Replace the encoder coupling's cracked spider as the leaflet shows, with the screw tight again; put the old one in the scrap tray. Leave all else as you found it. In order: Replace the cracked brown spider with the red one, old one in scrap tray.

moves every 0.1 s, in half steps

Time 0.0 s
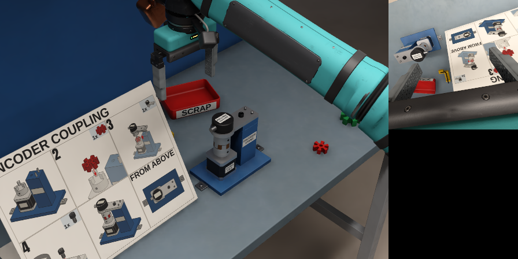C539 R494660483500600500424500436110

R503498500
E508510
E529535
E557569
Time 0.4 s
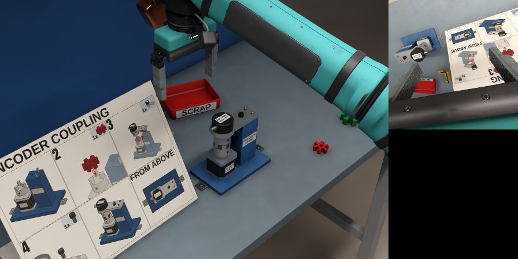C539 R494660483500600500424500436110

E581599
E593614
E588608
E567582
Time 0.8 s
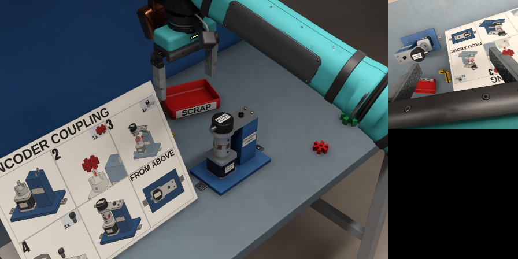C539 R494660483500600500424500436110

hold
hold
hold
hold
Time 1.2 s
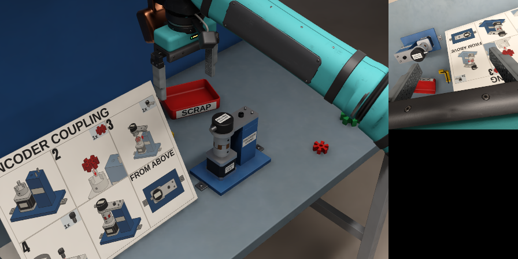C539 R494660483500600500424500436110

hold
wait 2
R524524528500518500460
R545552559500534500460
R563572581500548500460
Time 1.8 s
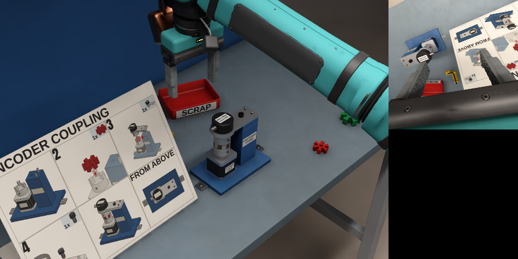C539 R499666489500600500416500446072

R564574586500550500460
R566572585502550501460
R566572585502550501475
R565574586502550501500
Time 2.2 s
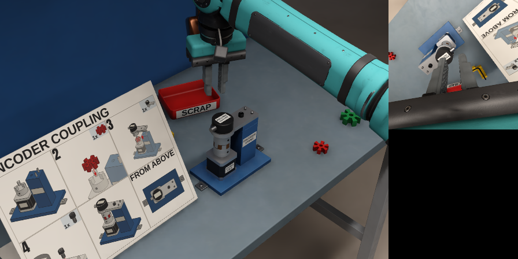C539 R510680505500600499403499475019

R564574584502550499500
R563574585502550498500
R564574583502548498500
R556574573502542500500
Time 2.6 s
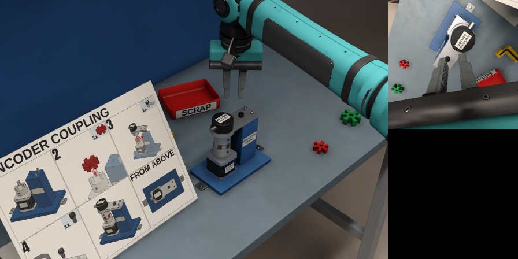C539 R522694520500600500400500506019

R545572559502534500500
R527556534502520500500
R512536514
R502516502
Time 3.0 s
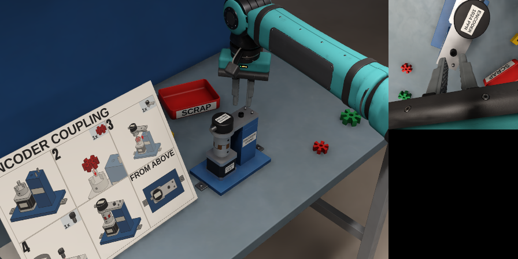C539 R526704526500600500402500518019

hold
R500500498500500500500
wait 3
R502496498
hold
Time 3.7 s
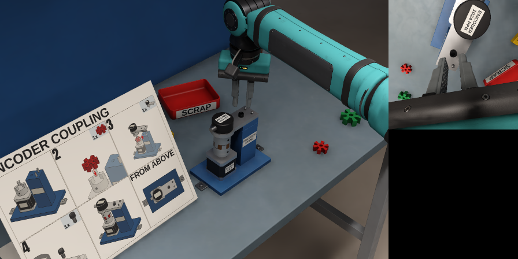C539 R526704526500600500402500518019

R501494496
R502496498
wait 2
R502498498
R502500498
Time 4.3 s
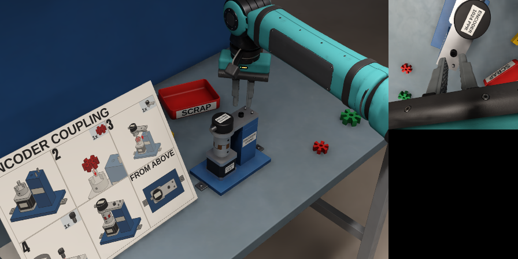C539 R526704526500600500402500518019

R500516498
R500532498
R500538498
R500532498
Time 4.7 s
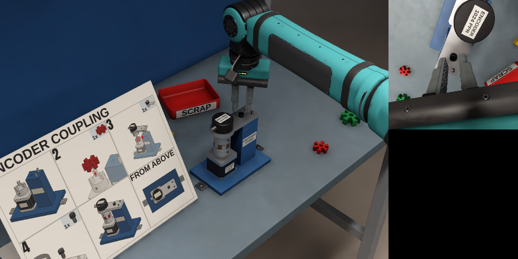C539 R526708526500600500402500518019

R500520498
R500510498
hold
hold
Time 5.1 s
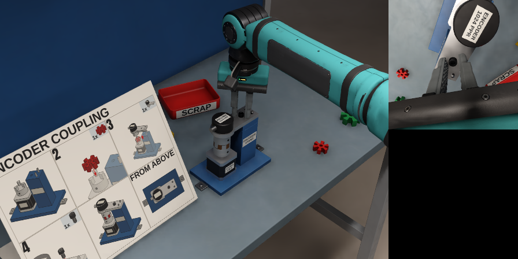C539 R526712526500600500402500518019

R502498500
hold
hold
R502498498500502500481
hold
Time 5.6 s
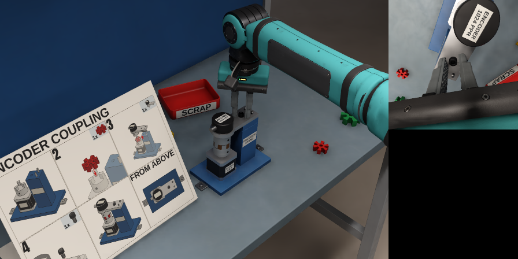C539 R526712526500600500402500518013

hold
hold
R502498498500492500500
R502498498500454500500
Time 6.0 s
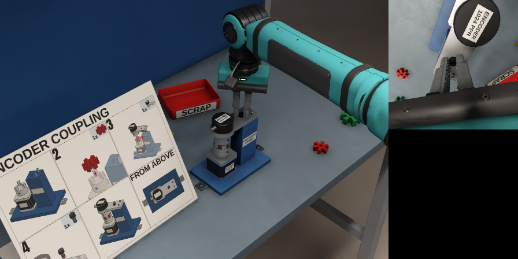C539 R526712526500600500401500515012

R502498498500410500500
R500498498500380500500
R500498498500372500500
R501498498500372500500
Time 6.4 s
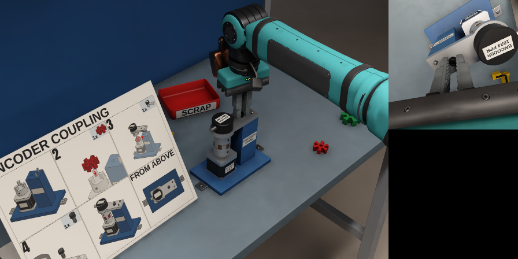C539 R526712526500600500416500446012

R501498498500372500500
R501498498500372500500
R502496499500370500500
R501496497500370500500
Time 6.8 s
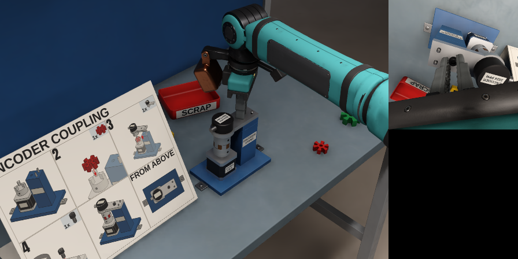C539 R526712526500600500482500402012

R501496498500372500500
R502496498500372500500
R502496498500372500500
R501496498500370500500
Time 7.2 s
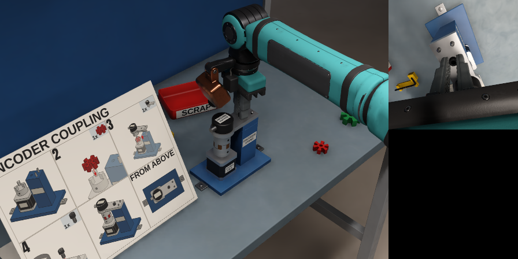C539 R526711526500600500559500419012

R501496498500370500500
R501496499500370500500
R502496499500372500500
R502496499500372500500
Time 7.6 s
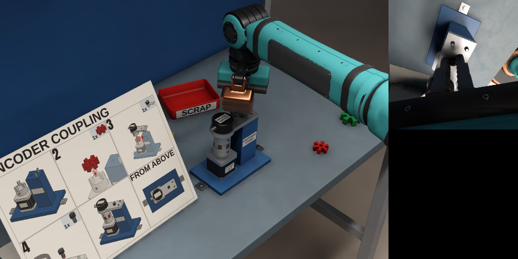C539 R526711526500600500599500488012

R502496498500378500500
R500496498500416500500
hold
R501498498500490500500
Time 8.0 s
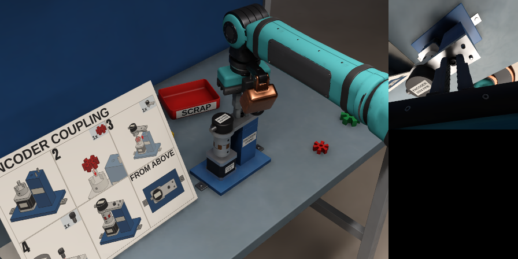C539 R526711526500600500594500534012

hold
hold
R501498498500546500510
R501498498500594500507
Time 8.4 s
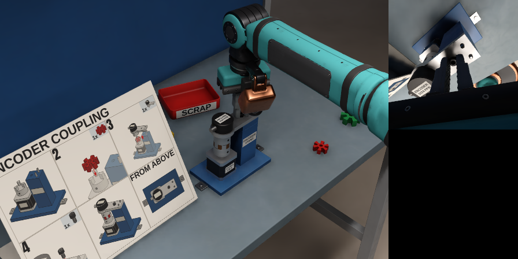C539 R526711526500600500598500521021

R501498498500626500500
R500496498500632500500
R502496500500632500500
R502498499500632500500
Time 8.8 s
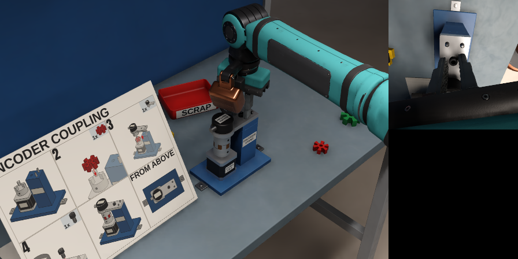C539 R526711526500600500581500442019

R502498499500632500500
R500498497500630500500
R500498497500630500500
R501498498500632500500
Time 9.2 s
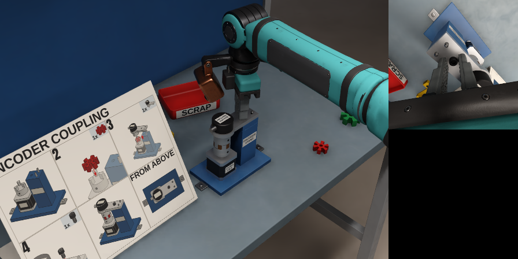C539 R526711526500600500512500401019

R500498498502632500500
R502496498502632500500
R502496498502632500500
R501498497500632500500
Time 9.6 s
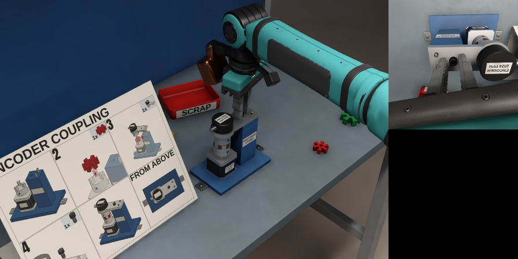C539 R526711526500600500434500425019

R500498497500632500500
R501498499500630500500
R501498498500630500500
R501498498500632500500
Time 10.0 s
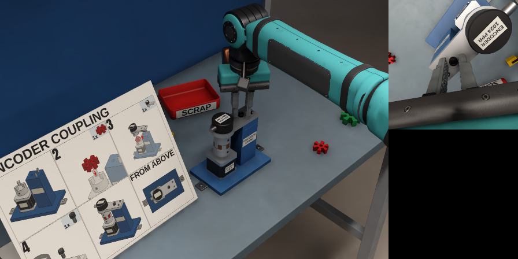C539 R526711526500600500400500498019

R500498498500632500500
R500498498502632500500
R501498498501630498500
R501498497499632498500
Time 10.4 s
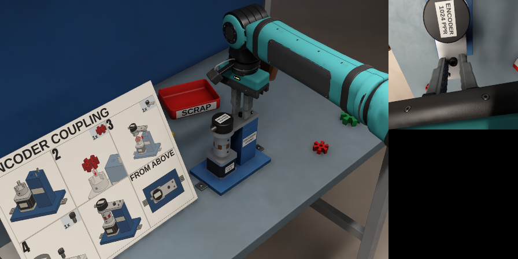C539 R526711526500600500431500572019

R502498499500632500500
R501498498500632500500
R501496498500630500500
R500496498500630500500
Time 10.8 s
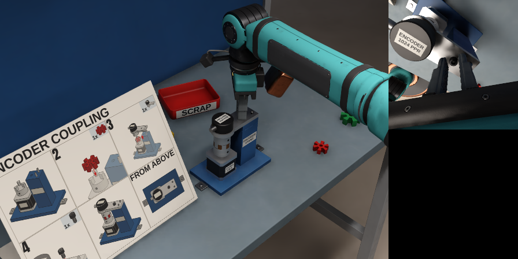C539 R526711526500600500507500600019

R500498500500632500500
R502498498500624500500
R501498497500586500500
hold
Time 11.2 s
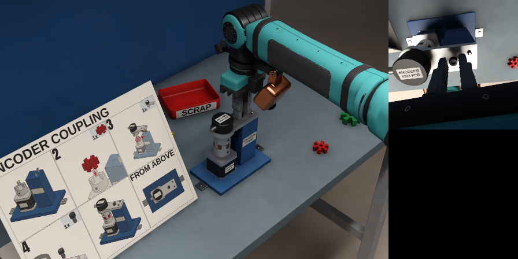C539 R526711526500600500568500573019

R502498499500510500500
hold
hold
R500498497500454500481
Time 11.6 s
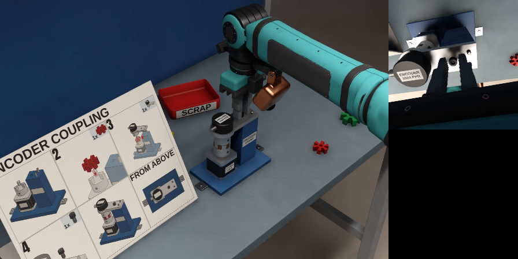C539 R526711526500600500569500572019

R500498497500406500500
R500496497500374500500
R501496497500368500500
R499496498500368500500
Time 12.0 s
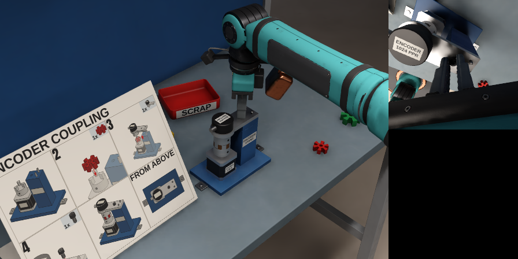C539 R526711526500600500500500600012

R500496498500368500500
R500496498500368500500
R501496498500368500500
R501496498500368500500
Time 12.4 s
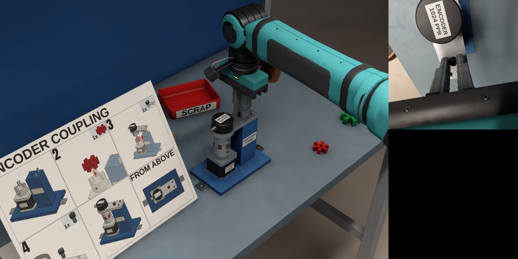C539 R526711526501600500426501567012

R500496497500368500500
R500496497500368500500
R501496497501368502500
R500496498498370502500
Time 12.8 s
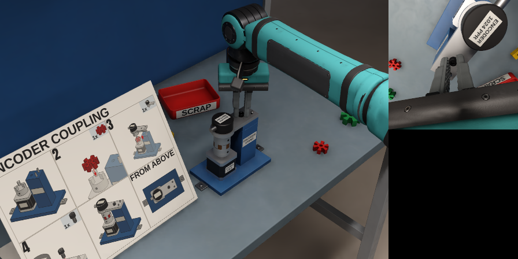C539 R526711526500600500401501490012

R500496498498370502500
R500496498500368500500
R501496498500368500500
R501496498500368500500
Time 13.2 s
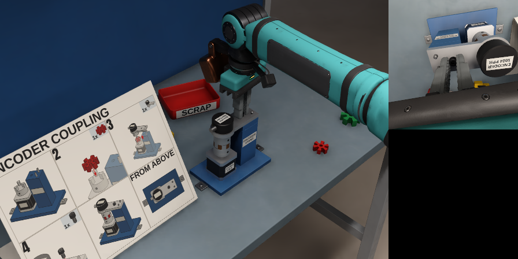C539 R526711526500600500441501419012

R500496497499368501500
R501496497498368501500
R501496497500368500500
R502496498500368500500
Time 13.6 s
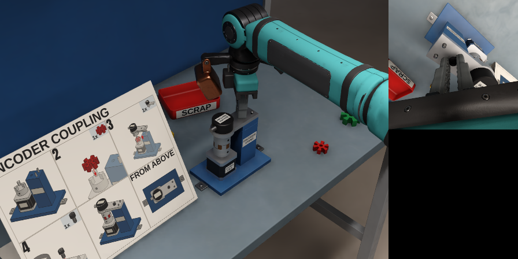C539 R526711526500600500520500402012

R500496498500368500500
R501496498500368500500
R501496498500370500500
R501496499500370500500
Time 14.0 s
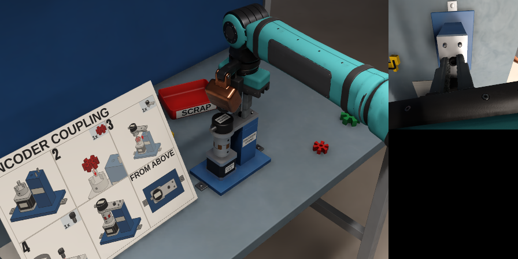C539 R526711526500600500586501449012

R502496499499368498500
R501496497499368498500
R500496498500376500500
R500496498500414500500
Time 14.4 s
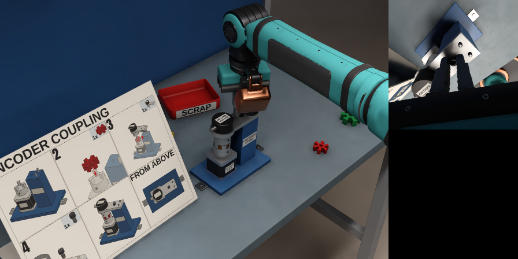C539 R526711526500600500596500526012

hold
hold
hold
hold
R501498498500546500510
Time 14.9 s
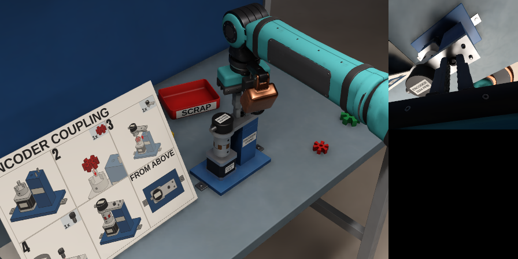C539 R526711526500600500593500536012

R501498498500592500507
R501498498500626500500
R500498498500632500500
R502496498500632500500
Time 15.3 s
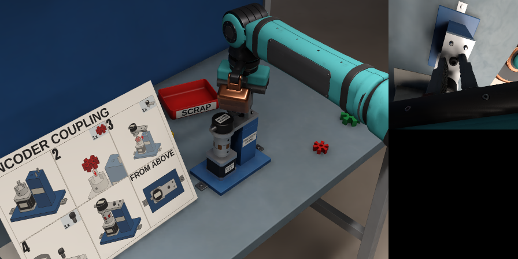C539 R526711526500600500592500461019

R502496499500632500500
R502498499500632500500
R502498499500632500500
R501498498502632501500
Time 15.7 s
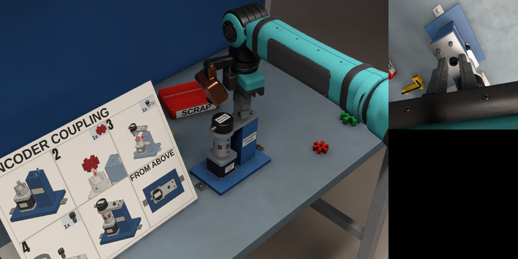C539 R526711526500600499533499405019

R501498498502630501500
R500498498502630500500
R500498498500632500500
R502498498500632500500
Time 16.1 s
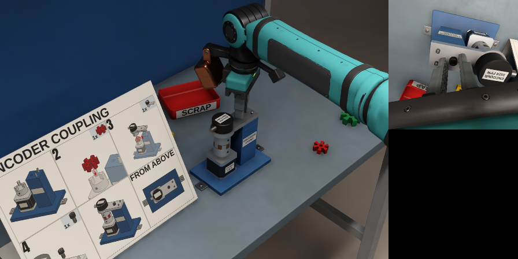C539 R526711526500600500452500412019

R501498497500632500500
R501498497500632500500
R500496497500632500500
R501496498500632500500
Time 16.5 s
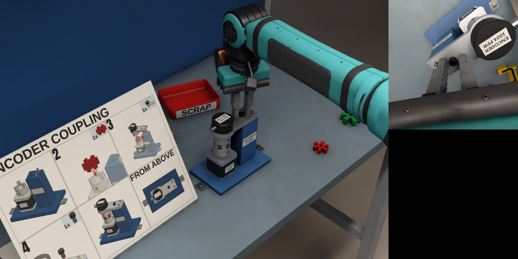C539 R526711526500600500403500477019

R501498498501632498500
R500498498500632498500
R500498498500630500500
R501498498500630500500
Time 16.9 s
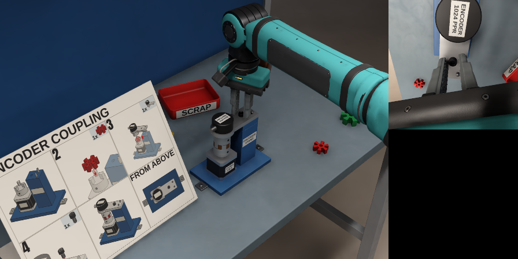C539 R526711526500600500417500556019

R502498499500632500500
R502498499500632500500
R501498498500632500500
R501496498500632500500
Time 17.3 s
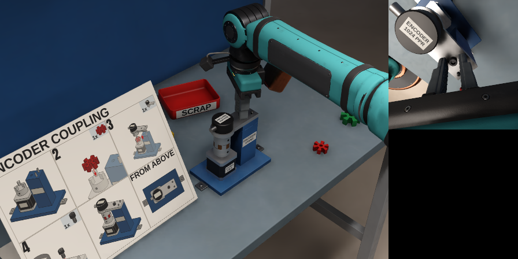C539 R526711526500600500486500599019

R500498498500632500500
R500498498500632500500
R502498498500624500500
R501496497500584500500
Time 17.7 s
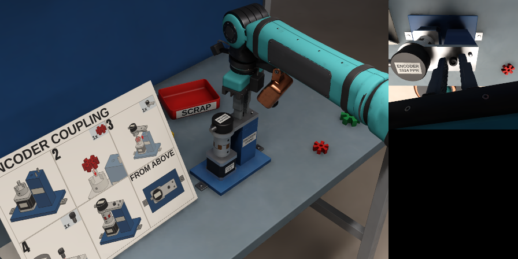C539 R526711526500600500562500578019

R502498499499540498500
hold
hold
hold
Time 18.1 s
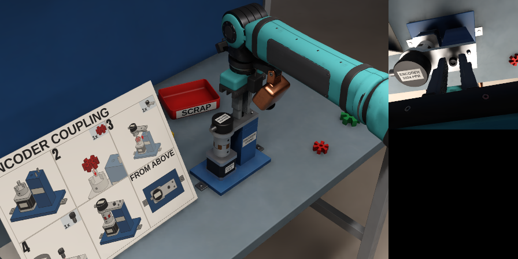C539 R526711526501600500569500572019

R500496497499454501481
R500496497499408501500
R500498497500374500500
R501498497501368502500
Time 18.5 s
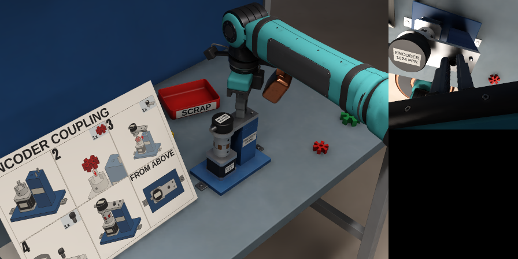C539 R526711526500600500520500598012

R501498497501368502500
R500498498500368500500
R500498498502368500500
R501498498502368501500
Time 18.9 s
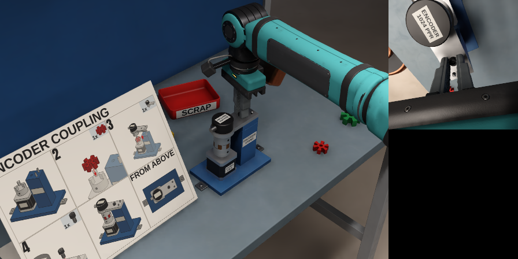C539 R526711526501600500450501586012

R501498498500368500500
R501496499500370500500
R500496497500368500500
R501496497501368502500
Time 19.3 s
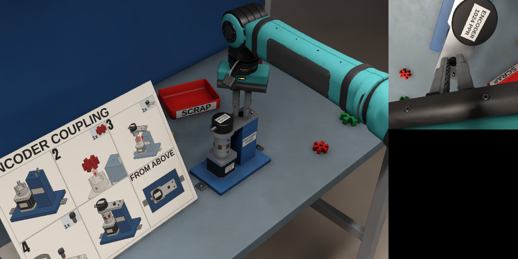C539 R526711526501600500401501510012

R500496498500368502500
R500496498500370502500
R500496498500368500500
R501496498500368500500
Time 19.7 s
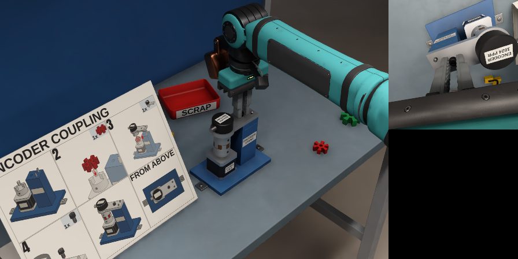C539 R526711526500600501425501433012

R501496498500368500500
R501496499499368501500
R501496497498368501500
R501496497500368500500
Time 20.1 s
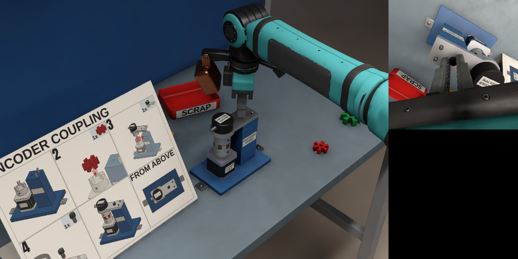C539 R526711526500600500489500401012

R500496498500370500500
R500496498500370500500
R501496498500368500500
R501496498500368500500
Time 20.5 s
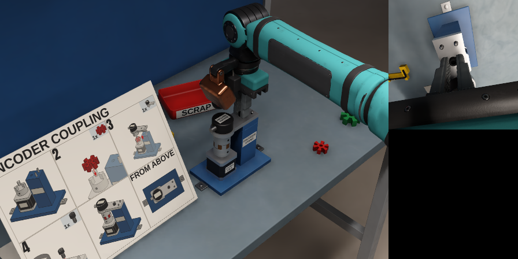C539 R526711526500600500574501432012

R501496498498368499500
R500496497500368500500
R501496497500368500500
R500496498500376500500
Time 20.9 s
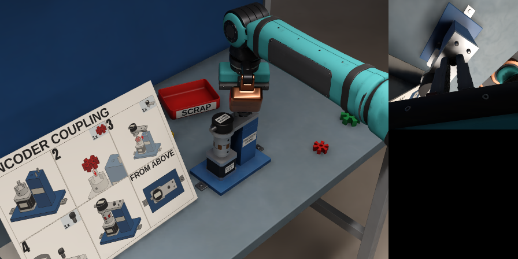C539 R526711526499600500600501509012

R500496498500414498500
hold
hold
hold
hold
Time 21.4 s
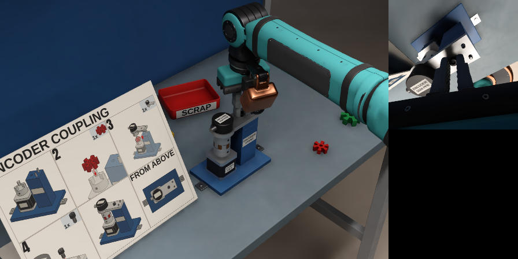C539 R526711526500600500593500536012

R501498498500546500510
R501498498500592500507
R501498498500626500500
R500498498502632500500
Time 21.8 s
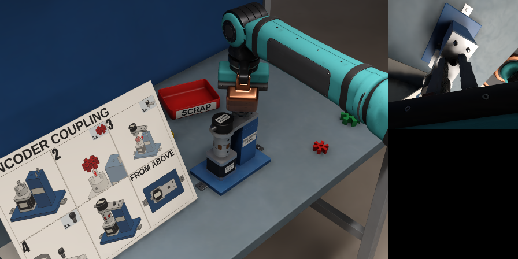C539 R526711526500600500598500481019

R502496498502632500500
R501496498501632502500
R502498499501632502500
R502498499500632500500
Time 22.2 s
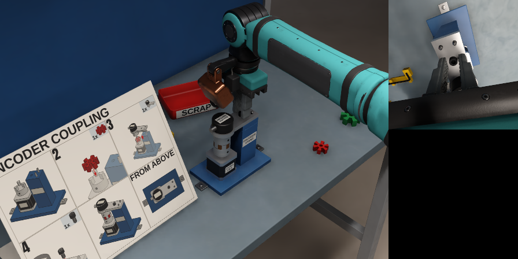C539 R526711526500600500551500414019

R501498498500632500500
R501498498500632500500
R500498498502632500500
R502498498502630500500
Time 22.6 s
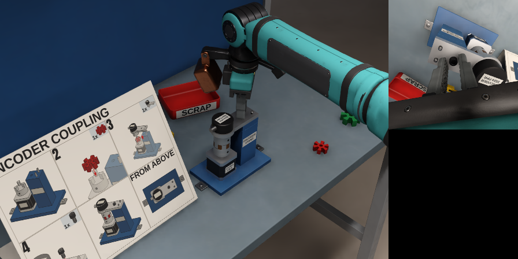C539 R526711526500600500471500404019

R502498498500630500500
R501498497500632500500
R501498497500632500500
R500496497503632500500
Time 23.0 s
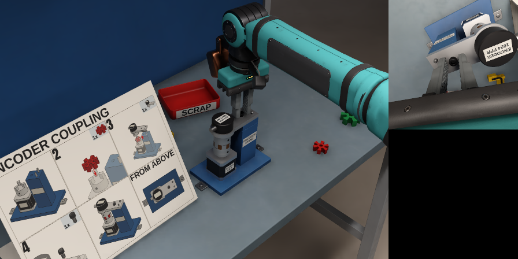C539 R526711526500600500415500448019

R501496498502632501500
R501498498500632500500
R500498498500632500500
R500498498500632500500
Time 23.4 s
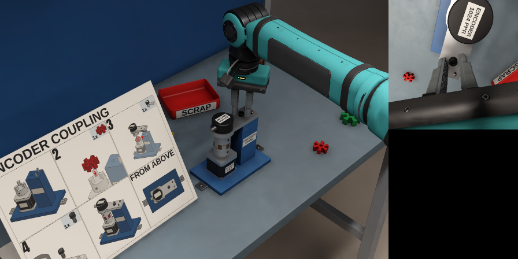C539 R526711526500600500408500538019

R501496498500630500500
R502498499500630500500
R502498499499632498500
R501498498500632500500
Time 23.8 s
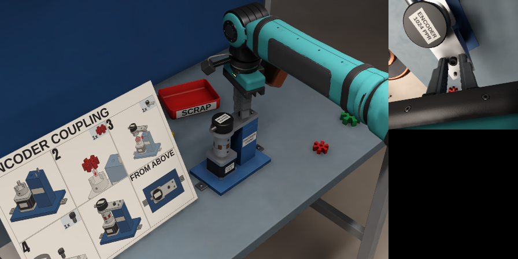C539 R526711526500600500466500594019

R501498498500632500500
R500498498500632500500
R500498498500632500500
R500498498500624500500
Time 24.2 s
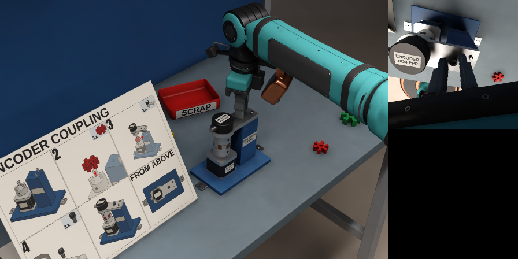C539 R526711526500600500547500588019

R501498497500584500500
R502498499500540500500
hold
hold
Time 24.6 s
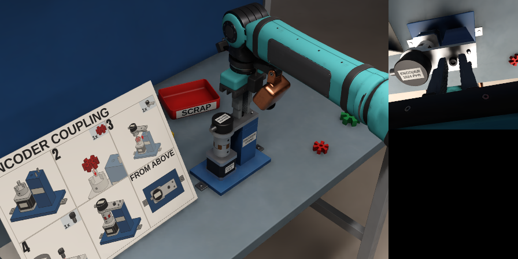C539 R526711526500600500569500572019

R500496497499500501500
hold
hold
R501498499500454500481
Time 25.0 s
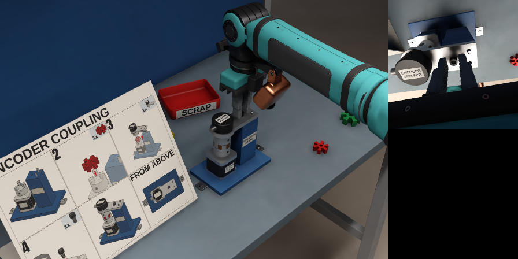C539 R526711526500600500569501573017

R501498499501408499500
R502498499502374499500
R501498497500368500500
R501498497500368500500
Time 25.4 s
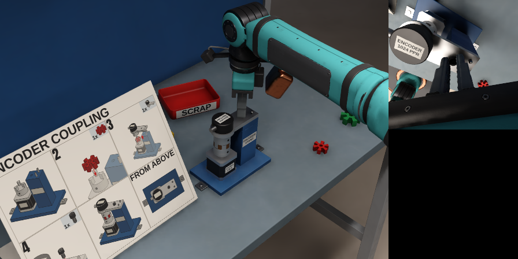C539 R526710526500600499500501600012

R500498498500368500500
R500498498502368500500
R501498498500368500500
R501498498500368500500
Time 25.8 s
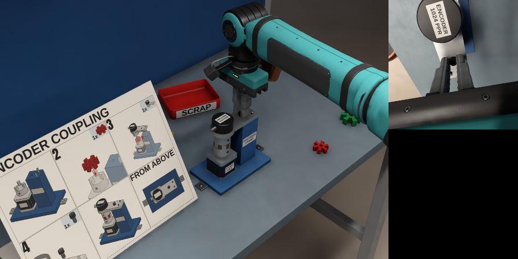C539 R526710526501600500426501567012

R501498499500368500500
R500498497501368502500
R501498497501370502500
R500498498500370502500
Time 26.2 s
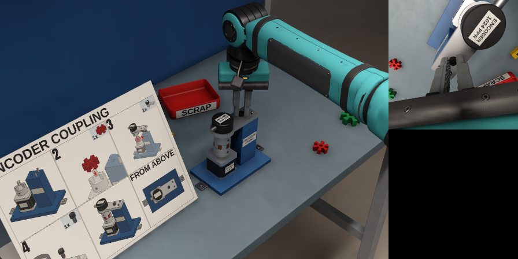C539 R526710526500600500400500490012

R500498498500368500500
R500498498500368500500
R501498498500368500500
R501498498499368502500
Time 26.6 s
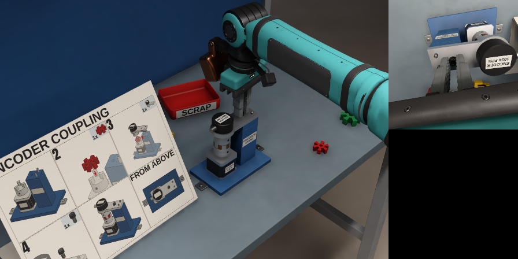C539 R526710526500600501441501420012

R501498499499368501500
R501498497500368500500
R501498497500370500500
R500498498500370500500
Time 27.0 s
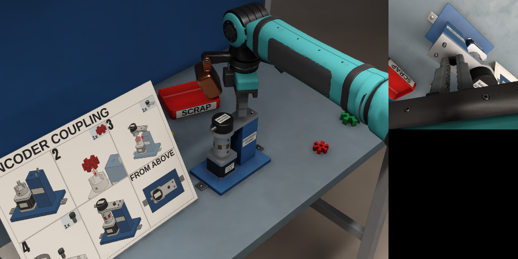C539 R526710526500600501520501402011

R500498498498368500500
R501498498500368500500
R501498498500368500500
R501498498500368500500
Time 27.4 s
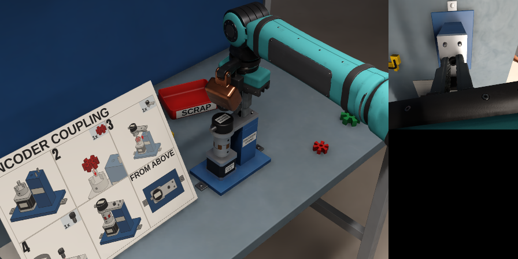C539 R526710526499600500586501449011

R502498499500368500500
R501498497500368500500
R500498498500376498500
R500498498500416498500
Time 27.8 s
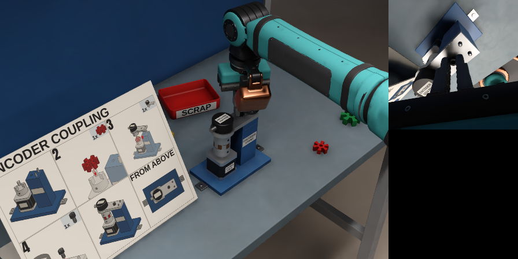C539 R526710526500600499596500526011

R500498498500460500500
R501498498502490501500
hold
hold
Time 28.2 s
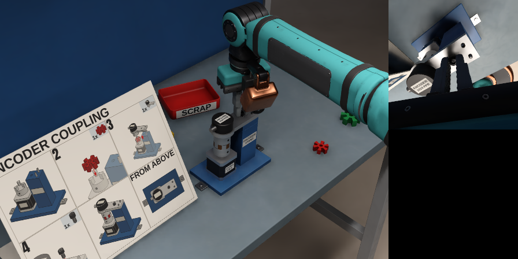C539 R526710526500600500594500535011

R501498498500546500510
R501498498500592500508
R501498498500626500500
R500498498500632500500
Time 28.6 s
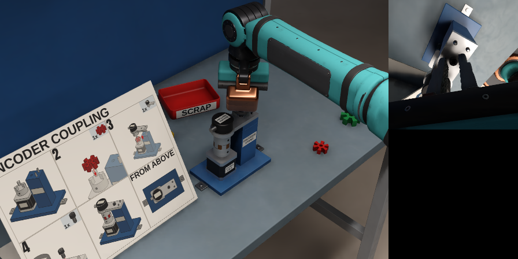C539 R526710526500600500598500481019

R502498498500632500500
R502498499501632502500
R502498499501632502500
R502498499501632502500
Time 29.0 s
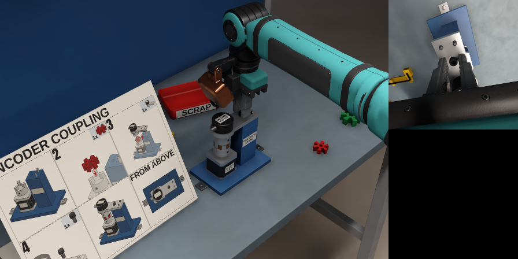C539 R526710526500600500551500414019

R500498497500632500500
R501498498500632500500
R500498498500632500500
R502498498500632500500
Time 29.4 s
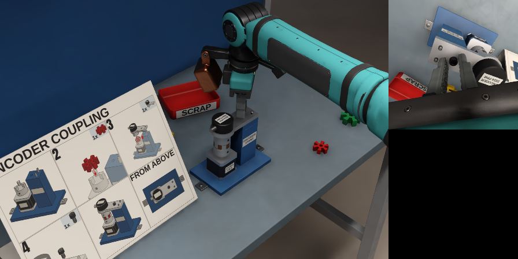C539 R526710526500600500471500404019

R502498498500630500500
R501498497502630499500
R500498497502632499500
R500498497500632500500
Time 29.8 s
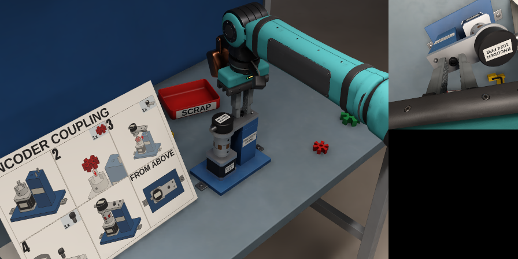C539 R526711526500600500410500457019

R501498498500632500500
R501498498500632500500
R500498498500632500500
R500496498502632500500
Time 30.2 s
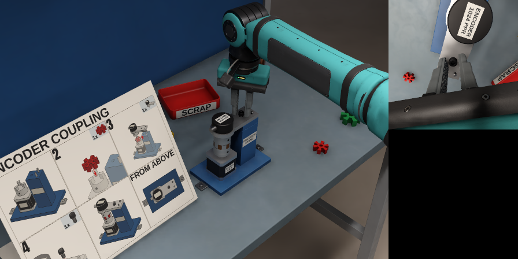C539 R526711526500600500408500539019

R502498499502630499500
R501498497500630500500
R502498499500632500500
R501498498498632499500
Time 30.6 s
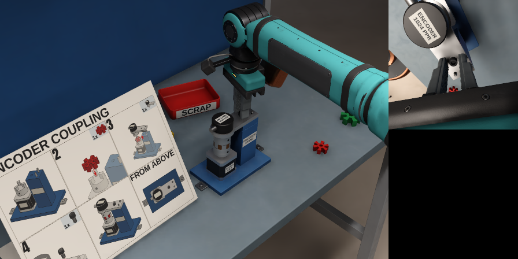C539 R526711526500600500466500594019

R501498498498632499500
R500498498500632500500
R500498498500632500500
R502498498500624500500
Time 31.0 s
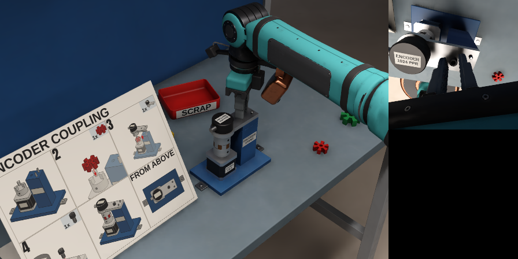C539 R526711526500600500547500588019

R501498497500584500500
R502498499500540500500
R502496499500510500500
hold
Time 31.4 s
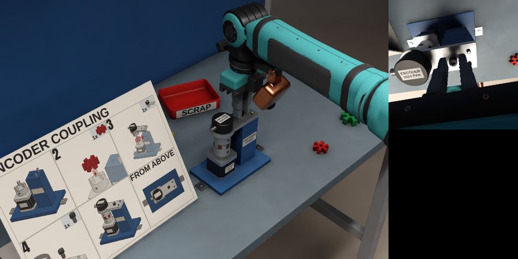C539 R526711526500600500570500572019

hold
R500498497500456500481
R500498497500414500500
R500498497500384500500
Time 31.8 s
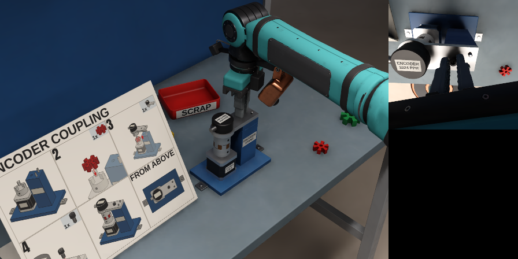C539 R526711526500600500543500590012

R501498497500378500500
R501498497500376500500
R500498498500376500500
R500498498500378500500
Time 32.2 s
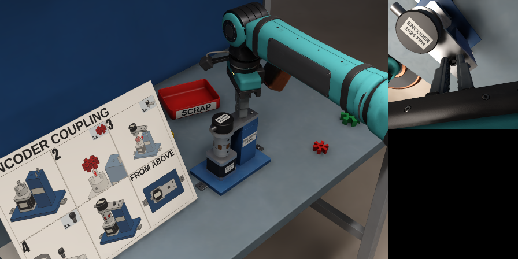C539 R526710526500600500476500597012

R500498498500378500500
R501498498500378500500
R501498498500378500500
R500498497500378500500
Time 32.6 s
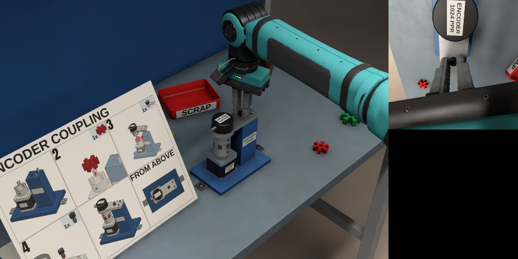C539 R526710526501600500415501553012

R501498497500378500500
R501498497500378500500
R500498498500378502500
R500498498500378502500
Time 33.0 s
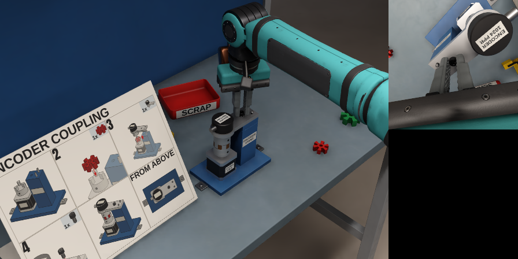C539 R526710526500600500405500469012

R500498498500378500500
R501498498500378500500
R501498498500378500500
R501498499499378501500
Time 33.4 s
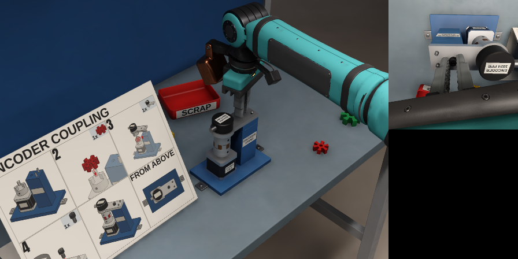C539 R526710526500600501454501411012

R501498497498378501500
R501496497500378500500
R502496498500378500500
R500496498500378500500
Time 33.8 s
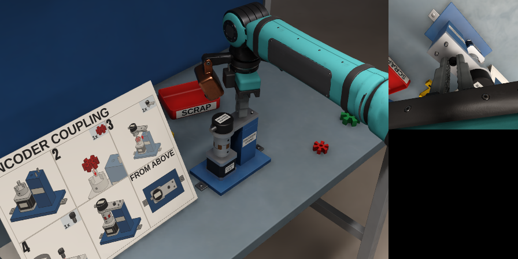C539 R526710526500600500529500404012

R500494498500378500500
R501494498500378500500
R501492498500384500500
R501492499500420500500
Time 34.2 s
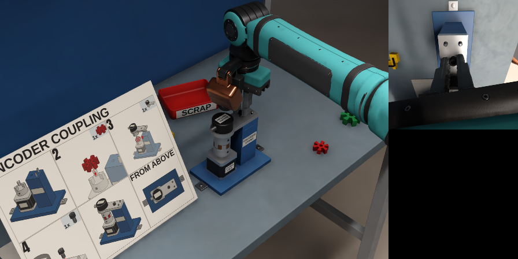C539 R526710526499600500586501449012

hold
R501498497499490498500
hold
hold
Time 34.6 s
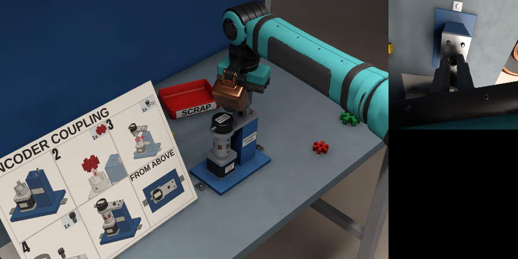C539 R526710526500600500591500458012

R500498500500500500540
R500498500501500502540
R502498499500500500540
R501498497
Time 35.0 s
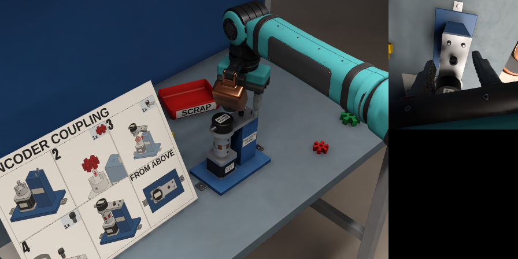C539 R526710526500600500591500458059

R501498497
hold
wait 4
R498498496501504502500
R490500487501524502500
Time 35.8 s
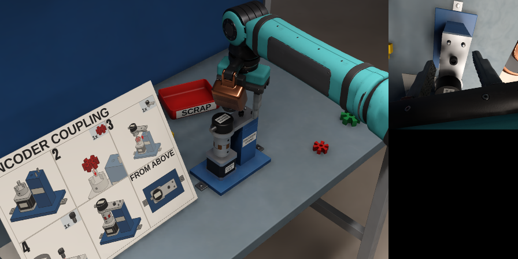C539 R526710526500600500590500456060

R481502478500544500500
R474504473500556500500
R475508476500552500500
R484516482500536500500
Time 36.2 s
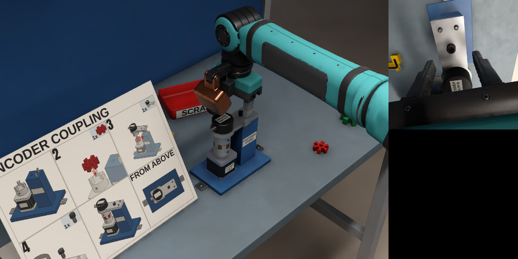C539 R521711522500600500572500430060

R493524490500518500500
R499522496500506500500
R500514497
hold
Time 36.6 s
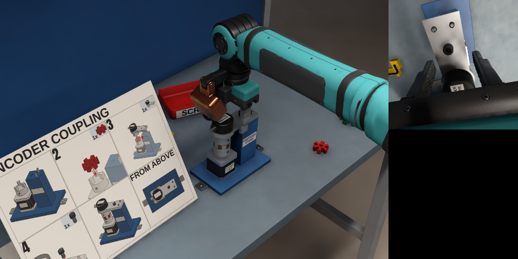C539 R521715522500600500568500427060

hold
hold
R501498499500500500460
R501498499500500500460
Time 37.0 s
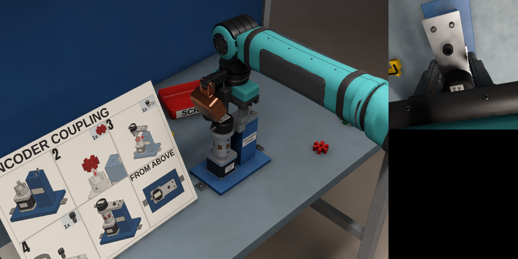C539 R521715521500600500568500427044

R501498499500500500460
R501498499500500500490
R501498499500500500490
R501498499500500500490
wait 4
R501488499
R501478499
R500464497
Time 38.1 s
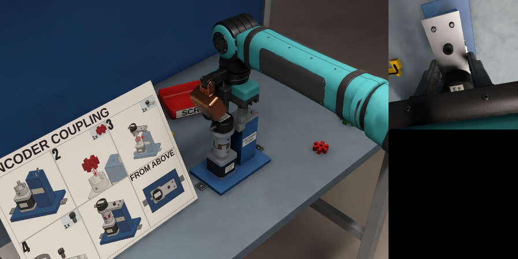C539 R521714521500600499568499427044

R500458497
R500462497
R501470499
hold
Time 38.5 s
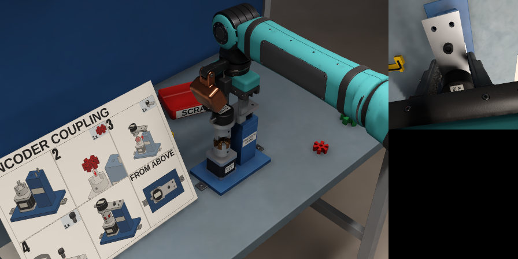C539 R521708521500600500568500427044

hold
hold
R494484536503528508500
R487476575505556515500
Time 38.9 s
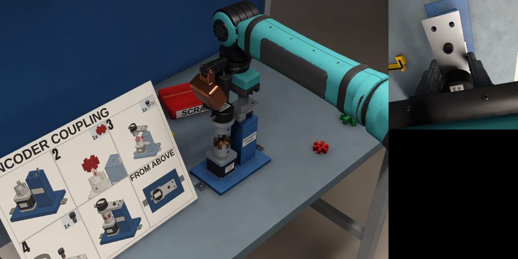C539 R520707523499600500565501424044

R489478609505582522500
R500494614506590523500
R526510600507594526500
R553524584509596526500
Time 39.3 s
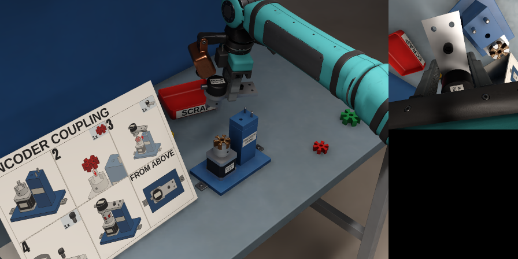C539 R520706542487599507516509402044

R583540566508596526500
R600550554508598526500
R609556548508598525500
R610558547508598525500
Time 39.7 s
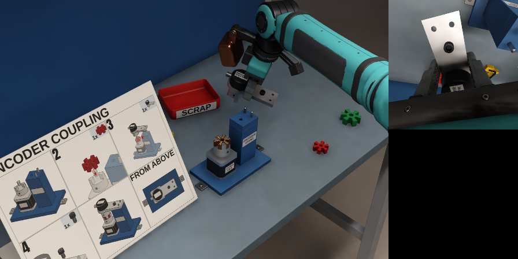C539 R536715554480596521455510411044

R601566543507596523500
R588576535508594524500
R557588523506580520500
R528594509507562515500
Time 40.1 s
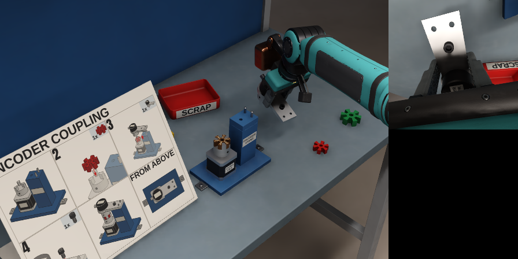C539 R551729561482592536413502452044

R507574499505536507500
R502548496503516503500
R502524494
R501518496
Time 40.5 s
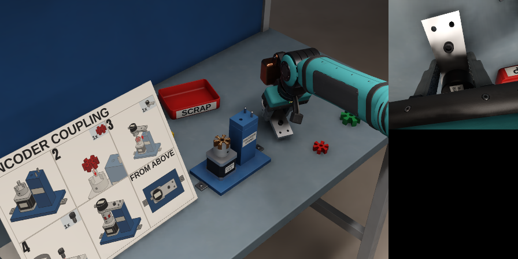C539 R552740562485591540406499466044

R499512496
R499508497
hold
hold
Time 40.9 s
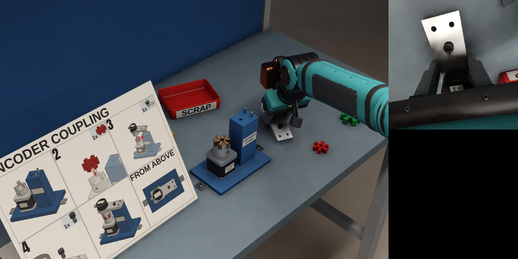C539 R552742562485591540406499466044

hold
R501498498500500500518
hold
hold
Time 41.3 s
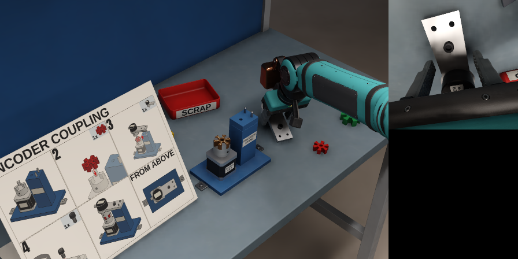C539 R552742562485590540406499466062

hold
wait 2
R504462482500500500490
R505424463
R492392446500502500500
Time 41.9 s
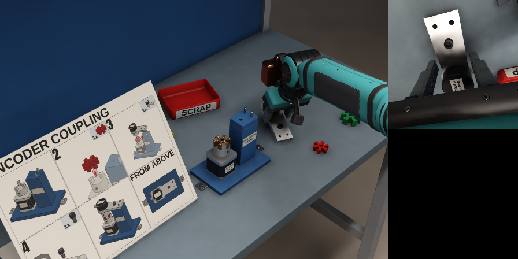C539 R553737560485591540406499466052

R473386439498504499500
R454386439498506499500
R445386439496506499500
R441386436496506499500
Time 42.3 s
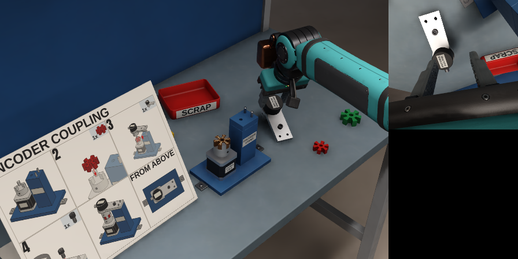C539 R546717549487591539405500469052

R441392435496506499500
R438412430498506499500
R435438426498506499500
R429476421498506499500
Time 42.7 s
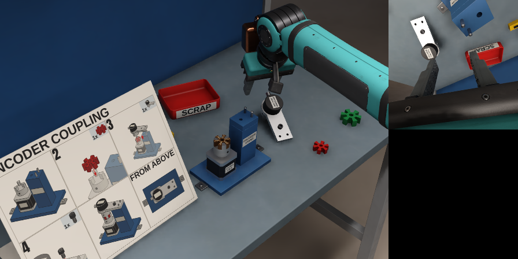C539 R535700536489592538404500473052

R426508417496506499500
R420538412496506499500
R422556412
R435570428498504500500
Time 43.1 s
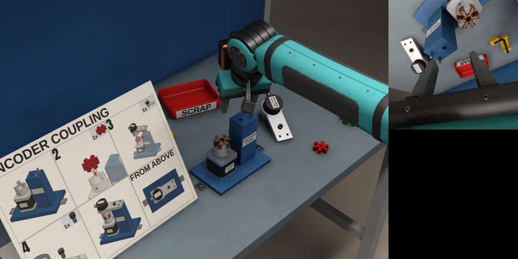C539 R521705521492592538403501477052

R457572449
R477560474498502501500
R492540488
R501518496
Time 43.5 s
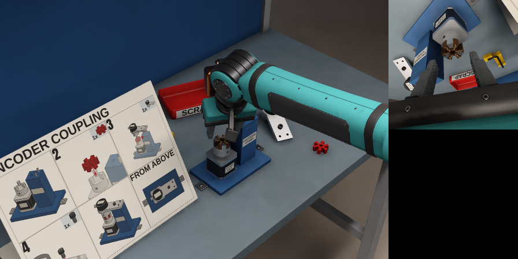C539 R515716515492593537402501478052

hold
hold
hold
R500520498
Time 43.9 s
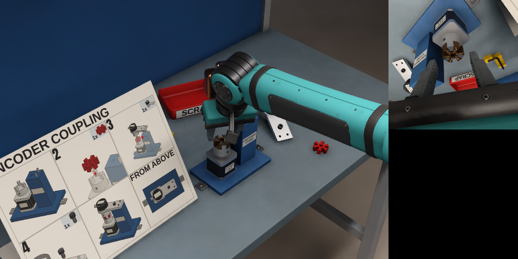C539 R515717515492593537402500478052

R500538498
R500540498
R502522498
R502506498
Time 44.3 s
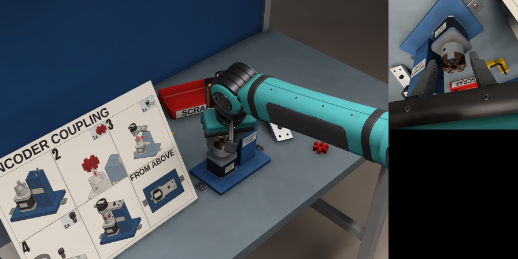C539 R515724515492593536402500478052

hold
hold
hold
R502498498500500500460
R502498498500500500460
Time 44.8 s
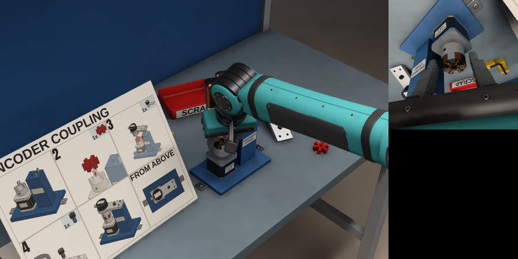C539 R515724515492593536402500478040

R502498498500500500460
R500498498
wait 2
R502488498
R502478498
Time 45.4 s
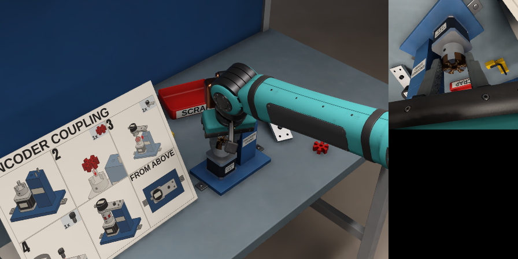C539 R515724515492593536402500478038

R502468498
R500464498
R500466498
R500474500
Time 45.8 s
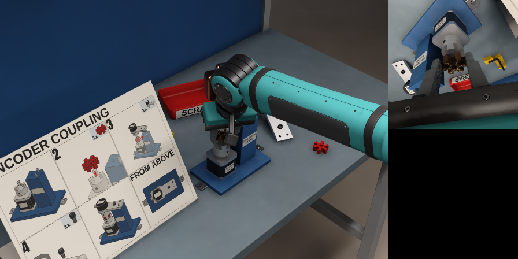C539 R515718515492593536402500478038

hold
R502494498
hold
hold
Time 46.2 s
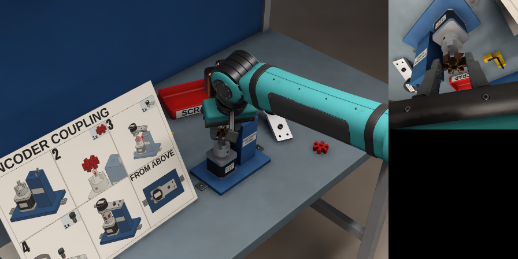C539 R515716515492593536402500478038

hold
R496472518500498500500
R489450541500494500500
R480450580500490500500
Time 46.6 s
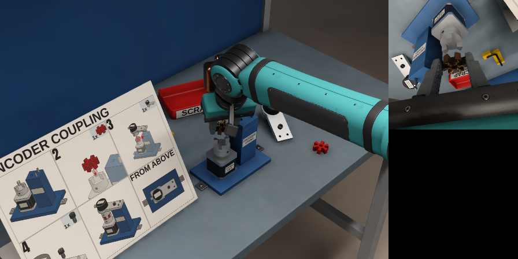C539 R514712517491593536403500477038

R472472608500486500500
R467490628502484500500
R465500631502484501500
R466508628502484501500
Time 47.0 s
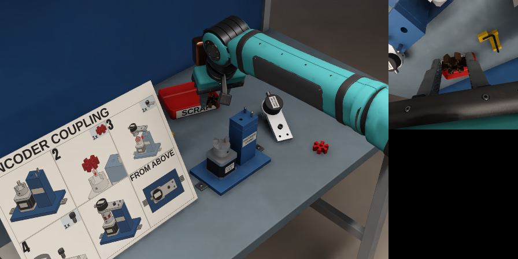C539 R508709539488593535405500468038

R469520627502484501500
R470536623502484501500
R470548619502484501500
R468560615502484501500
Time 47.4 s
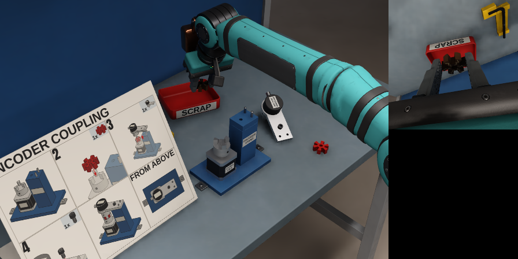C539 R502715562485593534409500458038

R470566614502484501500
R470570610502484501500
R474568601502486501500
R483552568
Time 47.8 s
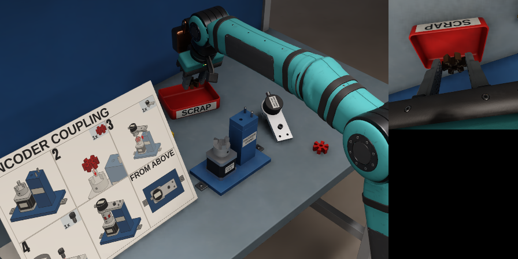C539 R497728582481593532414500449038

R492534533502496501500
hold
R499502497
hold
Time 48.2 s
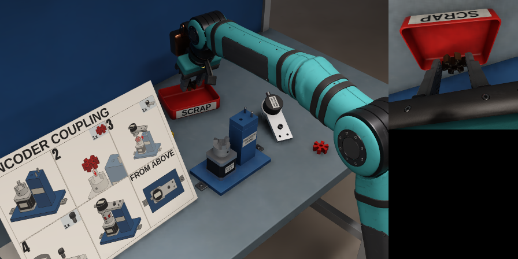C539 R496732586480593532415500448038

hold
R501498498
R501502498
R499518502
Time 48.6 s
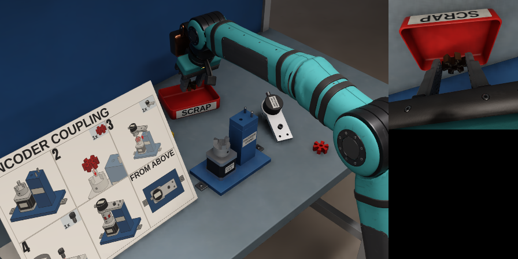C539 R496733587480593532415500448038

R498538503
R498552503
R499552502
R501542498
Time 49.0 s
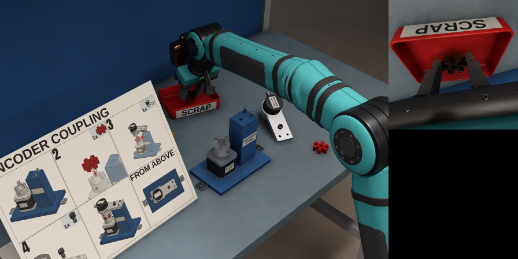C539 R495741588481593532415500448038

R501532498
R501518498
R499510497
hold
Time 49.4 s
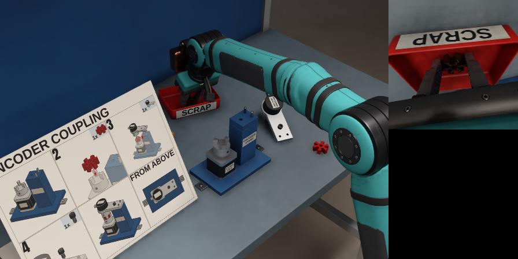C539 R495747588480593532415500448038

hold
hold
R501496498500500500516
hold
hold
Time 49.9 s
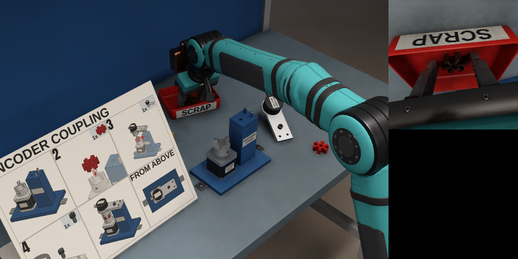C539 R495746587480593532415500448054

hold
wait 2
R502460497
R510424492
R535402477500504500500
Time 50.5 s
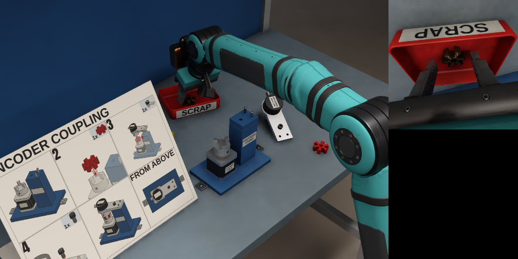C539 R496741587480593532415500448054

R564410460500508500500
R589422446500514500500
R600426440500514500500
R606430437498516499500
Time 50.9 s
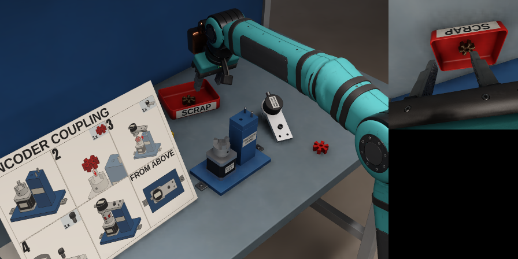C539 R507728580482593533412500453054

R605436437498516499500
R605448436498516499500
R607460435500516500500
R606474435501514498500
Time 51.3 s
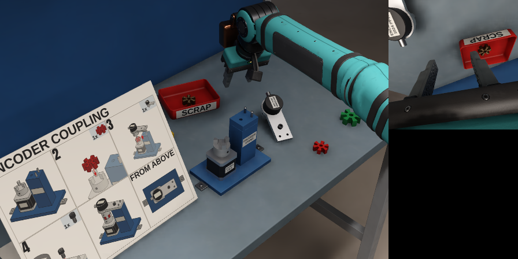C539 R526717569485593534408499462054

R606488435501516498500
R605506437499516497500
R605520437498516499500
R605536435498514499500
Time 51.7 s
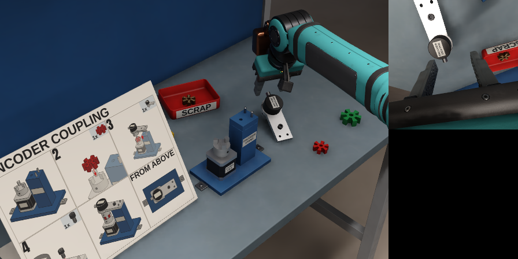C539 R548717556489593536404500472054

R606548435500514500500
R607560433501516498500
R604564435500516498500
R602566436498516498500
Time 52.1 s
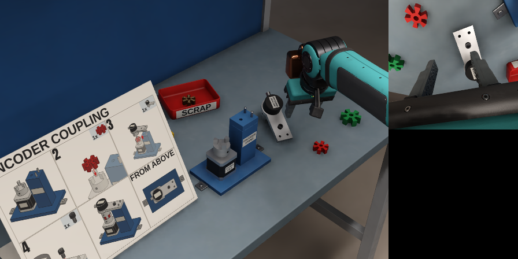C539 R567727545492593537402499481054

R592564442498514498500
R563552462
R529536480
hold
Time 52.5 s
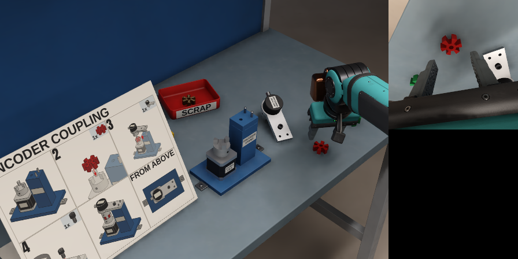C539 R580736537495593537401500487054

R500506498
R500498498
hold
hold
R500518498502502500500
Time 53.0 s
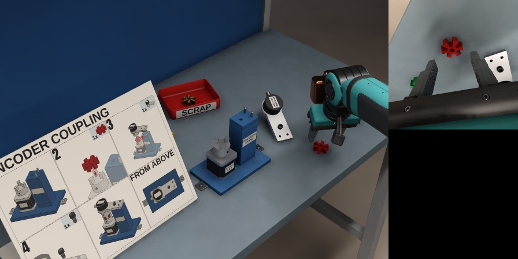C539 R580738537496593536401500487054

R501538496
R500548496
R500540496
R500526498
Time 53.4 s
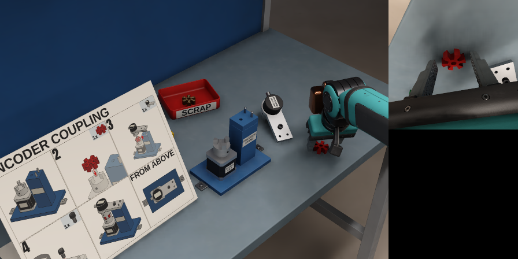C539 R580746537496593537401500488054

R500514498
hold
hold
hold
R500498498500500500460
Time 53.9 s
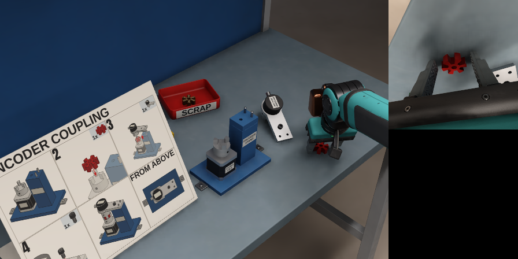C539 R580748537496593537401500488054

R500498498500500500460
R500498498500500500460
R500496498500500500461
hold
hold
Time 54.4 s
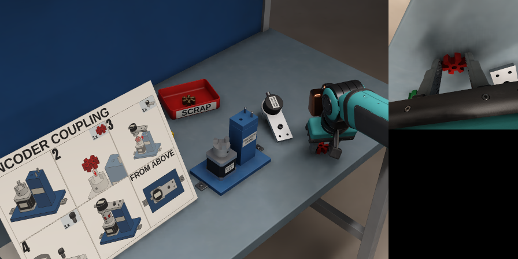C539 R580748537496593537401500488038

hold
R492464483
R482430466500498500500
R463408435
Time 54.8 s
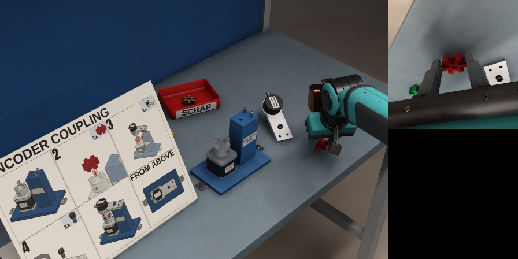C539 R578740533496593537401500488038

R448412415500496500500
R433422409500494500500
R422428417500494502500
R408436437500494502500
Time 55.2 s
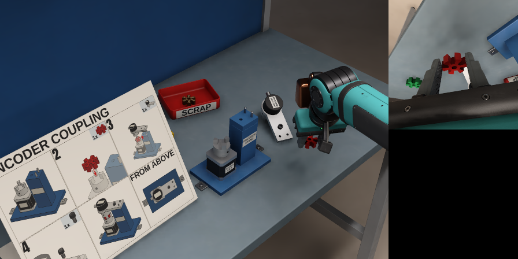C539 R565726518495593537401501485038

R393442456500494502500
R378450477
R370454491498494502500
R362458499498494502500
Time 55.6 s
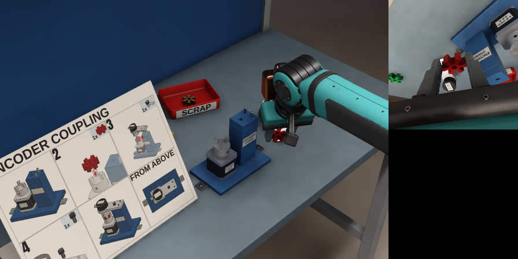C539 R544717514494593537402500482038

R362458500500494502500
R364462500500494500500
R376472500
R406502501500496502500
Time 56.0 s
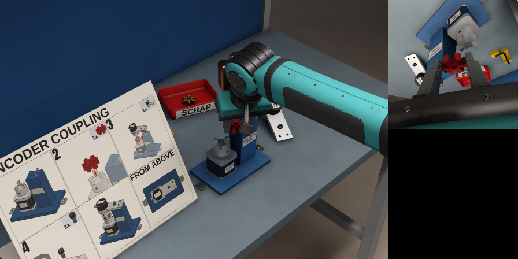C539 R520711514493593536402501479038

R443532500
R475540501
R492534500
R498518500
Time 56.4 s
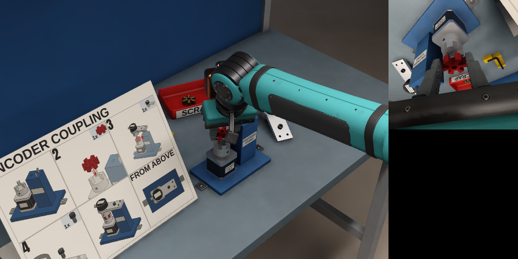C539 R515718514492593536402500478038

hold
hold
hold
R502502498
R504506501
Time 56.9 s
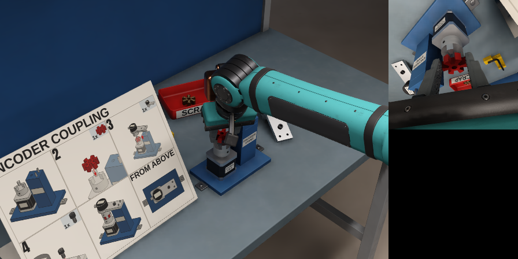C539 R515719514492593536402500478038

R504510501500500498500
R502510500
R500510498
R502510498
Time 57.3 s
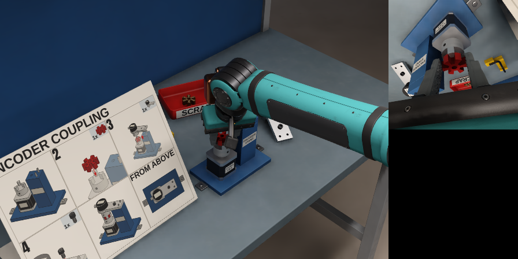C539 R515721514492593537402501478038

R502512498
R502516500
R502512500
R502508500
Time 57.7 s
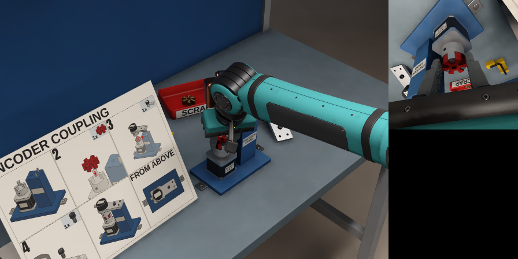C539 R515723514492593536402501478038

hold
hold
R502500500500500500514
hold
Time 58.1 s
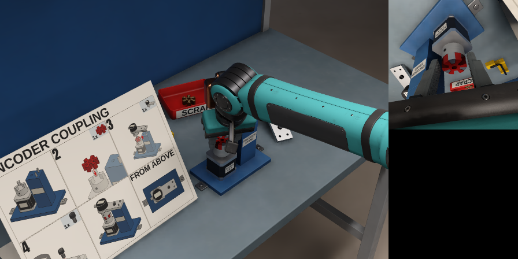C539 R515724514492593536402500478044

hold
hold
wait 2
R506458501502500500512
R514420511
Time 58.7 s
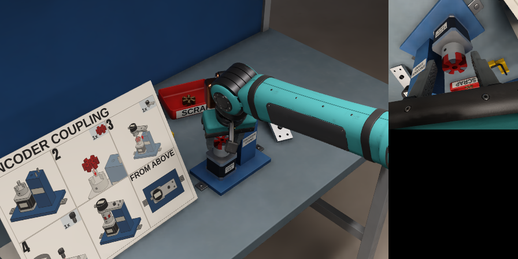C539 R515723515492593536402501478064

R536396533502498500500
R559402556502496500500
R577414577502494500500
R581430581504494501500
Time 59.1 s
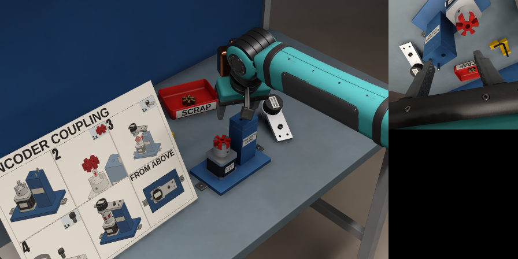C539 R524705523491592537403500476064

R581458582504494501500
R579488576504494501500
R575530574504494501500
R572562570504494501500
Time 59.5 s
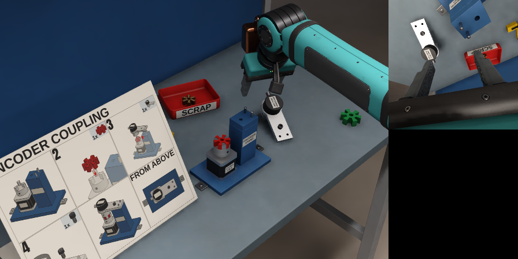C539 R538702538488592538404499472064

R570590568504492501500
R567604567
R563610564504494499500
R554604558504494499500
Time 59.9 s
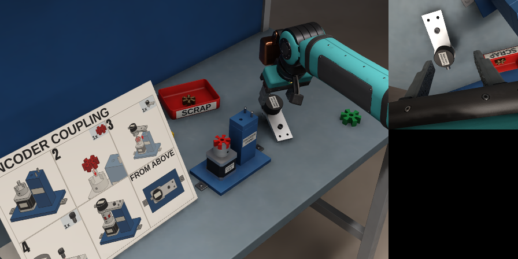C539 R550719551486591539405499468064

R535580541
R514548522
R502520507
hold
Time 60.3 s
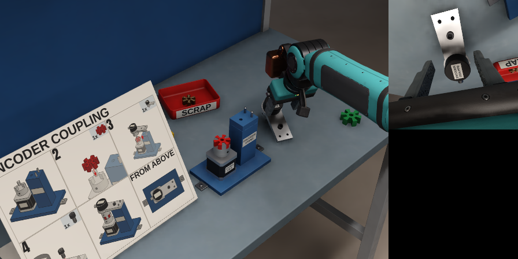C539 R554731557485590540406500466064

hold
hold
R494522506
R490544516
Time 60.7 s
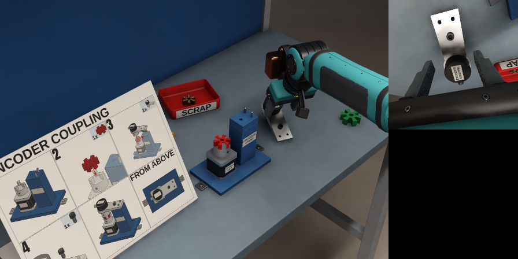C539 R554732557485590540406500466064

R487560523
R491552520500502500500
R495536513
R498518506
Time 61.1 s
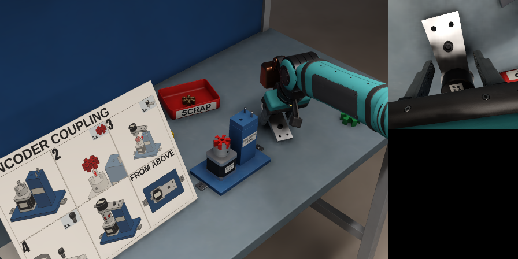C539 R552742561486591540406500467064

R499504502
hold
hold
hold
R499498497500500500460
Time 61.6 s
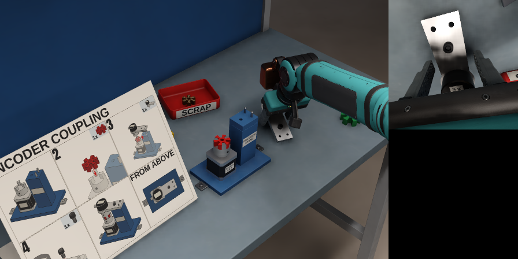C539 R552743562486590540406500467064

R501498498500500500460
R501498498500500500460
R501496498500500500490
R501496498500500500490
R501496498500500500490
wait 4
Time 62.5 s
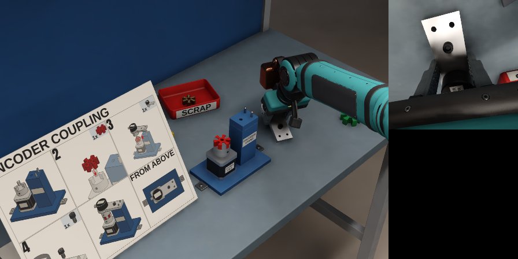C539 R552743562486591540406500467044

R493456489499486496500
R484414479499468491500
R471380463497440484500
R461374450496420480500
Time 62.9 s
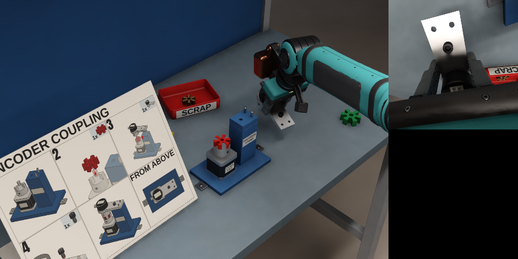C539 R549729558483592535417506445044

R455374442495406476500
R452374441494402475500
R453380439494400476500
R453388438493400476500
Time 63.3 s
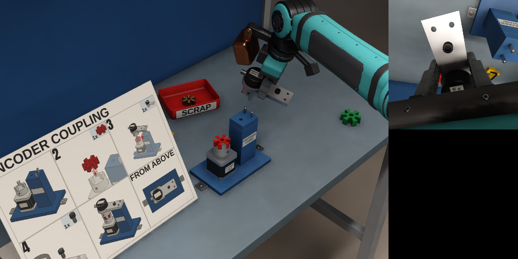C539 R541707547481596520465513407044

R448412432493400475500
R443440425493400475500
R436480415491400475500
R430512410491402476500
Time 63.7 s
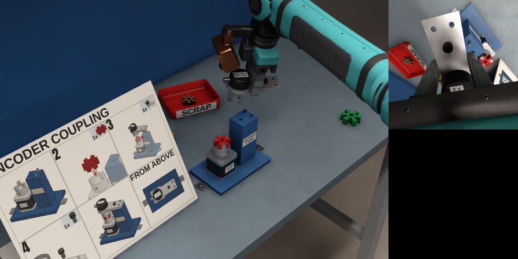C539 R532698536488599508521510403044

R433540412493410476500
R440552423495422481500
R461546446495450488500
R482534474496476495500
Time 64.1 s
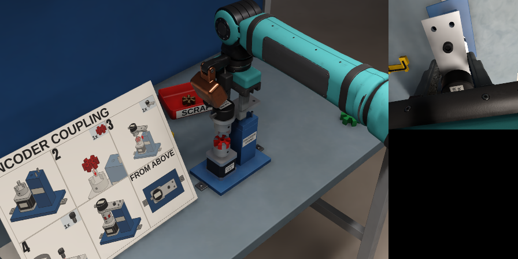C539 R521707522499600501566501425044

R497516492498494499500
R501506499
hold
hold
R501502499
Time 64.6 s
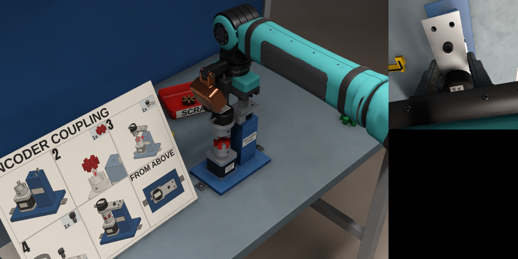C539 R521709522500600500567500426044

R501508499499498499500
R501512499
R501512499
R501512499
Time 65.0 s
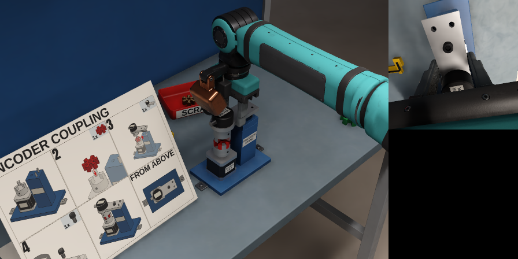C539 R521711522500600500568499427044

R501512499
R501516499499500501500
R501520499
R501512499
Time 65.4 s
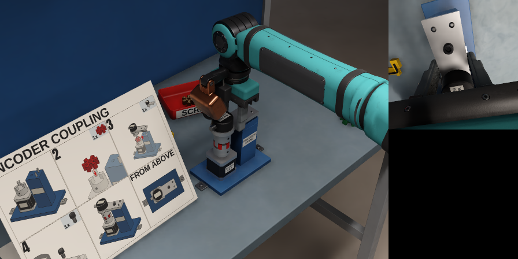C539 R521715521500600499568499427044

R501506499
hold
hold
R501502499501500499512
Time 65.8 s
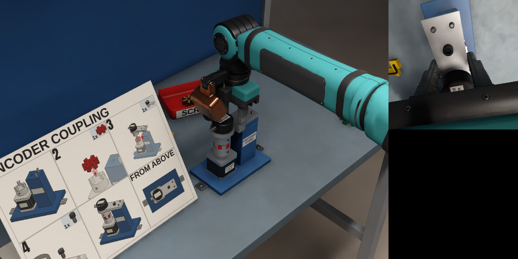C539 R521715521499600499568500427044

hold
R501502499
hold
hold
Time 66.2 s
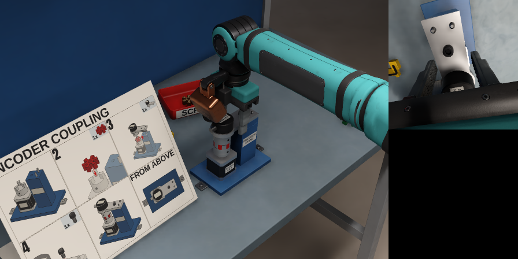C539 R521716522500600499568500427056

hold
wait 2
R503490500
R506474503
R515466511
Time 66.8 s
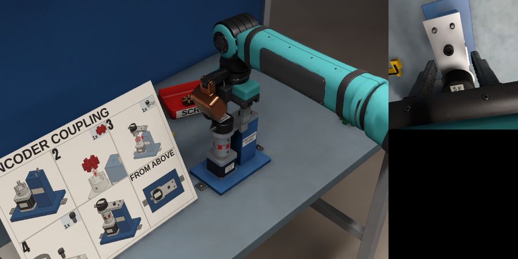C539 R521715522500600499568500427056

R525472520
R529484524
R525494520
R515496511501500501500
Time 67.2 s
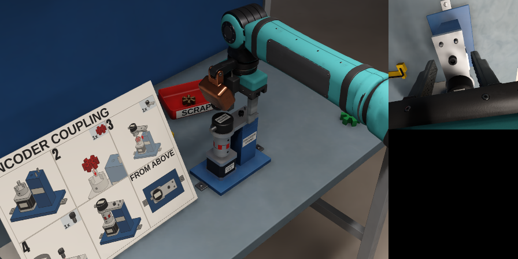C539 R525711526500600499568500427056

hold
R503496500
hold
hold
R501498499500500500460
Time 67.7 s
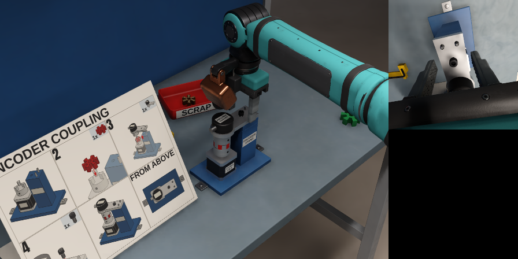C539 R526711526499600500568500427056

R501498499500500500460
R501498499500500500460
R501498499500500500478
hold
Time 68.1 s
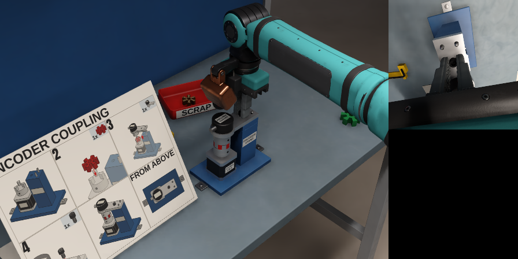C539 R526711526499600500568500427012

hold
R501498499500524500500
R501498499500564500500
R501498498500600500500
R501498498500618500500
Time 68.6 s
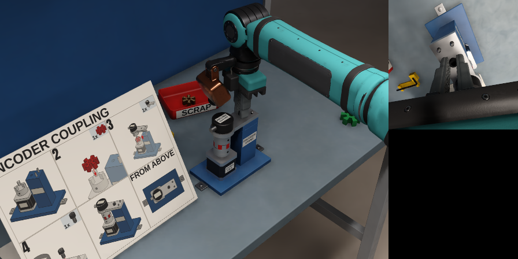C539 R526711526499600500541500409012

R501498498500622500500
R500498500500622500500
R500498500500622500500
R500498500502622500500
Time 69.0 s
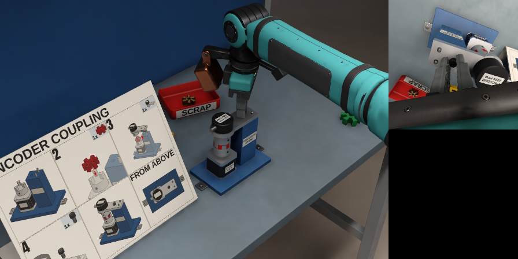C539 R526711526500600500465499406012

R500498500502622499500
R500498500502622499500
R500498500500624500500
R500498500501624498500
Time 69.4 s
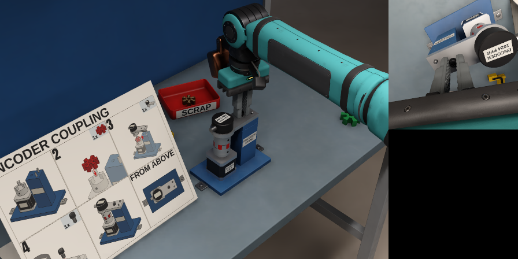C539 R526711526500600500410500457012

R502498501501622498500
R502498500502622499500
R502498500502622500500
R502498500502622500500
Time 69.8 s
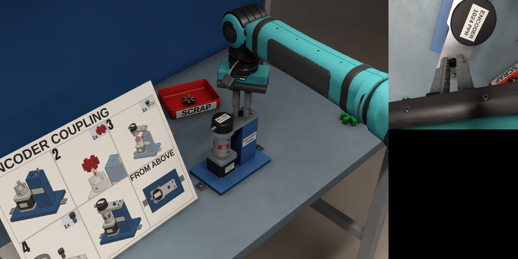C539 R526711526500600500406500533012

R502498499500622500500
R502498499500622500500
R503498500500622500500
R503498500500622500500
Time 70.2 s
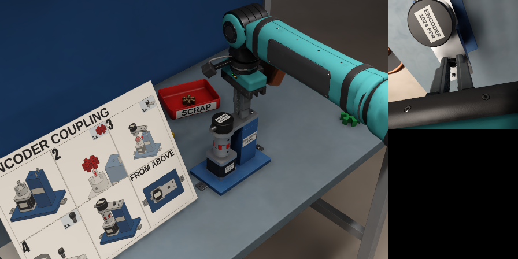C539 R526711526500600500447500585012

R503498499500624500500
R502498499501624498500
R502498500500622498500
R502498500500622500500
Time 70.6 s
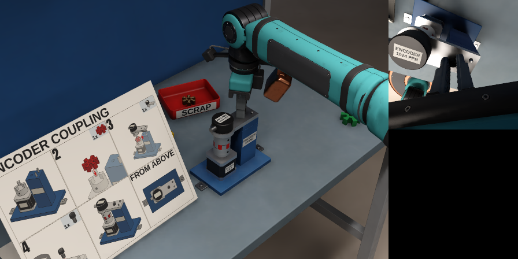C539 R526711526500600500531500595012

R502498499500600500500
R502498499500558500500
hold
hold
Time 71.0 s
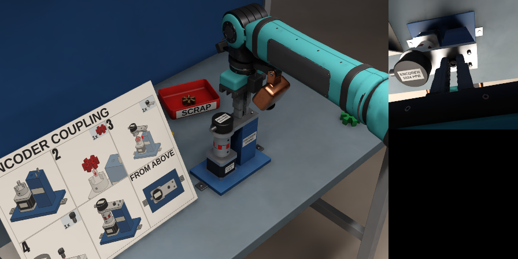C539 R526711526500600500569500572012

R501498499500500500500
hold
R501498499500476500510
R501498499500432500507
R501498499500392500500
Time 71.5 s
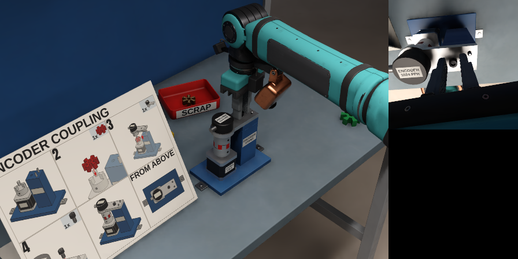C539 R526711527500600500557500582019

R502498499500372500500
R501498497500368500500
R502498498500368500500
R502496498500368500500
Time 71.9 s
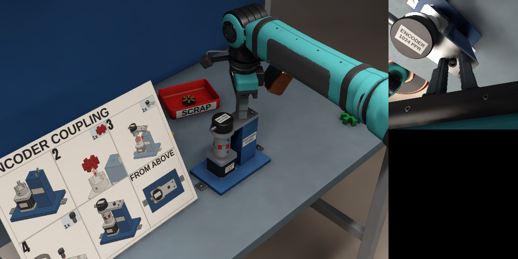C539 R526711527500600500480501598019

R500496498500368500500
R501496498500368500500
R501498498502368501500
R501498499501368501500
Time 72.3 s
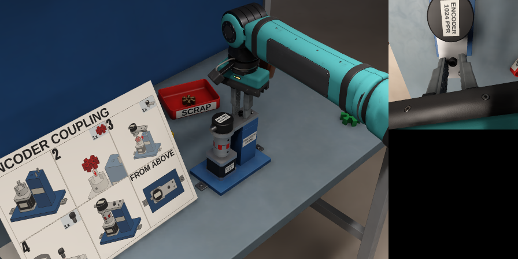C539 R526711527501600500414501550019

R501498497501368502500
R501498497500368500500
R502498498500368500500
R502496498500368500500
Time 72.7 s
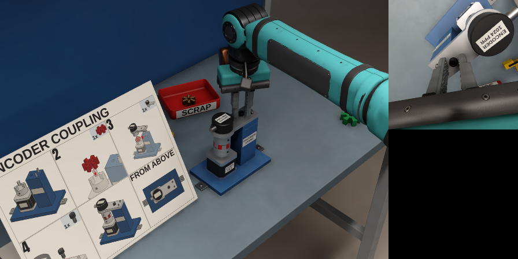C539 R526711526500600500402500480019

R501496498500370500500
R501496498500370500500
R501498499500368500500
R502498499498368501500
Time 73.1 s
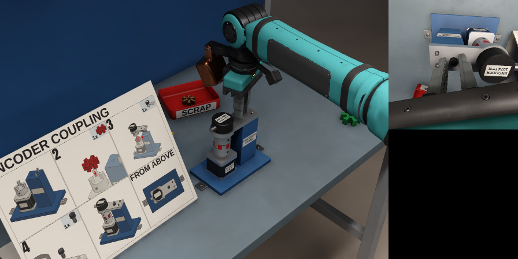C539 R526711526500600501458501409019

R499498498498368501500
R500498498500368500500
R500498498500368500500
R502496498500368500500
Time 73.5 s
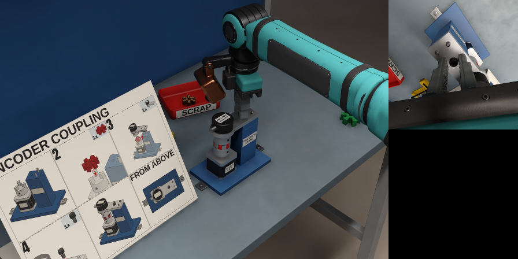C539 R526711526500600500540500408019

R501498498500370500500
R501498498500370500500
R500498497500368500500
R502496499500368500500
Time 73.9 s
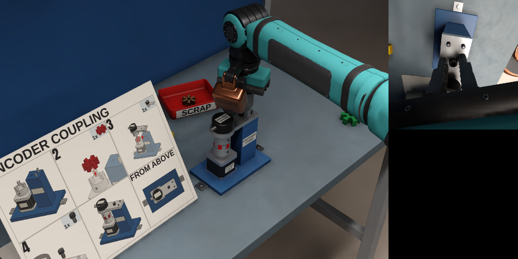C539 R526711526500600500594500467019

R501498497500368500500
R502498498500394500500
R500498498500438498500
hold
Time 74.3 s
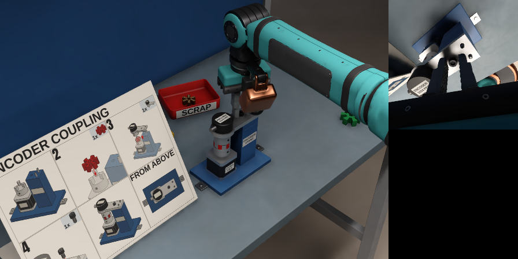C539 R526711526500600500594500534019

R501498498500496500500
hold
hold
hold
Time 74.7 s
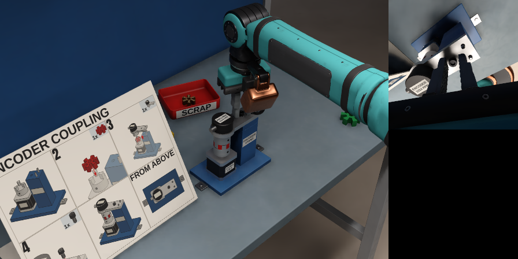C539 R526711526500600500594501535019

R501498498500546500481
R501498498500592500500
R501498498500626500500
R500498498500632500500
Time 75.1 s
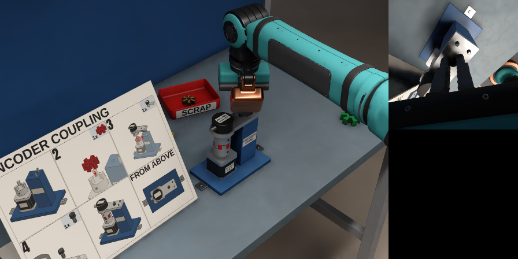C539 R526711526500600500600500491012

R502498500500632500500
R502498499500632500500
R502498499500632500500
R502498499500632500500
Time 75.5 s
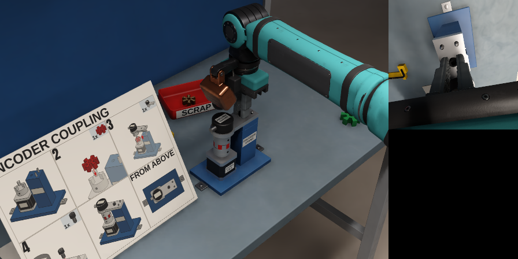C539 R526711526500600500560500420012

R501498498500632500500
R501498498500632500500
R500498500502632500500
R502498500502632500500
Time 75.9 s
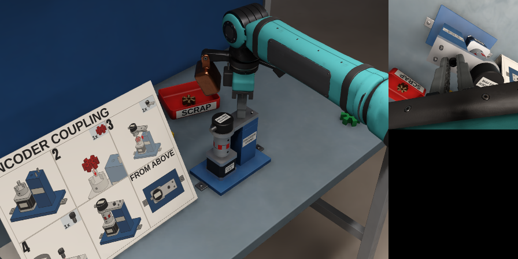C539 R526711526500600500481500402012

R502498500502632500500
R502498499500632500500
R502498499502630499500
R501498499501630499500
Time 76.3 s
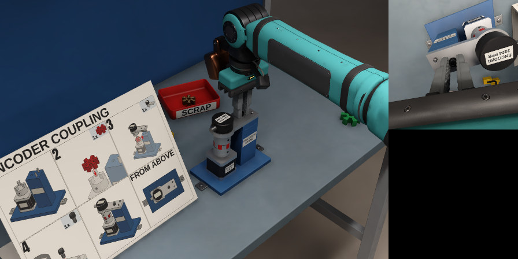C539 R526711526500600500414500448012

R501498498501632498500
R502498501500632500500
R502498500500632500500
R502498500502632500500
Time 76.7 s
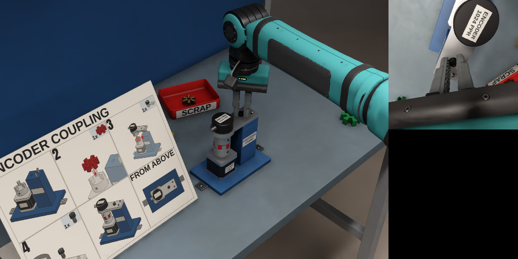C539 R526711526500600500404500529012

R502498499501632498500
R502498499501632497500
R502498499500632500500
R501498498500632500500
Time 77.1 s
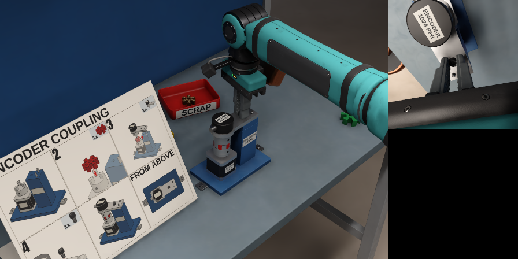C539 R526711526500600500457500590012

R501498498500632500500
R502498499500630500500
R502498500500630500500
R502498500500624500500
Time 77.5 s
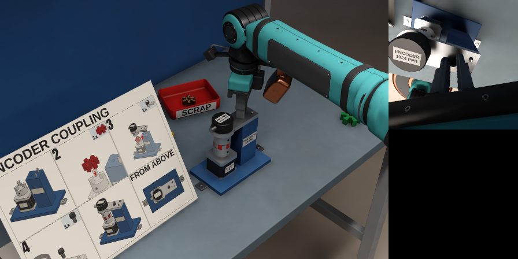C539 R526711526500600500538500593012

R502498499500586500500
R502498499500542500500
hold
hold
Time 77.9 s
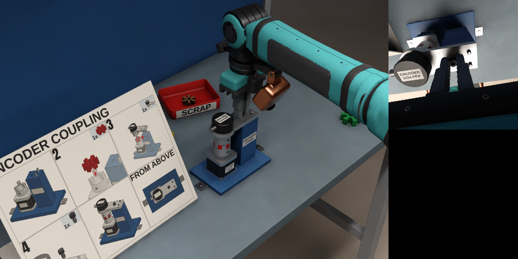C539 R526711526500600500570500572012

hold
R501498499500454500510
R501498499500406500507
R502498499500374500500
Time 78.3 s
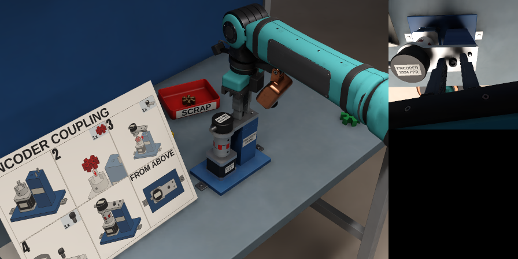C539 R526711526500600500550500587019

R501496497500368500500
R501496497500368500500
R500498498500368500500
R500498498500368500500
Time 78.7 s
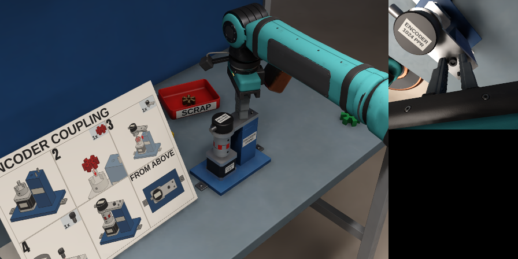C539 R526711526500600499469501595019

R501498498500368500500
R501498498502368501500
R501498499501368501500
R502498499501368502500
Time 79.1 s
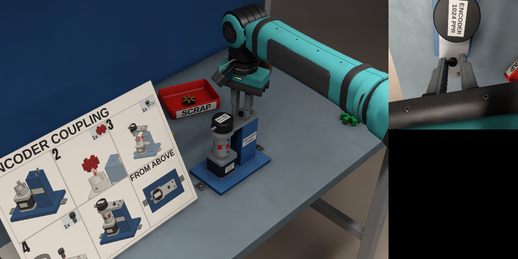C539 R526711527500600500409500541019

R501496497500368500500
R502498498500368500500
R500498498500368500500
R500498498500370500500
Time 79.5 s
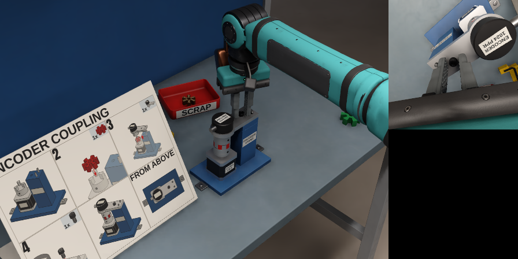C539 R526711526500600500409500459019

R501498498500370500500
R501498498500368500500
R501498499499368501500
R502496499499368503500
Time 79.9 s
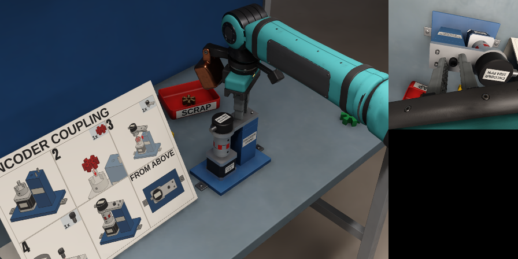C539 R526711526500600500468500405019

R502496499501368502500
R502498498500368500500
R500498498500368500500
R501498498500368500500
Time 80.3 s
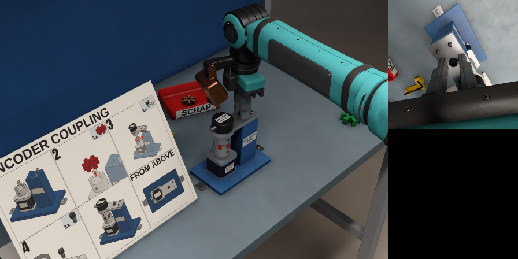C539 R526711526500600500540500408019

R501498498500368500500
R501498499500368500500
R500498497500368500500
R501498497500368500500
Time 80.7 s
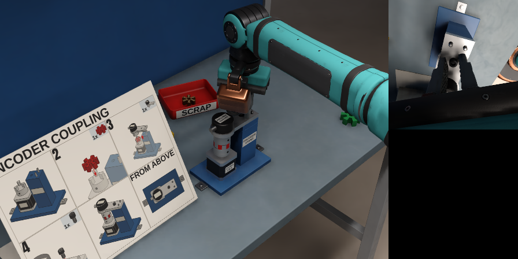C539 R526711527499600500598501478019

R502498498500376500500
R500498498500416498500
R500498500500460498500
hold
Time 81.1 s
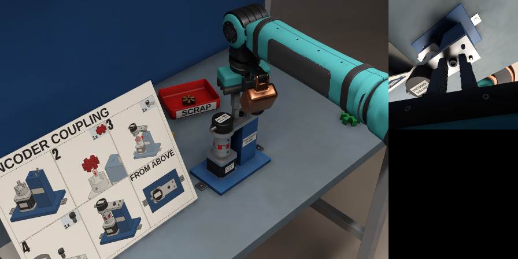C539 R526711526500600500594500535019

hold
hold
R501496498500546500481
R501498498500592500500
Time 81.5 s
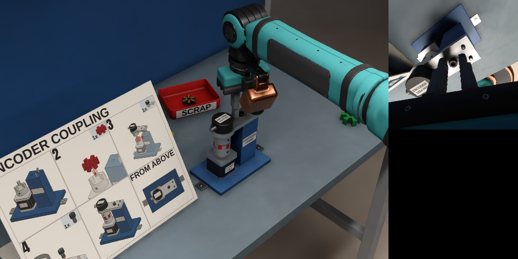C539 R526711527500600500595500530016

R501498498500626500500
R500498498500632500500
R502498498500632502500
R501498498501632502500
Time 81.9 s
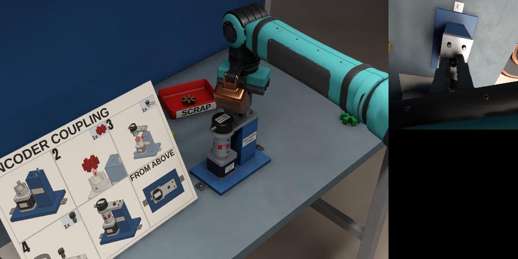C539 R526711527500600499587500452012

R501498497501632502500
R500498497500632500500
R501498498500632500500
R500498500500632500500
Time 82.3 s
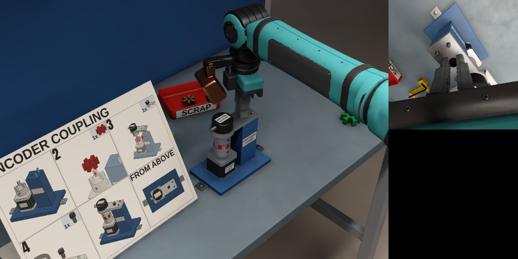C539 R526711526500600500523500403012

R500498500502632500500
R500498500502632500500
R500498500502632500500
R500498500502632499500
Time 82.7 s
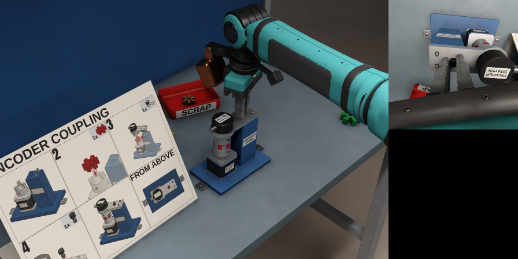C539 R526711526500600500452500412012

R500498500502632499500
R500498500501632499500
R500498500500632500500
R502498501502632501500
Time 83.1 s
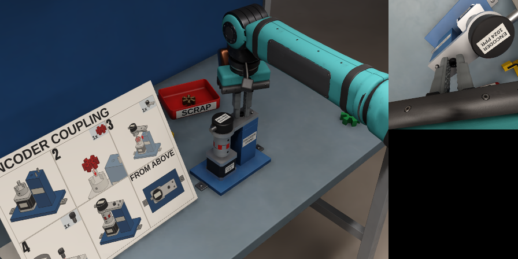C539 R526711526500600500401500487012

R502498500502632500500
R502498500502632498500
R502498499499630498500
R503498501500630500500
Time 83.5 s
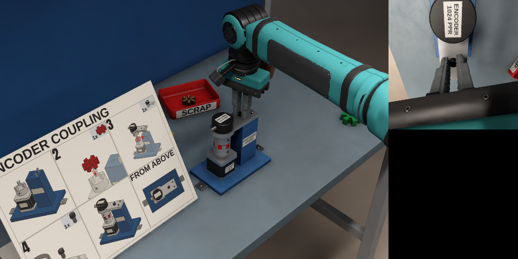C539 R526712526500600500424500565012

R503498500500632500500
R503498500501632498500
R503498499501632498500
R502498499500632498500
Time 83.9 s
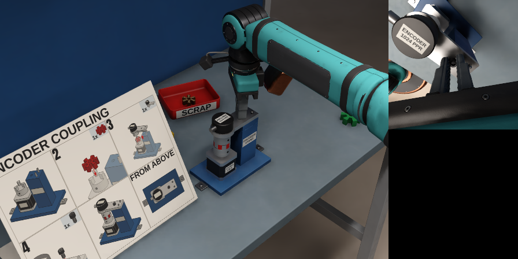C539 R526712526500600500497500600012

R502498500500632500500
R502498500498624500500
R502498499498586501500
hold
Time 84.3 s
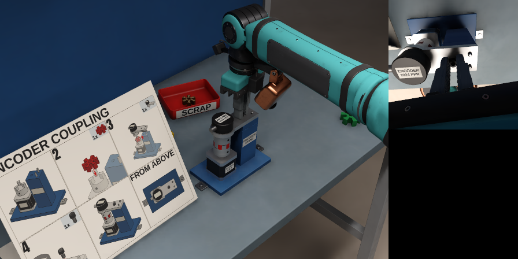C539 R526712526500600500566500575012

R502498499500510500500
hold
hold
R503498497500454500510
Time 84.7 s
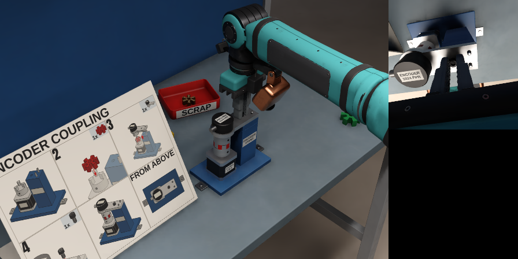C539 R526712526500600499570500572012

R503498497500408500507
R502498499500374500500
R502498499500368500500
R499498498502368499500
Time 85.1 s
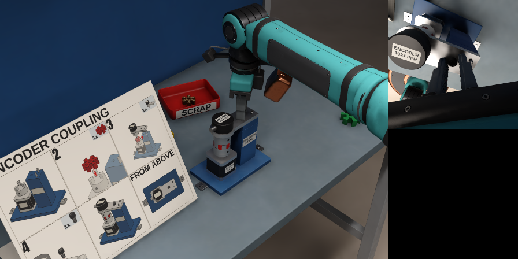C539 R526712527500600499511501599019

R502498498502368500500
R500496498502368500500
R501498498500368500500
R501498498500368500500
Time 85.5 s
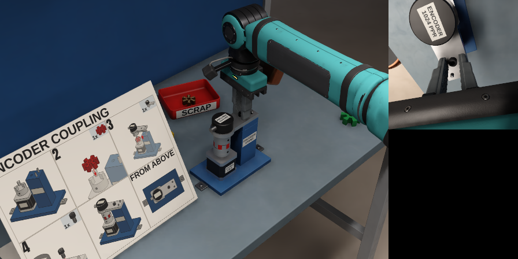C539 R526712527501600500433500574019

R501498499500368500500
R502496499500368500500
R501496497500370500500
R502498498500370502500
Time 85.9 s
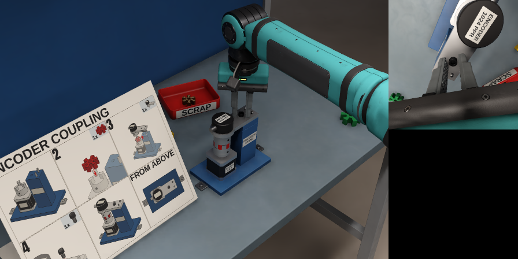C539 R526712527501600500400501501019

R502498498500368502500
R502498498500368502500
R501498498500368500500
R500498497500368500500
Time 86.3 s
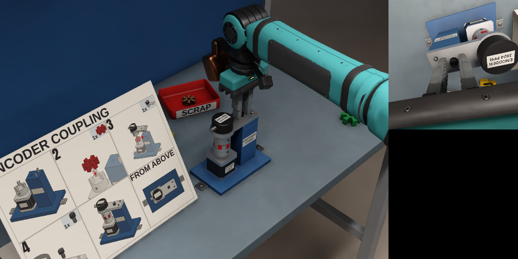C539 R526712526500600500425500434019

R500498497500368500500
R502498499500368500500
R502498499500368500500
R500498500500368500500
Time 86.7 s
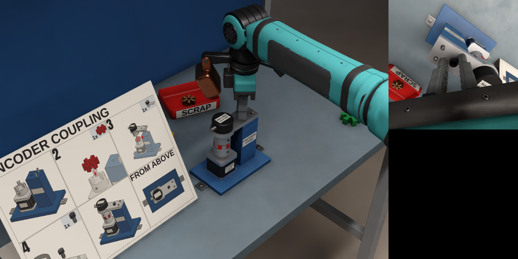C539 R526712526500600500509500400019

R500498498500370500500
R501498498500370500500
R501496498500368500500
R501496498500368500500
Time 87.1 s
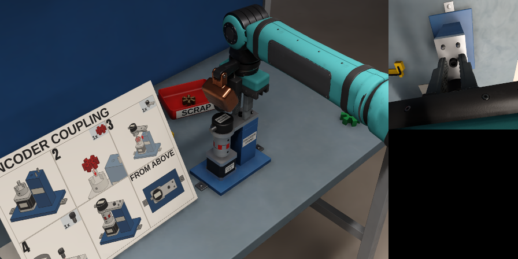C539 R526712526500600500573501432019

R500498497500368500500
R501498497499368498500
R501498498500376498500
R500498498500414500500
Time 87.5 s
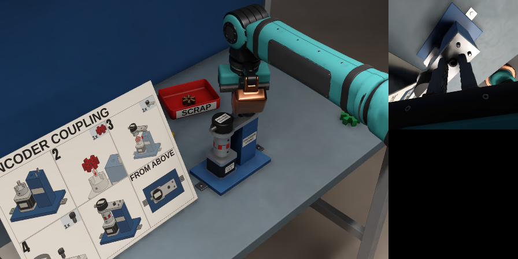C539 R526712526500600500600500509019

R500498498
R501498498500490500500
hold
hold
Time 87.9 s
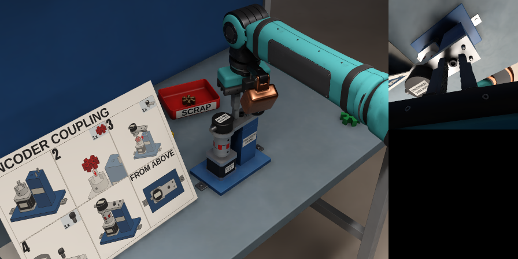C539 R526712526500600500593500536019

R501498498500548500481
R501496498500594500500
R501496498500626500500
R500496498500630500500
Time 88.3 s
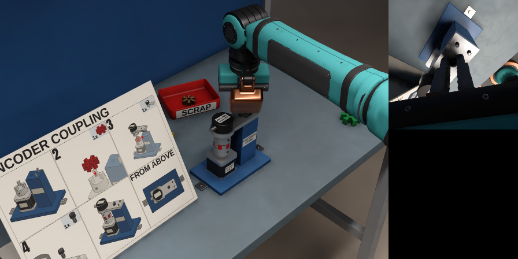C539 R526712526500600500600500491012

R502496498500632500500
R501496497500632500500
R502496499500632500500
R502496499500632500500
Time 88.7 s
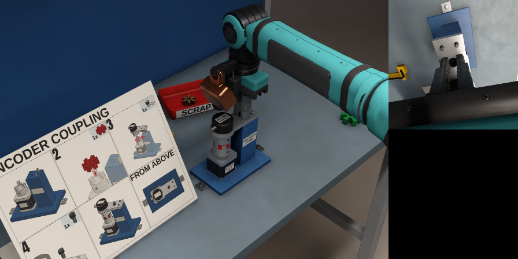C539 R526712526500600500560500420012

R501496498502632501500
R501496498502632501500
R500496500502632500500
R500496500502632500500
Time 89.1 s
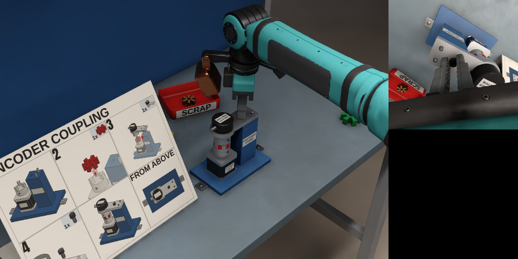C539 R526712526500600500481500402012

R500496500502632500500
R500496500502632499500
R500496500500632500500
R500496500500632500500
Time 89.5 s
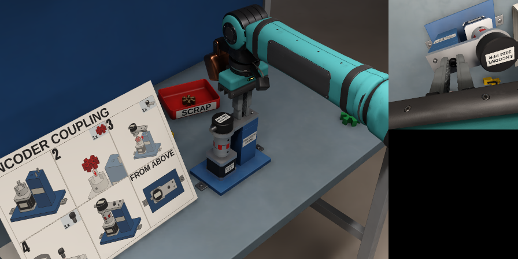C539 R526712526500600500420500440012

R500496500502630501500
R502496501503630499500
R502496500502632498500
R502496500500632498500
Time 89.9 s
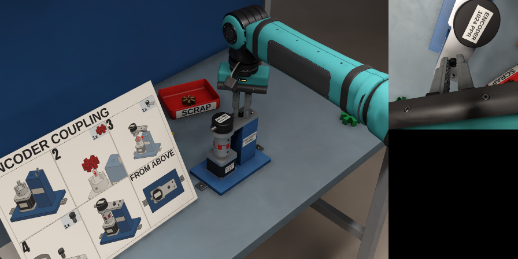C539 R526712526500600500402500518012

R502496499500632500500
R502496499500632500500
R502496499502632499500
R503496500501632498500
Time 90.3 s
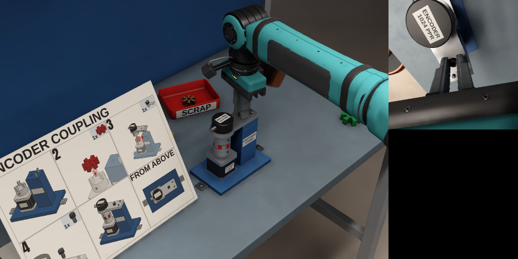C539 R526712526500600500457500590012

R503496499500632500500
R502496499500632500500
R502496500500632500500
R502496500500624500500
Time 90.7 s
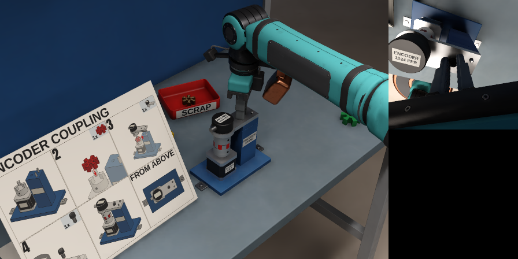C539 R526712526500600500538500592012

R502496499500586500500
hold
hold
hold
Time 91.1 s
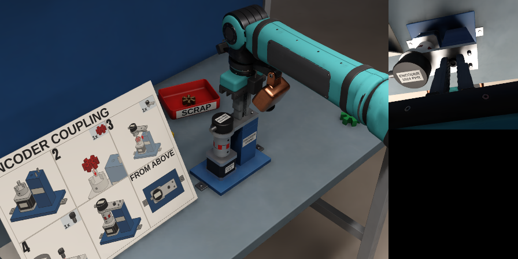C539 R526712526500600500570500572012

hold
R501494499500454500510
R501494499500408500507
R502494499500376500500
R502498499500370500500
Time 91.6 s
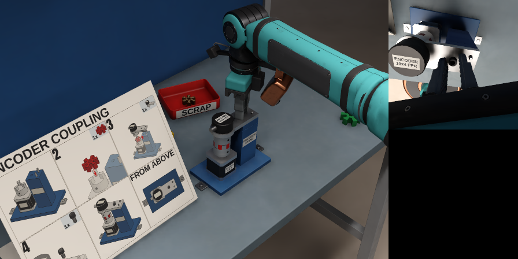C539 R526711526500600500532500595019

R501498497500370500500
R502498498500370500500
R500498498500370500500
R501498498502370501500
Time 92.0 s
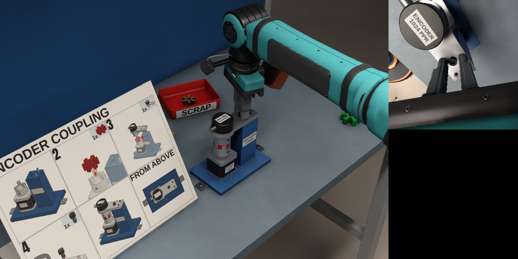C539 R526711527500600499461501592019

R501498498502370501500
R501496498502370501500
R500498497500370500500
R501498497500370500500
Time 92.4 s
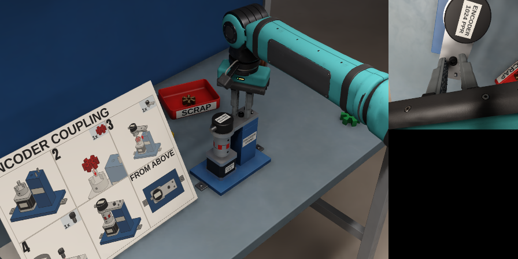C539 R526711527500600500403500524019

R501498498500370500500
R502496498500370500500
R500498498500370500500
R501498498502370501500
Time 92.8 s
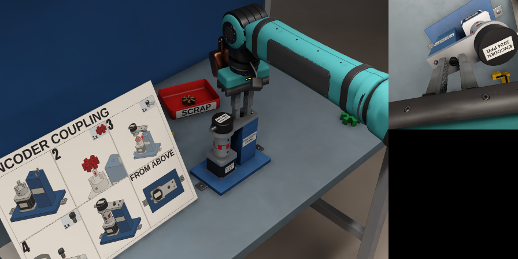C539 R526711526501600500416501445019

R501498498501372503500
R501496499499372501500
R502496499500370500500
R500498500500376500500
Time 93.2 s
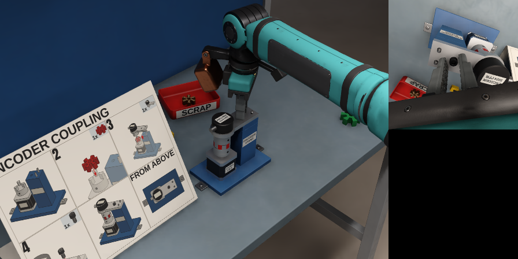C539 R526711527500600500483500401019

R502498498500416500500
R500498498500460500500
hold
hold
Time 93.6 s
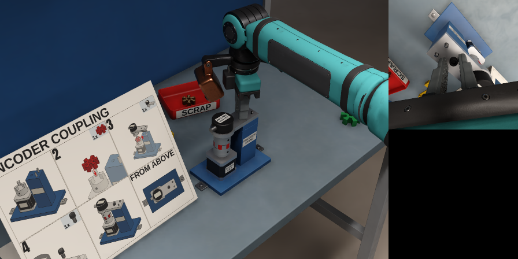C539 R526711526500600500520500402019

hold
R502498498500546500481
R502498498500592500500
R502498500500624500500
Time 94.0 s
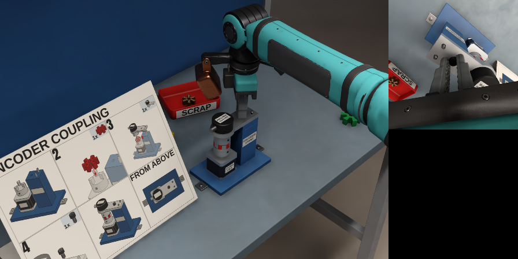C539 R526711526500600500496500400012

R502498500500630500500
R502498500500630500500
R502498499500630500500
R502498499502630499500
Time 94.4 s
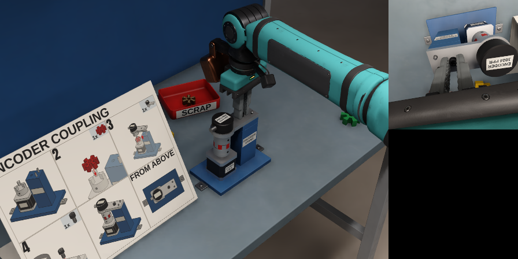C539 R526711526500600500424500435012

R501498498501630498500
R501498498501630498500
R502498501501630498500
R502496500500630498500
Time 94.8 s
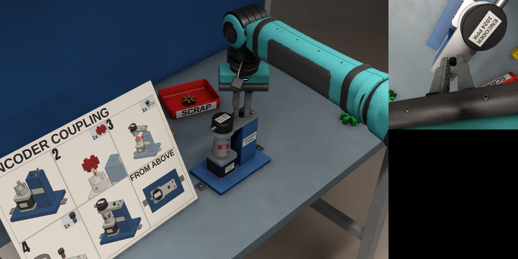C539 R526711526500600500400500501012

R502496500502630500500
R502496499502628499500
R502496499502628499500
R501496499500630500500
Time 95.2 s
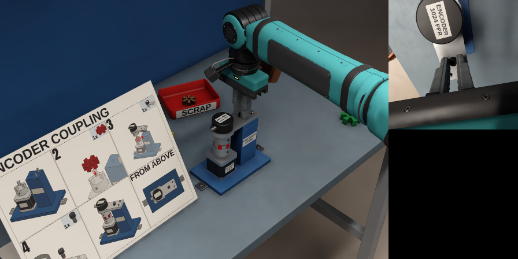C539 R526711526500600500440500580012

R501496498500630500500
R501496498500630500500
R502496498500630500500
R502496500498630500500
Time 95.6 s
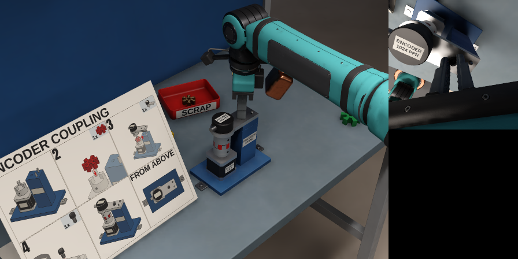C539 R526711526500600500519500598013

R502496500498622500500
R500496500500584500500
R500498500500542500500
hold
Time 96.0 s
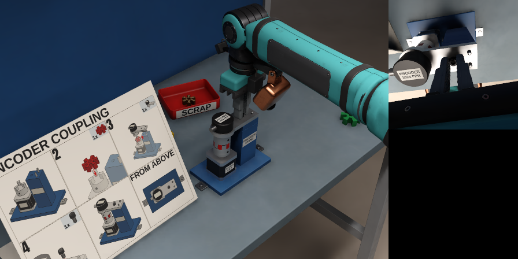C539 R526711526500600500569500573012

R501498499500502500500
hold
R501498499500500500510
R501498499500500500507
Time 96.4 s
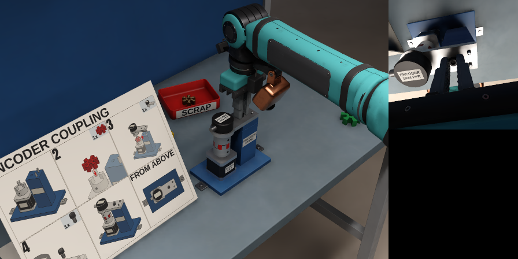C539 R526711526500600499569501572013

hold
hold
hold
hold
R497472508501490499500
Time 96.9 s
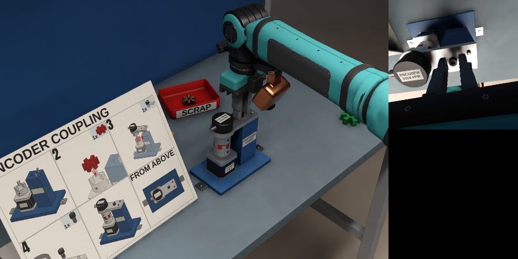C539 R526711527500600499569501572019

R491450525504476496500
R477462557507448493500
R464496587509422489500
R455522609512406486500
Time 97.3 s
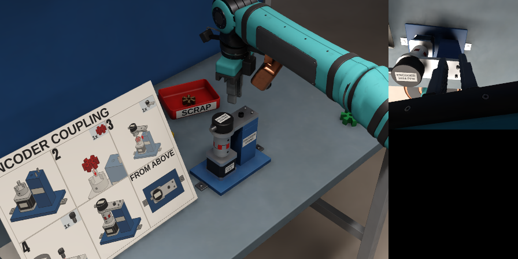C539 R522706535503600503547496588019

R452528614513400486500
R452526612514400487500
R452526610514398487500
R449528605514398486500
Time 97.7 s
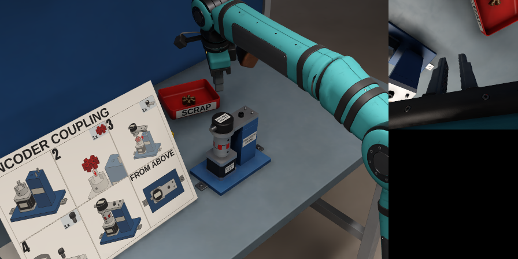C539 R512712559506599515477487596019

R448528593514398486500
R440530573515400486500
R435532552515400488500
R428532526516400489500
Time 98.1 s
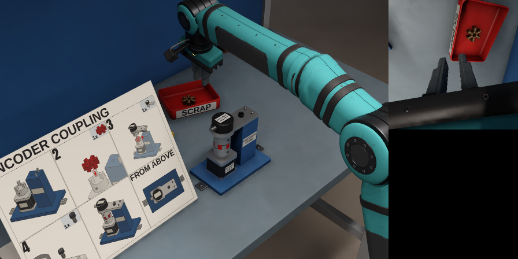C539 R501718572502597526424485563019

R424536504514398489500
R419536478514398488500
R414540459514398487500
R408540441513400488500
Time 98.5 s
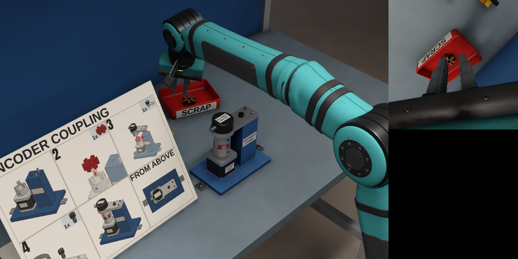C539 R486726568492595531401490503019

R407542430515400488500
R409544426513402489500
R416544430510410490500
R443538453507438494500
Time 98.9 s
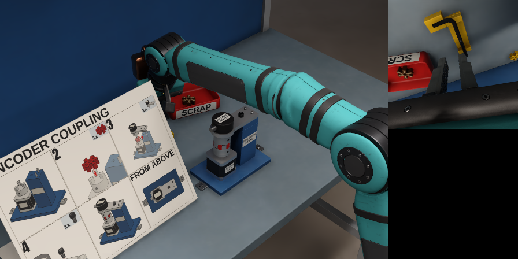C539 R471734556481594530415499447019

R473530474504470497500
R496516492
hold
hold
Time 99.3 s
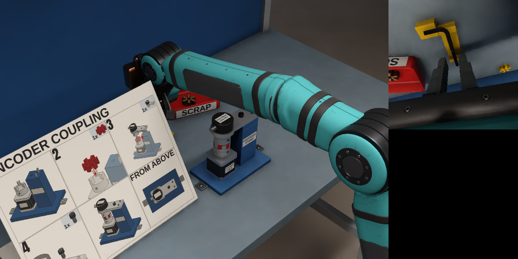C539 R469737554479593529419501441019

hold
R500514500499500502497
R498530503
R496538505
R496528505
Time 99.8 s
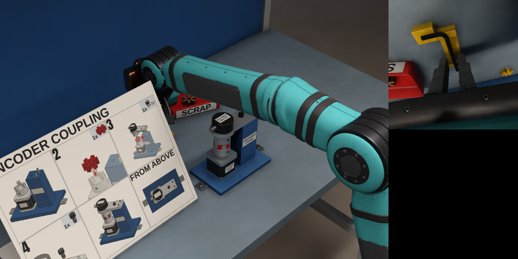C539 R468741555479593529419500441016

R496520505
R496516505
R498514503
R499508502
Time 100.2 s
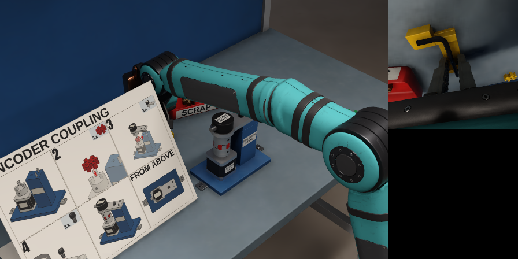C539 R467746556479593529419500441016

hold
hold
hold
R501498498500500500484
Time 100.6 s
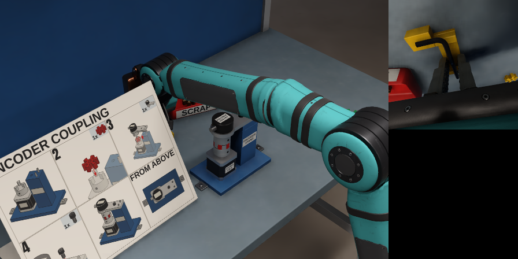C539 R467746556479593529419500441016

hold
hold
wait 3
R507462498496498505500
R514428491489496512500
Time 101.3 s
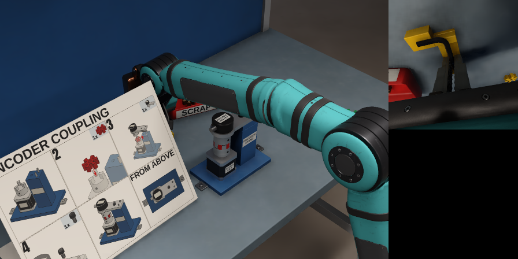C539 R467745556478593528419499441006

R531404481474494525500
R546406469460490537500
R554410465451488545500
R557410463449486549500
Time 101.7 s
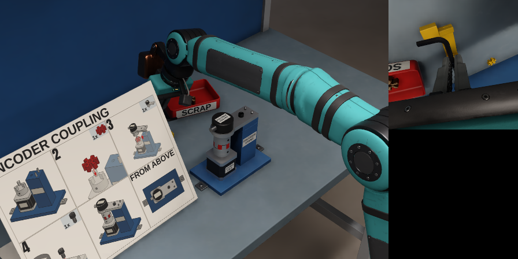C539 R474729552459591507425471440006

R558408462447486550500
R560408462448486550500
R565412461446486551500
R570418460445486550500
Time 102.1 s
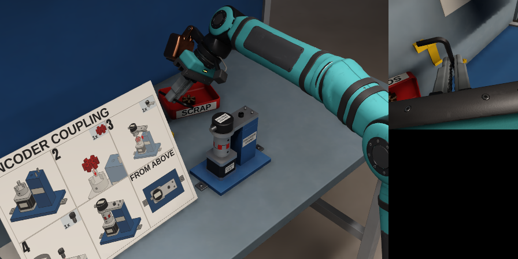C539 R483715546437575480442438448006

R577428459446486551500
R582436459447486549500
R591444456448486550500
R594452457447486549500
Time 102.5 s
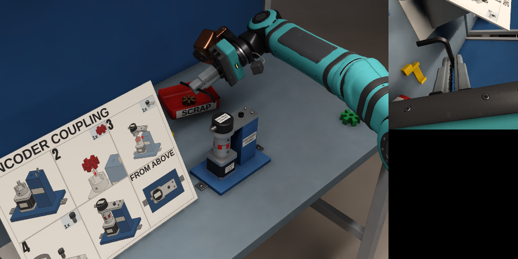C539 R497702539421542455469410470006

R592464461451486547500
R582478467456488541500
R553496477471492528500
R525510486
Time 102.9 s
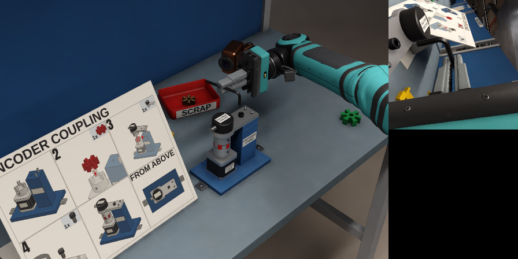C539 R514697533418502442499400498006

R505512494
hold
hold
hold
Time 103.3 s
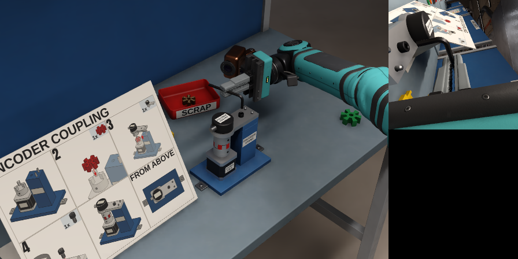C539 R515698532419500442500400500006

hold
R498506496
R497514495
R498518496
R499516496
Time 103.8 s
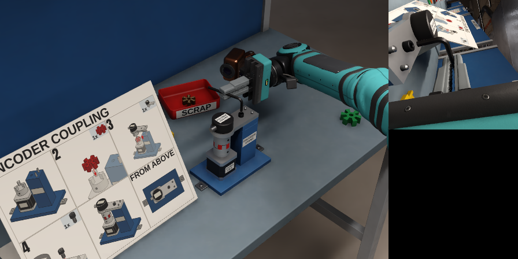C539 R514701532419500442500400500006

R500514497
R500512497
R501508497
hold
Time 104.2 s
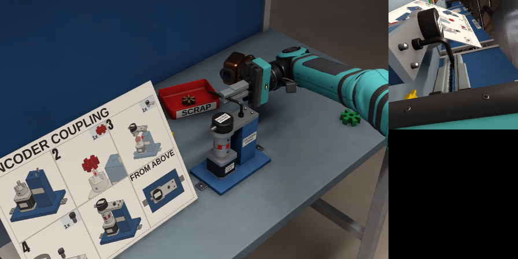C539 R514703532419500442500400500006

R500500496
R499500497501498498500
hold
hold
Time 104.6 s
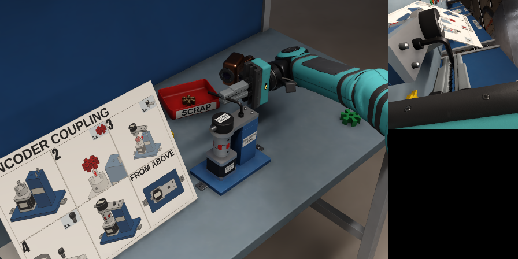C539 R514703532419500441499400500006

hold
R503498503503514501500
R507498508503530501500
R511498512503540501500
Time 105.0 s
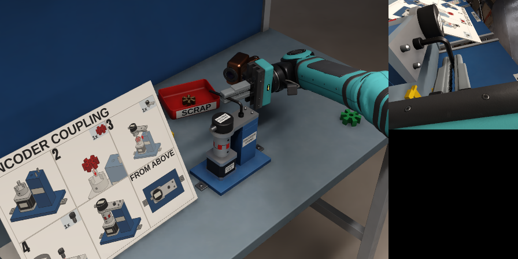C539 R515703533413500450500400500006

R511498511500542500500
R511500512500540497500
R513500511500540498500
R514500512501540498500
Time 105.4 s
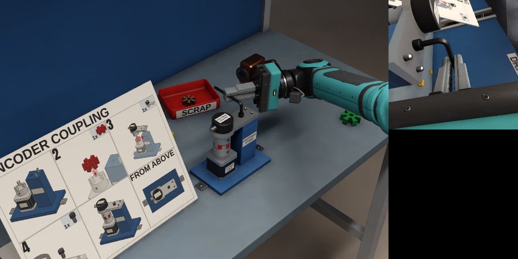C539 R516703535405500470500400500006

R516500510500538498500
R515500507501532498500
R513500507500526498500
R509500509501520498500
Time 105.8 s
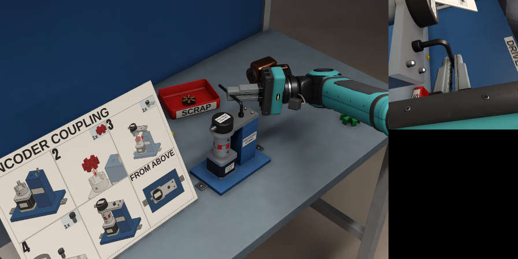C539 R518703537400500491500400500006

R511500504500514500500
R510500503500508500500
R508500501
hold
hold
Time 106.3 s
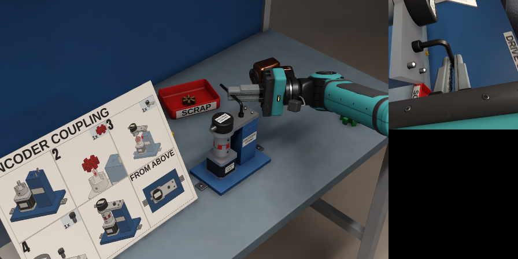C539 R518703537400500496500400500006

R502500496502486499500
R497500492502472499500
R493500491500464500500
R494498492500470500500
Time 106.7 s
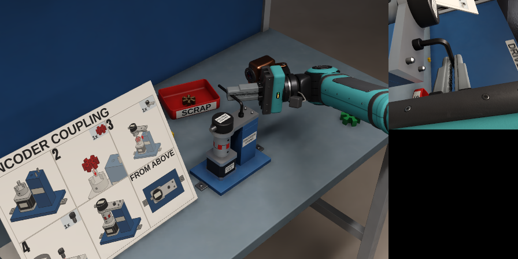C539 R518703536401501483499400500006

R497494492500482502500
R499490494
R500484496500496502500
R500480497500498500500
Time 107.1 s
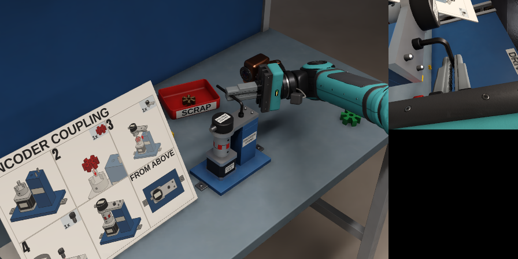C539 R517703536403500476500400500006

R499478498
R500484497
hold
hold
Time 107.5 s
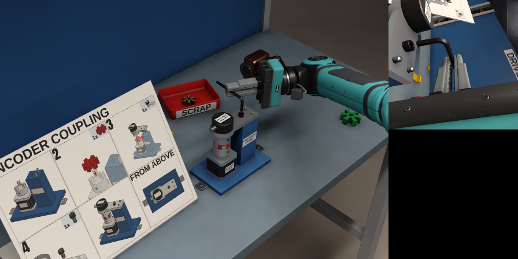C539 R517700536403500475500400500006

R499498497
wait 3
R474490505510500487500
R447486513522500472500
R414500525535502454500
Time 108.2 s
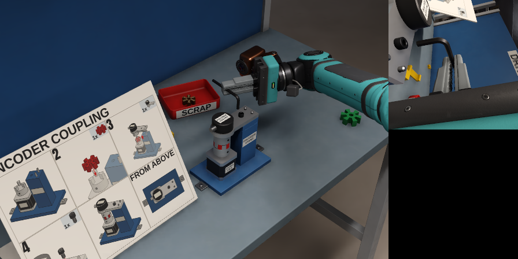C539 R513699537404508475493400495006

R400520531543502445500
R396540534547502438500
R399550537548504436500
R406562535550504437500
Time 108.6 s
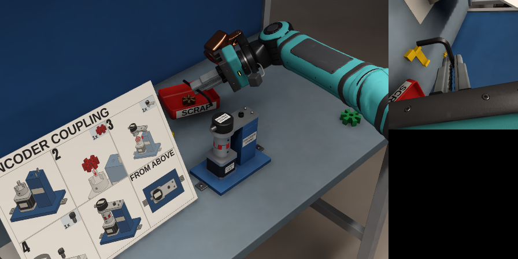C539 R497704542412543481463411472006

R413572533549504437500
R422584532549502437500
R426592532549502437500
R431592533551502438500
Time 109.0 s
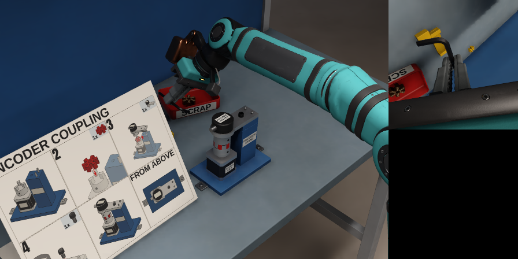C539 R480720550439580503431449449006

R432592534550502440500
R440588530546502444500
R449586525537502453500
R469564515525500469500
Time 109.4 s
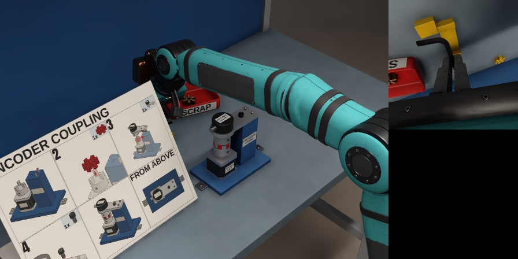C539 R469737556470591528420492441006

R486542505
R500518500
hold
hold
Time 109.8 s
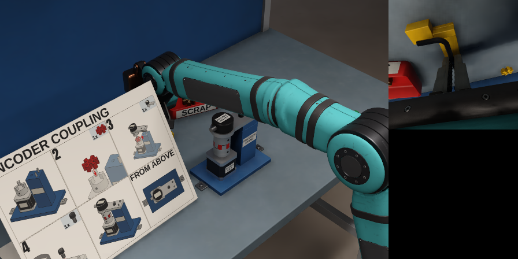C539 R467743556476591533420500440006

hold
R503504500
R503508500
R503512500
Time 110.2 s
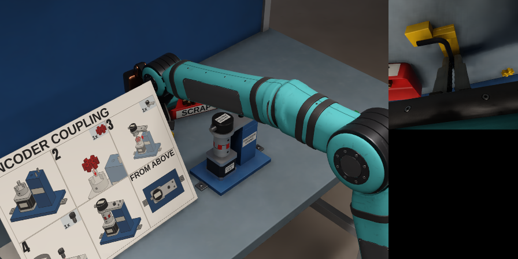C539 R467744556476591533420500440006

R503510500500502500500
R503508500
R503504500
hold
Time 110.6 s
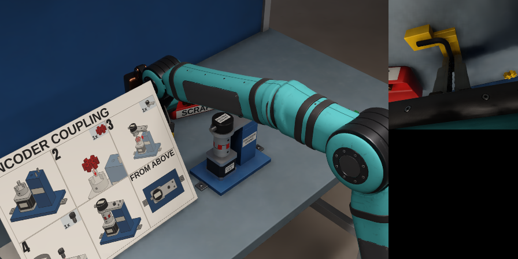C539 R467746557476591533419500441006

hold
R501500498499500502510
R501500498499500502509
hold
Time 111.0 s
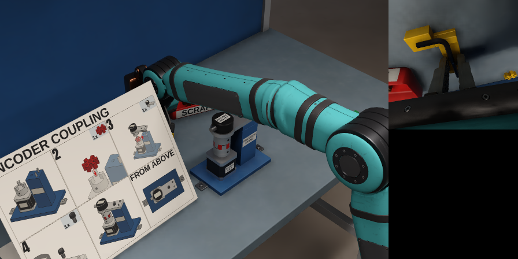C539 R467746556476591532419499441015

hold
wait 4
R501494498
R504484495
R509470491
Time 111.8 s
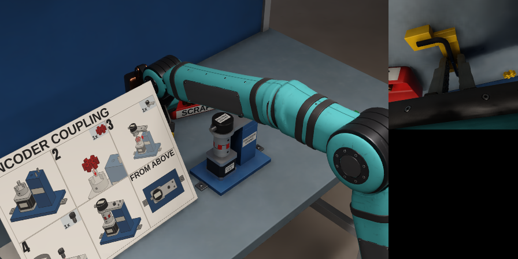C539 R467745556476591532419499441015

R509448491
R506434495
R501448498
hold
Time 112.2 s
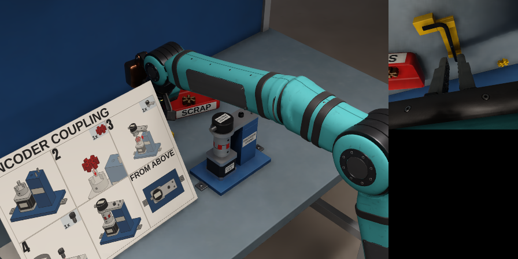C539 R468735555476591532419499441015

hold
R501498498
hold
R503492500500500500540
R513472509500500500540
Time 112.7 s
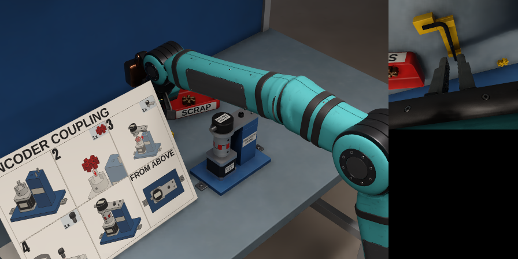C539 R468735555476591532419499441018

R523448519500500500540
R531430525500500500540
R531428525500500500532
R523442519
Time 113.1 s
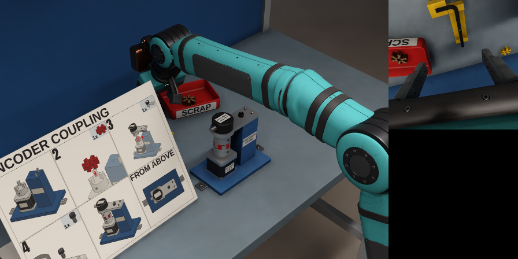C539 R472727559476592532419499441088

R518462513
R508480506
hold
hold
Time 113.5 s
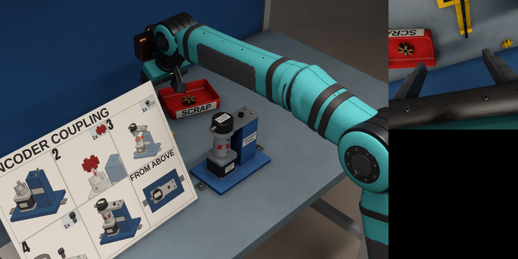C539 R474720561476592532419499441090

R501498498
hold
hold
hold
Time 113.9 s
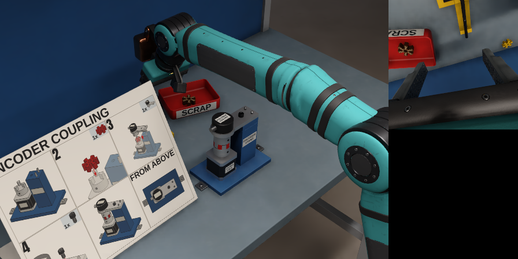C539 R474720561476592532419499441090

hold
hold
hold
hold
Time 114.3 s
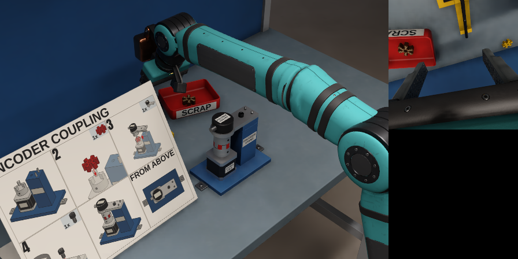C539 R474720561476592532419499441090

done
